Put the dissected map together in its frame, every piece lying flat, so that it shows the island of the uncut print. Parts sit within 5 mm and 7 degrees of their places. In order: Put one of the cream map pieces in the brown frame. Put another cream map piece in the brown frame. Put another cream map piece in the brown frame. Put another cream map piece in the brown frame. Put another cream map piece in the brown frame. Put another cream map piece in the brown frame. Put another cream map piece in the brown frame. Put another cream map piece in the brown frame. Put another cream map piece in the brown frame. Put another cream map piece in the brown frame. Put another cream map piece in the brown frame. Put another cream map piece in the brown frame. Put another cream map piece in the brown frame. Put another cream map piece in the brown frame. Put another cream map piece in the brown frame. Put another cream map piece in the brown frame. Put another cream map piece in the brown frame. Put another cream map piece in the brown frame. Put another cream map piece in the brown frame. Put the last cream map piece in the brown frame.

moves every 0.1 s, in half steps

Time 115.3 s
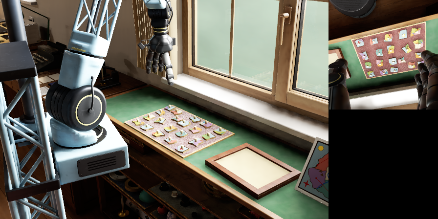C524 R491635645500600500462500593152t500408676i530590678m500590678r470590678e465499553

hold
Ri500503499r500503499
Ri500513494r500513494
Ri500520490r500520490
Ri500528483r500528483
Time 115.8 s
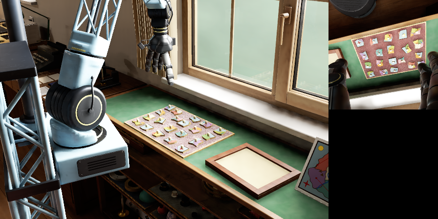C524 R491635645500600500462500593152t500408676i530606671m500590678r470606671e465499553

Ri500522485r500522485
Ri500512491r500512491
Ri500506495r500506495
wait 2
R499496502500498500500t500504500m500497500
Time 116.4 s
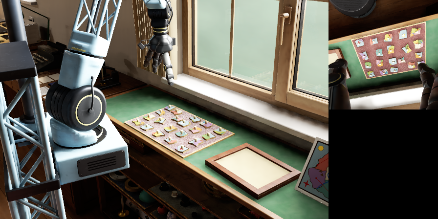C524 R491635645500600500462500593152t500407676i530623658m500590678r470623658e465499553

R498490503500496500500t500507500m500493500
R495478509500492500500t500510500m500490500
R493468512500486500500t500510499m500490499
R490458517500482500500t500504500m500499500
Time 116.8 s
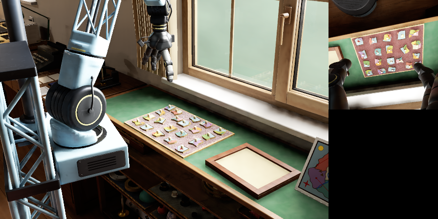C524 R490631646500600500457500590138t500418676i530623658m500579678r470623658e465499552

R490452522500480500500t500506502i500499500m500489503r500499500
R490452522500480500500t500497500i500501499m500498500r500501499
R492458518500482500500t500501499i500502498r500502498
R494466515500486500500t500502499m500501498
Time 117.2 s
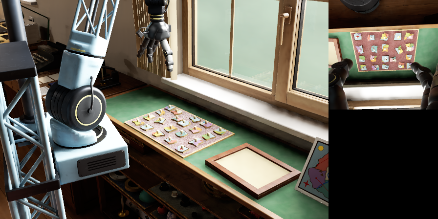C524 R488622651500600500445500583132t500419677i530621660m500575679r470621660e463498551

R494472510500488500500t500504499
R495480509498492499500t500507501i500502498m500488501r500502498
R497488505t500517502i500499501m500473502r500499501
R500494504500498500500t500501500i500503497m500499500r500503497
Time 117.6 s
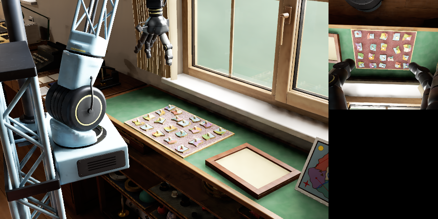C524 R487617652501600500440501580113t500427677i530620661m500564679r470620661e463498551

R500498500t500496499i500505496m500511499r500505496
hold
hold
hold
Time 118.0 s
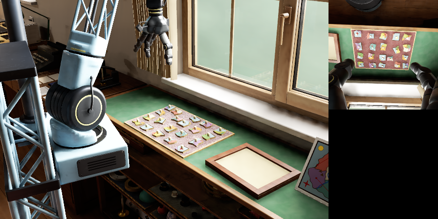C524 R487617653500600500439500579127t500423676i530624657m500574679r470624657e463497551

R505506503t500508500m500499500
R509514508t500511500m500495500
R517528514t500512500m500492500
R522536517m500490500
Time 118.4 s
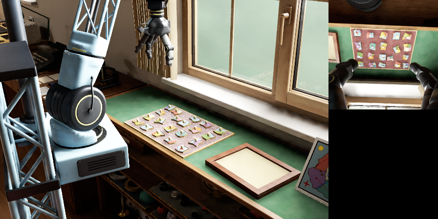C524 R489620654500600500439500579114t500433676i530625657m500570679r470625657e465499553

R524542518500504500500t500505500m500489500
R526542519500512500500t500504500m500489500
R525544521500522500500t500505500m500489500
R527548522501534498500t500506500m500489500
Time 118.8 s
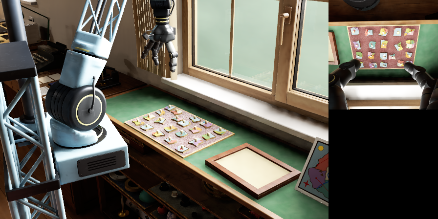C524 R494629658500600499446500584095t500438676i530625657m500556678r470625657e470504560

R529554521501546498500t500508500m500489500
R529556521501556498500t500508500m500489500
R528556523502562497500t500508500m500488500
R525556521502564497500t500508500m500488500
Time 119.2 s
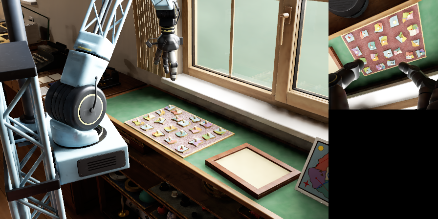C524 R500640663501600499481501598074t500446676i530625657m500543678r470625657e473509569

R524552518502566497500t500509500m500488500
R523550516504566498500t500510500m500488500
R521550516504564498500t500511500m500488500
R519548515502564497500t500512500m500493500
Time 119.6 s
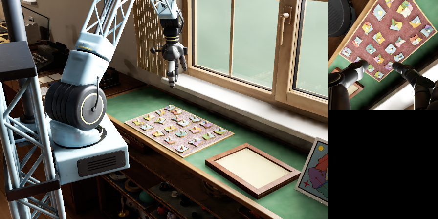C524 R505651666502600500527500596049t500456676i530625657m500529679r470625657e472515577

R519550515502566497500t500512499m500494499
R517550514504566498500t500512499m500495499
R516552512504564498500t500512500m500496500
R518552513504564498500t500502499i500499501m500496499r500499501
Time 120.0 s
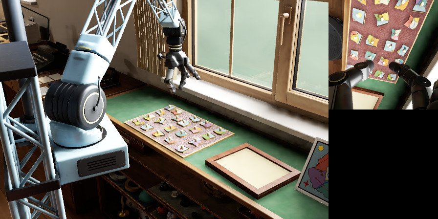C524 R508661669503600500568498573029t500470676i530625657m500522678r470625657e471521586

R516556512504564498500t500509497i500496504m500484494r500496504
R516558512504562498500t500502500i500499500m500500501r500499500
R513560510504558498500t500503501m500504502
R511558509504552498500t500502502i500502498m500508503r500502498
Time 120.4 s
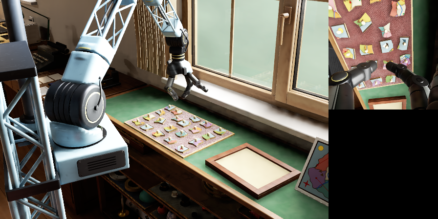C524 R511673672504600500593497537020t500474675i530620661m500518678r470620661e469528595

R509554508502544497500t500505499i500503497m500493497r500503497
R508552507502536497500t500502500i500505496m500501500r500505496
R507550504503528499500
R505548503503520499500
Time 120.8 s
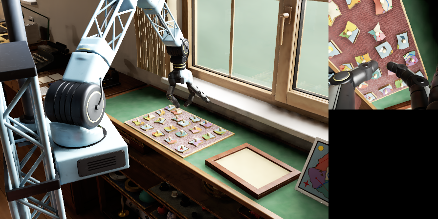C524 R513684674505600500599495510018t500477675i530621660m500519677r470621660e468535601

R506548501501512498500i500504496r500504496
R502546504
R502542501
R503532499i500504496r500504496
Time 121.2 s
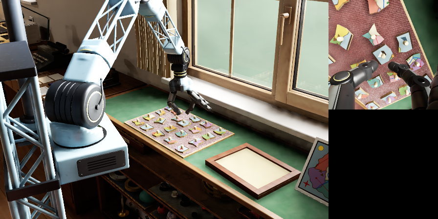C524 R514694674505600500600495505021t500477676i530622660m500521678r470622660e469541606

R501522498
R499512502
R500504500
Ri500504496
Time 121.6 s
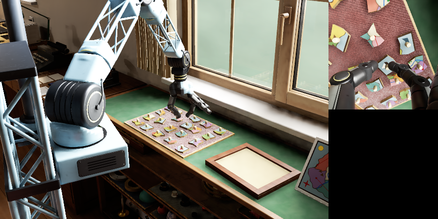C524 R514697674505600500600495505021t500477676i530622659m500521678r470622659e469543607

Rr500504496
hold
Ri500503497
R503500495500496500500r500503497
R510502487500492500500
R516502479502488501500i500503497
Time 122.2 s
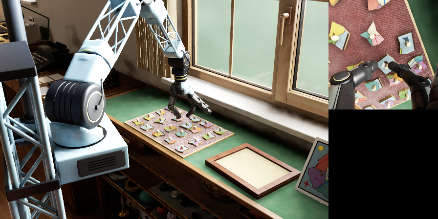C524 R515697673505600500600495508021t500477676i530621660m500521678r470622660e470543606

R519504474502484501500r500503497
R517508478500484500500
R512512484500488500500i500503497
R505520491r500503497
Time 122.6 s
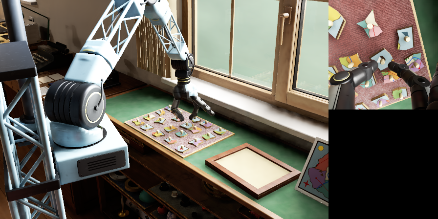C524 R518699669505600501598495517021t500477676i530621661m500521678r470621661e475542604

R503526495
R501528498t500503500i500505496m500497500r500504496
R500520500t500505500m500495500
R501512498
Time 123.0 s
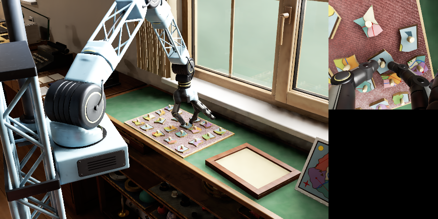C524 R518704668505600501598495518017t500479676i530623659m500519678r470620661e476545605

Rt500504500m500495500
Rt500504500m500495500
Rt500504500m500495500
Rt500499500m500499499
Rt500502499i500498502m500496498r500503497
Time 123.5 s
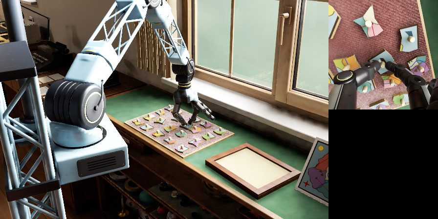C524 R518704668505600501598495518009t500482676i530625657m500514679r470620661e477545605

R500504500i500495504r500501499
R500500500i500494505m500495499r500499500
R500486500i500495504r500499500
R501470498i500494505
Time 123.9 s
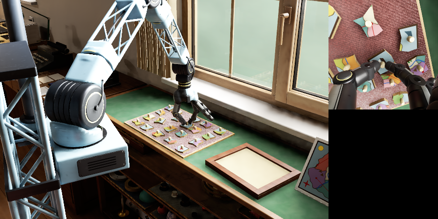C524 R518703668505600501598495518008t500482675i530619662m500513678r470613666e476545605

R502460497i500494505r500503498
R505460491500498500500
R518466476499492502500t500503499i500499500r500504497
R535472455497484501500i500502498
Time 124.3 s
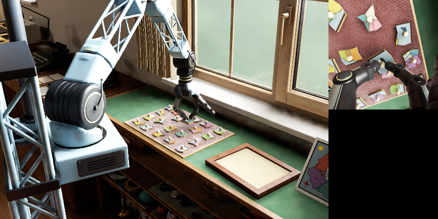C524 R521695665505600501597495522008t500482675i530613666m500513678r470616665e476539601

R554476429497470501500i500501499
R565480415497454501500i500497502
R570482404496440502500
R571482403496432502500
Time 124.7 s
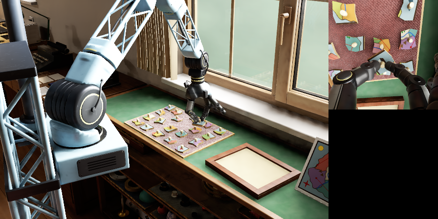C524 R534691648504600501584496554008t500482675i530612667m500513678r470616665e487533589

R569484406496426502500
R568486410498422503500
R564490412497420505500
R565490415496418502500
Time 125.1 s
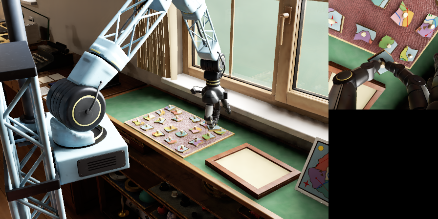C524 R547688630502600501543498590008t500482675i530611668m500513678r470616665e502530571

R564490417496418502500
R561490417498418503500
R561492417500418504500
R560492419500416504500
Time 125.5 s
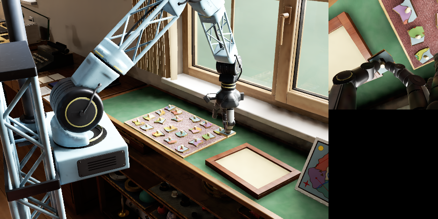C524 R560686613500600501485499599008t500482675i530611668m500513678r470616665e514530552

R560494419499416502500
R563494418501418503500
R561494417501420503500
R564494417501420503500
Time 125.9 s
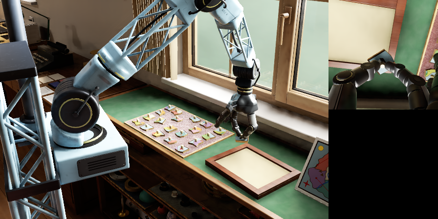C524 R571685598498600500438499579008t500482675i530611668m500513678r470616665e524533532

R565496415501422503500
R567498411501424503500
R568498410502432504500
R567498411503438502500
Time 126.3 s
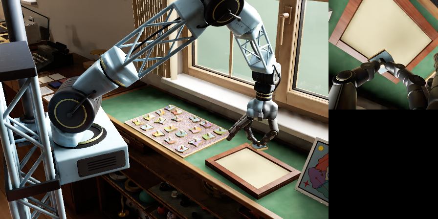C524 R586684578496600500405496531008t500482675i530611668m500513678r470616665e531539513

R563500418502450501500
R556504426502460501500
R546508439500474500500
R540512447500486500500
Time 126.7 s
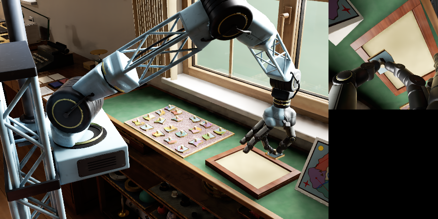C524 R597685563496600500400496506008t500482675i530611668m500513678r470616665e535545499

R527520465500494500500
R516530479
R507532492
R501526498
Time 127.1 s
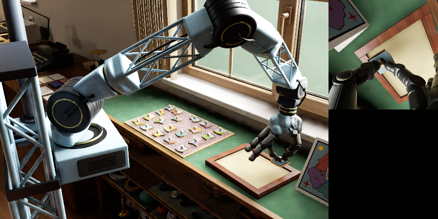C524 R600691559495600500400495504008t500482675i530611668m500513678r470616665e537550496

R498516499
hold
R500500500
hold
hold
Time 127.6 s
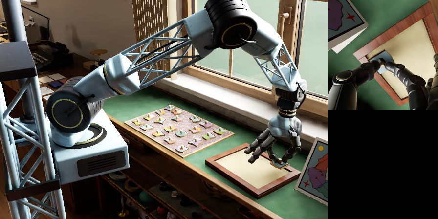C524 R600692559495600500400495504008t500482675i530611668m500513678r470616665e538551497

R505506503
R511512504500498500500
R515522506
R513526505500498500500e515528502
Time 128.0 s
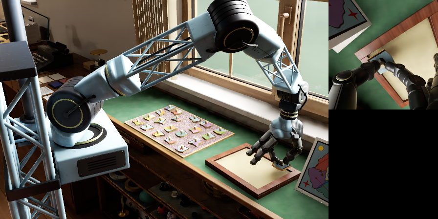C524 R602695560495600500400495503008t500482675i530611668m500513678r470616665e539553498

R507526504
R503520499
R500516500
R500512500
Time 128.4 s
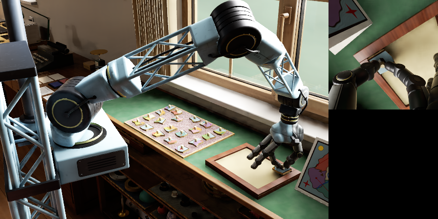C524 R603699560495600500400495503008t500482675i530611668m500513678r470616665e541557498

R500512500
R501510498t500502500m500497499
R503506499t500501500m500499500
R503504499t500499500m500501500r500501500
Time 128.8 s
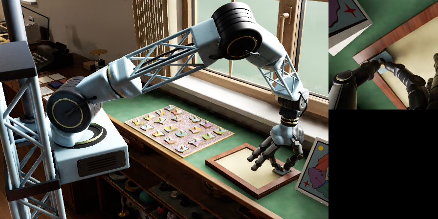C524 R603701560495600500400495503009t500481676i530611668m500513678r470616665e542558498

hold
Rt500499500m500501500
R500498500t500498500m500501500
Rt500497500m500503500r500499501
Rm500502500
Rt500499500i500506495m500504500r500504497
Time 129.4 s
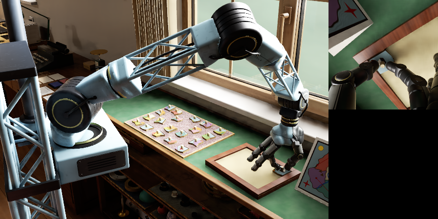C524 R603701560495600500400495503015t500478676i530611668m500516679r470616665e542559498

Ri500510493r500506495
Rt500501500i500511492r500507494
Ri500507494r500505495
R500490500t500498500i500503497m500502499r500505496
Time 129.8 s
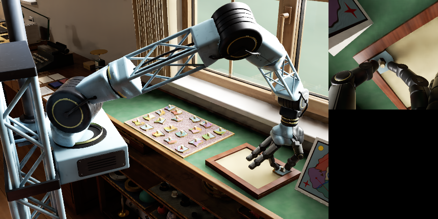C524 R603701560495600500400495503017t500478676i530622659m500519679r470620661e542559498

R500474500t500498500i500503497r500505496
R497460505i500503497m500502500
R489452515r500503497
R478454527500508500500i500503497
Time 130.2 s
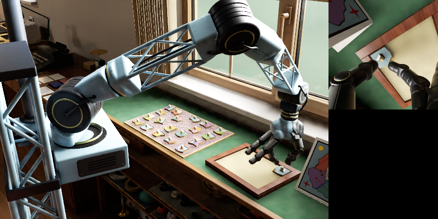C524 R603694562496600500400496503021t500477676i530620661m500521678r470624657e540554498

R467460539500520500500i500503497
R455468555498536499500i500503497
R443470571498554499500
R437474579497568498500i500503497
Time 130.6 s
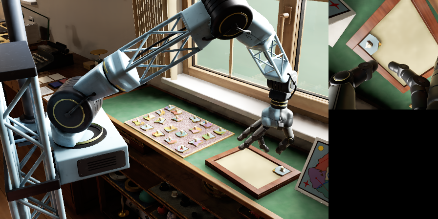C524 R596688570496600501402496521021t500477676i530618663m500521678r470625657e535545506

R437480575497576498500i500503497
R441486572498578499500
R444488570499580497500i500505496
R445490568499582497500i500506495
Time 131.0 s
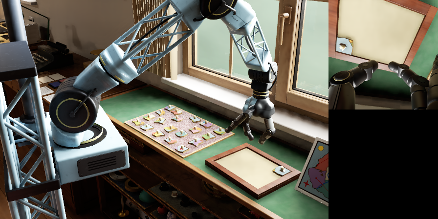C524 R582684587498600501432498573021t500477676i530616665m500521678r470625657e527535523

R444492567499584497500
R445496565501584498500i500505496
R446496566501586498500i500505496
R445500568501586498500i500505496
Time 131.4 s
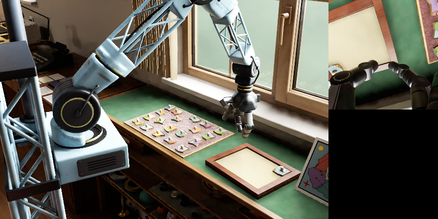C524 R572683599500600501478499598021t500477676i530620661m500521678r470625657e518529540

R443500571501586498500i500503497
R441504572503584499500
R438506573503584499500e449492577
R440510574504580498500
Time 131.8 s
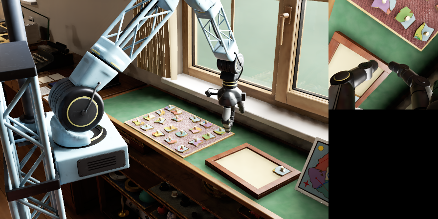C524 R559684615502600502545497589021t500477676i530624657m500521678r470625657e508526557

R439512576504572498500
R443516571503560499500
R448520563503546499500
R459524552501532498500
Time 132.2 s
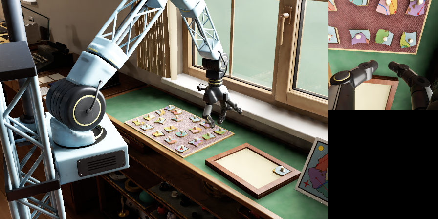C524 R547687630503600503579496561021t500477676i530624657m500521678r470625657e498528572

R464526544501518498500
R470536536500508500500
R480542523
R489536512
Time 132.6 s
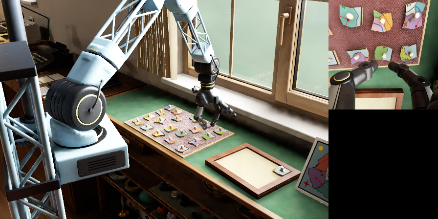C524 R541694638504600502584496554021t500477676i530624657m500521678r470625657e495532581

R495522504
R500508500
hold
hold
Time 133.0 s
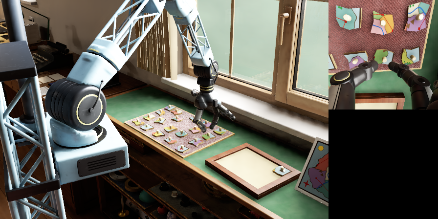C524 R540697638504600502584495554021t500477676i530624657m500521678r470625657e496534583

hold
R504508505
R508516507
R508526507501500498500
R503528502t500502500m500498500
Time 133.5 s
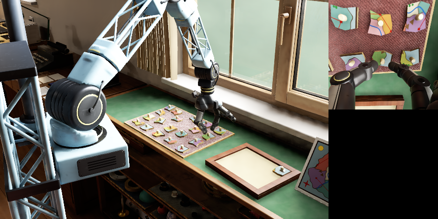C524 R542700639504600502584495554021t500477676i530624657m500521678r470625657e497537584

R498524499t500505500m500495500
R498518499m500494500
R500508500t500505500m500494500
Rt500505500m500494500
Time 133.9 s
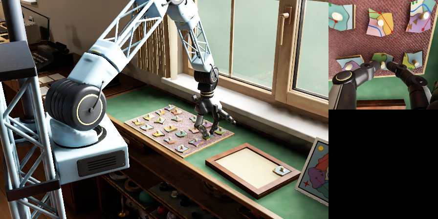C524 R541704639505600503584495554011t500481676i530624657m500516678r470625657e498539586

Rt500505500m500494500
Rt500501500m500497499
Rt500502499i500495504m500495498r500495504
Ri500493506m500495497r500493506
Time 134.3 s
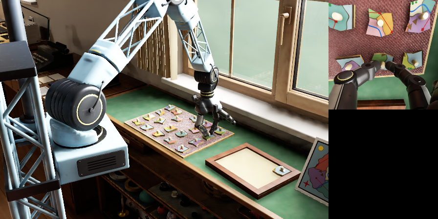C524 R541704639505600503584495554008t500482676i530622659m500514679r470622659e498539586

Ri500492506r500493506
R500494500i500493506m500496498r500493505
R500478500i500493505r500493505
R502466497
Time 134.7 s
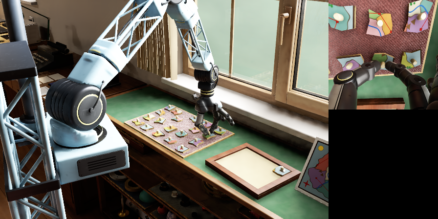C524 R542701639505600503584494554008t500482676i530613666m500514678r470614666e497538585

R507460488
R521464471i500498501r500498502
R543466449
R562472423501498503500
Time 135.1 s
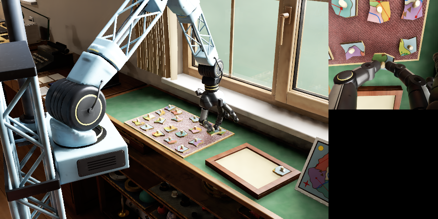C524 R547694632505600503584494554008t500482676i530610668m500514678r470612667e498533579

R577476406
R583480395500496500500r500500499
R584484393500494500500
R584486393500494500500r500499500
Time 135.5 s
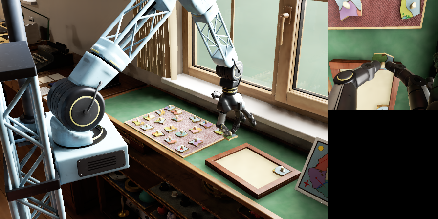C524 R564690611504600504582494557008t500482676i530610668m500514678r470611667e507529564

R587490391499494502500
R586492393500494500500
R585496394500494500500
R583500395500496500500
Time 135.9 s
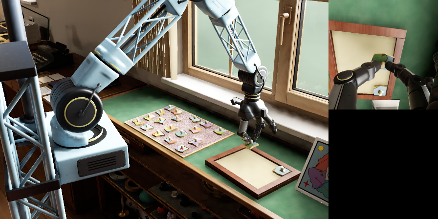C524 R581689589504600504579495561008t500482676i530610668m500514678r470610668e516530548

R579502402500496500500
R567508414
R556514430498498499500
R539524451
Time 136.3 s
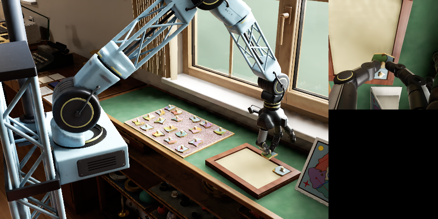C524 R595691573504600503578495562008t500482676i530610668m500514678r470610668e524534536

R522532473
R507536488
R502528497
R500518500
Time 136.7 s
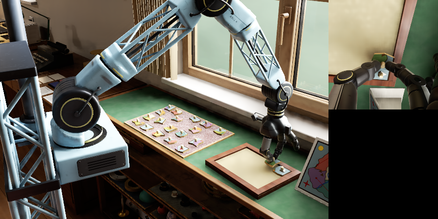C524 R596697570504600503578495562008t500482676i530610668m500514678r470610668e528538535

R500508500
hold
hold
R498502503499500502500
R499504506496498502500
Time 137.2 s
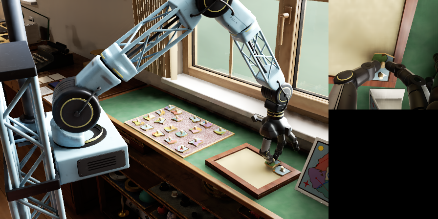C524 R596698570504600503578495562008t500482676i530610668m500514678r470610668e528539535

R499508506496498502500
R499512502
R498514499
R500512500m500497499
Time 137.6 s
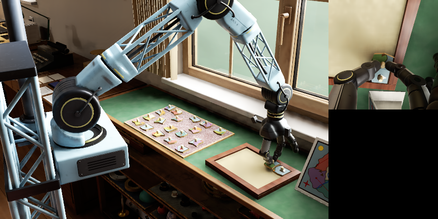C524 R596700571503600501578497563008t500482676i530610668m500514678r470610668e529541537

R502508501t500501500m500499500
Rt500499500m500501500
hold
R500500500t500499500m500501500
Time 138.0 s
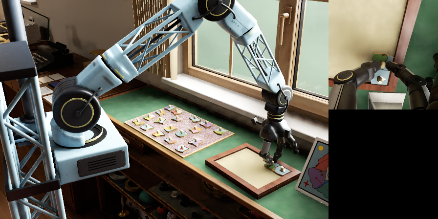C524 R597701571503600501578497563010t500481676i530610668m500515679r470610668e530542537

Rt500498500m500501500
R500498500t500497500m500503500
Ri500503498m500504500r500503498
Rt500499500i500508494r500508494
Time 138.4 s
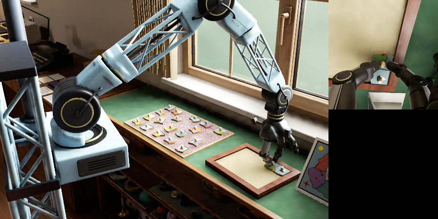C524 R597701571503600501578497563015t500479676i530611667m500518678r470610668e529542537

Ri500511492r500511493
Ri500509493r500509493
Ri500507495r500507495
R500490500t500498500i500504497m500502500r500504496
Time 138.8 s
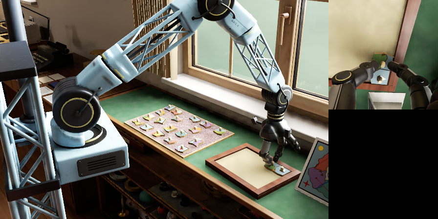C524 R596701571503600501578497563017t500479676i530622659m500519679r470622660e529542537

R500474500
R493452508i500500499
R478436522500498500500i500502498
R455430546500494500500i500504496r500503497
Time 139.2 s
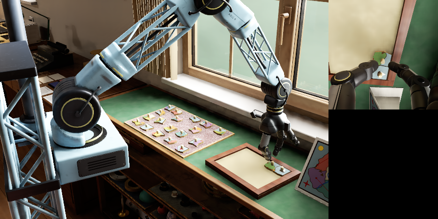C524 R595693573503600502578497563021t500477676i530621660m500521679r470619662e525536537

R433434570499486502500r500503497
R414446587499480502500r500503497
R406458596499478502500r500503497
R405468598499474502500
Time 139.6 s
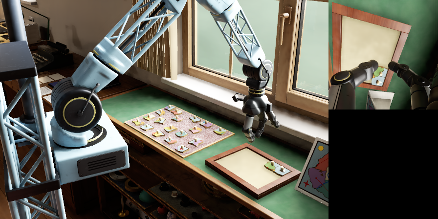C524 R579681589503600502569497572021t500477676i530622660m500521679r470617664e514526544

R404474600501472503500e459476532
R401480600502468501500e464482530
R402484599502466501500e466486536
R401488600502464501500r500506495e467490541
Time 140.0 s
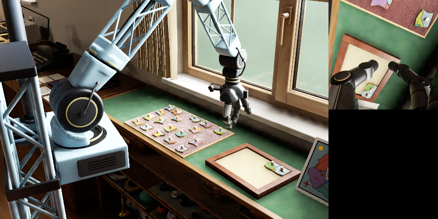C524 R559677609502600503552497585021t500477676i530622660m500521679r470616665e506521551

R402492603501464503500e469496542
R401494600501464503500e473500544
R401498600502462501500r500505496e474504545
R401500600502462501500r500505496
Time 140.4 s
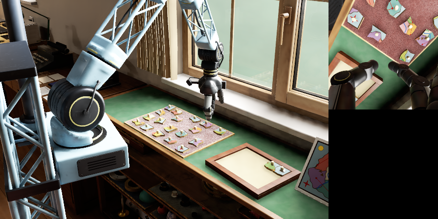C524 R539676630500600503528497596021t500477676i530622660m500521679r470619662e499521560

R401504600502464501500r500505496
R403506601502466501500r500504496
R401510600503466499500
R401514600503468499500r500503497
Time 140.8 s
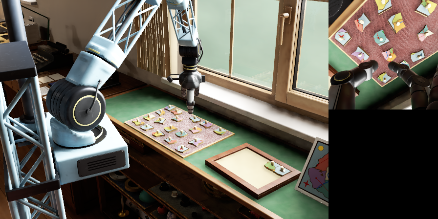C524 R519677651499600504503496600021t500477676i530622660m500521679r470622660e494524572

R401516600503470499500r500505496
R404524600502472501500r500503497
R406532596502476501500r500502498
R413540588503480499500
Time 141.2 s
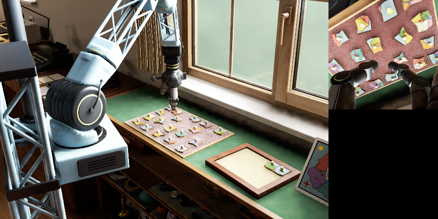C524 R499682671498600504484496599021t500477676i530622660m500521679r470624657e489531586

R423546578503486499500
R441552559503490499500
R462556538
R480548519
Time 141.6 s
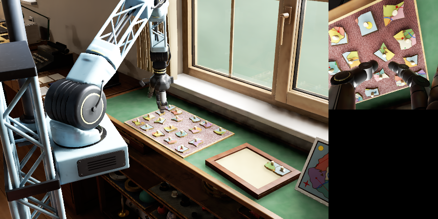C524 R486692684498600505476495597021t500477676i530622660m500521679r470625657e484541598

R494534506
R500518500
R501508498
R500502500500500500500
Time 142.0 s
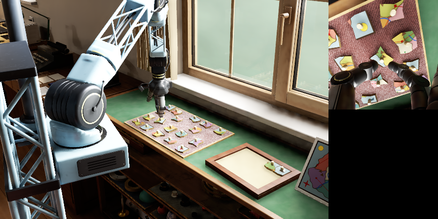C524 R486697685498600505476494597021t500477676i530622660m500521679r470625657e484544601

hold
hold
R501510498
R501520498
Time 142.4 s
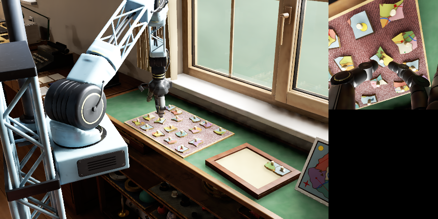C524 R486698685498600505476495597021t500477676i530622660m500521679r470625657e484545601

R503530499
R502528501t500502500i500503497m500497500
R501522498t500506500m500494500
R500512500m500494500
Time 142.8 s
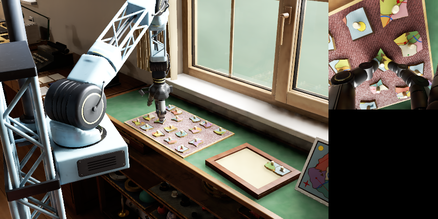C524 R486703685498600505476495597017t500479676i530621660m500519679r470625657e484549603

R500504500t500506500m500494500
Rt500506500m500494500
Rt500501500m500498499
Rt500503498i500502498m500494497r500497502
Ri500499500r500493505
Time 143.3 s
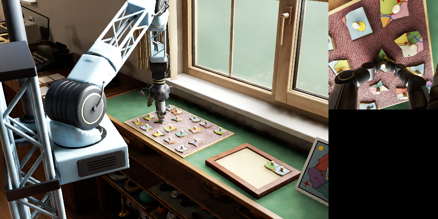C524 R486703685499600505476495597009t500483676i530621660m500515679r470624657e484549603

Rt500504499i500498501m500493498r500493506
Rt500504499i500499501r500495504
R501492498i500501499r500495504
R501478498r500494505
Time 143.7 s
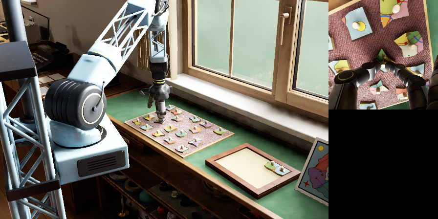C524 R486703685498600505476495597008t500483676i530616665m500514679r470616664e484549603

R505464496
R511460488i500498502r500496503
R528466470500498500500i500496503r500499500
R553470447500494500500
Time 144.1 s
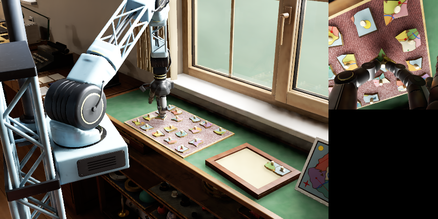C524 R489696682499600505476494597008t500483676i530615665m500514679r470611668e485543599

R576474423500488500500i500499500r500499500
R593476410500484500500i500499500
R599482402497478501500i500498501e573476417
R600486401497474501500
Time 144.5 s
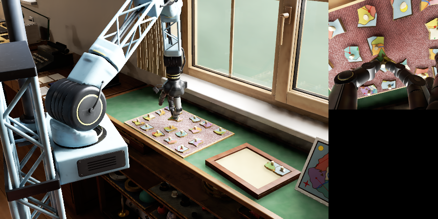C524 R503692668499600506467494594008t500483676i530613666m500514679r470610668e496536584

R601490399497472501500
R600490401499470502500
R602492402499466502500
R604496398500466500500
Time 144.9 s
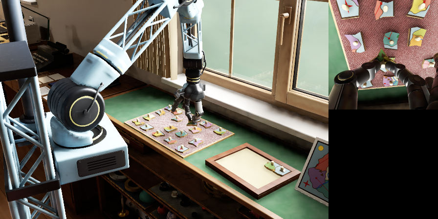C524 R524690648497600504448495585008t500483676i530611667m500514679r470610668e510534566

R601496399500466500500
R600496401498464499500
R600498401497464501500
R602498402499466502500
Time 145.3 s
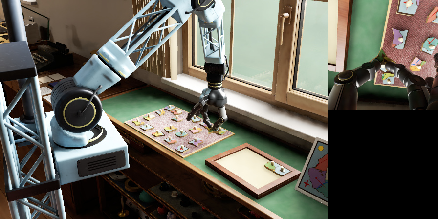C524 R547689625497600503426495567008t500483676i530611667m500514679r470610668e521536547

R601500399500468500500
R600502401500470500500
R599504402500472500500
R601504403500474500500
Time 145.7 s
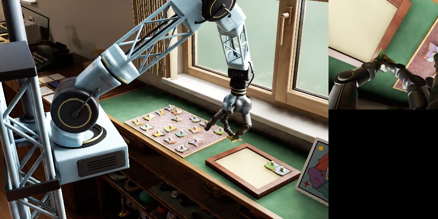C524 R568689604495600503413495549008t500483676i530611667m500514679r470610668e530540529

R595508407500478500500e534534420
R585508415500484500500
R570512429500490500500
R557514445
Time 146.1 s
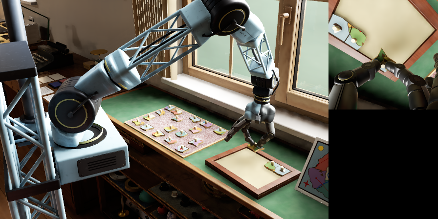C524 R585691587495600502408494538008t500483676i530611667m500514679r470610668e536547514

R538520462498498499500
R523524481
R508528491
R502526497
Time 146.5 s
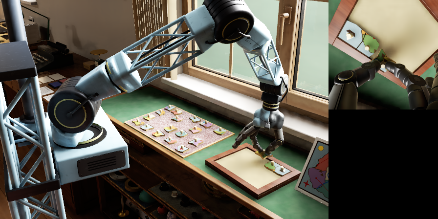C524 R591695581495600502407494537008t500483676i530611667m500514679r470610668e539551512

R501518498
hold
hold
hold
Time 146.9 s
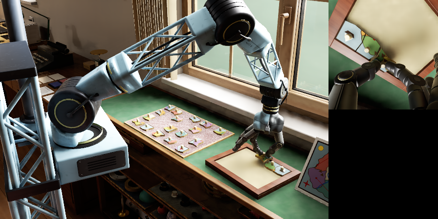C524 R591698581495600502407495537008t500483676i530611667m500514679r470610668e539552512

R497502501
R496504500
R497508501
R499510502
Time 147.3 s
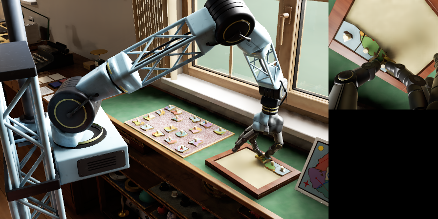C524 R591699581495600502407495537008t500483676i530611667m500514679r470610668e539552513

R499512502
R500510500t500503499m500495498
R502506501t500501500m500498500
R502504501t500499500m500501500
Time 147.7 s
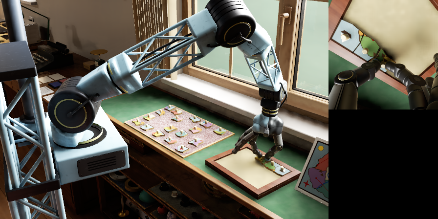C524 R591701581495600502407495537009t500482676i530611667m500514679r470610668e540554513

hold
Rt500499500m500501500
Rt500499500m500501500
Rt500497500m500503500
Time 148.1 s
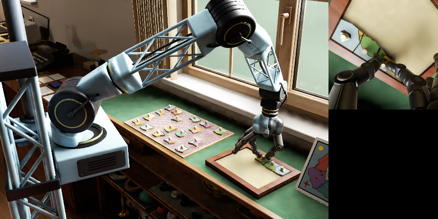C524 R591701581495600502407495537011t500481676i530611667m500516679r470610668e540554513

R500498500t500496500m500504500
Rt500498499i500506496m500504499r500506496
Ri500510493m500502499r500510493
Ri500510492r500511492
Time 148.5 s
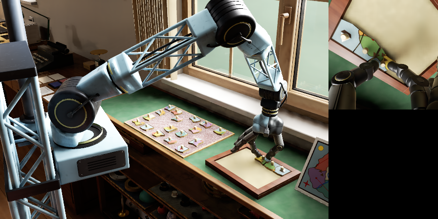C524 R591701581495600502407495537017t500479676i530618663m500520678r470617663e540554513

Ri500507494r500508493
R500490500t500498500i500505496m500502500r500505496
R500474500r500503497
R493456505
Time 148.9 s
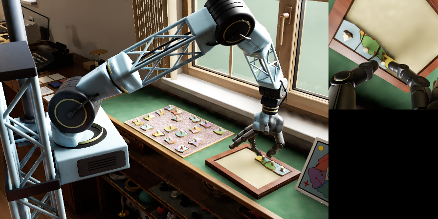C524 R591697581495600502407495537020t500477676i530625657m500521678r470623658e539553513

R476442514501502498500r500501499
R450436531501510498500
R420440551500520500500
R399452564499528502500
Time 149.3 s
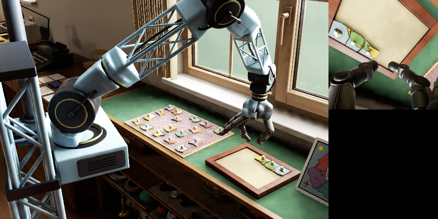C524 R579685589496600502411496545021t500477676i530624657m500521678r470625657e532541516

R389464570499534502500
R386472571500542500500e447444562
R383478572500546500500
R382484573500550500500
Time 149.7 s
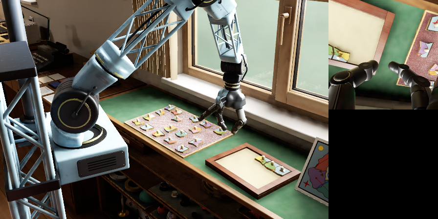C524 R559681602498600503426496567021t500477676i530624657m500521678r470625657e521529529

R381488575500552500500
R385492573500554500500
R390496568499552502500
R393498566500550500500
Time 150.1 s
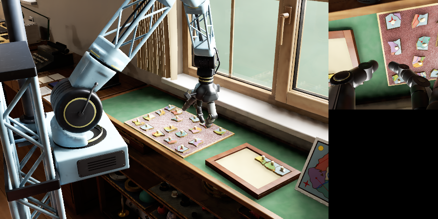C524 R532679618499600504459496591021t500477676i530624657m500521678r470625657e507521546

R396502565502548501500
R396504565502546501500
R400510563502542501500
R403512562500540500500
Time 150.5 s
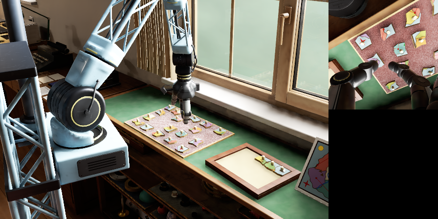C524 R512681632500600505490495599021t500477676i530624657m500521678r470625657e494517561

R403516562500536500500e445504568
R400522563502532501500e448510567
R404530560502526501500e447516569
R413536556503520499500e448520572
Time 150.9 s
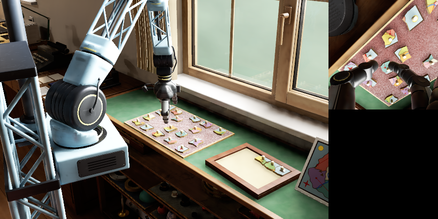C524 R492686644501600505512495599021t500477676i530624657m500521678r470625657e482519576

R430544546501514498500e458526566
R451550530e473532556
R473546515e486530540
R490534506e497520526
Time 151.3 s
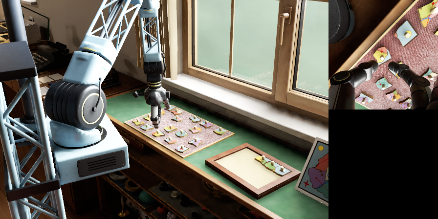C524 R483695650502600505517495598021t500477676i530624657m500521678r470625657e476525588

R498520499e501512514
R500510500502500501500e502506505
hold
R500498500
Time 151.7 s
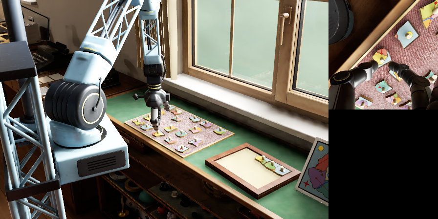C524 R483697650501600505517495598021t500477676i530624657m500521678r470625657e476527590

hold
hold
R500508500
R502520501
R503528499
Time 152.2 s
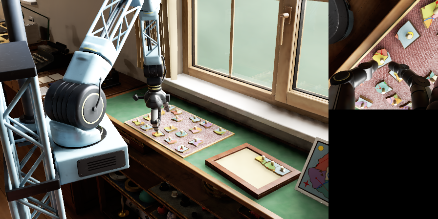C524 R483698650501600505517495598021t500477676i530624657m500521678r470625657e477528591

R500530500t500501500m500498500
R500522500t500504500m500495500
R500514500m500495500
Rt500504500m500494500
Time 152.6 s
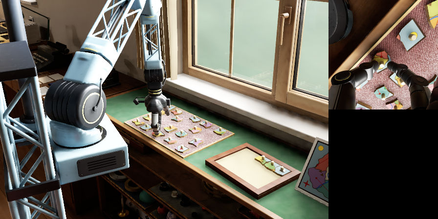C524 R483703650501600505517495598017t500479676i530624657m500519678r470625657e477531594

Rt500504500m500494500
Rt500504500m500494500
Rt500501500m500499499
Rt500502499i500499501m500495498r500498502
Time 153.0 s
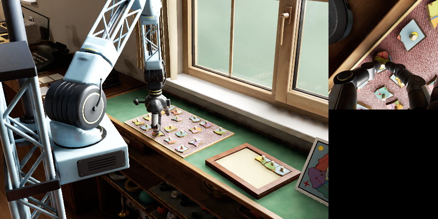C524 R483704650501600505517495598009t500482676i530624657m500514679r470625657e477531594

Ri500496503r500495504
Rt500503499i500495505m500494498r500494505
R500494500i500495504r500493506
R500478500i500493505r500494504
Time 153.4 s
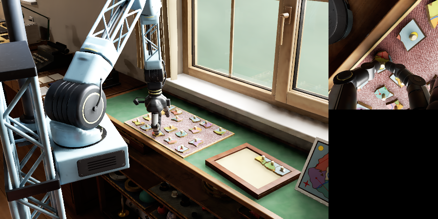C524 R483703650501600505517495598008t500482676i530620661m500513678r470619662e477531594

R504464498i500494505r500494505
R511458493i500494504r500494504
R531462481i500495503
R559466465i500498501r500497502
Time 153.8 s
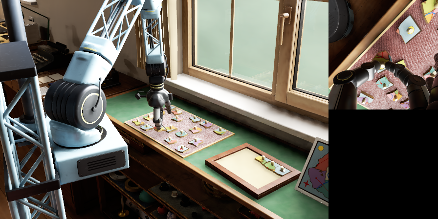C524 R486696649501600505517494598008t500482676i530612667m500513678r470612667e478526588

R587470448499498502500i500499501
R607476437499496502500
R616482433499496502500
R620486430500494500500
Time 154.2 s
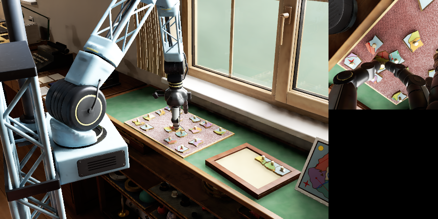C524 R509690635501600505514495599008t500482676i530611668m500513678r470611668e490523574

R620488430500494500500
R620490430500494500500
R619494428500494500500
R619496428500494500500
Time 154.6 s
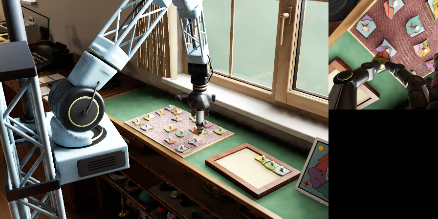C524 R530689623501600505510495599008t500482676i530611668m500513678r470611668e504524559

R621496429500494500500
R620498430498494499500
R620502430498494499500
R619504432500494500500
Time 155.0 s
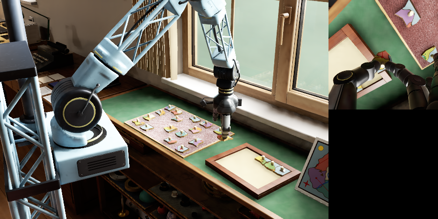C524 R558688606500600505505495600008t500482676i530611668m500513678r470611668e515528545

R614506434500496500500
R604508439
R589512449501498498500
R571514460e535532462
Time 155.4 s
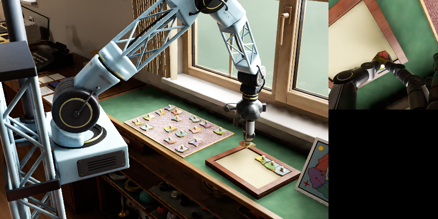C524 R578690595500600505503495600008t500482676i530611668m500513678r470611668e525535534

R549520470
R528526484
R511530493
R504526498
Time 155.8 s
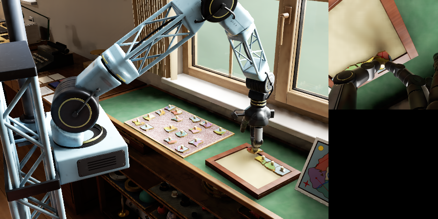C524 R583696591500600505502495600008t500482676i530611668m500513678r470611668e530540530

R500518500
R499508502
hold
hold
R502502497497498501500
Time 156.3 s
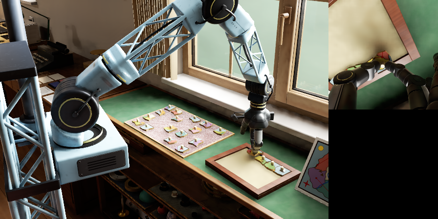C524 R583697591500600505503495600008t500482676i530611668m500513678r470611668e531542531

R503506495496498500500
R502510497496498500500
R499512497
R501512498
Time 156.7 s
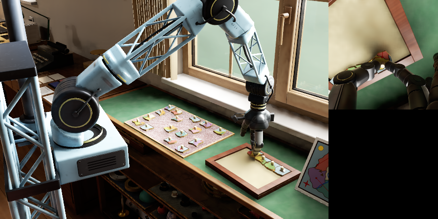C524 R584699591500600503501497600008t500482676i530611668m500513678r470611668e531543533

R501512498m500497499
R503510499t500501500m500499500
R503510499t500499500m500500499
R503510499t500498501m500500499
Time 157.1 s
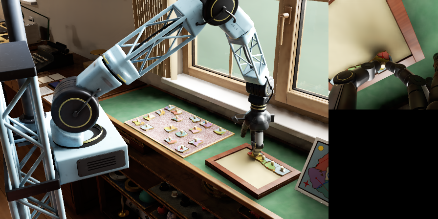C524 R584700590500600502501498600008t500483675i530611668m500515679r470611668e531543533

Rt500497501m500500499
Rm500501500
Rt500494501m500502500
Rt500493501m500503500
Rt500492502m500502500
R500506500t500492502
Rt500492503
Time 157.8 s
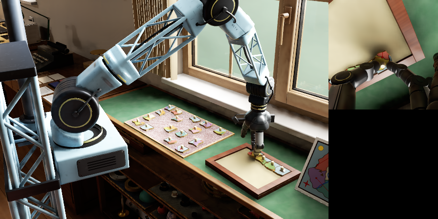C524 R584700591500600502501498600013t500481674i530611668m500517678r470611668e532544534

Rt500492503
Rt500492503m500501501
Rt500492503
Rt500492503
hold
Rm500499500
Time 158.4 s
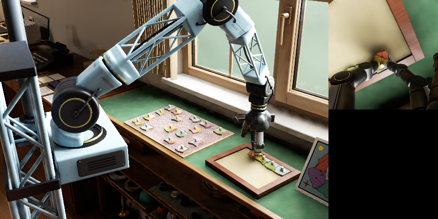C524 R584700591501600502501498600017t500477676i530611668m500518679r470611668e531543534

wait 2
Rt500496502i500514489m500498500r500514489
R499508497t500503501m500495500
R499506497t500504500m500494499
R498504499t500505500m500494499
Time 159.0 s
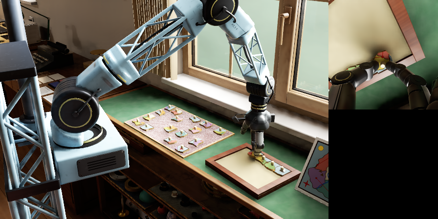C524 R584700590500600502501498600012t500479676i530623658m500515679r470623658e531543533

Rt500505500m500499499
R500502500t500505500
Rt500502500
Rt500501499i500498501m500493498r500498502
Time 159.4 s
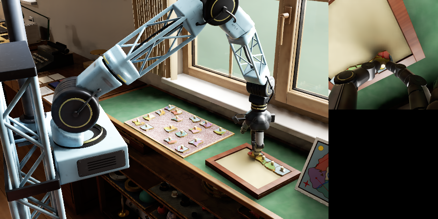C524 R584700590500600502501498600009t500483676i530624657m500515678r470624657e531543533

Ri500496504m500492497r500495504
Rt500501499i500493506m500492498r500494505
Rt500502499i500492506m500494498r500493506
R497500501r500494505
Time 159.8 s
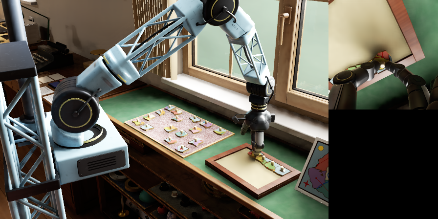C524 R584700590500600503501497600008t500482676i530618663m500513678r470619662e531543533

R495498504499500502500i500495503m500495498r500493505
R494498506i500496503r500494504
R493498508
R494502506
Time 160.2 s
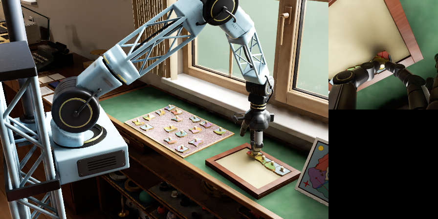C524 R583699591500600502501498600008t500481676i530612667m500513678r470612667e531543534

R495506504
R499510502
R500510500
R503506499
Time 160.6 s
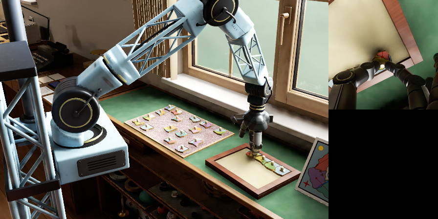C524 R583701592500600502501498600008t500481676i530611667m500513678r470611667e532544535

R504504498
R505500496498500499500
R506500494
R505500496
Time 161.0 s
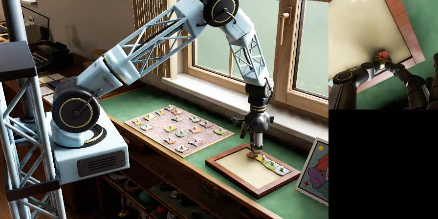C524 R584701591500600501501499600008t500481676i530611668m500513678r470611667e532545535

R505500496
R502500497t500501499m500498499
R501500498t500501500m500499500
Rt500499500m500501500
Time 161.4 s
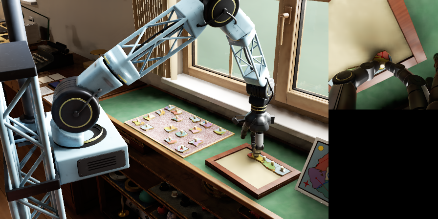C524 R584702591500600501501499600009t500481676i530611668m500513678r470611667e532545535

hold
Rt500499500m500501500
Rt500498500m500501500
Rt500497500m500503500
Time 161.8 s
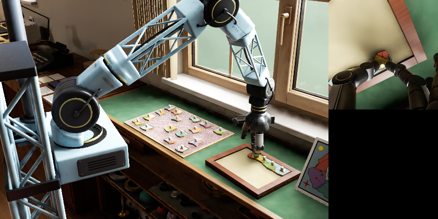C524 R584702591500600501501499600011t500480676i530611668m500515678r470611667e532545535

Rt500498500i500501499r500501499
Ri500507495m500504500r500507495
Rt500501500i500510493r500510493
Ri500510492r500510493
Ri500507494r500507495
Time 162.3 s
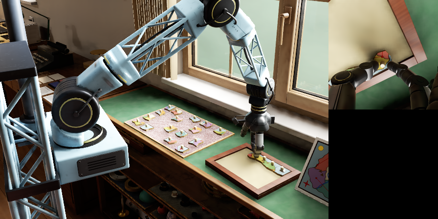C524 R584702591500600501501499600017t500478676i530619662m500519678r470619662e532545535

Rr500504497
R500498500i500503497
Ri500503497
Rr500501499
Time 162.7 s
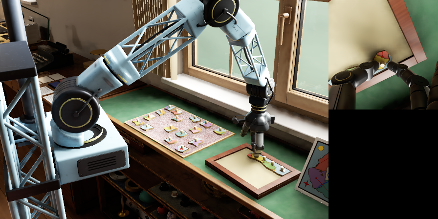C524 R584701591500600501501499600017t500479676i530619662m500519678r470624657e532545534

Ri500503497
Ri500503497
Ri500503497
R500496500t500498500i500503497m500501500
R500484500m500502500
R497466501t500498500
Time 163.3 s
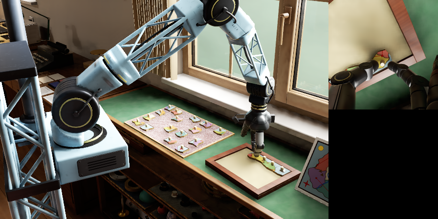C524 R584699591500600501501499600019t500478676i530616665m500520678r470624657e532544534

R485446510
R468436521t500499500i500506495
R437436542
R412444558
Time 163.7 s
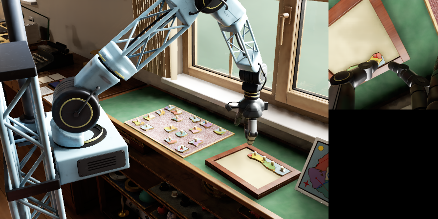C524 R575687596500600502501498600021t500477676i530618663m500521678r470624657e525535535

R396454570502502501500i500505496
R392464572i500505496
R389474573i500505496
R387480574i500504496
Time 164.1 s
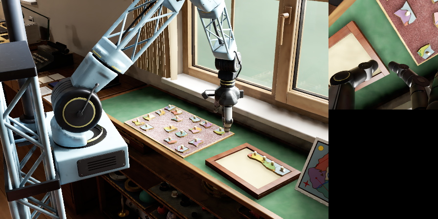C524 R553680611500600502502498600021t500477676i530622659m500521678r470624657e513525544

R386484575
R388488576502502501500
R388492576e454486548
R387496574502502501500
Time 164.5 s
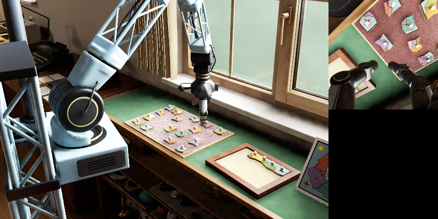C524 R530678627500600503503497600021t500477676i530624657m500521678r470624657e503520555

R389498575
R386500575502502501500
R386504575
R387508574
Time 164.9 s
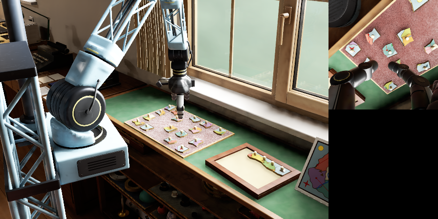C524 R507679642500600504505496600021t500477676i530624657m500521678r470624657e492519567

R389514575502500501500
R388518576
R389524575503500499500
R393530570
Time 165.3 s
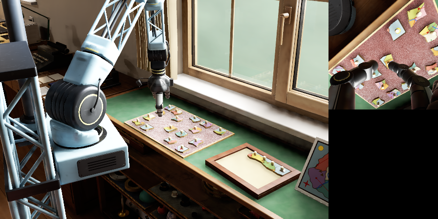C524 R484683657500600504505496600021t500477676i530624657m500521678r470624657e481522581

R407538562503502499500
R423546551
R448550535502500501500
R468550521
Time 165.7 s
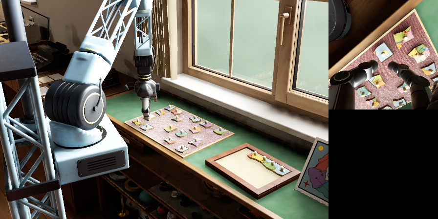C524 R470692667500600505506495600021t500477676i530624657m500521678r470624657e473529593

R486538508
R496524502
R500512500
hold
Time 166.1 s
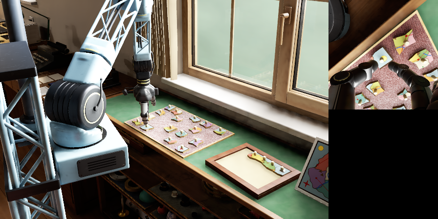C524 R469697668500600505505495600021t500477676i530624657m500521678r470624657e472533598

hold
R501498498
hold
hold
R500510500
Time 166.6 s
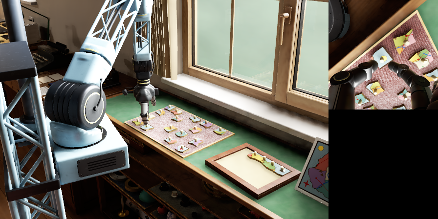C524 R469697667500600505505495600021t500477676i530624657m500521678r470624657e472533597

R500522500
R500530500
R500528500t500502500m500497500
R501522498t500505500m500494500
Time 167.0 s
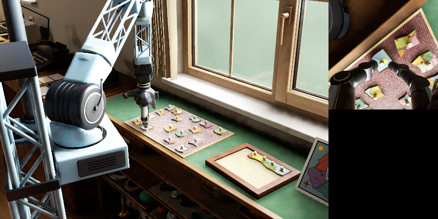C524 R469702668500600505505495600021t500477676i530624657m500521678r470624657e473536600

R501514498
Rt500505500m500494500
Rt500505500m500494499
Rt500505500m500494499
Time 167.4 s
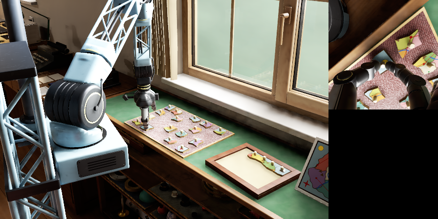C524 R469704667500600505505495600008t500482676i530624657m500514679r470624657e473537601

Rt500501499m500496498
Rt500502499i500495504m500495498r500496503
Ri500493506r500494505
Rr500493506
R500494500i500494505r500492506
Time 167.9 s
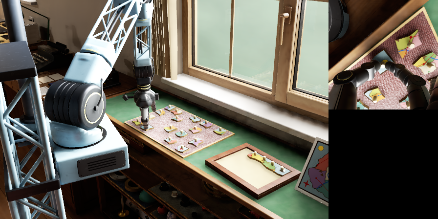C524 R469704667500600505505495600008t500482676i530618662m500514678r470618662e473537601

R500480500i500493505
R505466496
R512460491i500496503r500497502
R532462479
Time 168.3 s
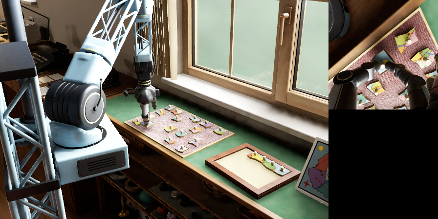C524 R471697666500600506505494600008t500482676i530612667m500514678r470612666e473533598

R560468463
R589472445500502500500
R605478433
R611482430e570484434
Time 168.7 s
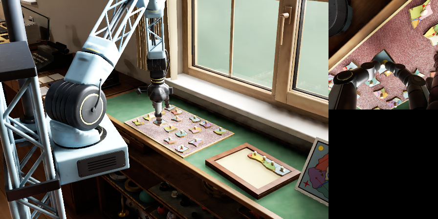C524 R489692655500600506506494600008t500482676i530611667m500514678r470611667e481528587

R615486427498502499500e573488433
R618488427498504499500e567492435
R616490426e563494434
R615494427499502502500e561498433
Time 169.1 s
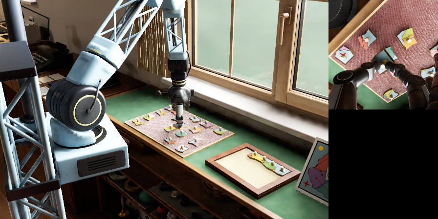C524 R512690640501600505508495600008t500482676i530611667m500514678r470611667e495526573

R615494427500504500500e558502434
R618496427500504500500e556506433
R615496427500504500500
R617498428
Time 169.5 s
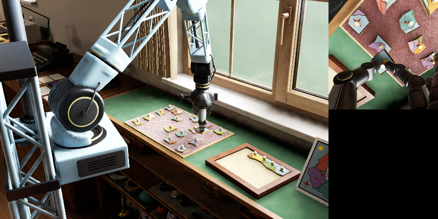C524 R536689626500600505510494599008t500482676i530611667m500514678r470611667e507527559

R617500428498502499500
R615504427498502499500
R615506427500504500500
R608506432
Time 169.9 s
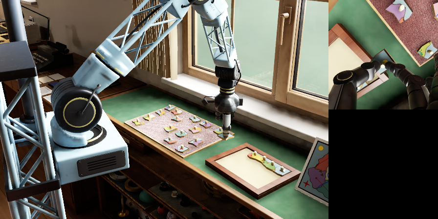C524 R560690611500600505512495599008t500482676i530611667m500513678r470611667e518531547

R597508438
R579512450
R564514460
R544520472
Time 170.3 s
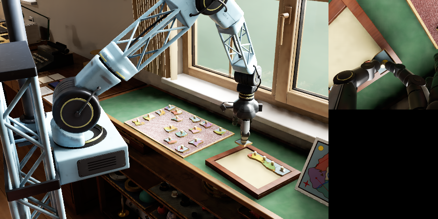C524 R575692601500600505512495599008t500482676i530611667m500513678r470611667e525536538

R524526486
R507530495
R500526500
R498516499
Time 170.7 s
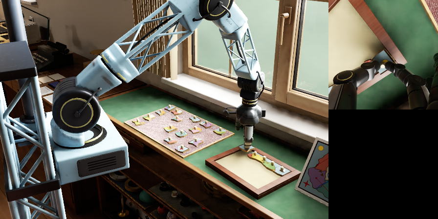C524 R577697600500600505512495599008t500482676i530611667m500513678r470611667e528540538

hold
hold
hold
R500502500
R502504501498498499500
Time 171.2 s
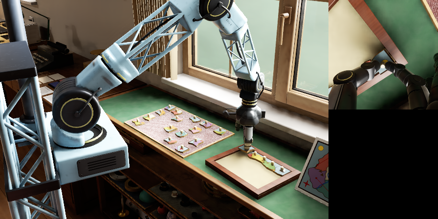C524 R577698600501600505512495599008t500482676i530611667m500513678r470611667e528541538

R502508501
R499510502
R500512500
R502510501i500499500m500497499
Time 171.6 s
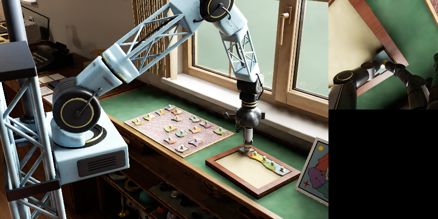C524 R577700600501600504511496599008t500482676i530611667m500513678r470611667e529542540

R502508501t500501500i500499500m500499500
Rt500499500i500501500m500501500
R500502500
Rt500499500m500501500
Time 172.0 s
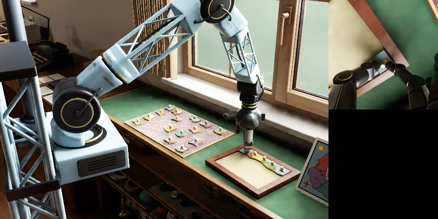C524 R577701600501600504511495599011t500481676i530613667m500515679r470611667e529543540

Rt500498500m500501500
R501498498t500497500i500499500m500503500
Ri500500499r500501499
Rt500499500i500506495m500503500r500507495
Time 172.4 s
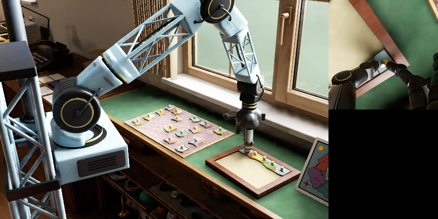C524 R577701600501600504511495599015t500478676i530611668m500517679r470611667e529543540

Ri500511492r500510493
Ri500510492r500510493
Ri500507494r500506495
R500490500t500498500i500503497m500503500r500503497
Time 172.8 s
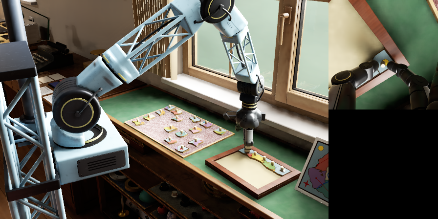C524 R577701600501600504511495599017t500478676i530620661m500519679r470622659e529543540

R500474500i500503497r500503497
R493454508r500504496
R481438521
R460434546499498502500i500503497r500505496
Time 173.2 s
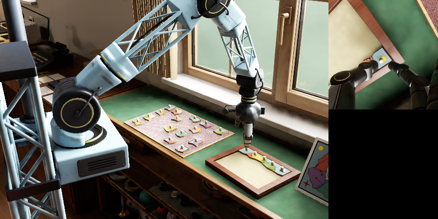C524 R576693602501600505511495599021t500476676i530618663m500521679r470621660e526538539

R440438574499496502500i500506494r500503497e463462525
R423448594500494500500r500503497
R417460602500492500500r500501499
R414470603500492500500
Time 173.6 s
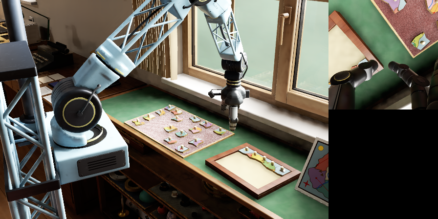C524 R562682619501600505507495600022t500476676i530619662m500521679r470625657e518531547

R411478604499492502500
R410482605499490502500
R411486608502488501500
R412490606502490501500
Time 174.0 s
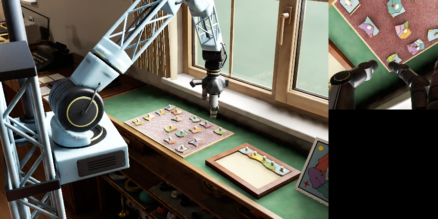C524 R544678641500600504501496600022t500476676i530619662m500521679r470625657e510530560

R411492604502490501500
R410496605500488500500
R411500608501488498500
R411504608500490500500e469530567
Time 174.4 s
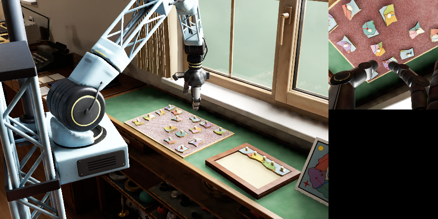C524 R528677659500600504494496600022t500476676i530619662m500521679r470625657e503533574

R412506606502490501500
R413512605502490501500
R410514605503490499500
R410522605501492498500
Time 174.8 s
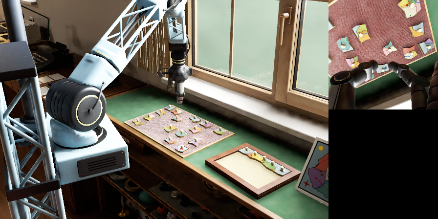C524 R510679681499600504487495599022t500476676i530619662m500521679r470625657e496541589

R414528603501492498500
R421536595503494499500
R430542582503496499500
R447548562
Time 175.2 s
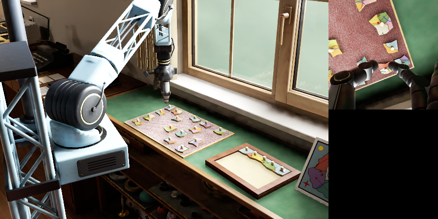C524 R491686703499600504482496598022t500476676i530619662m500521679r470625657e487553604

R466554540502498501500
R484548521
R496534507
R500518500
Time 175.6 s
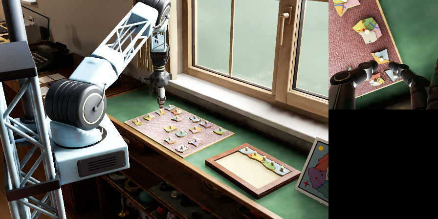C524 R486696709499600505481495598022t500476676i530619662m500521679r470625657e485561610

hold
hold
hold
hold
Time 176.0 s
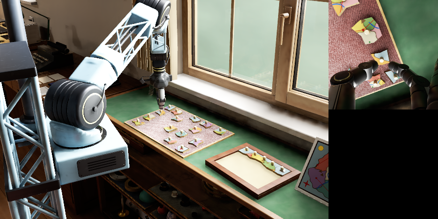C524 R486697709499600505481495598022t500476676i530619662m500521679r470625657e485562610

R498510499
R499522497501500498500
R499532497
R501530498t500502500m500497500
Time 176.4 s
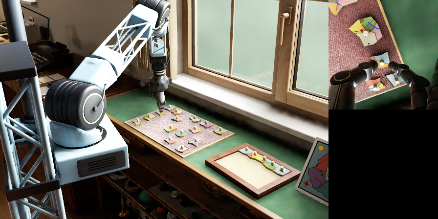C524 R486701709500600505481495598022t500476676i530619662m500521679r470625657e484563611

R501522498t500506500m500493500
R500514500
Rt500506500m500493499
R500504500t500506500m500493499
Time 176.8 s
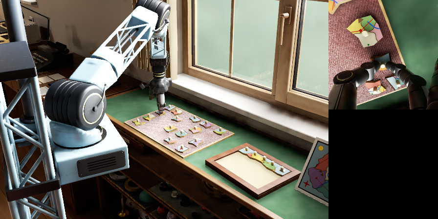C524 R486703709500600505481495598009t500482676i530619662m500514679r470625657e484565612

Rt500500499m500497500
Rt500503499i500505496m500495498r500498502
Ri500502498m500494497r500494505
Ri500499500m500495497r500493506
Ri500498502
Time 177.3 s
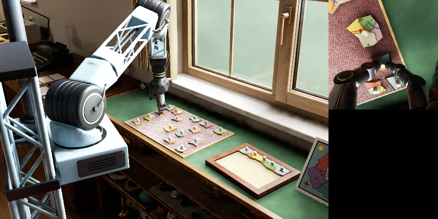C524 R486704709500600505481495598008t500482676i530618663m500514678r470620661e484565612

R500494500m500495498r500494505e509500496
R500480500e507490492
R505466496i500501499
R508462486r500499500
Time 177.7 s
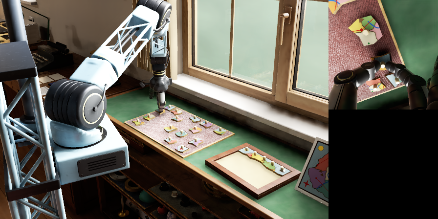C524 R486701709500600505481495598008t500482676i530616664m500514678r470615665e485563611

R522466466499504502500
R542472443499512502500
R559476416499524502500r500497502
R572478398499536502500
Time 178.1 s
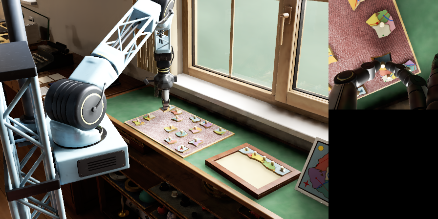C524 R494694698500600505490495599008t500482676i530613667m500514678r470614665e489554603

R579482389496548502500
R582486383496556502500
R581488382496564502500
R581488382496568502500
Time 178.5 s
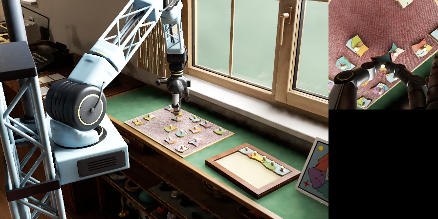C524 R510692675500600504527496596008t500482676i530613667m500514678r470611668e493541591

R582490384496574502500
R582492383495578501500e513462452
R582494383495582501500
R582494383496584500500
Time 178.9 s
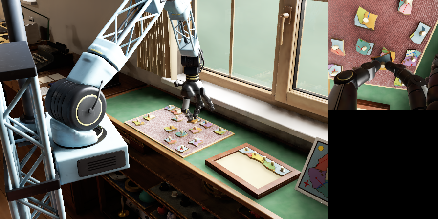C524 R527690651500600502574499568008t500482676i530613667m500514678r470611668e496533581

R581494383496586500500
R581494382496586500500
R582496383496586500500
R582498384497588498500
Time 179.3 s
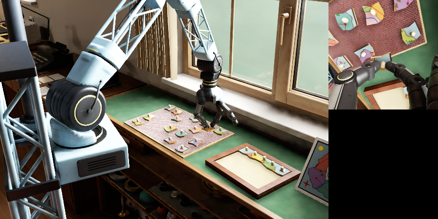C524 R543689627500600499599500513008t500482676i530613667m500514678r470611668e497528574

R581498382497586498500
R581498382497584498500
R582498383498580496500
R582500383498578496500
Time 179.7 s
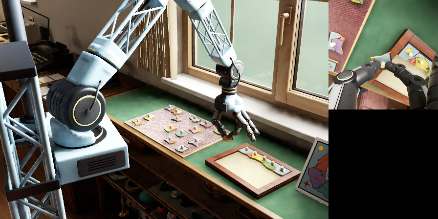C524 R560689603500600498589499454008t500482676i530613667m500514678r470611668e501527568

R580500384498572496500e531506469
R582502383498568496500
R581504385498560496500
R578506388498552496500
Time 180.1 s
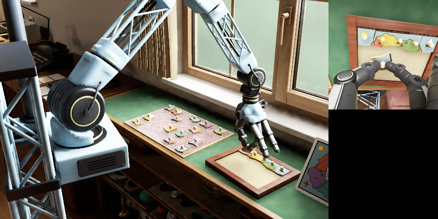C524 R577689580501600496556497417008t500482676i530613667m500514678r470611668e508529561

R571508395498544496500
R564508408499534497500
R552510424499522497500
R544512440498512499500
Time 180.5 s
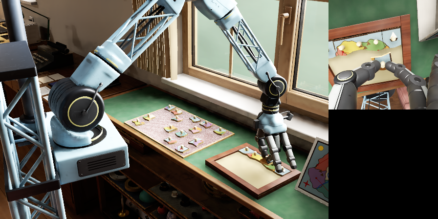C524 R590691561501600495534495406008t500482676i530613667m500514678r470611668e516533555

R530518455
R517524475
R506528490
R501524498
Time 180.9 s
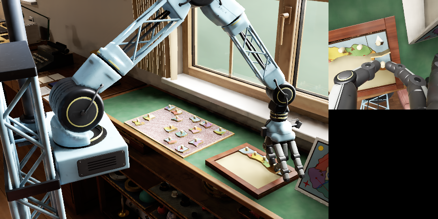C524 R594696554500600495532495405008t500482676i530613667m500514678r470611668e520537553

R500518500
hold
R500502500501500498500
hold
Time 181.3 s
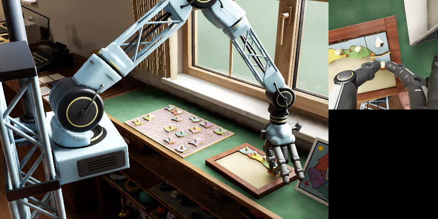C524 R594698554501600495532495405008t500482676i530613667m500514678r470611668e521539553

hold
R500502500502498501500
R500504500502496504500
R501508498
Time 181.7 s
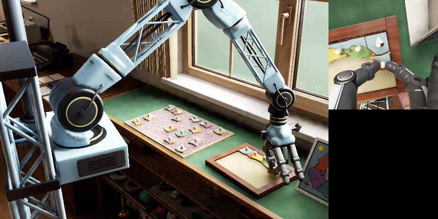C524 R594698554500600496533496406008t500482676i530613667m500514678r470611668e522539552

R501512498
R500512500
R502512501i500503498m500497499
R504508500t500501500i500501499m500499500
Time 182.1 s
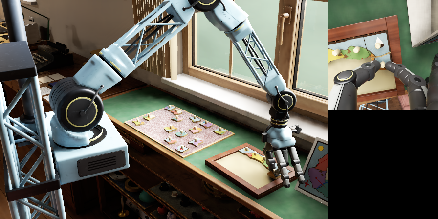C524 R594701554500600496533496406008t500482676i530613667m500514678r470611668e523540552

R504506500t500499500i500499500m500501500
Ri500499501
Rt500499500m500501500
Rt500498500
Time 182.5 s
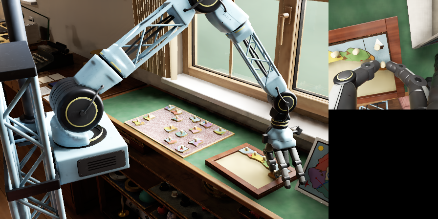C524 R595702554500600496533496406011t500481676i530613666m500515679r470611668e524541552

R500498500t500497500m500503500
Ri500501500r500501499
R500498500i500506495m500503500r500507495
Ri500508494r500510492
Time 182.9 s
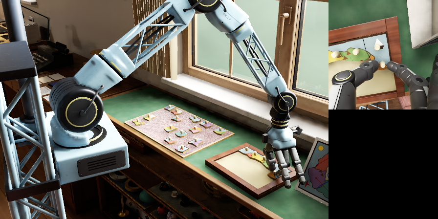C524 R595701554500600496533496406016t500479676i530614666m500518679r470611667e524541552

Ri500505496r500510492
Ri500505496r500507494
R500492500t500498500i500506495m500502500r500505496
R500476500
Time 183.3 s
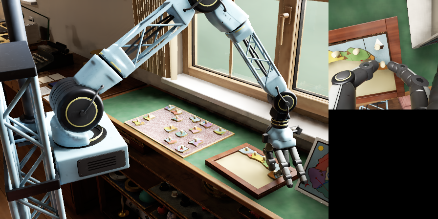C524 R595701554500600496533496406018t500478676i530621660m500519679r470623658e524541552

R493458508
R484442521i500502498
R470438545502494501500
R454442573502484501500i500502498m500501499
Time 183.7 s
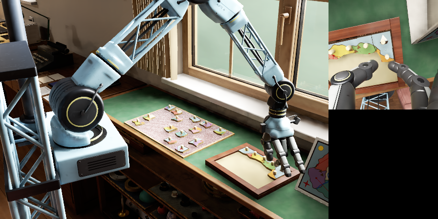C524 R592691558500600497535497406021t500477676i530623659m500521679r470625657e517533553

R438454593500476500500i500503497
R430464607500470500500
R426474610500466500500
R429480609500462500500e453476531
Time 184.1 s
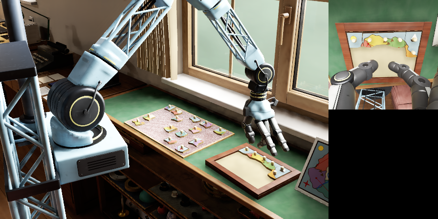C524 R578683579501600497552497415021t500477676i530622659m500521678r470625657e505525560

R428484611500458500500
R427488613500454500500
R425492612500454500500
R425496612500454500500
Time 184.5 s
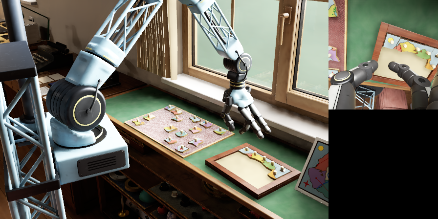C524 R564680602503600497576496435022t500477676i530622659m500521678r470625657e496522567

R425500612500454500500
R428502611500454500500
R427508613500458500500
R426512610501460498500
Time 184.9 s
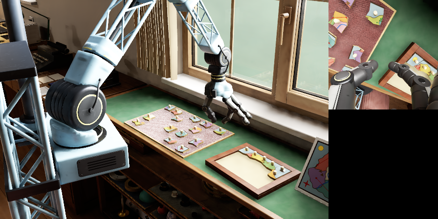C524 R549680624504600498593496462022t500477676i530622659m500521678r470625657e489523576

R426518610501464498500
R430522607501468498500
R436532597500476500500
R444538586500484500500
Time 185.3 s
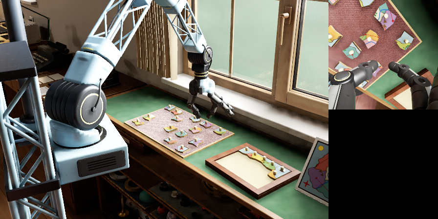C524 R534685646505600499599495484022t500477676i530622659m500521678r470625657e483529587

R457544563500490500500
R472546541
R486542520
R495532509
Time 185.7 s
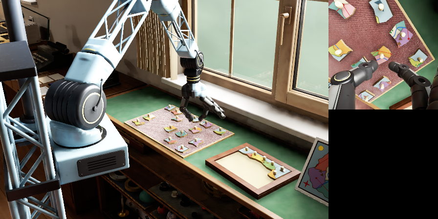C524 R528694656505600498599495489022t500477676i530622659m500521678r470625657e482537596

R499518502
hold
hold
hold
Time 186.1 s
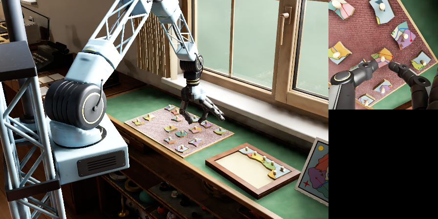C524 R527697656505600499599495489022t500477676i530622659m500521678r470625657e482538596

hold
R502512501
R503522502503500499500
R503530502
R502528501t500503499i500502498m500499500
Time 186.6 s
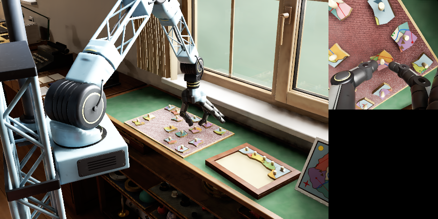C524 R528700657505600500599495489022t500477676i530622659m500521678r470625657e483540598

R500522500t500506499m500496500
R500516500
Rt500505500i500503497m500496500
Rt500504500m500496500
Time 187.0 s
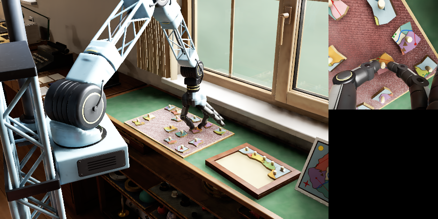C524 R528704657505600500599495489013t500482676i530621660m500518678r470625657e484543599

Rt500504500m500496500
Rt500505500m500496500
Rt500501499m500498499r500499501
Rt500502499i500501499m500496498r500495505
Rt500503499i500499501m500494498r500493506
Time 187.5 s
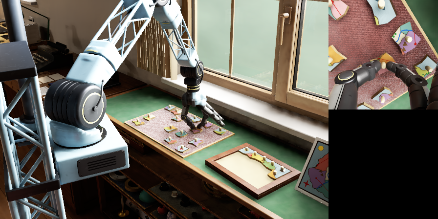C524 R528704657505600500599495489008t500484676i530620661m500516678r470622659e484543599

R500492500i500498502r500493506e507496492
R500478500e502486488
R504466493i500498501r500495503
R508460486
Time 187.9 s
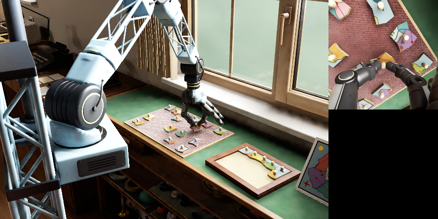C524 R528699656506600500599494489008t500484676i530617664m500515678r470615665e484540597

R521462468499504502500i500498501r500496502
R537466443499512502500i500495503r500497502
R553474415499524502500
R566478400502538501500i500496503
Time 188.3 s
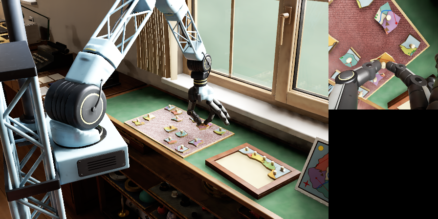C524 R535693646505600499598495481008t500484676i530613666m500515678r470611667e486534590

R572482389502550501500
R574484386500558500500
R572488385499562502500
R573490387499568502500
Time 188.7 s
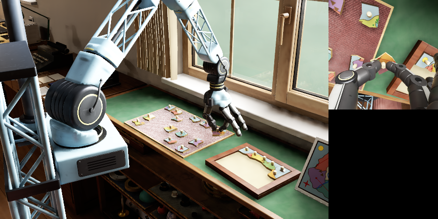C524 R551690620504600498580496440008t500484676i530611668m500515678r470611667e492529580

R574492386499570502500
R574494386498572499500
R574498386498570499500
R574500386498566499500
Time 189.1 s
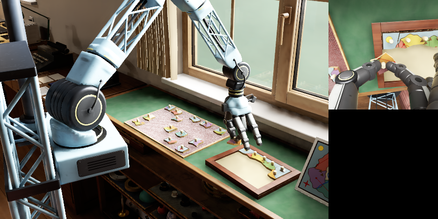C524 R567689597502600497541496409008t500484676i530611668m500515678r470611667e498529574

R573502387498560499500e541510468
R569502392498554499500
R564504400498544499500
R558508411498532499500
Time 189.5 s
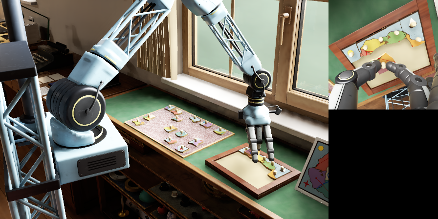C524 R579690578501600496509496400008t500484676i530611668m500515678r470611667e506531568

R549512426498520499500
R539514439498512499500
R526520458
R514528476
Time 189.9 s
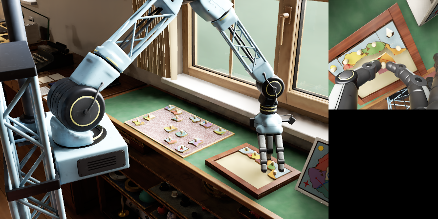C524 R587694564500600495498495400008t500484676i530611668m500515678r470611667e513535563

R505530491
R503524499
R500516500
hold
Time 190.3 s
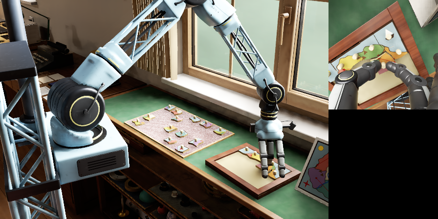C524 R588698564500600495498495400008t500484676i530611668m500515678r470611667e516538563

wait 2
R500500500
hold
R498502499
R498506499499500502500
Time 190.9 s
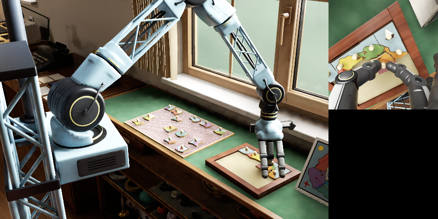C524 R588698564500600495498495400008t500484676i530611668m500515678r470611667e516538563

R498510499
R500514500
R500512500
R502512501t500503499m500497499
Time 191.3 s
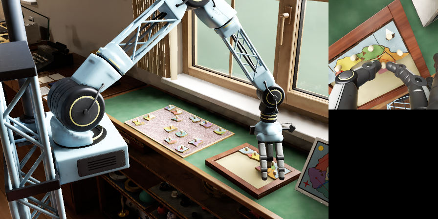C524 R588701564500600494498494400008t500484676i530611668m500515678r470611667e517540564

R504508500t500501500m500499500
Rt500499500m500501500
R503502499
R500500500t500499500m500501500
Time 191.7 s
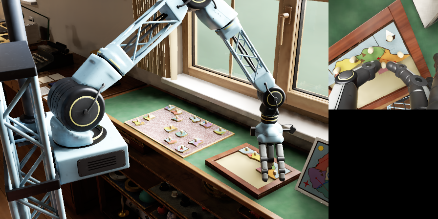C524 R588702564500600494498494400010t500483676i530611668m500517678r470611667e518541564

Rt500498500
R500498500t500496500m500503500
hold
Rt500497500i500503498r500503498
Ri500508494m500500499r500508494
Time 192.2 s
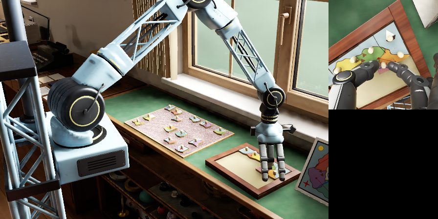C524 R588702564500600494498494400016t500480676i530611667m500519678r470611667e518541564

Ri500510492m500499500r500511492
Ri500509493r500510493
R498490499t500497499i500507495m500502500r500506495
R498474499t500497500r500503498
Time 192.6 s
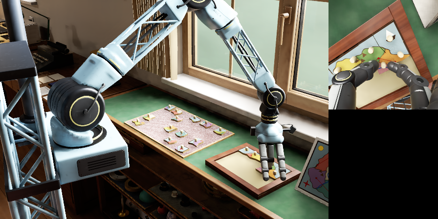C524 R588701564500600494498494400017t500479676i530623659m500519678r470623658e517541564

R493452508t500498500r500502498
R479436525502498501500i500501499
R457430551502492501500r500502498
R431436576500486500500
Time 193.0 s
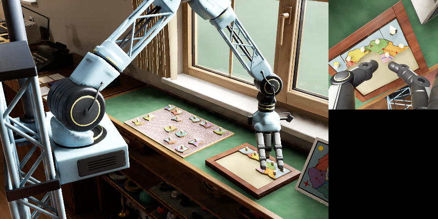C524 R584690569500600495501495400021t500477676i530623659m500521678r470625657e510532564

R416448595500482500500
R409460603499478502500
R409470603499474502500
R407476606501470503500
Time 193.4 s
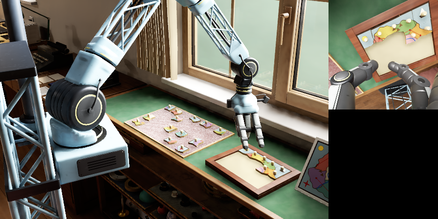C524 R569681586501600495513495401021t500477676i530623659m500521678r470625657e494523571

R405480607502468501500e440476521
R405482607502466501500
R406486605500464500500
R406490608499462502500
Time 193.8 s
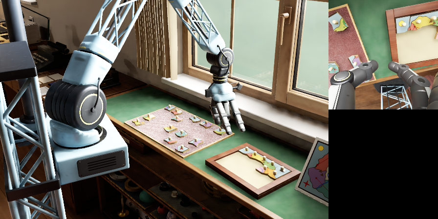C524 R547677610502600496539495408021t500477676i530623659m500521678r470625657e481519577

R406494608499462502500
R406494608502462501500
R405496607502462501500
R405498607502462501500
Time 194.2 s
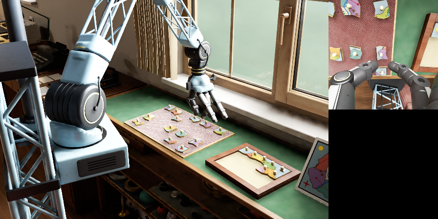C524 R528676632503600496562495422021t500477676i530623659m500521678r470625657e471519584

R405502607500462500500
R406504608500462500500
R404508609500464500500
R406510608502466501500
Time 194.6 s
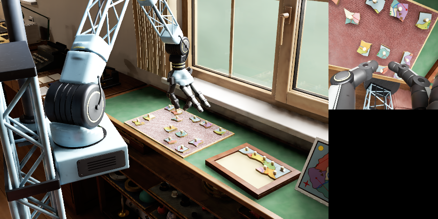C524 R511676652504600497579495438021t500477676i530623659m500521678r470625657e461522592

R405514607502468501500
R406518605500470500500
R406524605500472500500e467544550
R408530604501476498500e469550551
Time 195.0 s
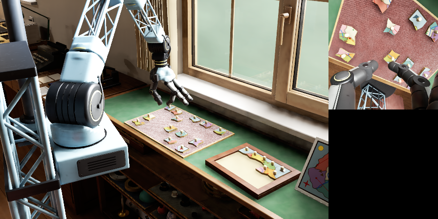C524 R489680676504600497591495460021t500477676i530623659m500521678r470625657e453530602

R418538596503480499500e468556553
R424544585502486501500e468560553
R442550566502490501500e476556546
R462554543e485550538
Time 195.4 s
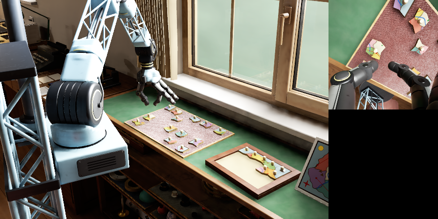C524 R475687692505600497595495469021t500477676i530623659m500521678r470625657e447542613

R481550521e492538526
R493536508e499524513
R499520502e502512505
Re502504501
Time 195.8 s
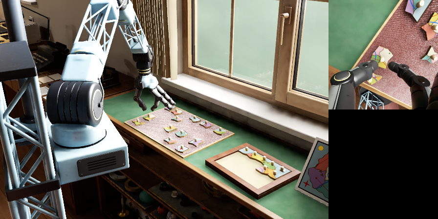C524 R471696697505600498595495471021t500477676i530623659m500521678r470625657e446548617

hold
hold
hold
hold
R501512498
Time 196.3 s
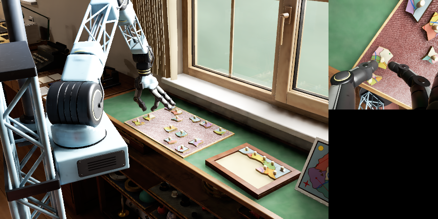C524 R471697697505600498595495470021t500477676i530623659m500521678r470625657e446548617

R501522498
R501532498
R500528500501500498500t500502500m500499500
R500522500t500505500m500495500
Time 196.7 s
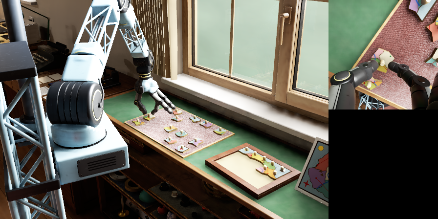C524 R471702697505600498595495470020t500477676i530623659m500521678r470625657e446551618

R498514499t500505500
Rt500505500m500495500
R501502498t500505500m500495500
Rt500505500m500495500
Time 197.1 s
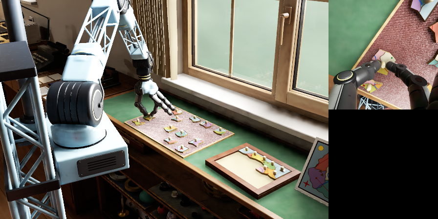C524 R471704697505600499595495470009t500483676i530623659m500515678r470625657e446552619

Rt500501500m500499500
Rt500502499i500499500m500496498r500496503
Ri500497502r500493506
Ri500496503r500493506
R501494498t500504499i500499501m500495498r500493505
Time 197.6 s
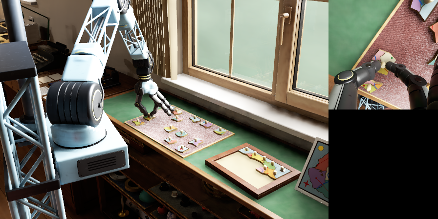C524 R471704697505600499595495470008t500483676i530616665m500515678r470619661e446552619

R501480498r500493505
R502468497i500502498r500494504
R509462489
R525466473500496500500
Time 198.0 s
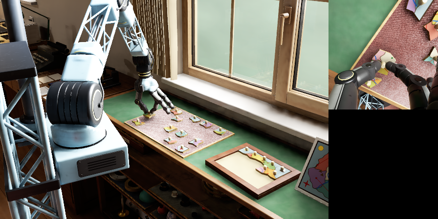C524 R471700696505600499595494470008t500483676i530616664m500515678r470613666e446548617

R544472451499488502500i500497502r500498501
R564476428499474502500i500495503
R578480411496462502500
R589482401496450502500
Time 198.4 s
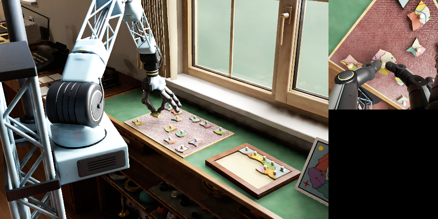C524 R481694685505600499598495483008t500483676i530612666m500515678r470610668e455539609

R591486397498440503500
R590488399498434503500e602462429
R584490405498432503500e601470428
R579492409498430503500
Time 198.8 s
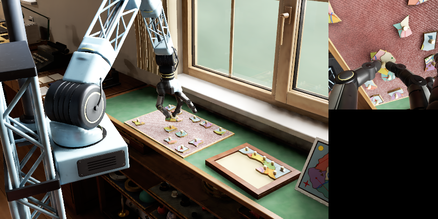C524 R501691663504600500595496531008t500483676i530611667m500515678r470610668e474531595

R574494414497430505500
R573494415498430503500
R572496419498430503500
R571496420498428503500
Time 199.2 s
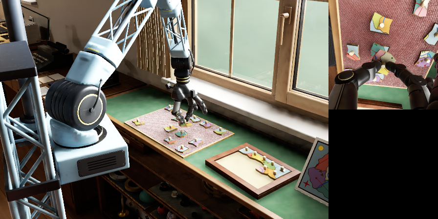C524 R516690646502600501568498573008t500483676i530611667m500515678r470610668e491528580

R571496420498428503500
R571498420501428503500
R569498419501430503500
R569500419501430503500
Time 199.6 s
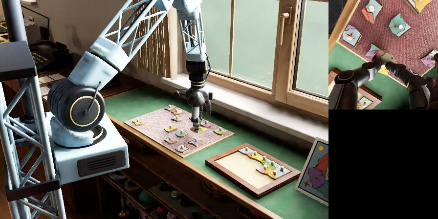C524 R529690632500600501529499596008t500483676i530611667m500515678r470610668e506528563

R571500420501430503500
R571500420501430503500
R572500419503432502500
R574500415503434502500
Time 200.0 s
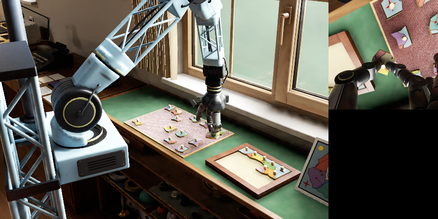C524 R545689614498600502474498596008t500483676i530611667m500515678r470610667e518530544

R578502411502434501500e555528391
R582504409502434501500e553534387
R584506405503438502500e546536390
R583506407503446502500e538534397
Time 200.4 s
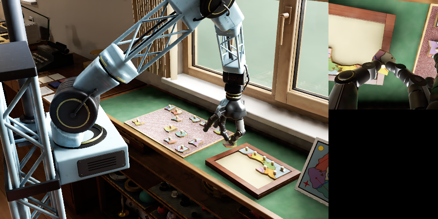C524 R559690597497600502437496578008t500483676i530611667m500515678r470610668e529536522

R576508415502454501500e531534409
R568510426503464499500
R555512435500476500500
R546512448500488500500
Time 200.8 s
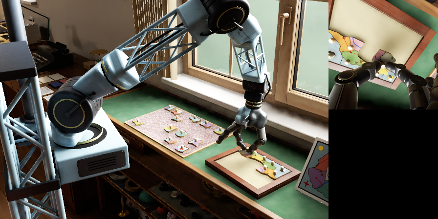C524 R575692579495600503416494554008t500483676i530611667m500515678r470610668e534543505

R532518463
R520524481
R507528492
R501524498
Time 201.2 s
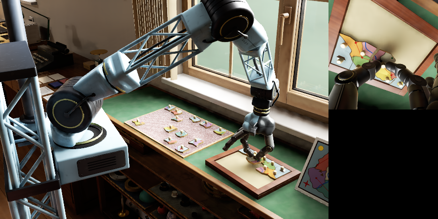C524 R580696574494600503415494552008t500483676i530611667m500515678r470610668e536547502

R500516500
R500508500
hold
hold
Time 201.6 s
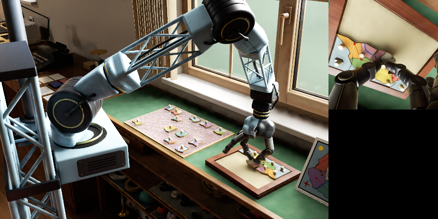C524 R580699574495600503415494552008t500483676i530611667m500515678r470610668e537549503

hold
R502500501499498497500
R503502499500498496500
R502506501
R500510500
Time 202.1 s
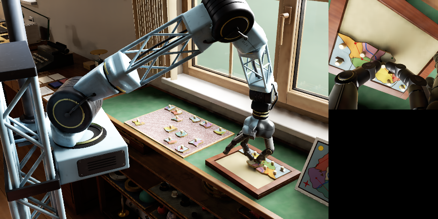C524 R581699574497600503415496552008t500483676i530611667m500515678r470610668e537548504

R502512501
R504510500t500503499i500499501m500497499
R504506500t500501500i500500501m500499500
R504504500t500499500i500500499m500501500
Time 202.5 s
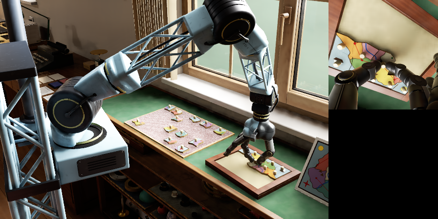C524 R581701574497600503415496552008t500483676i530611667m500515678r470610668e538550504

Ri500500499
Rt500499500i500500499
Rt500498500m500501500
R501498498t500496500m500503500
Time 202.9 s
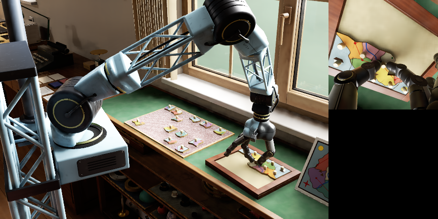C524 R582701574497600503415496552011t500482676i530611667m500517678r470610668e538550504

Rt500495500
Rt500497500i500503498r500503498
Ri500507496r500509494
Ri500511493r500510493
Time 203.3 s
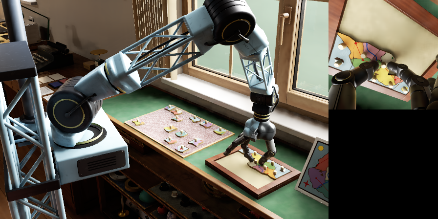C524 R582701574497600503415496552017t500478676i530614665m500519678r470613665e538550504

Ri500509493r500509493
R499492502t500498500i500506495m500502500r500506495
R499476502r500505496
R495454509
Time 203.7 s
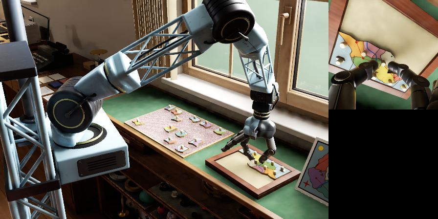C524 R582698574497600503415496552020t500477676i530624657m500521678r470624657e537549504

R487436523
R473430551
R455434583e477464540
R442446605e481472558
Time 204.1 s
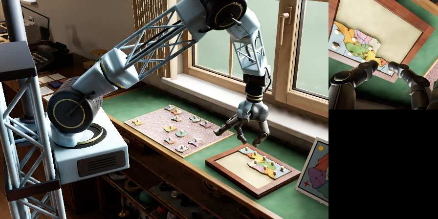C524 R575685586497600503415496552021t500477676i530624657m500521678r470625657e532540508

R437458614499498502500e484480569
R434468616e486486577
R435474619500498500500e488494578
R434480621500498500500
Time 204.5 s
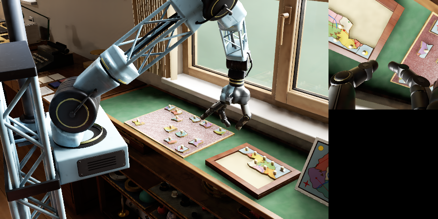C524 R562678610497600502414496551021t500477676i530624657m500521678r470625657e529537523

R434484621
R434488621500498500500
R434490621
R432492620502496501500
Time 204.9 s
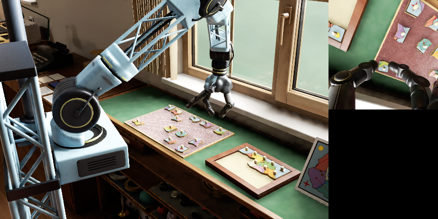C524 R548676635496600502413496550021t500477676i530624657m500521678r470625657e526538541

R434496621e488524583
R435500619e486530586
R434504621501498498500e479532589
R432506620
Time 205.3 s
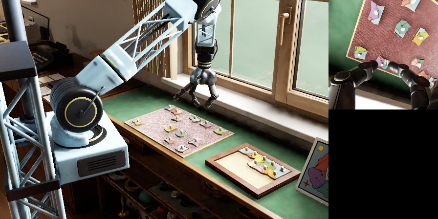C524 R534676659496600502413496548021t500477676i530624657m500521678r470625657e523544559

R434508621
R434514621502498501500
R434518621
R435524619
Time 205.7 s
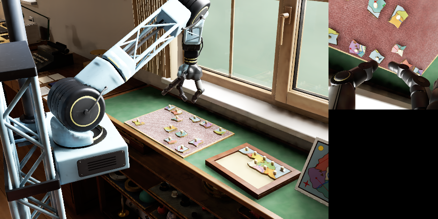C524 R521679684495600502412495548021t500477676i530624657m500521678r470625657e516553578

R434530616501498498500e459566592
R440540606
R449548593503498499500
R463552569
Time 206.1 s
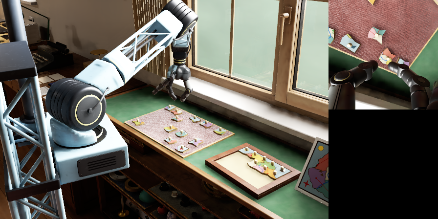C524 R510686703495600501412495547021t500477676i530624657m500521678r470625657e508568597

R475554543
R488548521
R498534508
R500520500
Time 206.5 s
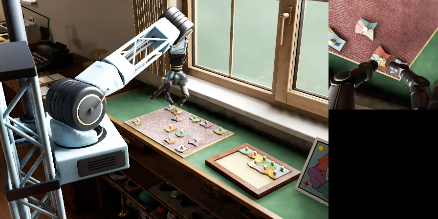C524 R507696709495600502412495546021t500477676i530624657m500521678r470625657e505577603

hold
hold
hold
hold
R501510498
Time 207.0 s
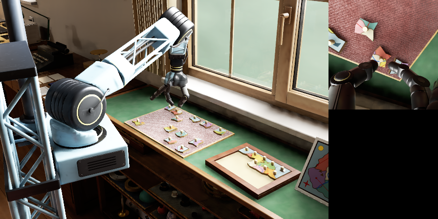C524 R507697709496600503412495546021t500477676i530624657m500521678r470625657e505577603

R502522497
R502530497
R501530498t500503500m500497500
R501522498t500506500m500494500
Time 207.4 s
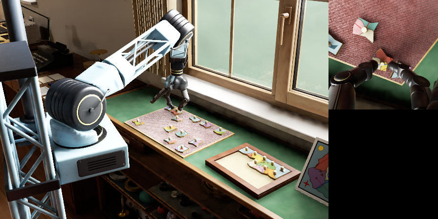C524 R507702709495600503412495546020t500477676i530624657m500521678r470625657e505580604

R501514498
Rt500506500m500494500
R498504499t500506500m500494500
Rt500501500m500497500
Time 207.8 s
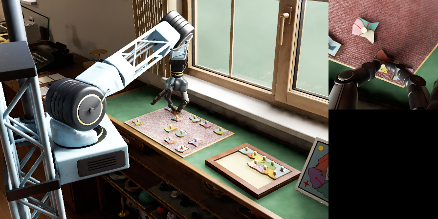C524 R507703708496600503412495546009t500483676i530624657m500515679r470625657e505580604

Rt500503498i500498502m500495497r500498502
Ri500495504m500495497r500493506
Ri500494505r500493506
Rt500503499i500495504r500493505
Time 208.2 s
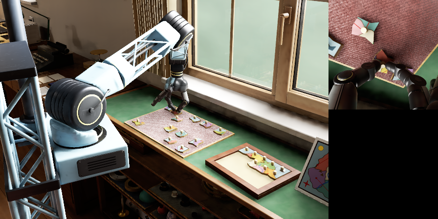C524 R507704708496600503412495546008t500483675i530619662m500514678r470619662e505580604

R498494499i500494505r500494504
R498480499i500494504r500494504
R502466497
R507460488
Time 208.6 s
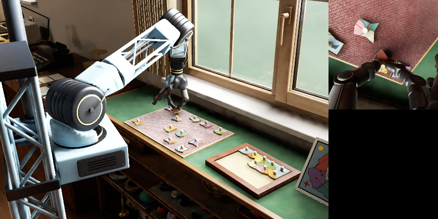C524 R507700708496600503411495546008t500483676i530613666m500514678r470613666e505578603

R519464467500504500500i500498502r500498502e522466469
R535468439500510500500
R550472411497518501500
R559476393497528501500i500500499
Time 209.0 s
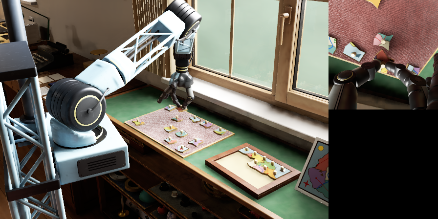C524 R515693695496600503416496554008t500483676i530611668m500514678r470611668e511568594

R563482382497536501500
R566486376498542499500
R566486376498548499500i500499501
R565488378497552501500e520440424
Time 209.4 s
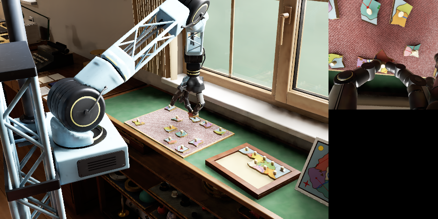C524 R528690670498600503437496577008t500483676i530612667m500514678r470611668e516553578

R566490379497556501500e517446425
R567494377498558499500
R565494378498560499500
R565494378498560499500
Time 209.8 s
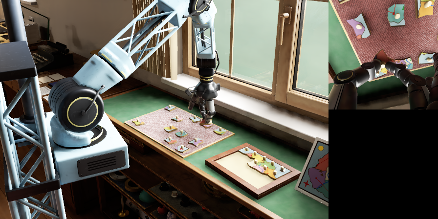C524 R541689645500600503473497596008t500483676i530610668m500514678r470611668e518541564

R565496378500558500500
R565498378500556500500
R565498378500554500500
R565500378500552500500
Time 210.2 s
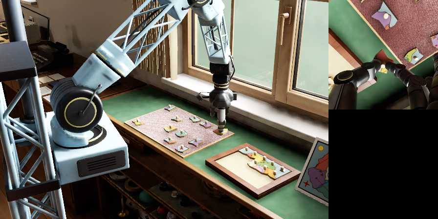C524 R554689620501600504513496599008t500483676i530610668m500514678r470611668e517533552

R564504380500546500500e511482440
R565504383498540499500e514488439
R560506391498534499500e514494443
R551510402500526500500e514498451
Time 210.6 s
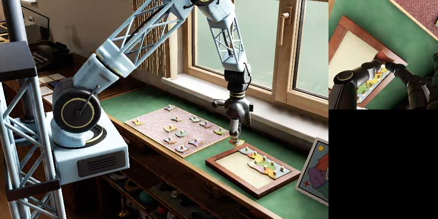C524 R567690597503600503539496592008t500483676i530610668m500514678r470611668e520530539

R541512420500516500500
R534514436500508500500
R523518456
R513526473
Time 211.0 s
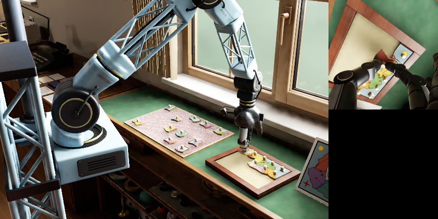C524 R573693586503600504544496589008t500483676i530610668m500514678r470611668e523532532

R506528490
R503526499
R499516502
hold
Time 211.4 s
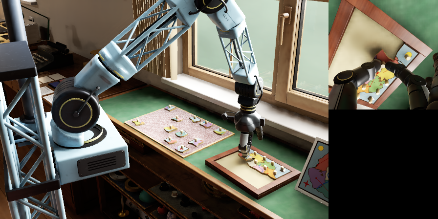C524 R574698585503600503544496590008t500483676i530610668m500514678r470611668e525535533

hold
R500500500
R500500500500502500500
hold
hold
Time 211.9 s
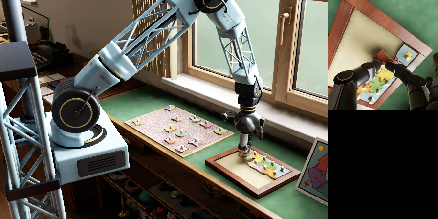C524 R574698585503600503545496589008t500483676i530610668m500514678r470611668e525535533

R501502498500498500500
R500506500497496501500
R500510500
R500512500
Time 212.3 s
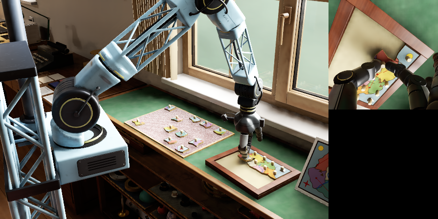C524 R574699585502600502543497590008t500483676i530610668m500514678r470611668e526536534

R503512499
R505512499m500497499
R506508501t500501500m500499500
R507504499t500499500m500501500
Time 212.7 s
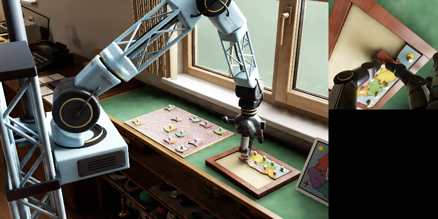C524 R574701585502600502544497590009t500482676i530610668m500514678r470611668e527537535

hold
Rt500499500m500501500
Rt500498500m500501500
Rt500497500m500502500
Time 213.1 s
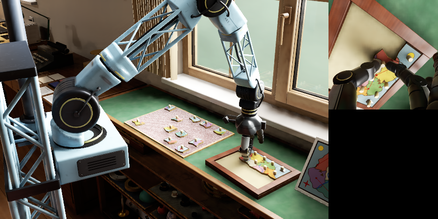C524 R575701585502600502544497590011t500481676i530610668m500516678r470611668e527538534

Rt500498500i500501499m500503500r500501499
Ri500507495r500507495
Ri500511492r500510492
Ri500511492r500510492
Ri500507494r500507494
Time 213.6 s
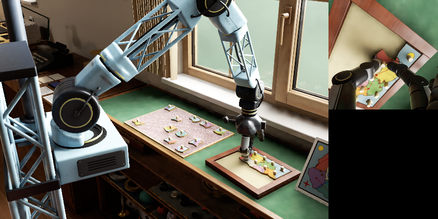C524 R575701585502600502544497590016t500479676i530618662m500519678r470618663e527538534

R500490500t500497500i500504496m500503500r500505496
R500474500i500502498
R490456506i500505496
R473446515
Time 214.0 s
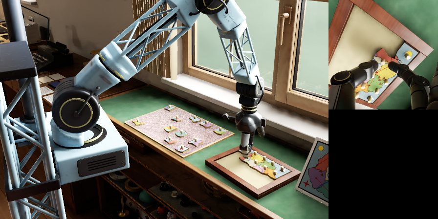C524 R574697585502600502544497590021t500477676i530621660m500521678r470625657e525535533

R446444534500496500500
R415450553500492500500i500501499
R392462568502488501500
R382472573501484503500
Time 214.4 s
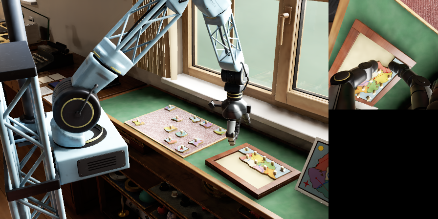C524 R562688593503600503540496591022t500476676i530625657m500521678r470624657e515524538

R381482572501482503500
R381486572502480501500
R378492573502480501500e457482547
R378498573502480501500e460488551
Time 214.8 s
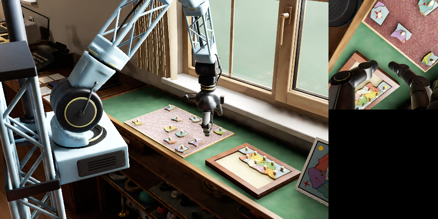C524 R534684610502600504526495596022t500476676i530625657m500521678r470624657e505519548

R379506571501482503500
R380512574502484501500
R387518569502486501500
R398526562500488500500
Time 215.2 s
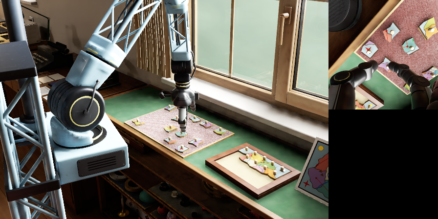C524 R510686624501600505515495599022t500476676i530625657m500521678r470624657e496518561

R419536549
R443544535
R469542519
R487532506
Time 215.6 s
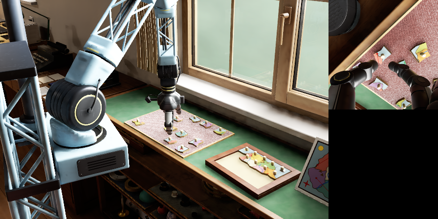C524 R497694632501600505512495599022t500476676i530625657m500522678r470624657e490523574

R496518500
R500508500
hold
R501500498
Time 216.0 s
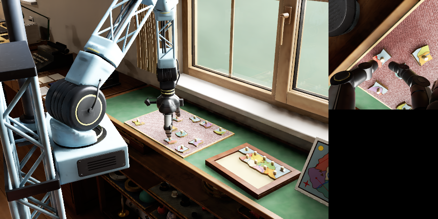C524 R497697632501600505512495599022t500476676i530625657m500522678r470624657e490525576

hold
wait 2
R499510502
R501522503502498501500
R501532503
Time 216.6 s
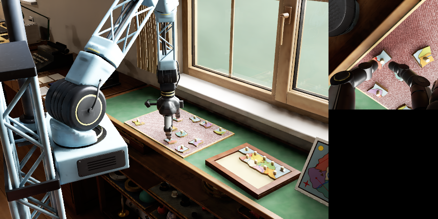C524 R497700633500600505512495599022t500476676i530625657m500522678r470624657e491526578

R502530501t500502500m500497500
R497522501t500506500m500494500
R498514499
Rt500506500m500494500
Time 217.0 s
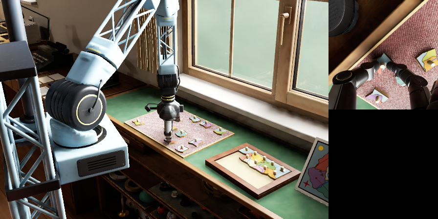C524 R497704632500600505511495599012t500481676i530625657m500516679r470624657e492529581

Rt500505500m500494500
Rt500505500m500494500
Rt500502499i500499501m500495498
Rt500502499i500495504m500495497r500497503
Rt500502498i500494505r500495504
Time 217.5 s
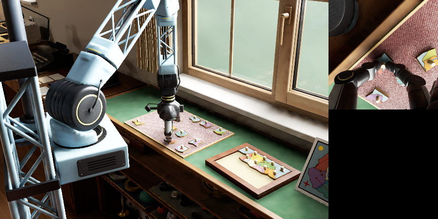C524 R497704632500600506511494599008t500483676i530622660m500514679r470623659e492529581

Ri500494505r500494505
R502492501i500493506r500495504
R502478501i500493505r500494504
R506464497i500497502r500495504
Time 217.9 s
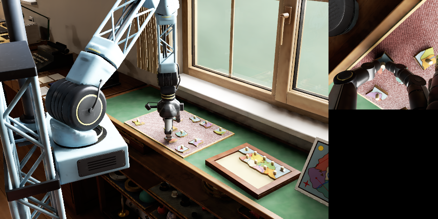C524 R497701633500600506511494599008t500482676i530613666m500514678r470615665e492528580

R515460490r500495503
R540462479i500498501r500496503
R570468462500502500500
R599472448
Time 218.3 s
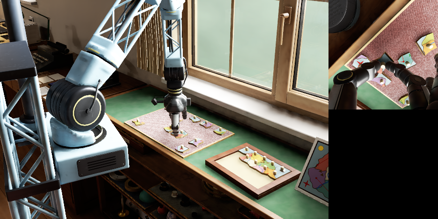C524 R507694627501600506512494599008t500482676i530612667m500514678r470611668e495523570

R616476437499504502500
R623480434499504502500e569506411
R625486433500504500500e564510412
R625490433500504500500
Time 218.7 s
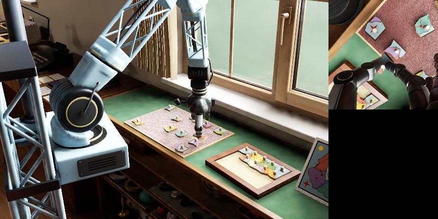C524 R532690614501600506514494599008t500482676i530611667m500514678r470611668e508524553

R625492433500506500500
R623496434
R617500436500504500500
R605506445
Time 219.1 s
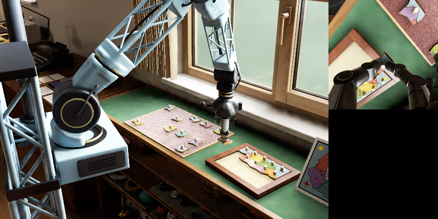C524 R557689601500600506517494598008t500482676i530611667m500514678r470611668e518528537

R588514454
R563524467
R536534481
R517536491
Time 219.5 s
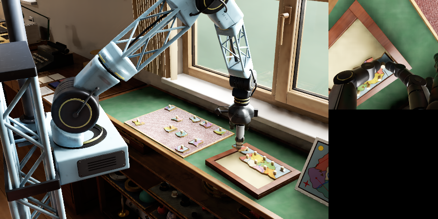C524 R568695595500600506518494598008t500482676i530611667m500514678r470611668e525534532

R504532498
R500518500
hold
hold
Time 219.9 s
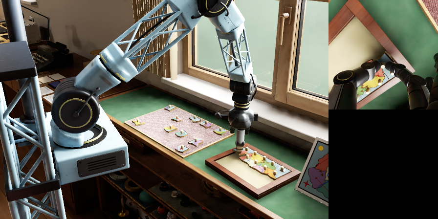C524 R568698595500600506518494598008t500482676i530611667m500514678r470611668e527537533

hold
R500502500498502499500
R497506501497502498500
R497510501
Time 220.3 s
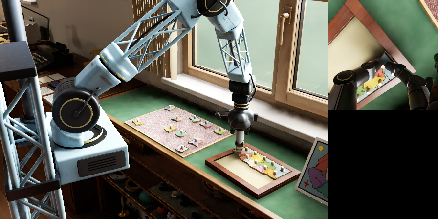C524 R568699595501600504519496598008t500482676i530611667m500514678r470611668e527537535

R499512502
R501512498
R500510500m500497499
R500506500t500501500m500499500
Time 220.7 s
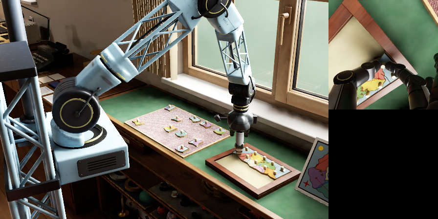C524 R568701595501600504519496598008t500482676i530611667m500514678r470611668e527538536

R502504501t500499500m500501500
hold
R500500500499500502500t500499500m500501500
Rt500498500
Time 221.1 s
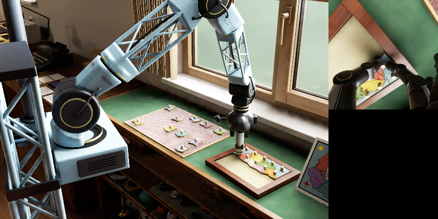C524 R568702595501600504519496598011t500481676i530611667m500516678r470611668e528539536

R500498500500500500500t500497500m500502500
hold
Rt500499500i500506496m500503500r500506496
Ri500509493r500510493
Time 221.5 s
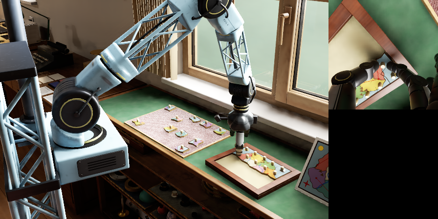C524 R568701595501600504519496598016t500479676i530614665m500518678r470614666e527539536

Ri500510492r500510492
Ri500508494r500507494
R500492500t500498500i500505496m500503500r500505496
R500476500
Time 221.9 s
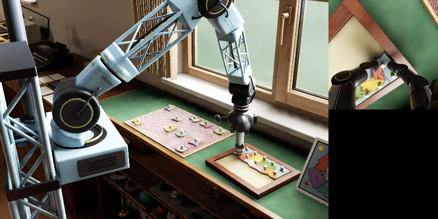C524 R568700595501600504519496598018t500478676i530624658m500520679r470622659e527539536

R494458506t500498500i500501499r500503497
R481448517r500502498
R460446537500496500500
R438450561500492500500e465466521
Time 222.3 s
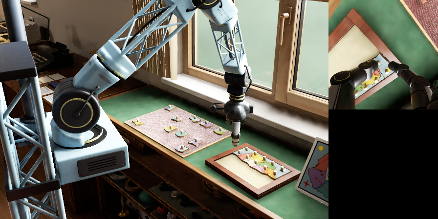C524 R563690600501600504517496598021t500477676i530624657m500521679r470624657e522532536

R418460580499488502500
R408470588499484502500
R404478592500480500500
R403484594500476500500
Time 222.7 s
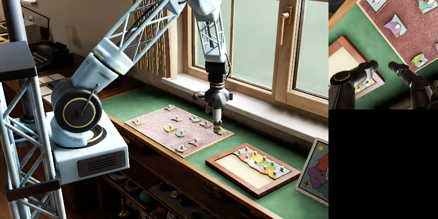C524 R544684618501600504505496600021t500477676i530624657m500521679r470624657e514527545

R403490594502476501500
R404494592502476501500
R402498591502476501500
R403502594500476500500
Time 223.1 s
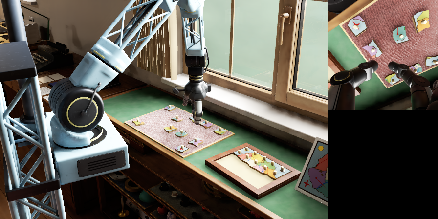C524 R524683637500600505488495599021t500477676i530624657m500521679r470624657e508527557

R404510593500478500500e479520566
R406516592502480501500
R414524582502486501500
R423530574502490501500
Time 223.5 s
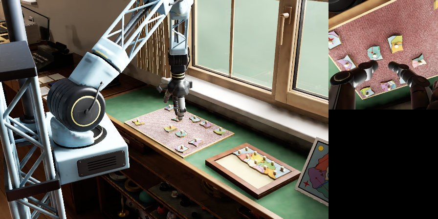C524 R508686653499600504476495597021t500477676i530624657m500521679r470625657e503532572

R438538557500494500500
R460542537
R479540520
R493530508503500499500
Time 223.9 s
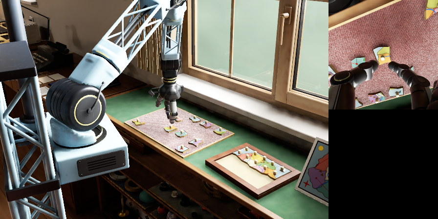C524 R499695662499600504474496596021t500477676i530624657m500521679r470625657e500538582

R499516502
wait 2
R500500500
hold
R500502500
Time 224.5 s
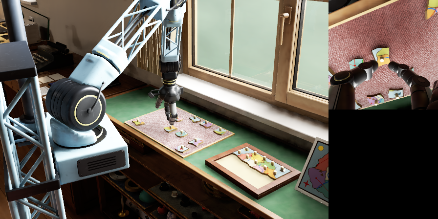C524 R498697662499600505474495596021t500477676i530624657m500521679r470625657e500539584

R500512500
R498522499501498503500
R498530499
R501530498t500502500m500497499
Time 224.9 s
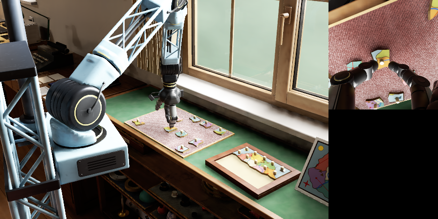C524 R498700662498600505473495596021t500477676i530624657m500521679r470625657e502542585

R500522500t500505500m500494499
R498514499m500494500
Rt500505500m500495500
Rt500505500m500495500
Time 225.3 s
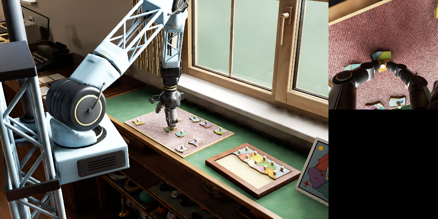C524 R498704662498600505473495596011t500481676i530624657m500516678r470625657e502544586

R499502502t500505500m500495500
Rt500501499m500498499
Rt500502499i500495504m500496498r500495504
Ri500493506r500493506
Ri500492506r500493506
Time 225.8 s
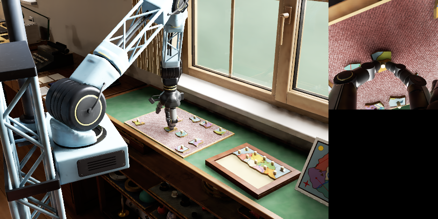C524 R498704662498600505473495596009t500482676i530621660m500514678r470621660e502544586

R500494500i500492506r500492506
R500480500i500493505
R503466495
R508462486i500497502r500497502
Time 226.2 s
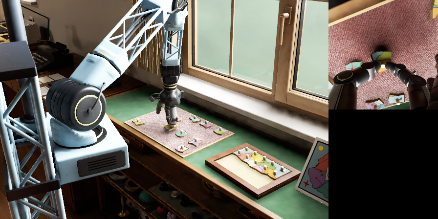C524 R498701662498600505473494596009t500482676i530613666m500514678r470614666e501542585

R523464467
R544470442
R564474417
R575478400e539470416
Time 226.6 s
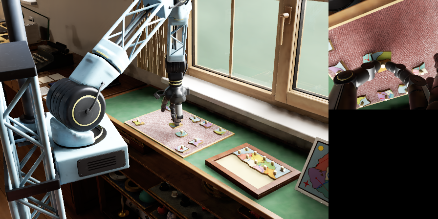C524 R506694651498600505473494596009t500482676i530611667m500514678r470612667e504535574

R582482392500502500500e542474409
R584486389
R584488389
R582490388
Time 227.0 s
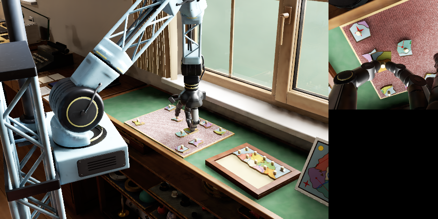C524 R523691629499600506474494596009t500482676i530611667m500514678r470612667e512529556

R583492391
R584494389
R584496389497502501500
R582496388
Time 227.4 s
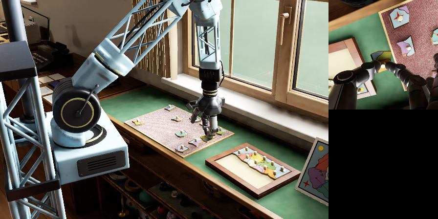C524 R538689609499600506474494596009t500482676i530611667m500514678r470612667e518527537

R581496390
R581498390e524508405
R584500389500502500500e524512405
R584502389
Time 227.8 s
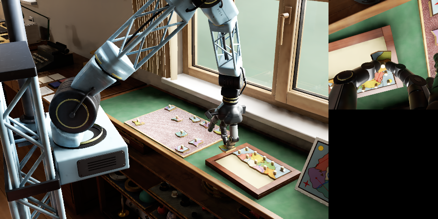C524 R557689584498600505475494597009t500482676i530611667m500514678r470612667e523529518

R583502391
R582506392
R577508397
R570510406
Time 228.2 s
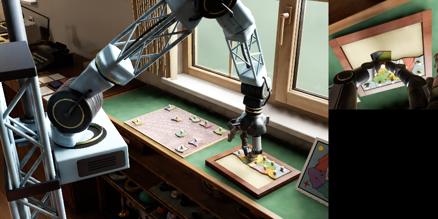C524 R574690562498600505475494597009t500482676i530611667m500514678r470612667e526532502

R558510422
R545514441
R533518459
R517526478
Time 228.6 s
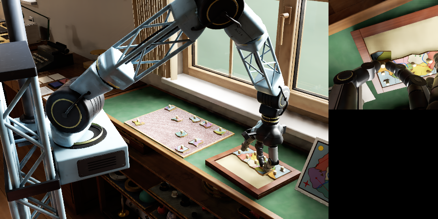C524 R584693549498600505475494597009t500482676i530611667m500514678r470612667e528537493

R507528492e515522495
R501526498e512518500
R500516500
hold
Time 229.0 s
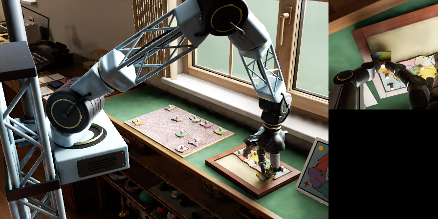C524 R585698547498600505475495597009t500482676i530611667m500514678r470611667e531541492

R499500502
hold
hold
R502502501
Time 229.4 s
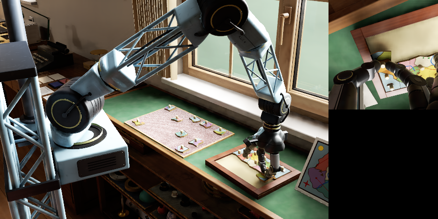C524 R585698548499600505475495597009t500482676i530611667m500514678r470612667e531541492

R502506501
R502510501
R500512500
R501512498
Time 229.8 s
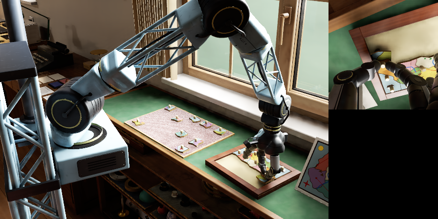C524 R585700548499600505475495597009t500482676i530611667m500514678r470612667e532542493

R503510499t500502499m500497499
R503508499t500501500m500499500
R503504499t500499500m500501500
hold
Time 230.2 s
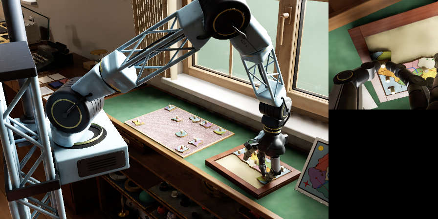C524 R585701547499600505475495597010t500482676i530611667m500515678r470612667e532543493

Rt500499500m500501500
Rt500498500m500501500
Rt500497500m500502500
R500498500i500502498m500503500r500502498
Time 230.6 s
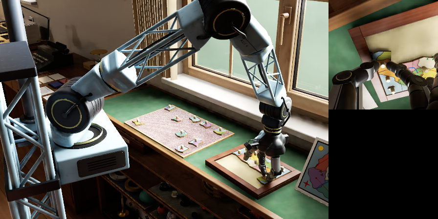C524 R585701547499600505475495597013t500480676i530611667m500516678r470612667e532543493

Rt500499500i500508495r500507495
Ri500510493r500510493
Ri500509493r500509493
Ri500505496r500506495
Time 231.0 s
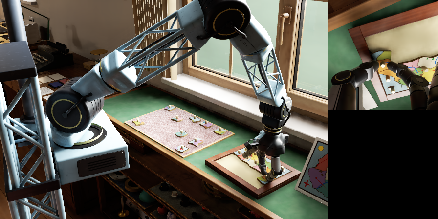C524 R585701547499600505475495597016t500479676i530619662m500519678r470621660e532543493

R500492500t500498500i500505496m500503500
R500476500
R493454508t500498500i500502498r500501499
R478438522i500502498r500501499
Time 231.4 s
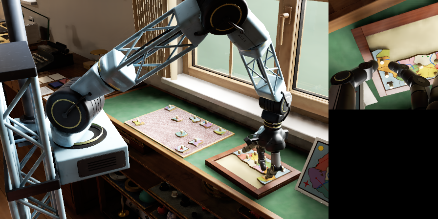C524 R585695548499600505475495597021t500477676i530622659m500521678r470624658e530540493

R457432547499504502500
R434438571497506501500i500503497
R417448589499508502500
R409460595500510500500
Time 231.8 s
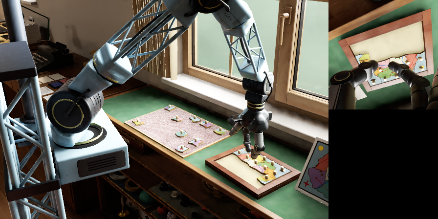C524 R571683563499600505479495598021t500477676i530622659m500522678r470624657e522528501

R406468596500512500500i500504496e464456567
R406474601500512500500
R406478601499514502500
R406482601501514503500
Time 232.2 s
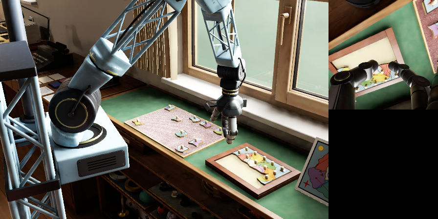C524 R552678583500600504489496599021t500477676i530622659m500522678r470624657e514520517

R406486601502516501500
R404488600500516500500
R403490601500516500500
R402492603500516500500
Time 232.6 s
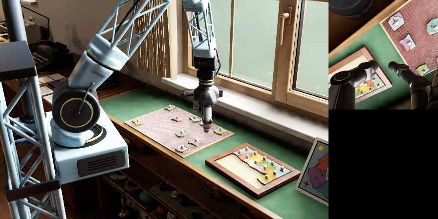C524 R532676604500600504501496600021t500477676i530622659m500522678r470624657e506515534

R406496601502518501500
R405496602502518501500e461500577
R404498600500518500500e461504577
R404500600500516500500e456506581
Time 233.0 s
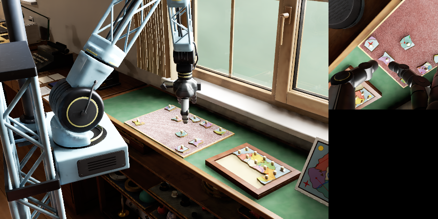C524 R515675622501600504512496599021t500477676i530622659m500522678r470624657e497514551

R405504602502516501500e453508583
R405506602502516501500e453514583
R406508601501516498500e452518581
R403510601501514498500e452520581
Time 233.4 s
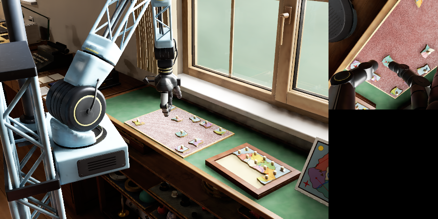C524 R493677646502600504525496597021t500477676i530622659m500522678r470624657e487517568

R403516601503514499500e451526582
R406518601502512501500e449530581
R407524599502510501500e449538581
R407530599503510499500e447544580
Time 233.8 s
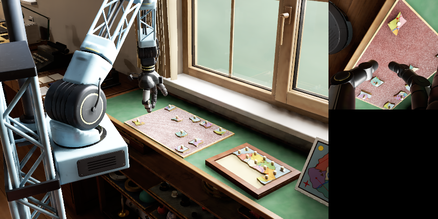C524 R476680664501600504532496594021t500477676i530622659m500522678r470624657e477523585

R414538591503508499500
R425544579501506498500
R443548560
R461552540
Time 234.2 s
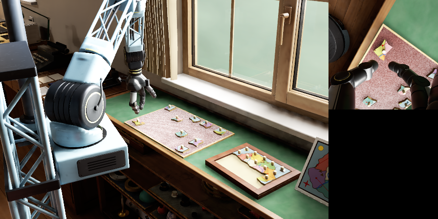C524 R459690681502600504537496593021t500477676i530622659m500522678r470624657e468534600

R482546520
R494534506
R500518500
R501506498
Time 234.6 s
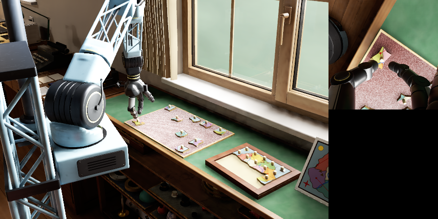C524 R458697683502600504537495593021t500477676i530622659m500522678r470624657e467539605

hold
hold
hold
R500510500502502501500
R498522499
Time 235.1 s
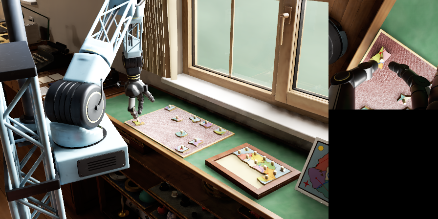C524 R458697683502600505537495593021t500477676i530622659m500522678r470624657e467540605

R499532497
R501530498t500502500i500503497m500497500
R500522500t500506500m500494500
R499514502
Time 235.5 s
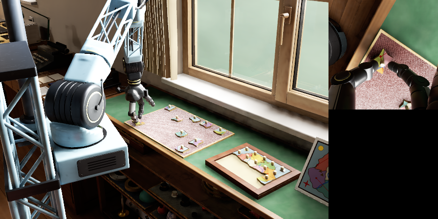C524 R458703683502600505538495592017t500478676i530622660m500519679r470624657e467543608

Rt500505500i500503497m500494500
Rt500505500m500494500
Rt500501500m500494500
Rt500502499i500503497m500496498r500499501
Rt500503499i500500499m500495497r500494505
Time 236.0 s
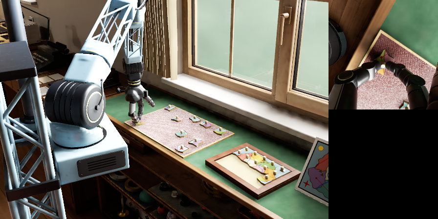C524 R458704683502600505538495592008t500482676i530621661m500514679r470624657e467543608

Ri500499501r500493506
Rt500503499i500499501r500492506
R500494500r500492506
R500478500i500499500r500493505
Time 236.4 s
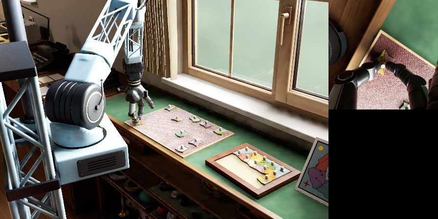C524 R458703683502600505538495592008t500483676i530618663m500514678r470615664e467543608

R503466495
R510462487
R528468470i500495504
R550472448
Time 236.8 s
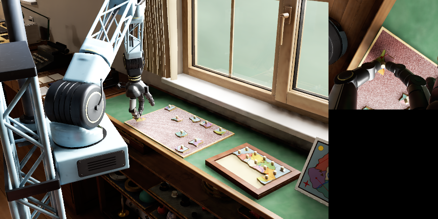C524 R460697680502600505537494593008t500483676i530616664m500514678r470611667e468538604

R574474427
R588478410e557460436
R596484400i500501499r500499501
R599486398
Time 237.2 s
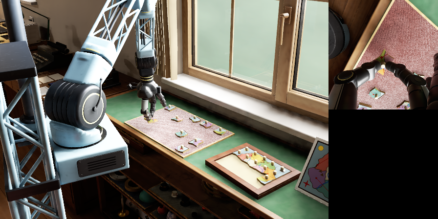C524 R477692663502600506538494592008t500483676i530612668m500514678r470611667e477529591

R597488399
R597490399i500499501
R599492400
R600492398
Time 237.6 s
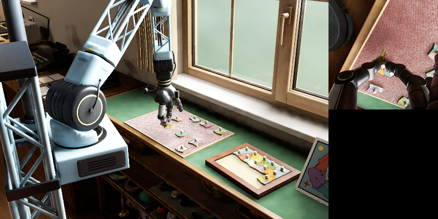C524 R494691645502600506537494593008t500483676i530613667m500514678r470610668e488523577

R597494399i500501499
R597496399
R597496399e560494419
R599496400i500499500e557496415
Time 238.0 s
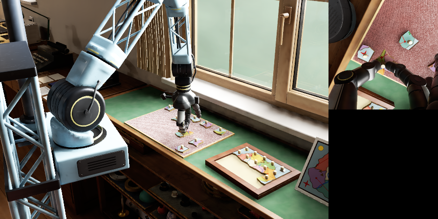C524 R516689622502600506537494593008t500483676i530613667m500514678r470610668e499521561

R599496400
R596498400
R597500399497500501500
R598502397
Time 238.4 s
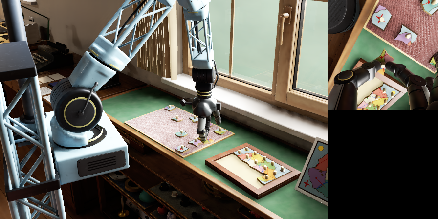C524 R536689602502600505537494593008t500483676i530611667m500514678r470610668e509521543

R599502400
R598502401
R596504400
R596506400e537524411
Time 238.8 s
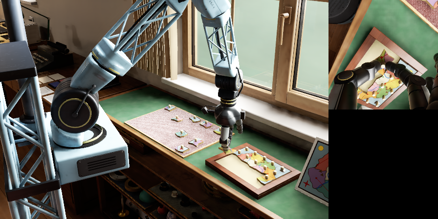C524 R554689584501600505537495593008t500483676i530611667m500514678r470610668e517524526

R590506406e535526414
R582510416e530526427
R569512431e523522447
R551514446e519522462
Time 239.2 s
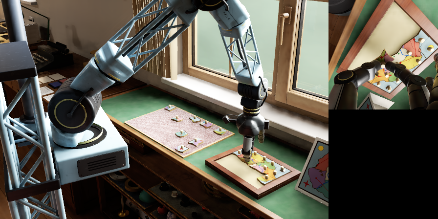C524 R573691564501600505537495593008t500483676i530611667m500514678r470610668e524530510

R535516462e515518478
R520524481e516518493
R508528493e514518503
R501524498e511514509
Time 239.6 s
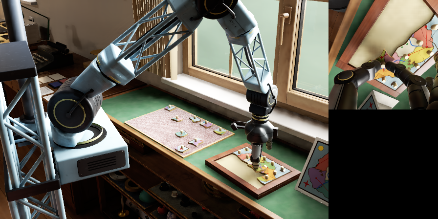C524 R578695559501600505537495593008t500483676i530611667m500514678r470610668e527534507

R499516497e507508508
R500508500e502502504
Re501500503
hold
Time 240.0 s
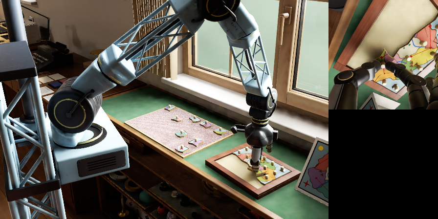C524 R578698558502600505537495593008t500483676i530611667m500514678r470610668e528535508

hold
hold
R500502500499500502500
R498504499496500502500
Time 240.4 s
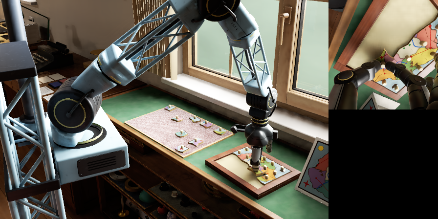C524 R578698558501600504537496593008t500483676i530611667m500514678r470610668e528535508

R500510500
R499512502
R502512501
R503510499t500502499i500499501m500497499
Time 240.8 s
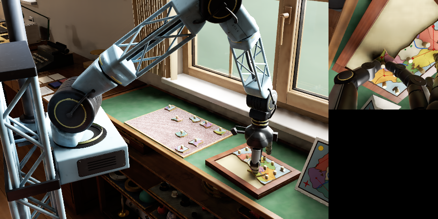C524 R578700559501600503537497593008t500483676i530611667m500514678r470610668e529537510

R505508499t500501500i500499500m500499500
R504506498t500499500i500500499m500501500
Ri500501500
Rt500499500m500501500
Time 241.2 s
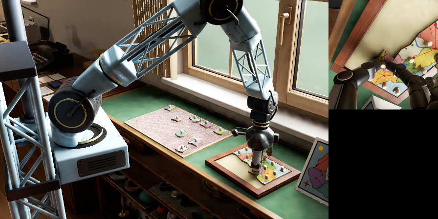C524 R579702558501600503537497593011t500482676i530612667m500516679r470610668e530538510

Rt500498500
R500498500t500497500i500499500m500503500
Ri500499500
Ri500505496r500506496
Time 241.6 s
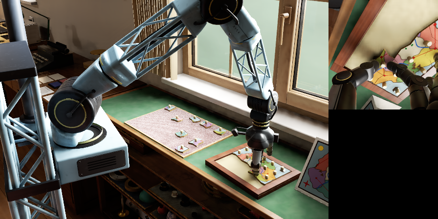C524 R579701558501600503537497593015t500479676i530611667m500518679r470611668e530537510

Ri500510493r500510493
Ri500510492r500510492
Ri500508494r500507494
R500490500t500498500i500505496m500503500r500505496
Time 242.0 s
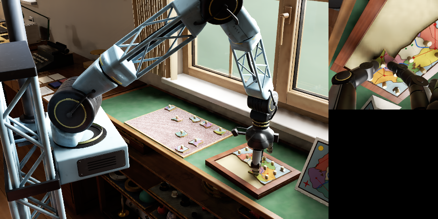C524 R579701558501600503537497593016t500479676i530621660m500519679r470619662e530537510

R500474500
R494452510i500501499r500504496
R483434530
R468428560500498500500
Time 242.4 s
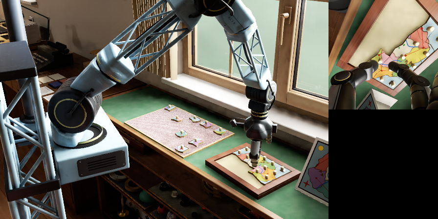C524 R577691562501600503537497593021t500477676i530623659m500521679r470624658e526532510

R451436590500496500500i500502498r500501499
R438448610
R433460621500496500500
R433468623500494500500
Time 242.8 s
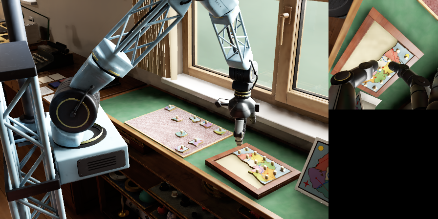C524 R566681581501600503535496594021t500477676i530623659m500522679r470624657e518524521

R431476622502492501500i500503497
R432482624502492501500e481498565
R432486624502494501500e484504569
R431490626500494500500e484508573
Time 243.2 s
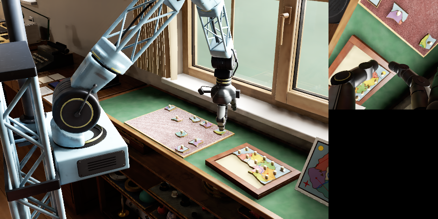C524 R552677606501600504531496595021t500477676i530622659m500522679r470624657e513523536

R431492626500492500500e482510577
R429496625502492501500
R432500624503492499500
R430504623503492499500
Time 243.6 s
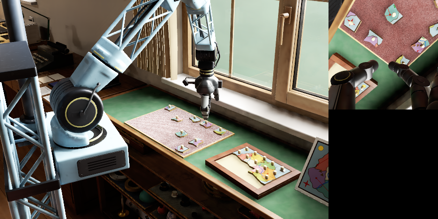C524 R536677635501600504525496597021t500477676i530622659m500522679r470624657e510525552

R429506625503492499500
R431510626503494499500
R432516624503494499500e482542584
R432522624503494499500e482548584
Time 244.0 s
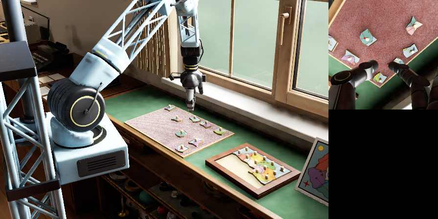C524 R522679661501600505521495598021t500477676i530622659m500522679r470624657e505532570

R434528621e478554587
R436536613501496498500
R443544601501496498500
R457552577
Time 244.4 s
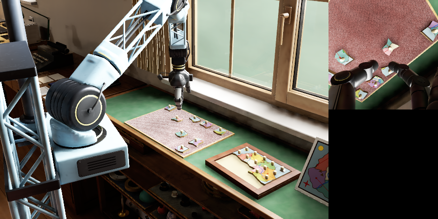C524 R510687683501600504518496598021t500477676i530622659m500522679r470624657e501544588

R474556550
R486550524
R495536509
R499520502
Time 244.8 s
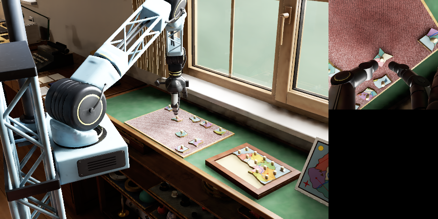C524 R507696688501600505518495598021t500477676i530622659m500522679r470624657e499553596

hold
hold
hold
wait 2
R501512498
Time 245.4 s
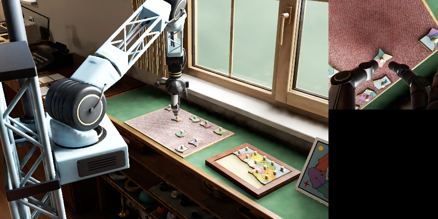C524 R507697688501600505518495598021t500477676i530622659m500522679r470624657e499553596

R501522498500498500500
R500532500
R500530500t500503500i500502498m500497500
R500522500t500506500m500494500
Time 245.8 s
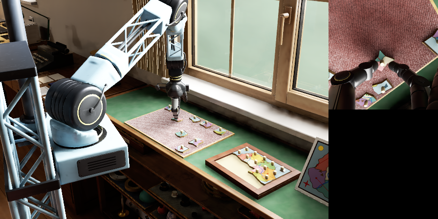C524 R507702688501600505517495598020t500477676i530622659m500521679r470624657e499557598

R501512498m500494500
R500506500t500506500m500493500
Rt500506500m500493500
Rt500501500m500498499
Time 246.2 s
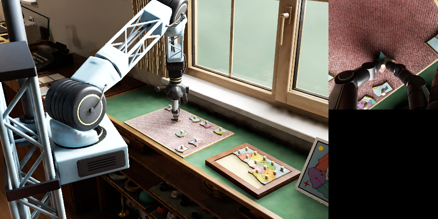C524 R507703688501600505517495598008t500483677i530621660m500515680r470624657e499557598

Rt500503498i500502498m500494497r500498502
R500504500i500499501r500494505
Ri500498502r500493506
Rt500503499i500498502m500495498r500492506
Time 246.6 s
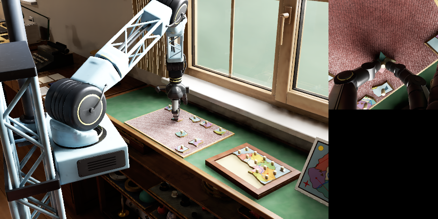C524 R507704688501600505517495598008t500483676i530619662m500514678r470619662e499558598

R500494500i500498502r500492506
R500478500
R504464493
R508460482
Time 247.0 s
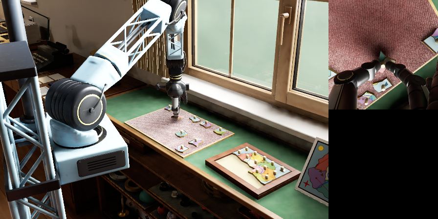C524 R507699687501600505517494598008t500483676i530617663m500514678r470612667e499555597

R522464457e520466461
R539468428499502502500i500499501r500499501
R555472400499504502500
R562478383499504502500
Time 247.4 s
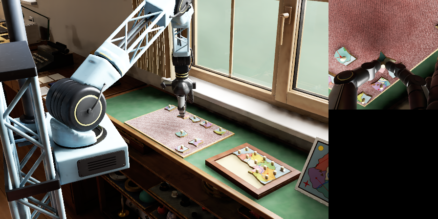C524 R516693672501600506519494598008t500483676i530617664m500514678r470611668e504546586

R566484376499506502500
R569486374499506502500
R569488374500508500500
R568490373500508500500e531464414
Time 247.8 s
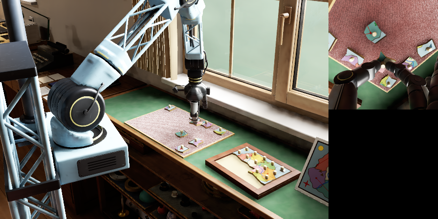C524 R529690646501600506523494597008t500483676i530616664m500514678r470611668e509536569

R567492375497508501500e531472414
R569494374497508501500
R567496375499508502500
R567496375499508502500
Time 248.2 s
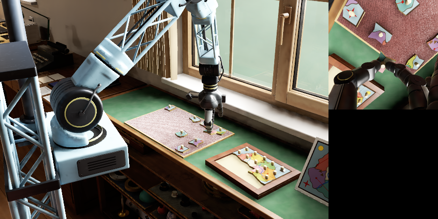C524 R543689621501600506528494596008t500483676i530616664m500514678r470611668e515530552

R568498373499508502500
R568500373498506499500
R567502375498506499500
R567504375500506500500e524500410
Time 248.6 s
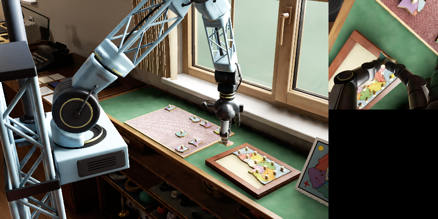C524 R555689598502600505532494595008t500483676i530616664m500514678r470611668e518527535

R564508380499506502500e524506413
R559510388e521508422
R549510410498504499500e516508440
R540512429e515510453
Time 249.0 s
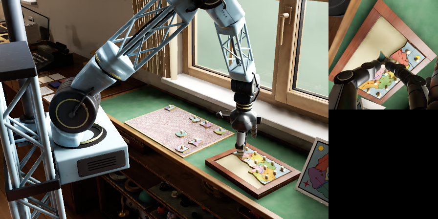C524 R568691574502600505535495593008t500483676i530616664m500514678r470611668e523529518

R527518449e514514471
R516526472e515516490
R506530490e513518505
R501528498e512516511
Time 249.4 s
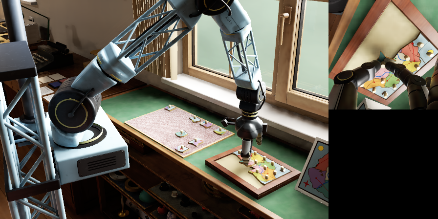C524 R571697569502600505536495593008t500483676i530616664m500514678r470611668e526532514

R498518499500500500500e507510508
Re503504506
R500502500
R500500500
hold
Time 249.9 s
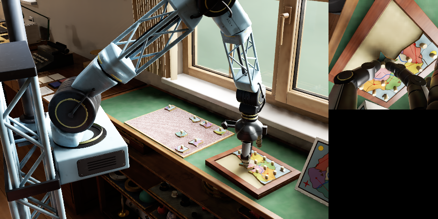C524 R571698568502600505536495593008t500483676i530616664m500514678r470611668e527534516

hold
R499502502
R499504502498502499500
R499508502
R500510500
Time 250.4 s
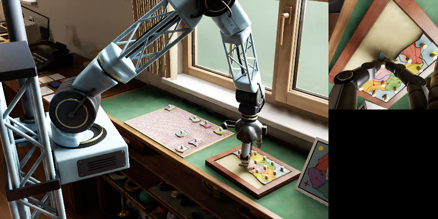C524 R571699569502600504536495593008t500483676i530616664m500514678r470611668e527534517

R502514497
R504512498t500502499m500497499
R503508499t500501500m500499500
Rt500499500m500501500
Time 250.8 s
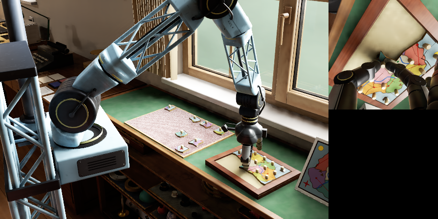C524 R572701569502600504536495593008t500483676i530616664m500514679r470611668e528535518

R503502499
R502500501t500499500m500501500
Rt500499500m500501500
R500498500t500496500m500503500
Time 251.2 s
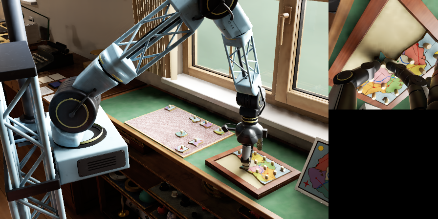C524 R572702569502600504536495593011t500481676i530616664m500516679r470611668e528536518

hold
R500498500t500498500i500502498m500503500r500503498
Ri500505496r500508494
Ri500506495r500510492
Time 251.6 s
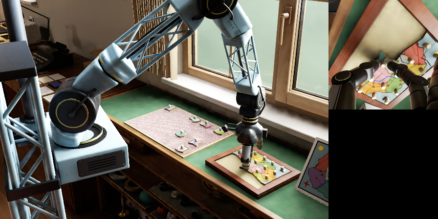C524 R572701569502600504536495593017t500479676i530617663m500519679r470616665e528535518

Ri500505496m500500499r500509492
R500492500t500498500i500505495m500502499r500506495
R500476500r500504497
R498458508i500504496m500502500r500503498
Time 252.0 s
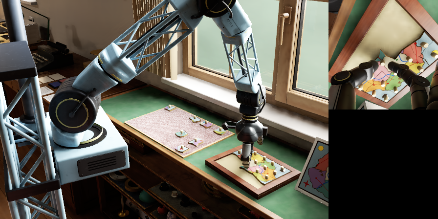C524 R572698569502600504536495593020t500477676i530620661m500521678r470624657e527534517

R493446521500498500500
R487446548499490502500i500505496
R477450577499478502500i500505496
R469460602497464501500
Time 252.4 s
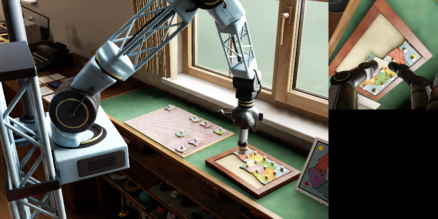C524 R568688580501600504527496596021t500477676i530624658m500521678r470625657e523529519

R467468619497452501500
R463476626499440502500e510520543
R464482629499434502500e517530539
R462486628502428501500
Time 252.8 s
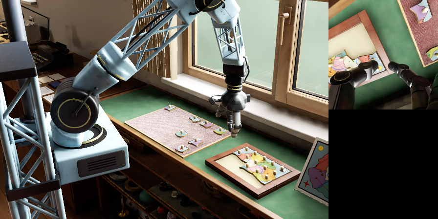C524 R561683605499600503484497599021t500477676i530624658m500521678r470625657e524532528

R463490631502426501500
R461496630502424501500
R461500630502424501500
R461506630502428501500
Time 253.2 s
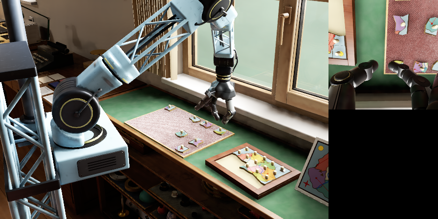C524 R553682632497600502435496576021t500477676i530623658m500521678r470625657e528542539

R464510629502432501500e521570572
R464514624502440501500e515570575
R466520616502450501500e508568576
R467526606503462499500
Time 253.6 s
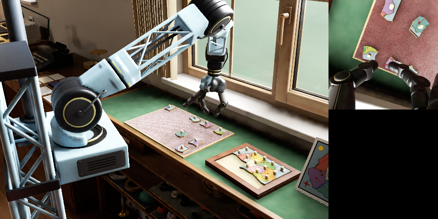C524 R546685657495600501411495545021t500477676i530623658m500521678r470625657e532556555

R471532592503474499500
R479538569503484499500
R488544546
R492542526
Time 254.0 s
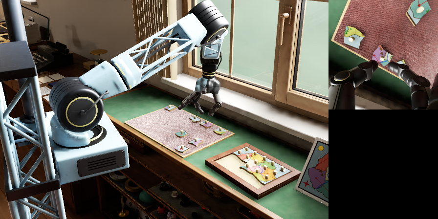C524 R542693670495600501407495535021t500477676i530623658m500521678r470625657e530567568

R496532511
R499516502
hold
hold
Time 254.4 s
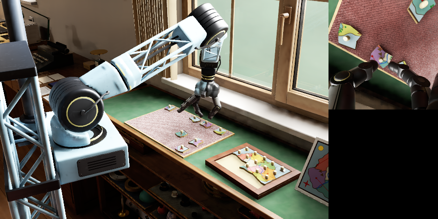C524 R542697670495600502407495536021t500477676i530623658m500521678r470625657e530570570

hold
R503512499
R504522498
R504532498
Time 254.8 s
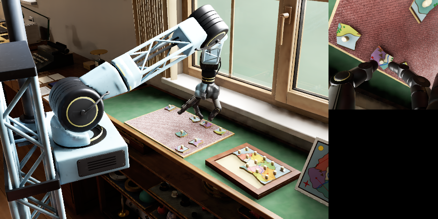C524 R542700670495600502407495536021t500477676i530623658m500521678r470625657e531571570

R501528498t500502500m500499500
R500522500t500505500m500496500
R500514500t500505500e505514499
Rt500505500m500496500
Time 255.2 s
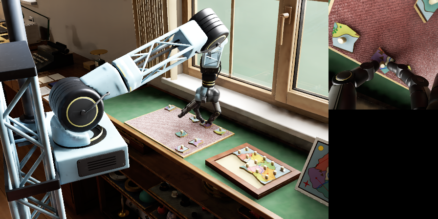C524 R542703670495600502407495536015t500480676i530623658m500518678r470625657e531574571

R498504499t500505500m500495500
Rt500505500
Rt500499500m500495500
Rt500502499i500500499m500496498r500499501
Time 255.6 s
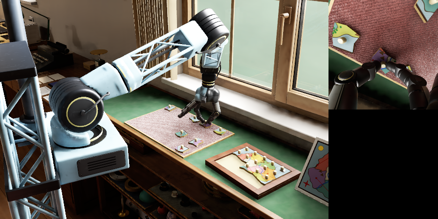C524 R542703670496600502407495536009t500483676i530623658m500515679r470625657e532574571

Ri500497502r500496503
Rt500504499i500496503m500495498r500494505
R500494500i500498501r500495504
R498480499i500501499r500493506
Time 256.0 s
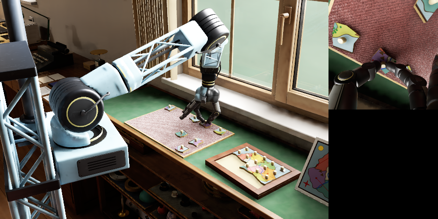C524 R542703670495600502407495536008t500483676i530614666m500515678r470620661e531574571

R501466494
R503462483
R508466470500506500500i500504497r500501499
R511474456499516502500
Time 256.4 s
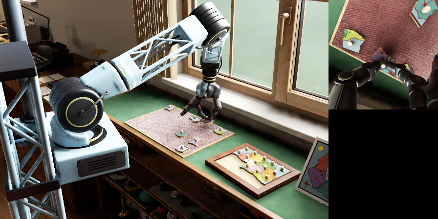C524 R543696666496600502408495538008t500484676i530614666m500515678r470615666e531568567

R516480440497532501500
R520482424496554500500
R522482413496572500500e492436454
R521484411497586498500e486434455
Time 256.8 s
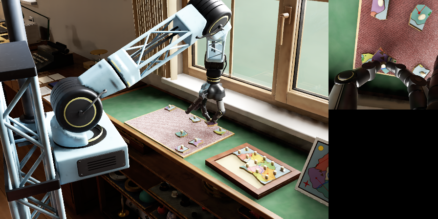C524 R546693653496600502425496566008t500484676i530616665m500515678r470614666e531557559

R522488413497594498500
R519490419496596500500
R520490424496596500500
R519492426497596498500
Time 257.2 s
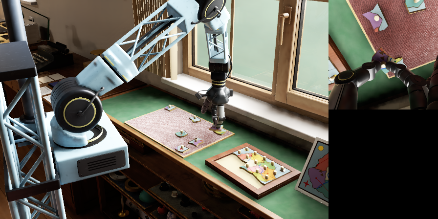C524 R551691634498600501491499600008t500484676i530616665m500515678r470614666e525544553

R517492429497596498500
R514492430497596498500e468456496
R516494431498596496500e469460498
R517496429498596496500
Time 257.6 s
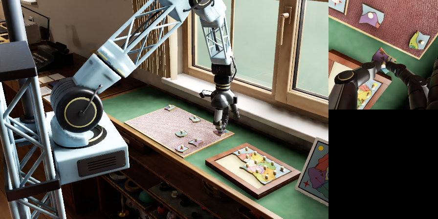C524 R554690620501600500557499582008t500484676i530616665m500515678r470614666e519535552

R517496429499596497500
R516496427500596496500
R518496423500594496500
R519496421500594496500
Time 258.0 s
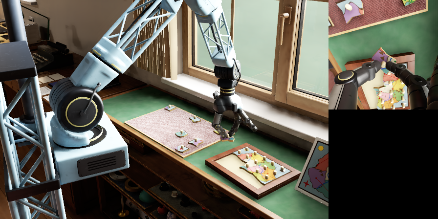C524 R558689605503600499596498528008t500484676i530616665m500515678r470614666e512528553

R520500420500588496500
R519500421500576496500
R516504427502562497500
R516506435501548498500
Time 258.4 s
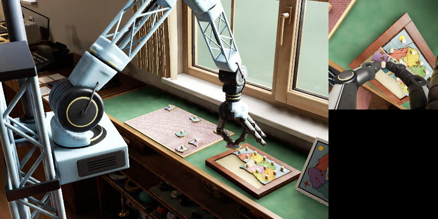C524 R562690589505600499597495477008t500484676i530616665m500515678r470614666e508524552

R515508442501534498500
R513510450498520499500e510500483
R509518459498510499500e515508486
R506530473e520518497
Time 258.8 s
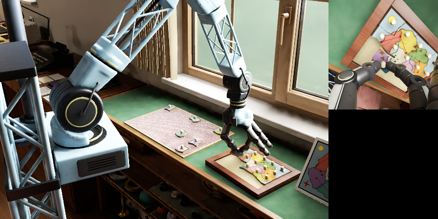C524 R564692580505600498593495464008t500484676i530616665m500515678r470614666e510524549

R502536488e518522505
R500530496e516518509
R501520498e509512508
Re502504504
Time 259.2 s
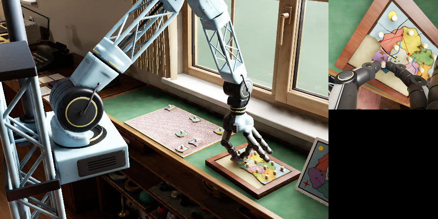C524 R565698579505600498593495464008t500484676i530616665m500515678r470614666e513528550

hold
hold
hold
R500502500502500501500
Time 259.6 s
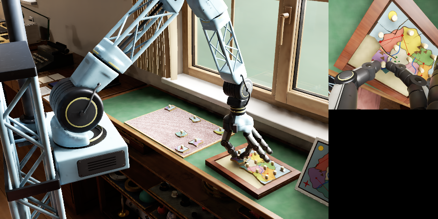C524 R565698579505600498593495464008t500484676i530616665m500515678r470614666e513528550

R498506499501500503500
R498510499
R500514500
R500514500
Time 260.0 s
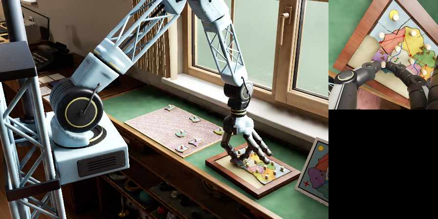C524 R564700579504600498593496464008t500484676i530616665m500515678r470614666e515529550

R503510499t500502499i500501499m500496498r500502498
R503506499t500501500i500501500m500499500r500501499
R504504498t500499500m500501500r500501500
Ri500501499
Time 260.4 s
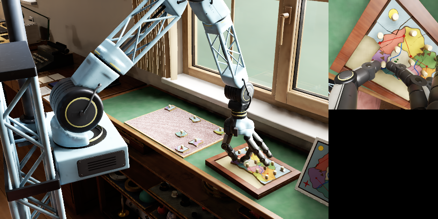C524 R565702579504600498593496464010t500483676i530615665m500516678r470612667e516531550

Rt500499500m500501500
Rt500498500i500499501m500501500r500501500
R500498500t500497500m500503500r500501500
Rt500496500i500500501
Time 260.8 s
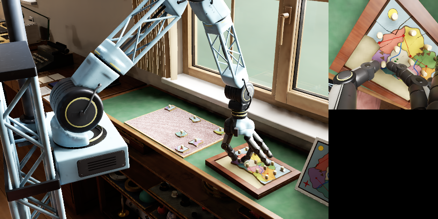C524 R565702578504600498593496464014t500481676i530615665m500518678r470614666e516531550

Ri500502498r500502498
Rt500499500i500506495r500507495
Rr500509493
Ri500505496r500508494
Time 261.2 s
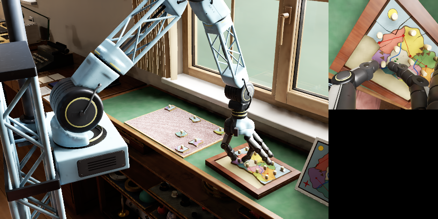C524 R565702578504600498593496464017t500479676i530618663m500519678r470621661e516531550

R500490500t500498500i500505496m500502500r500505496
R500474500i500505496r500502498
R496462507i500505495r500502498
R486458517
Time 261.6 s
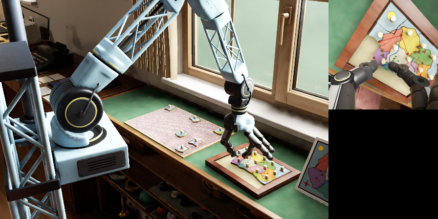C524 R565696579504600498593496464020t500477676i530621660m500521678r470624658e514528549

R476462530500492500500i500504497
R467468541500478500500i500503497
R458476550501456503500i500504496
R449482561500434504500i500502498
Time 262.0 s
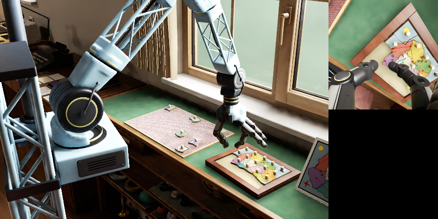C524 R557690588504600499599496485021t500477676i530624657m500521678r470625657e508523549

R445486568501418503500i500501499
R444488570501408503500
R445490568502402501500
R446494566502400501500
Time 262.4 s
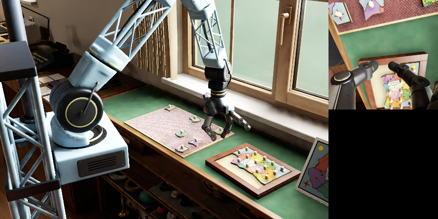C524 R546688602503600501587497549021t500477676i530624657m500521678r470625657e507522549

R446498563502404501500
R447502564502410501500e523516492
R449504561502422501500e522520498
R454506557503436499500e516518509
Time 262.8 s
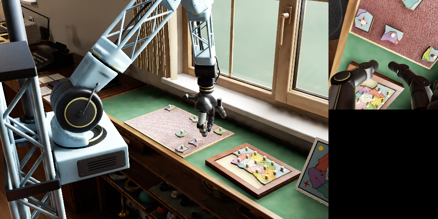C524 R536688615502600503543496590021t500477676i530625657m500521678r470625657e510524549

R458510550503452499500e508516518
R464512544502468501500e505516524
R468520540502482501500e502518529
R471528539
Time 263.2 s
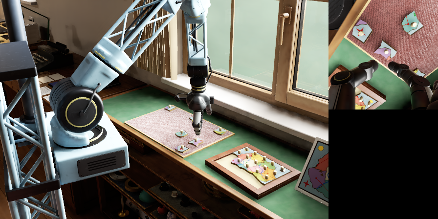C524 R528691624501600505523495597021t500477676i530625657m500521678r470625657e511528554

R477534528
R488530514
R497518501
R501508498
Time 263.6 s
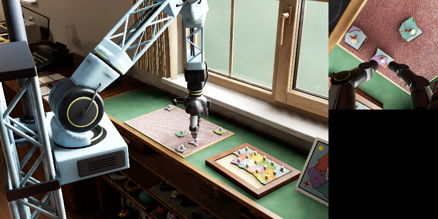C524 R526696627501600505523495597021t500477676i530625657m500521678r470625657e512532560

hold
hold
hold
R500510500
R499522502
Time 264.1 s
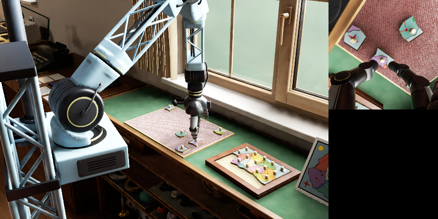C524 R526698627501600505524495597021t500477676i530625657m500521678r470625657e512532560

R499532502
R501530503t500502500m500497500
R500522500t500506500m500494500
R500514500
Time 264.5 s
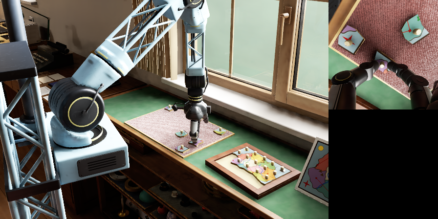C524 R526703627501600505524495597014t500480676i530625657m500518679r470625657e513536563

Rt500506500m500494500
Rt500506500m500494500
Rt500501500m500497500
Rt500503498i500498502m500495497r500498502
Ri500494505m500494497r500494505
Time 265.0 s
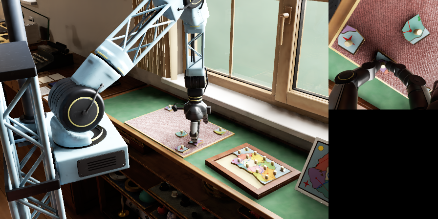C524 R526704627501600505524495597008t500483676i530624657m500515679r470625657e513536564

Ri500493506m500495497r500493506
Rt500503499i500492506
R500492500i500493506r500494505
R500476500i500494505
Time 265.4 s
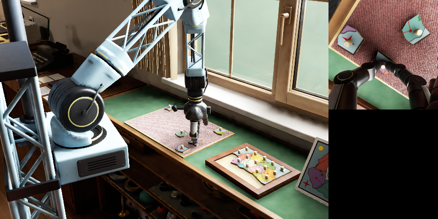C524 R526703627501600505524495597008t500483676i530616664m500514678r470617663e513536564

R506462494
R514456483i500499500m500496499r500499500
R531458462500502500500
R552462437500504500500
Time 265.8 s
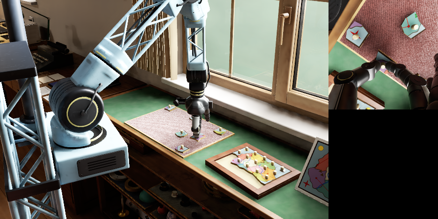C524 R529695624501600505524495597008t500483676i530612667m500515678r470614666e512530557

R570468413500508500500i500498501r500497502
R582476400500514500500e526484409
R583484398499516502500e527492412
R579494402499512502500e526500423
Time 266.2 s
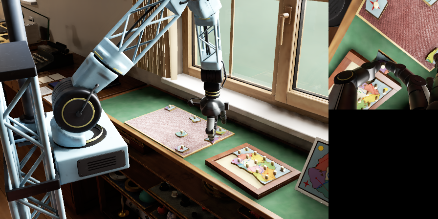C524 R544690605502600505532495595008t500483676i530611667m500515678r470611667e516527540

R569502415500510500500e522504437
R558512430
R542522450
R524534470
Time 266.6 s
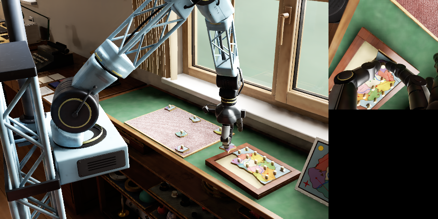C524 R556692590502600505536494593008t500483676i530611667m500515678r470611668e521528529

R509536489
R504530498
R500518500
hold
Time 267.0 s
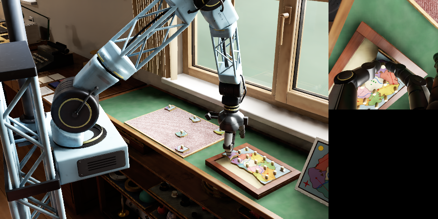C524 R558698589502600505536495593008t500483676i530611667m500515678r470611668e524532530

hold
R500500500
hold
hold
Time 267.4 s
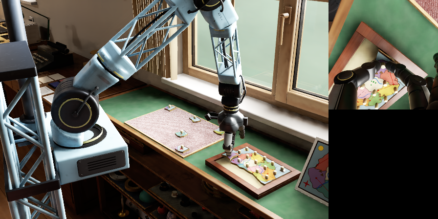C524 R558698589502600505536495593008t500483676i530611667m500515678r470611668e524532531

R500500500497500501500
R500504500
R500508500
R500512500
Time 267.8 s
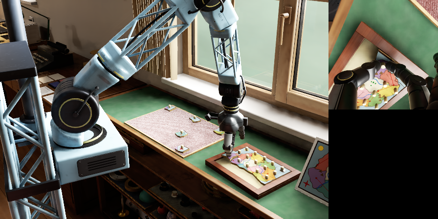C524 R558699589502600504536496593008t500483676i530611667m500515678r470611668e524533532

R501512498
R502512501t500502500m500496499
Rt500501500m500499500
R502504501t500499500m500501500
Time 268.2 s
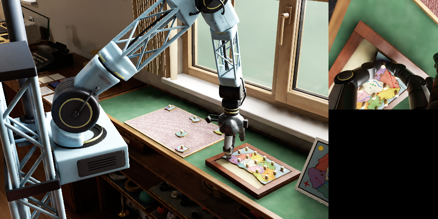C524 R558701589502600504536496593008t500483676i530611667m500515678r470611668e525535533

hold
Rt500499500m500501500
Rt500498500m500501500
R500498500t500497500m500503500
Rt500496500
Rt500498500i500504497r500504497
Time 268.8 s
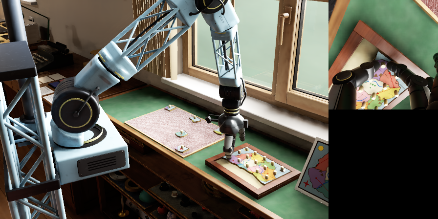C524 R558701589502600504536496593015t500480676i530611667m500518679r470611668e525535533

Ri500509494r500509494
Ri500510493r500511492
Ri500509493r500508493
R498490499t500498500m500503500r500505496
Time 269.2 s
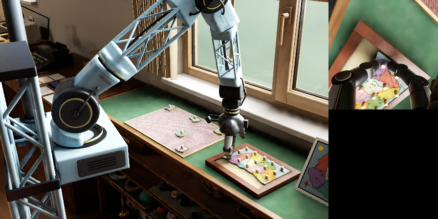C524 R558701589502600504536496593017t500479676i530620661m500519679r470621661e525535533

R500474500i500504497r500503497
R497456510r500505496
R492446526499498502500r500505496
R483444557499490502500r500503497
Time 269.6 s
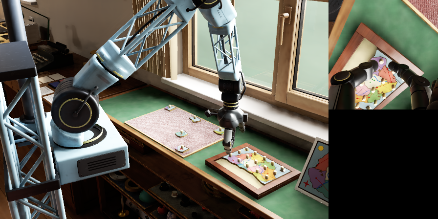C524 R558694591502600504535496593021t500477676i530624657m500521679r470624658e522530531

R475450589499478502500
R466460616500466500500r500501498e493504540
R462470628500456500500r500504497e503518548
R460478631500450500500r500503497e509530553
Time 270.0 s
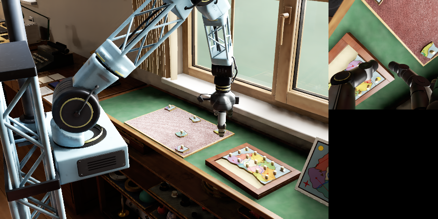C524 R551685612501600504514496599021t500477676i530624657m500522679r470622660e520530538

R461484634500444500500r500503497
R461490634500440500500
R461496634500438500500
R461500634502438501500
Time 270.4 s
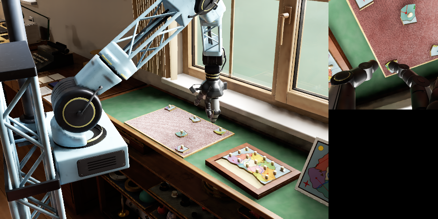C524 R543683639499600503473497596021t500477676i530624657m500522679r470624657e523539551

R460504636502440501500e514570572
R459510633502446501500
R461516630503452499500
R463524622504462500500
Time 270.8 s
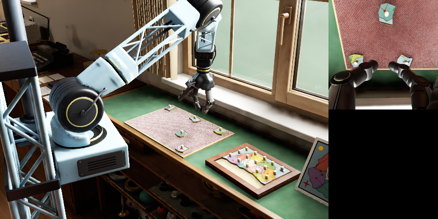C524 R536684663497600502441496581021t500477676i530624657m500522679r470625657e524554567

R468530606503472499500
R476540583503484499500
R483544557e491554548
R491544532e498542529
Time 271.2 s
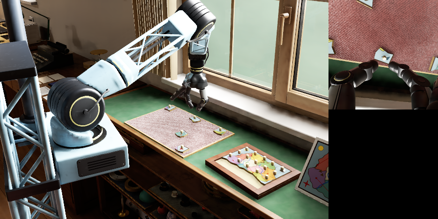C524 R529692684496600502428495569021t500477676i530624657m500522679r470625657e521567581

R499534511
R499518502
hold
R501502498
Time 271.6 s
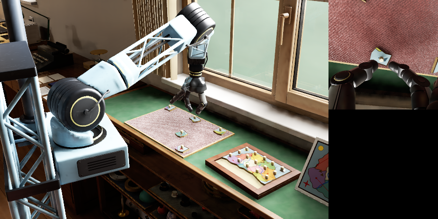C524 R529697686496600503428495569021t500477676i530624657m500522679r470625657e522571583

hold
hold
R499510497500498500500
R499522497
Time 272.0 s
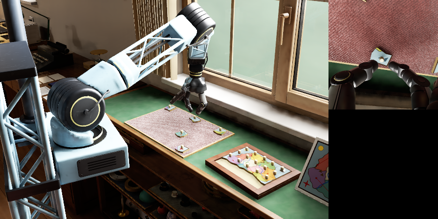C524 R529697686496600503428495569021t500477676i530624657m500522679r470625657e522571583

R499530497
R500528500t500502500m500497500
R498522499t500506500m500494500
R500516500m500494500
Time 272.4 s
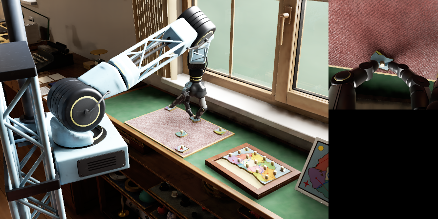C524 R529702686496600503428495569019t500478676i530624657m500520679r470625657e522574584

Rt500505500m500493500
Rt500505500m500493499
Rt500499500m500497499
Rt500503499i500499501m500495498r500498502
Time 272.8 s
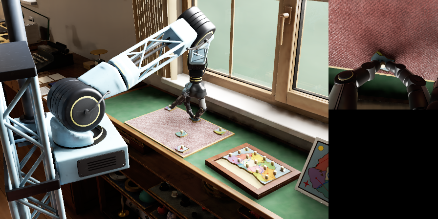C524 R529703686497600503428495569009t500482676i530624657m500515679r470625657e522574585

Ri500496504m500495497r500493506
Rt500504499i500495505m500494498
Ri500495504r500493506
R499494497i500496503r500494505
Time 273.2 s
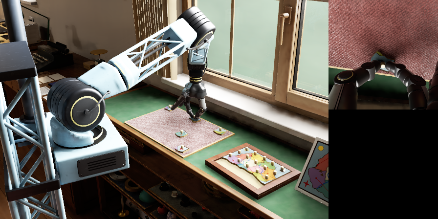C524 R529703686497600503428495569008t500483676i530617663m500514679r470617663e522574585

R499480497
R502466492i500501499r500499501
R504462484
R513464461500506500500
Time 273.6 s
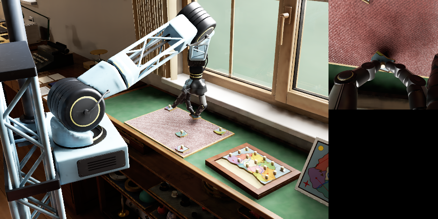C524 R529698684497600503428495569008t500483676i530613667m500514679r470615665e522570582

R521470434499516502500r500501499e519454446
R532474403497534501500e522442429
R539480382497550501500
R541482371497564501500
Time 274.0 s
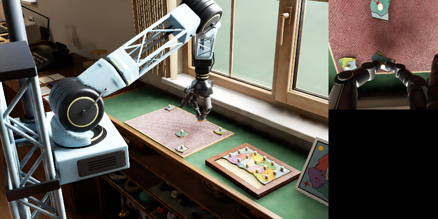C524 R536693663498600503449496586008t500483676i530613667m500514679r470613667e525558570

R543484368495576502500
R543486368495586501500
R542490370495592501500
R542492370496596500500e479438449
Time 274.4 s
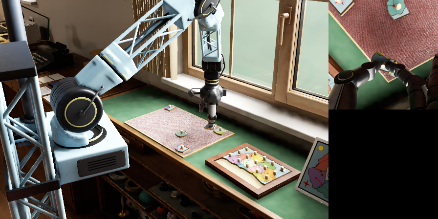C524 R545690637499600502508498600008t500483676i530613667m500514679r470613667e522542557

R541492376496598500500e476444457
R539494379496598500500e474448465
R537494383497596498500e475454472
R537496383497596498500e475458475
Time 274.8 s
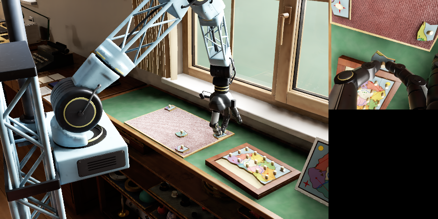C524 R553689612500600501570499572008t500483676i530613667m500514679r470613667e517531549

R539496382497596498500e477464475
R539496379498596496500e479468476
R539498375498596496500
R541498371498594496500
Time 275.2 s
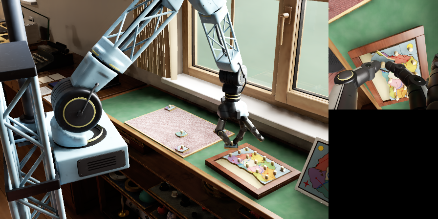C524 R561689587502600499599498511008t500483676i530613667m500514679r470613667e513524543

R542502370499590497500
R541504371500580496500
R540504378500568496500
R534506388499554497500
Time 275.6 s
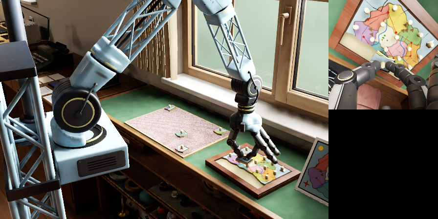C524 R568690564503600498593497462008t500483676i530613667m500514679r470613667e513522537

R531508400499542497500
R528510415499528497500
R522512432498516499500e516508468
R516518452
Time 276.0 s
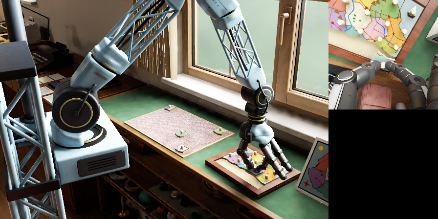C524 R574692545503600497581496442008t500483676i530613667m500514679r470613667e516523529

R509526473498502499500
R504528489
R499526497
R500518500
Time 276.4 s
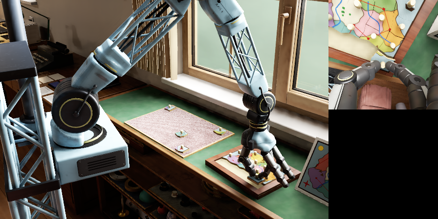C524 R575698543504600497581495442008t500483676i530613667m500514679r470613667e519526528

hold
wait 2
R498500499
hold
R500502500502500501500
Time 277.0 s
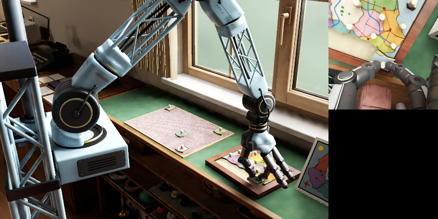C524 R575698543504600497581495442008t500483676i530613667m500514679r470613667e520527529

R503506499501500503500
R503510499
R500514500
R500514500
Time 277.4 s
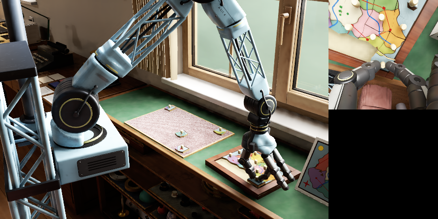C524 R575700543503600497581496442008t500483676i530613667m500514679r470613667e521529528

R500512500t500503499i500503498m500496499r500503498
R500508500t500501500i500501499m500499500r500501499
R500504500t500499500i500501500m500501500r500499500
Rr500499501
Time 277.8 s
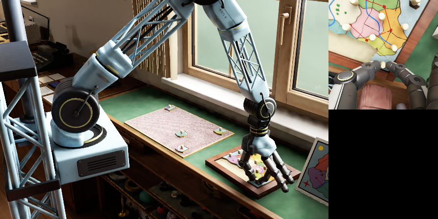C524 R575702543503600497581496442009t500482676i530612667m500515679r470613667e522530529

Rt500499500i500501499
Rt500498500i500499501m500501500
R500498500t500496500i500497502m500503500
Rt500495500i500498501m500504500
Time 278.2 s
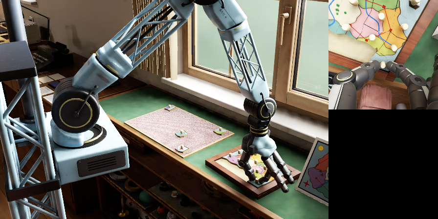C524 R575702543503600497581496442012t500481676i530612667m500516679r470613667e522530529

Ri500503498r500502499
Rt500499500i500509493r500507495
Rt500501500i500510492m500500499r500507494
Rm500500499r500506495
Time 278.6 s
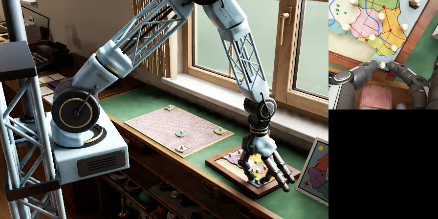C524 R575702543503600497581496442019t500477676i530616664m500519679r470616664e522530529

R500490500t500499500i500509493m500502500r500506494
R500476500i500509492m500503500r500505496
R499460506i500505496m500502500
R496452516i500502498r500502498
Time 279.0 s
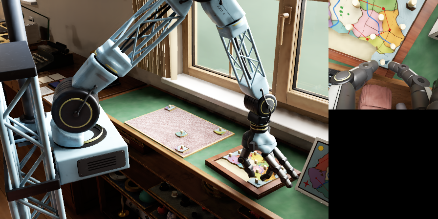C524 R575697543503600497581496442021t500477676i530625657m500521678r470625657e520527528

R496452532500492500500
R492460546499478502500i500501499r500501499
R489468563500460504500r500505496
R485472579500442504500i500504496r500505496
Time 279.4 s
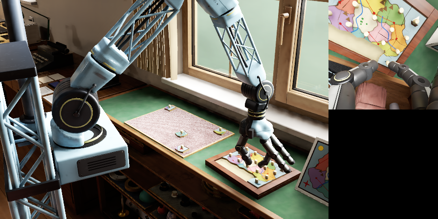C524 R574689552502600497589497454021t500477676i530622659m500521678r470623659e514522530

R485472591500424504500i500503497r500502498
R484476597500412504500e501502498
R484482592500406504500i500504497e511510493
R486488586501406505500r500502498
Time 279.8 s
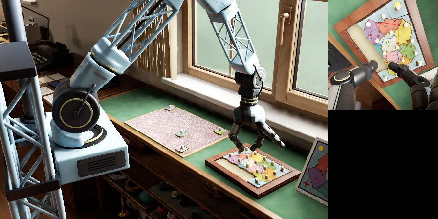C524 R570684571501600498599499511021t500477676i530623659m500521678r470623659e514522530

R486490582501406505500i500502498
R485494579502406505500
R486494577501404505500
R487494575502404504500
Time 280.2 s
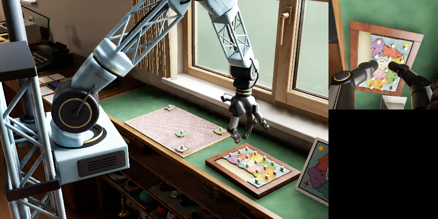C524 R567682587499600498570502571021t500477676i530625656m500521678r470622659e518526530

R488498574502406504500
R487500575502406504500e535538495
R487500575504406505500
R487500575504406505500
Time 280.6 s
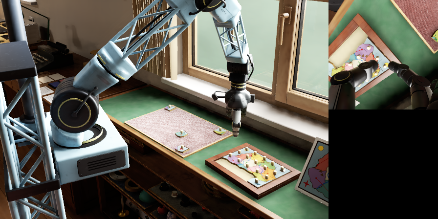C524 R565682602498600499510502599021t500477676i530625657m500521678r470622659e525533529

R486502577505406503500
R486504582505404503500
R485506583505404503500
R485508588506406501500e534562526
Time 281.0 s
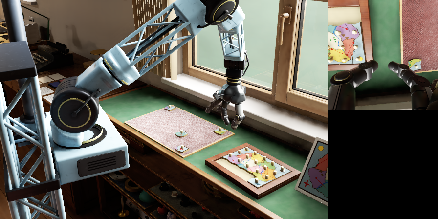C524 R562682618496600500445498583021t500477676i530625657m500521678r470622659e532543532

R484512590506412501500e530564533
R485516588504420500500e526564540
R486518582504434500500
R485520574504448500500
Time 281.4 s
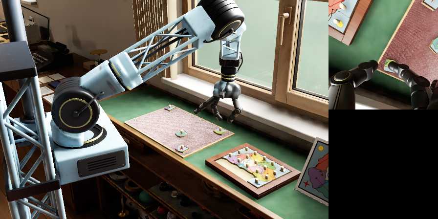C524 R559684634495600500411496545021t500477676i530625657m500521678r470622659e537556540

R488520562504462500500
R489522551503474499500
R492528542501486498500
R495540534501494498500
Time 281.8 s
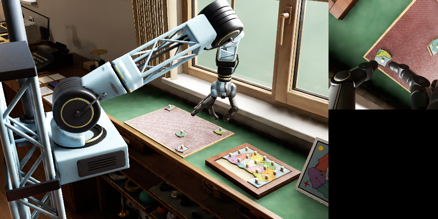C524 R557690647495600500402495520021t500477676i530625657m500521678r470622659e538564548

R495540525
R498532512
R498518503
R501508498
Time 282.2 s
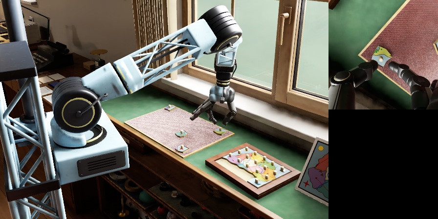C524 R556696651495600501402495520021t500477676i530625657m500521678r470622659e539569552

R501502498
hold
hold
R501512498
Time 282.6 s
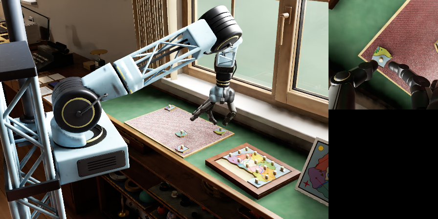C524 R556697651495600501402495520021t500477676i530625657m500521678r470622659e539569552

R503524499
R503532499501500503500e510526499
R502528501t500503500m500498500r500502498e510526499
R501520498t500506500m500495500e505516498
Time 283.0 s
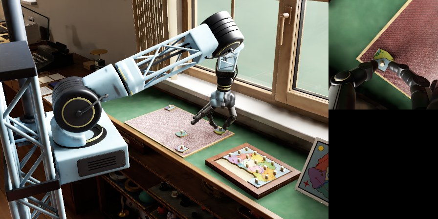C524 R557702651494600501402494520020t500477676i530625657m500521678r470622659e540573552

R498514499m500495500e501508503
Rt500506500m500495500e500502500
Rt500503500m500495500
Rt500499500m500495500
Rt500502499i500499501m500496498
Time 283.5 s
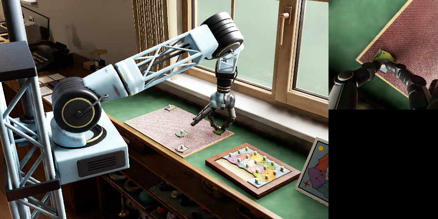C524 R557703651495600501402494520009t500482676i530625657m500515679r470621660e540574553

Rt500504499i500494505m500496498r500499500
Rt500505499i500493506m500496498r500498502
Ri500493506m500495498r500498502
R498494499i500493506
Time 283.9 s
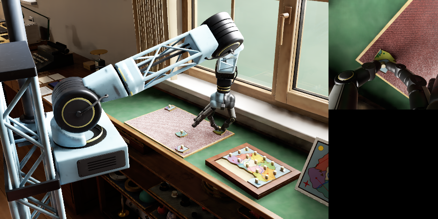C524 R557703651495600501402494520008t500484676i530618663m500515678r470618663e540574553

R498480499r500499500
R500466496i500498501
R502460485i500501499r500498501
R504464472500506500500r500494504
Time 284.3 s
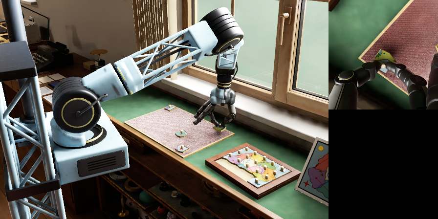C524 R557698649494600501402494520008t500484676i530612667m500515678r470616664e540570551

R506472462498514499500
R507480447498528499500e498464462
R508482433497546501500e496456454
R510484418496564500500e489444455
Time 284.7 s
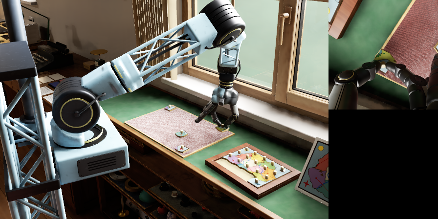C524 R558693637495600501410495543008t500484676i530613667m500515678r470611668e539562543

R510484414497580498500e479434460
R510488414495590497500e473432466
R511488416497596498500e471436474
R510490423496596500500e470440483
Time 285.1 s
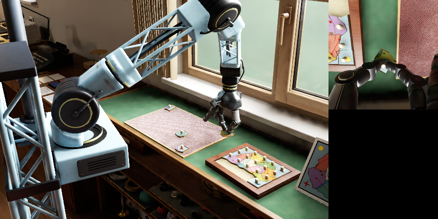C524 R560691622498600501446498584008t500484676i530613667m500515678r470611668e534548536

R509492427497596498500e468446491
R509494432497594498500
R509494432497594498500
R509494432497594498500
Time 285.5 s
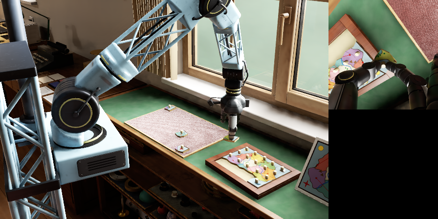C524 R562690606499600500519500598008t500484676i530613667m500515678r470611668e527537535

R506496432498596496500
R506496432498594496500
R509498432500594496500e469466506
R510498430500594496500e472470505
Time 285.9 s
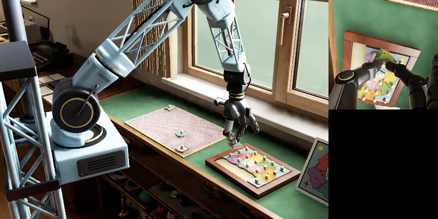C524 R564689594501600500571499571008t500484676i530613667m500515678r470611668e520529536

R509498427500594496500e471472507
R508498426499594497500e473474507
R508500422500592496500e475478507
R510502418500586496500
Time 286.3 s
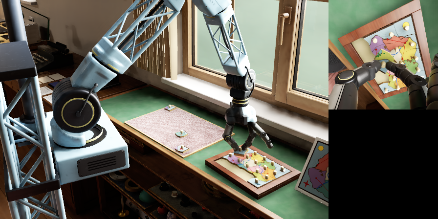C524 R566689576503600498600497503008t500484676i530613667m500515678r470610668e514524537

R509504420500576496500
R508506426502564497500
R508508433501550498500
R507508439499534497500
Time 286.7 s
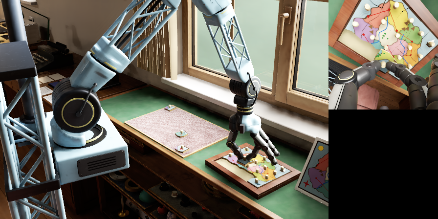C524 R568691561504600498592495461008t500484676i530613667m500515678r470610668e513522536

R507512447499518497500
R505520459
R503528474500502500500
R500530488
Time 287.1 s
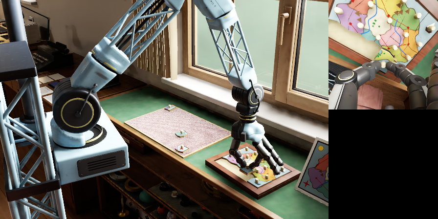C524 R568695554505600498590495456008t500484676i530613667m500515678r470610668e515523534

R499526497
R500516500
R500508500
R500502500
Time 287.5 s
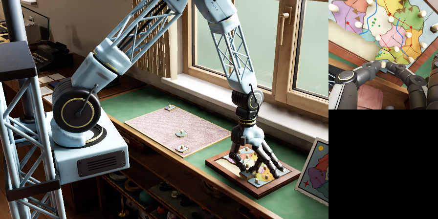C524 R568698554505600497590494456008t500484676i530613667m500515678r470610668e517526535

hold
hold
R500502500501500503500
R500504500502498505500
R501510498
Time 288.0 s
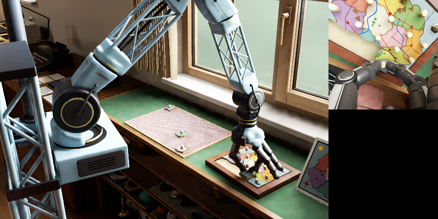C524 R568698554504600498590495457008t500484676i530613667m500515678r470610668e518526534

R500512500
R500512500
R500510500t500503499i500503498m500496499
R501508498t500501500i500501499m500499500
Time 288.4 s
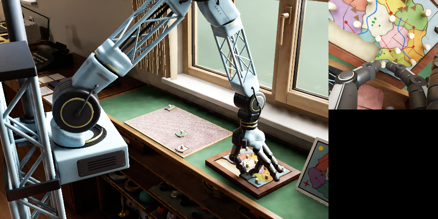C524 R569701554503600498590497457008t500484676i530613667m500515678r470610668e520528534

Rt500499500i500501500m500501500
R500502500i500499501
Rt500499500m500501500
R500500500t500499500
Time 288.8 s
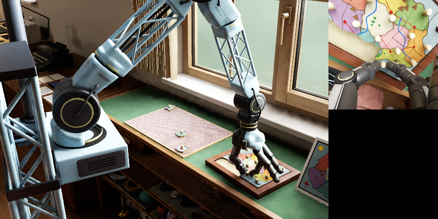C524 R569702554503600498590497457011t500483676i530613667m500517679r470610668e520529534

R500498500t500497500m500503500
Rt500496500
Ri500504497r500505497
Ri500508494r500509493
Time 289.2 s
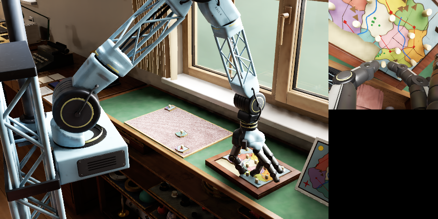C524 R569701554503600498590497457016t500479676i530613667m500519679r470612667e520529534

Ri500508494m500500499r500510492
Ri500506495r500508493
R500490500t500498500i500505495m500502500r500506495
R500474500t500498499i500504496
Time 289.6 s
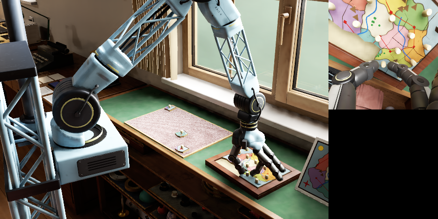C524 R569701554503600498590497457018t500478676i530622660m500519678r470622659e520528534

R497458505i500503497m500502500r500502498
R489450515500498500500
R481452529499490502500
R473458544499476502500i500505496r500501500e470472499
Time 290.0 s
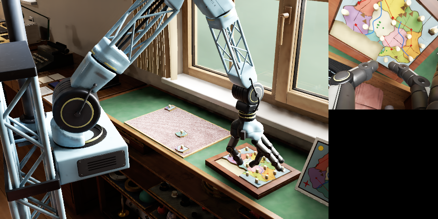C524 R567692557503600498591497460021t500477676i530621660m500521678r470624657e514522533

R464466560499458502500
R454468577501438503500
R446472587500420504500i500501499
R446478587500410504500
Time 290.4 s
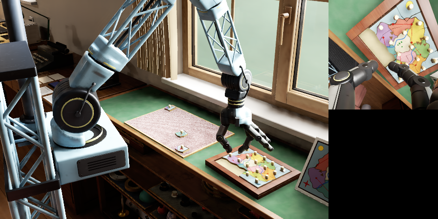C524 R558685571502600499600498499021t500477676i530625657m500521678r470625657e509518534

R450484584500404504500
R452488581500404504500
R454490577500404504500
R454494573502404505500e521516491
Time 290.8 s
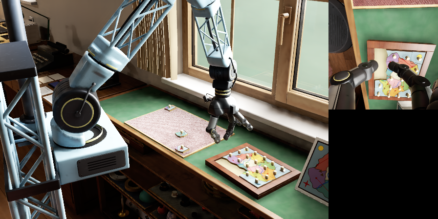C524 R549682586501600499583500556021t500477676i530625657m500521678r470625657e508518535

R456494569502404505500e527520490
R459496569502404504500e527524492
R458498570502404504500
R455500571502404504500
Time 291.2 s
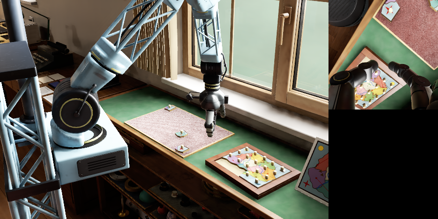C524 R539681602499600499520501598021t500477676i530625657m500521678r470625657e514522534

R455502571504404505500
R456504574505404503500
R455506576505404503500
R450508580503404502500e537550523
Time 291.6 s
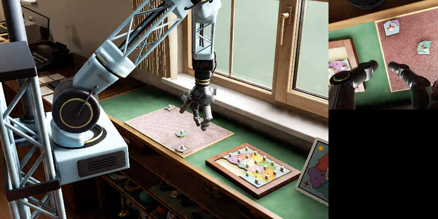C524 R530682617497600500453498588021t500477676i530625657m500521678r470625657e520530537

R449510581503410502500
R449514581505418503500
R454516577505430503500
R457520568504442500500
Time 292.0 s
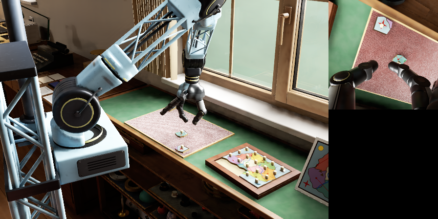C524 R519684634495600501412496547021t500477676i530625657m500521678r470625657e526541544

R462522559504458500500
R467524550503472499500
R475530541502484501500
R479540532e507536536
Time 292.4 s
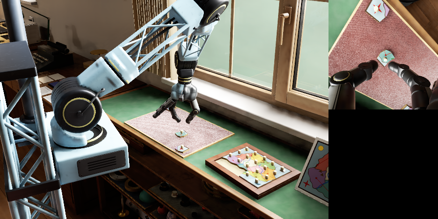C524 R513689644495600501403495525021t500477676i530625657m500521678r470625657e527548554

R487542523e507534529
R494532510e504522518
R499518502e502510508
R501506498e502502501
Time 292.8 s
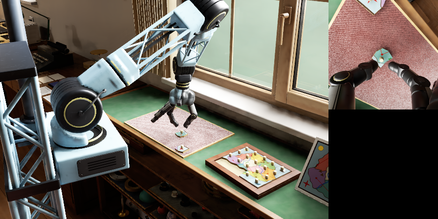C524 R511696647495600501403495525021t500477676i530625657m500521678r470625657e528553558

hold
hold
hold
R500512500
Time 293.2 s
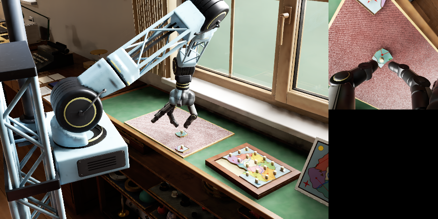C524 R511696647495600501403495525021t500477676i530625657m500521678r470625657e529553558

R500524500501500498500
R500532500
R500528500t500501500m500499500
R501522498t500504500m500495500
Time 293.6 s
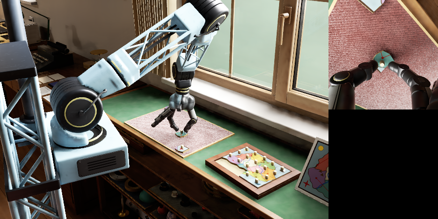C524 R511702647495600501403495525020t500477676i530625657m500521678r470625657e529556561

R500514500
R500506500t500504500m500495500
Rt500504500m500495500
Rt500504500m500495500
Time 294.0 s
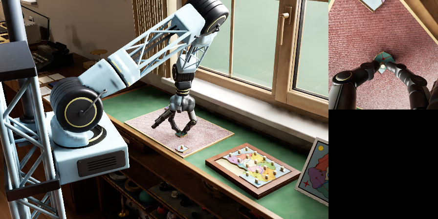C524 R511704647496600502403495525011t500481675i530625657m500515678r470625657e529557561

Rt500504500m500495500
Rt500501500i500499501m500497499
Rt500501499i500496504m500496498r500497503
Ri500494505r500495504
R500494500t500503499m500494498r500494505
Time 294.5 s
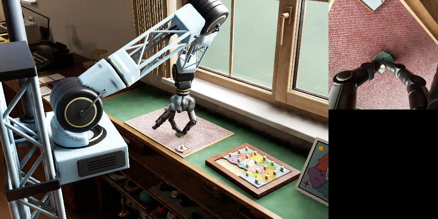C524 R511704647496600502403495525009t500482675i530619662m500514678r470621660e529557561

R500478500i500497503m500495498r500495504
R503464495t500504499r500494505
R508460486e503478470
R516464472499506502500
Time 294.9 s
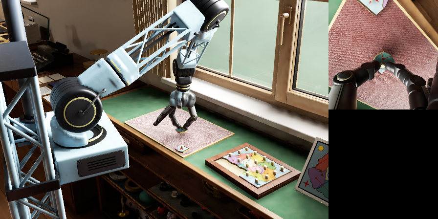C524 R512697646496600502403495525008t500482676i530617663m500513678r470615665e529553558

R524472461497514501500i500499501r500500499
R532478447498532499500
R540482433498550499500r500500499
R547482421497568498500r500496503
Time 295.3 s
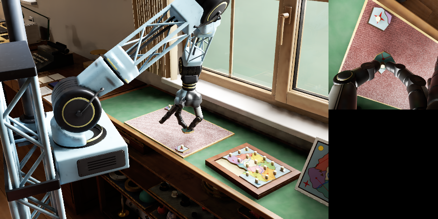C524 R519693634496600502413496550008t500482676i530616664m500513678r470614665e528545550

R550484416496582500500e478446458
R550488420495592497500e474448465
R547490421495594497500
R544492426497594498500
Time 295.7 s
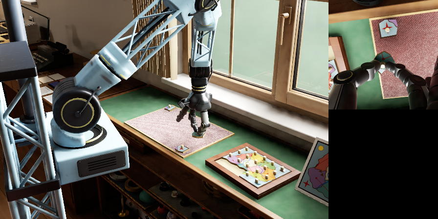C524 R529690618498600501461499592008t500482676i530616664m500513678r470610668e522535543

R542494430497596498500
R543494432498596496500
R540494433498594496500
R540494433499594497500
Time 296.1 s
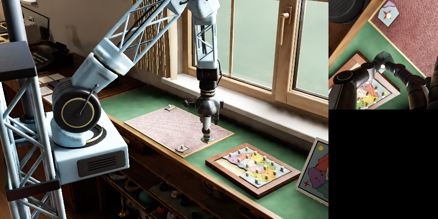C524 R538689604500600500527500596008t500482676i530616664m500513678r470610668e516526541

R540498433499594497500e478474494
R541498431500594496500e480478495
R542500430500594496500
R544498426500592496500
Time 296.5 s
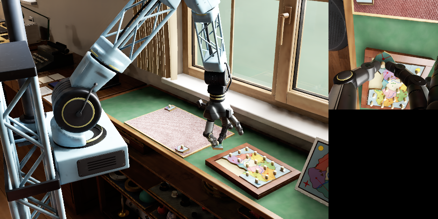C524 R546689590502600500581498558008t500482676i530616664m500513678r470610668e511522540

R546502423500590496500
R545502424502580497500
R543504428502568497500
R539506435501554498500
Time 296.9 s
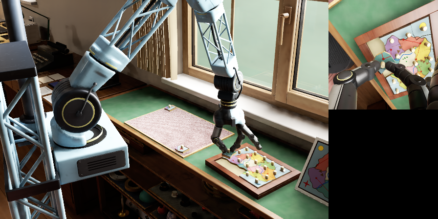C524 R556690575504600500600496507008t500482676i530616664m500513678r470610668e510520538

R534508444501542498500
R529510450501528498500
R526512455499514497500
R522518466
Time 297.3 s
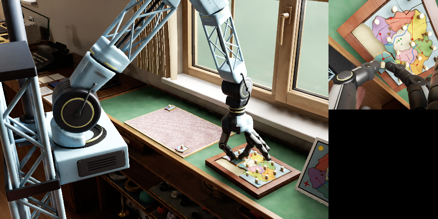C524 R561692565505600499599495490008t500482676i530616664m500513678r470610668e512521535

R514526480
R506530490500500500500
R501526498
R500518500
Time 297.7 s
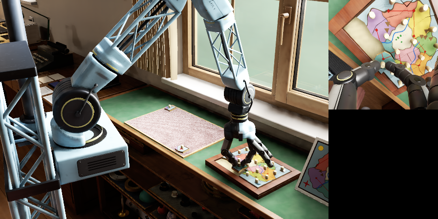C524 R563698563505600499599495490008t500482676i530616664m500513678r470610668e516525535

hold
hold
hold
R500502500
R500504500
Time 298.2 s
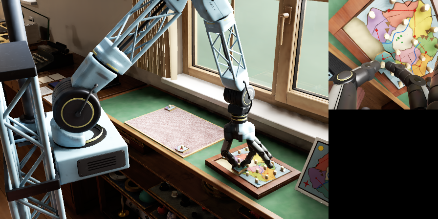C524 R563698563505600499599495490008t500482676i530616664m500513678r470610668e516525536

R500508500
R500512500
R500514500
R502512501t500502499m500496499
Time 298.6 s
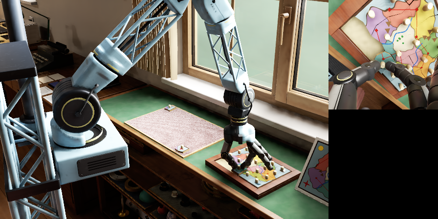C524 R563700563505600499599495490008t500482676i530616664m500513678r470610668e518527537

R503506499t500501500m500499500
R501504498t500499500m500501500
hold
Rt500499500m500501500
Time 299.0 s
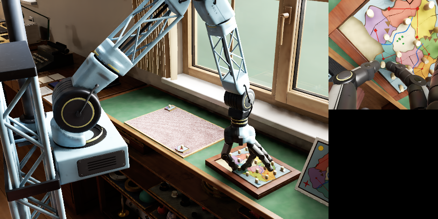C524 R563702563505600499599495490010t500481676i530616664m500515678r470610668e518528537

R500498500t500499500
Rt500497500m500502500
R500498500
Rt500498500i500503497m500503500r500505496
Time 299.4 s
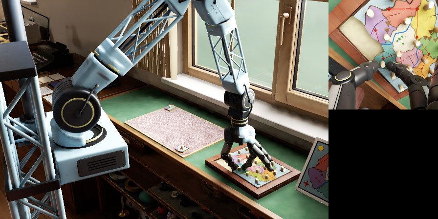C524 R563701563505600499599495490014t500479676i530616664m500516678r470610668e518527537

Rt500501500i500506495r500510493
Rt500501500i500505496r500511492
Rr500509493
R500490500t500497500i500505495m500503500
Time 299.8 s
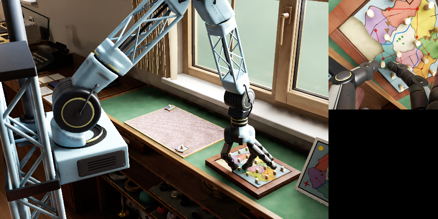C524 R563701563505600499599495490016t500479676i530621661m500518679r470622659e518527537

R500476500t500497500r500503497e491484479
R496458507500498500500i500504496e481474477
R492444518502496501500e469464482
R483440541502490501500i500505496r500504497e463462497
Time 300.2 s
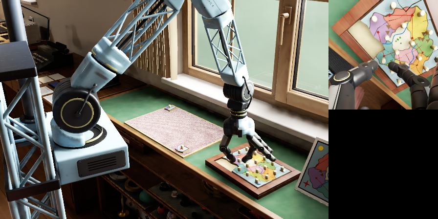C524 R562692565505600500600495491021t500477676i530621661m500521679r470621660e514523534

R475442569500478500500i500505496e464468507
R465450590499464502500r500503497e470476517
R457458609499452502500r500501499e475486523
R453464618501442503500e483494525
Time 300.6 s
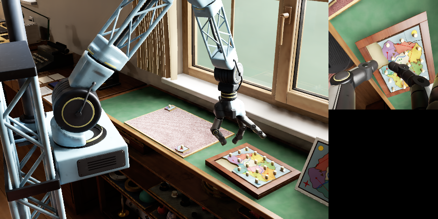C524 R556683581505600500599495514021t500476676i530624658m500521679r470625657e507517537

R450472624501434503500e493504524
R450476624501428503500
R450482624501420503500
R450484624503416502500
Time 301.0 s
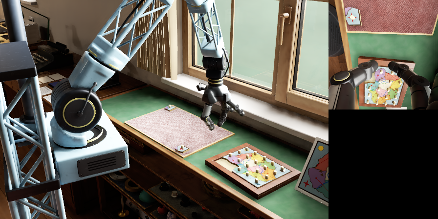C524 R544678610502600502575497566021t500476676i530623658m500521679r470625657e507519542

R449488625504412500500
R449490625504410500500
R449492625504408500500
R451496622505408498500e536552534
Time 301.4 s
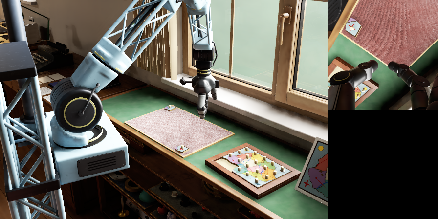C524 R535676632500600505528495596021t500476676i530623658m500521679r470625657e511526549

R451498619506408497500e537556537
R450500621506406497500
R449502625506406497500
R449506625507408495500
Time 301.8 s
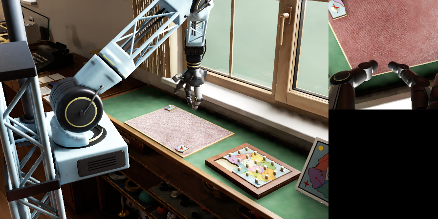C524 R525675657498600508462492592021t500476676i530623658m500521679r470625657e518538558

R449508625507412495500
R448510624508416493500e511578570
R449512625508420493500
R448516624508424493500
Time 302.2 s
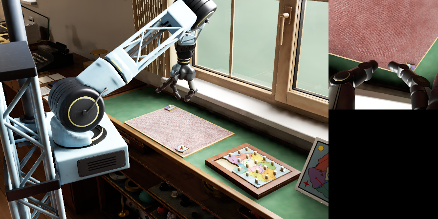C524 R513677686496599511413491548021t500476676i530623658m500521679r470625657e521554573

R448520624508430493500
R450528621508440493500
R455532612507450495500e467582582
R460536599505460496500e466582573
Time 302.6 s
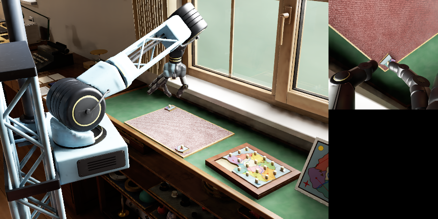C524 R504683710494599512401493508021t500476676i530623658m500521679r470625657e515571591

R466542584505472496500
R475548564505484496500
R482550543
R492544523
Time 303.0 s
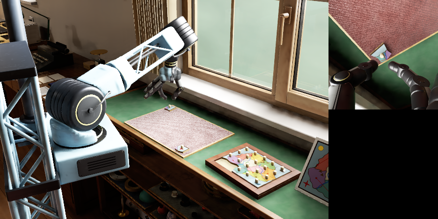C524 R499693722494599513400494498021t500476676i530623658m500521679r470625657e508585603

R498532508
R499516502
R501506498
R501502498
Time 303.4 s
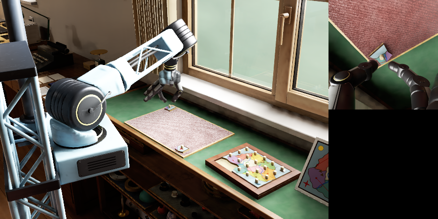C524 R498696722494599514400495498021t500476676i530623658m500521679r470625657e507588604

hold
hold
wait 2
R499510497
R500522496500498500500
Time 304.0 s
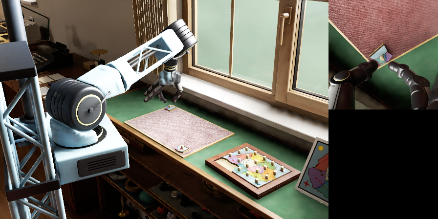C524 R499697722495599514400495498021t500476676i530623658m500521679r470625657e508588604

R500532496
R501530498t500502500m500497499
R500522500t500505500m500494499
R500512500m500494500
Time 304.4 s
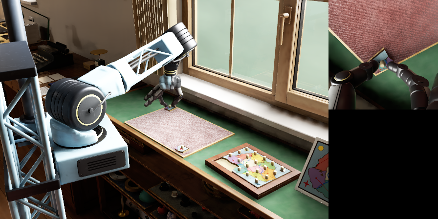C524 R499703722494599514400495497015t500479676i530623658m500518678r470625657e508591605

Rt500505500m500495500
R498504499t500505500m500495500
Rt500505500m500495500
Rt500501500i500501499m500498499
Rt500502499i500499501m500495498r500495504
R498504499i500497503r500493506
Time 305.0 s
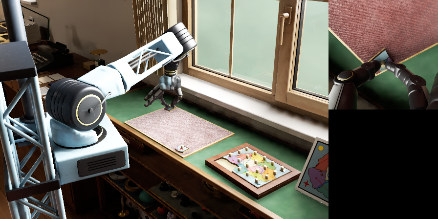C524 R499703722495599514400495497009t500482676i530623658m500514679r470625657e507591605

Rt500503499i500496504m500494498r500493506
R498494499i500496503r500493506
R498480499i500496503m500495498r500493505
R501466494e511482485
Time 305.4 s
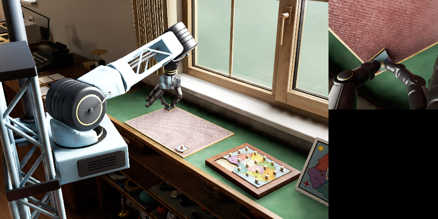C524 R498702722495599514400495497008t500482676i530615665m500514678r470615665e507590605

R507462483
R517466459499504502500r500498501
R526470430499510502500
R538474400497520501500
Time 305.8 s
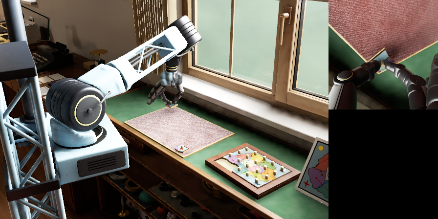C524 R501695714495599514400495501008t500482676i530613667m500513678r470611667e513582598

R548478380497528501500e553424415
R551482370495536501500e548422408
R551486366495542502500e537422411
R551488366495548501500e523420414
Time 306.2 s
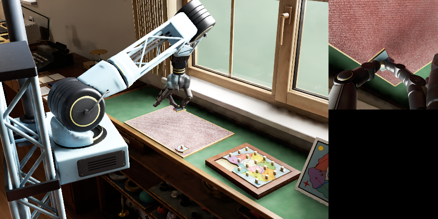C524 R511691689498599513403495524008t500482676i530613667m500513678r470611667e522565580

R551490366495552502500e514422418
R551490366495556502500e506422425
R551492366495558501500e498426430
R550494367496560500500e491428435
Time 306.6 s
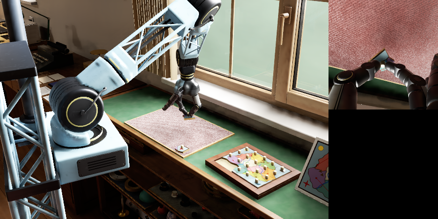C524 R521690662502599511419495559008t500482676i530613667m500513678r470611667e523549564

R551496366496562500500e484432438
R550494367497562498500e481434441
R550496367498560499500
R550498367499560497500
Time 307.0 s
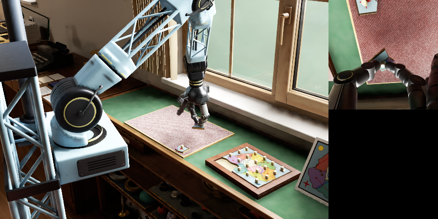C524 R530689638507599508447496585008t500482676i530613667m500513678r470611667e519535551

R551500366499558497500
R549500369499554497500
R550500367499550497500
R549502369499546497500e485468454
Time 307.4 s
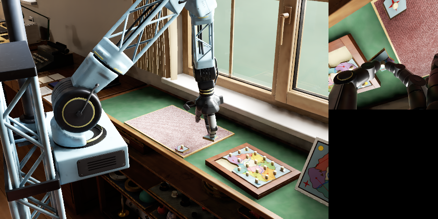C524 R542689608511599505489496599008t500482676i530613667m500513678r470611667e514525542

R548504371502542497500e490474453
R546508379502534497500e495482456
R542508390499526497500
R533510410498518499500
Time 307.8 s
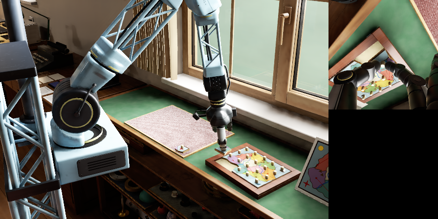C524 R550690586514599504512494599008t500482676i530613667m500513678r470611667e513521533

R526512430
R519518451500504500500
R511524472
R504528489
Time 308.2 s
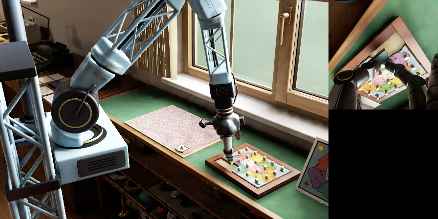C524 R555694572514599503519494598008t500482676i530613667m500513678r470611667e515522529

R502526497498500499500
R500518500
hold
R500500500
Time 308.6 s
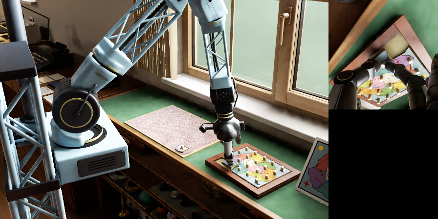C524 R556698572514599502519495598008t500482676i530613667m500513678r470611667e516524533

hold
hold
R501502503498500499500
R501504503494500499500
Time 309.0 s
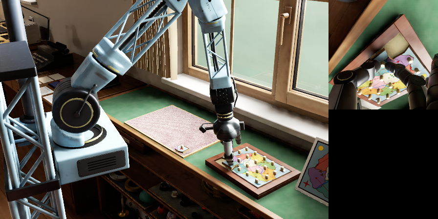C524 R556698572515599501519496598008t500482676i530613667m500513678r470611667e516524533

R501510503
R500512500
R499514497
R500512500t500503499i500503498m500497499
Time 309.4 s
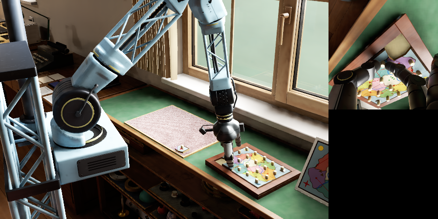C524 R556701572515599500519498598008t500482676i530613667m500513678r470611667e516526537

R500508500t500501500i500501499m500499500
R501504498t500499500i500501500m500501500
hold
Rt500499500i500501499m500501500
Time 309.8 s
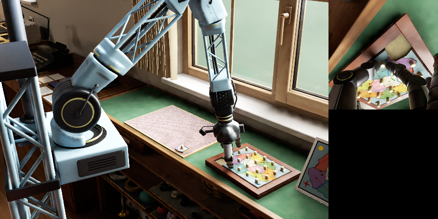C524 R556702572515599499519498598010t500481676i530612667m500515678r470611667e517526538

Rt500498500i500499501
R500498500t500496500i500497502m500503500
Ri500498501
Rt500498500i500505496m500503500r500505497
Rt500501500i500511492r500509494
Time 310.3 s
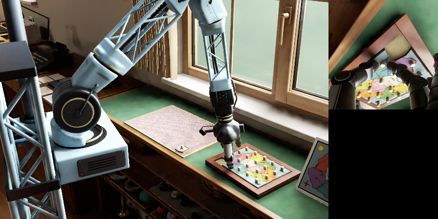C524 R556701572515599499519498598017t500478676i530613666m500518678r470614666e517526538

Ri500511491r500510492
Ri500508493r500508494
R501490498t500498500m500503500r500506495
R501476498i500503497
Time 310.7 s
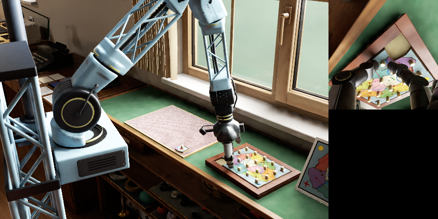C524 R556700572515599499519498598018t500478676i530623658m500520678r470624658e517526537

R493462505
R477454519i500501499
R457454540501496503500e473470487
R430462562501488507500e476478493
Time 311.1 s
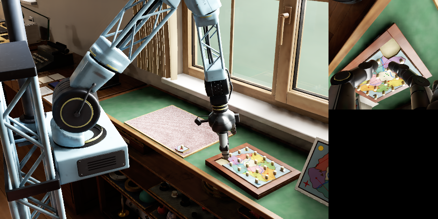C524 R552692576515599500518497598021t500477676i530624657m500521679r470624658e512520534

R412472579501482510500e485486503
R400480590502476513500
R398488591504472514500
R396498590504472516500
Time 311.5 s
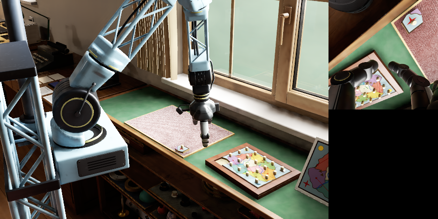C524 R532688593508600503503497600021t500477676i530624657m500521679r470624658e509518536

R402508587504476514500
R411516580504482509500
R427524564503488506500
R447532546e504526550
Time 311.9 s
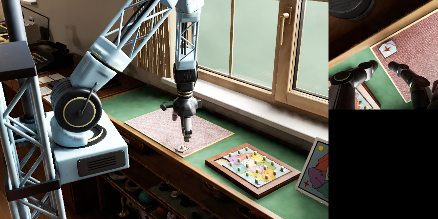C524 R514690609501600505489495599021t500477676i530624657m500521679r470624658e509522546

R469536526e506526542
R487530511
R496518502
hold
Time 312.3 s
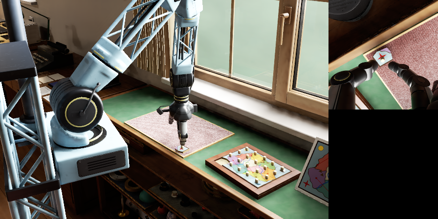C524 R510696612499600505489495599021t500477676i530624657m500521679r470624658e510526552

hold
hold
R501512503
R500524504
R500530504
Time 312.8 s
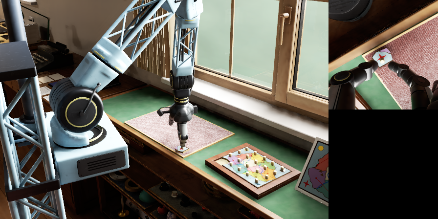C524 R510699613499600506489494599021t500477676i530624657m500521679r470624658e511527554

R499528502t500503500m500497500
R501522498t500506500m500494500
R500514500
R500506500t500506500m500494500
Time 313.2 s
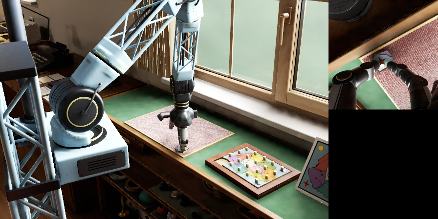C524 R510703613499600506489494599013t500481676i530624657m500517679r470624658e511530558

R498502499t500506500m500494500
Rt500501500m500497500
Rt500503498i500498502m500494497r500498501
Ri500496504r500496504
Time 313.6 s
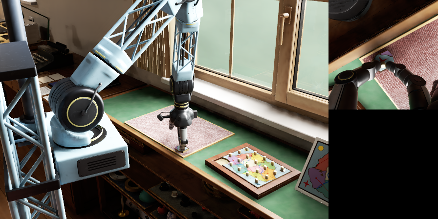C524 R510704613500600506489494599008t500483676i530624658m500514679r470623659e511530559

Rt500505498i500494505m500493497r500493506
Rt500505499i500492506r500492506
R500492500i500492506r500495504
R500476500i500494505r500496503
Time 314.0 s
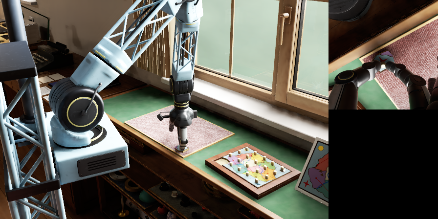C524 R510703613499600506489494599008t500484676i530615665m500515678r470615665e511530558

R505464496i500495504r500496503
R510460490
R516466488500506500500
R520476486497512501500
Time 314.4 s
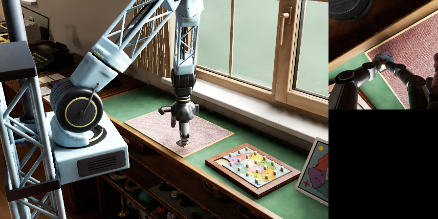C524 R512695611500600506492494599007t500484676i530611668m500515679r470612667e510525552

R523484483499526502500
R528488479498546503500
R533488475498566503500e491486488
R533488475496582502500e486484497
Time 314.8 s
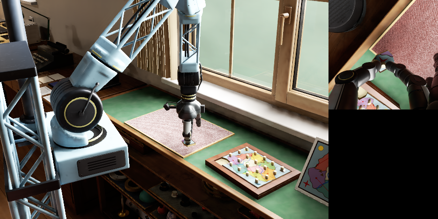C524 R518693607499600504527496596007t500484676i530611668m500515679r470612667e509523548

R534490473496590502500
R532490477496594502500
R529492477496594502500
R528492479496594500500
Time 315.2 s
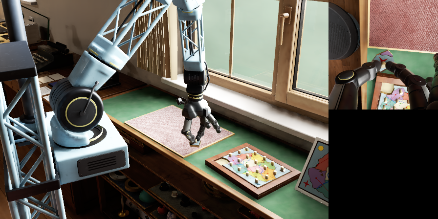C524 R524691602499600502576499565007t500484676i530611668m500515679r470612667e505520550

R528494479496594500500
R527494481496594500500
R528496479496594500500e481494517
R526496478497592498500
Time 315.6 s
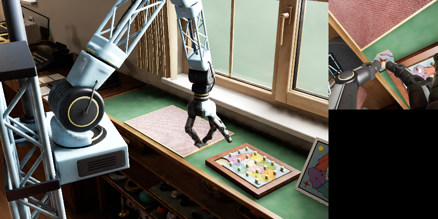C524 R530690598499600499600501495007t500484676i530611668m500515679r470612667e500518554

R526496478497592498500
R527496481497594498500
R528498479497594498500
R529498477496594495500
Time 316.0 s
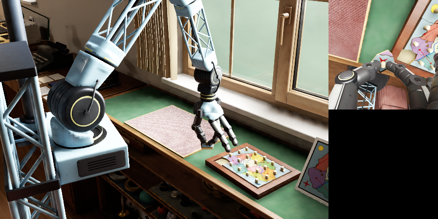C524 R535690593499600498575499434007t500484676i530611668m500515679r470612667e497518558

R530498476496592495500
R532500477496588495500
R532502477498580496500e495508520
R531502478498568496500e498508515
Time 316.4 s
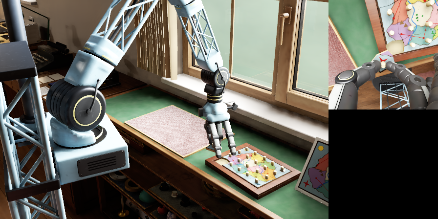C524 R542690588499600496524496403007t500484676i530611668m500515679r470612667e494519564

R526502478498554496500
R522504482498538496500
R522506482499524497500
R523510481498512499500
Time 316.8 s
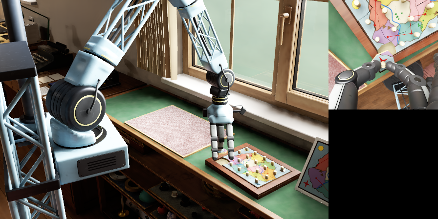C524 R547691584500600495498495400007t500484676i530611668m500515679r470612667e494520566

R522518482498506499500
R516530488
R508534493
R503530495
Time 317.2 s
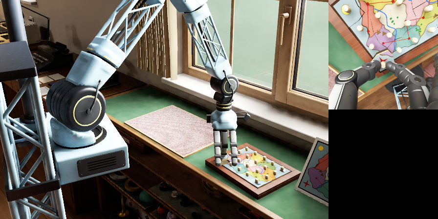C524 R549697582500600494497494400007t500484676i530611668m500515679r470612667e499524567

R500518500
hold
R500502500
hold
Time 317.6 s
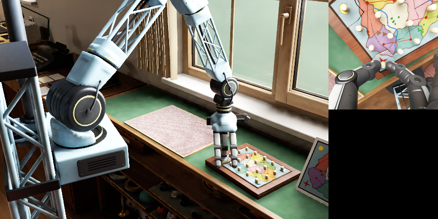C524 R549698582500600494497494400007t500484676i530611668m500515679r470612667e500526568

R500500500502500501500
hold
hold
R499502497
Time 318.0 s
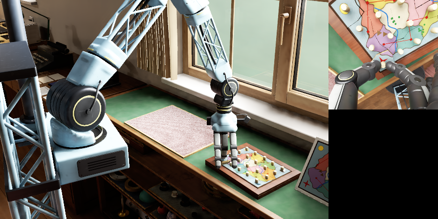C524 R549698582500600495497495400007t500484676i530611668m500515679r470612667e501526567

R498504496500498500500
R498508496
R498512499
R500514500
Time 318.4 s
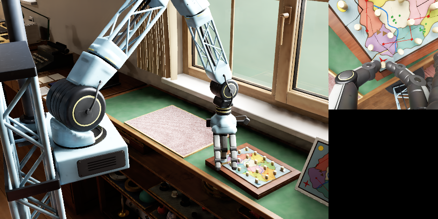C524 R549700582500600495498495400007t500484676i530611668m500515679r470612667e501527567

R502510501t500503499m500495499r500499500
R500506500t500501500m500498500
R500504500t500499500m500500499r500501500
Rm500500499
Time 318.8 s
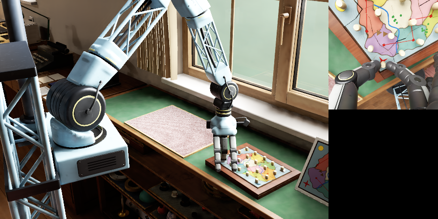C524 R549702582500600495498495400009t500483677i530611668m500516679r470612667e502528568

Rt500499500m500501500
Rt500498500m500501500
Rt500496500m500503500r500501499
R500498500t500496500m500504500r500502498
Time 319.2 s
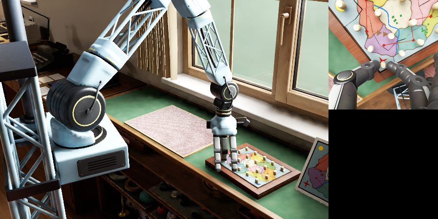C524 R549702582500600495498495400014t500481676i530611668m500518679r470612668e502528568

Rm500503500r500503498
Ri500504497
Ri500508494m500500499r500506496
Rt500500499i500510492r500505496
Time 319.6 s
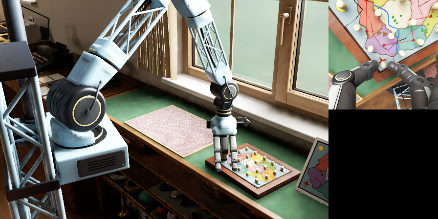C524 R549702582500600495498495400018t500478677i530616664m500519678r470614666e502528568

R498492499t500498499i500509493m500502499r500505496
R498476499i500506495m500502500r500507494
R501458498t500497500m500503500r500508493
R503448499t500495500i500502498m500505500
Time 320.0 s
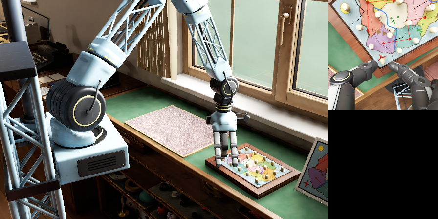C524 R549696582500600495498495400022t500476676i530623658m500522678r470622659e500525567

R503448502500490500500t500492500m500508500
R506450506502474501500t500489500m500510500
R509454505501456503500t500488500m500511500
R512454502501438503500t500488500m500512500e503474451
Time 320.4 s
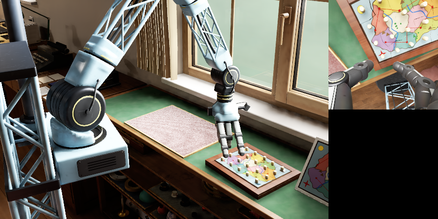C524 R551686583500600496520496402045t500465676i530625657m500533678r470624657e496518561

R515454506501426505500t500488500m500512500
R517456507502420504500t500488500m500512500
R518462508502418504500t500488500m500512500
R518464508502420504500t500491500
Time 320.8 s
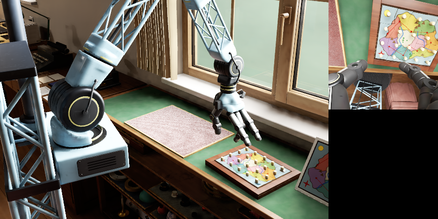C524 R554677584500600497570498428073t500452676i530625657m500548678r470624657e497514551

R519466506502420504500t500494500
R521466507503420502500
R524466511503420502500
R525466512502422501500
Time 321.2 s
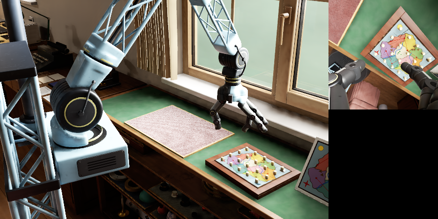C524 R558670586500600499597499478079t500448676i530625657m500550678r470624657e499512541

R528468511501430503500
R528468511502440501500
R528472511502454501500
R528474511502470501500e514504476
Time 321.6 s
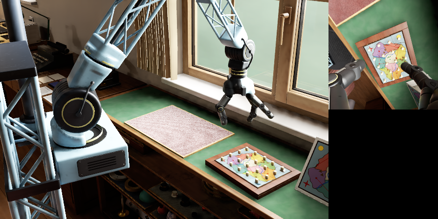C524 R563664588501600500599500515079t500448676i530625657m500550678r470624657e502512535

R532472513502484501500
R537468516
R534470517500500500500
R525478512
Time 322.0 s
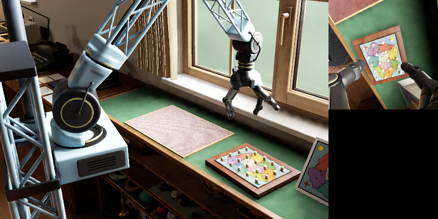C524 R570658591500600500598500522079t500448676i530625657m500550678r470624657e504514533

R515490506
R506496501
hold
hold
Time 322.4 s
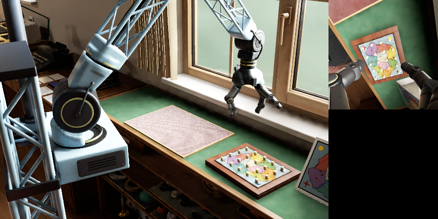C524 R572657592500600500598500521079t500448676i530625657m500550678r470624657e505514533

hold
hold
hold
hold
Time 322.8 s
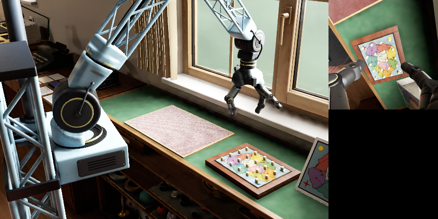C524 R572657592500600500598500521079t500448676i530625657m500550678r470624657e505514533

hold
hold
hold
hold
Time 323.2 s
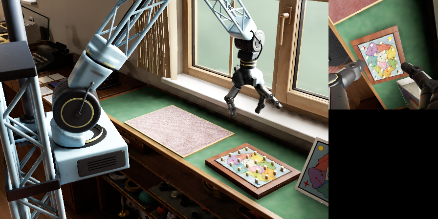C524 R572657592500600500598500521079t500448676i530625657m500550678r470624657e505514533

done
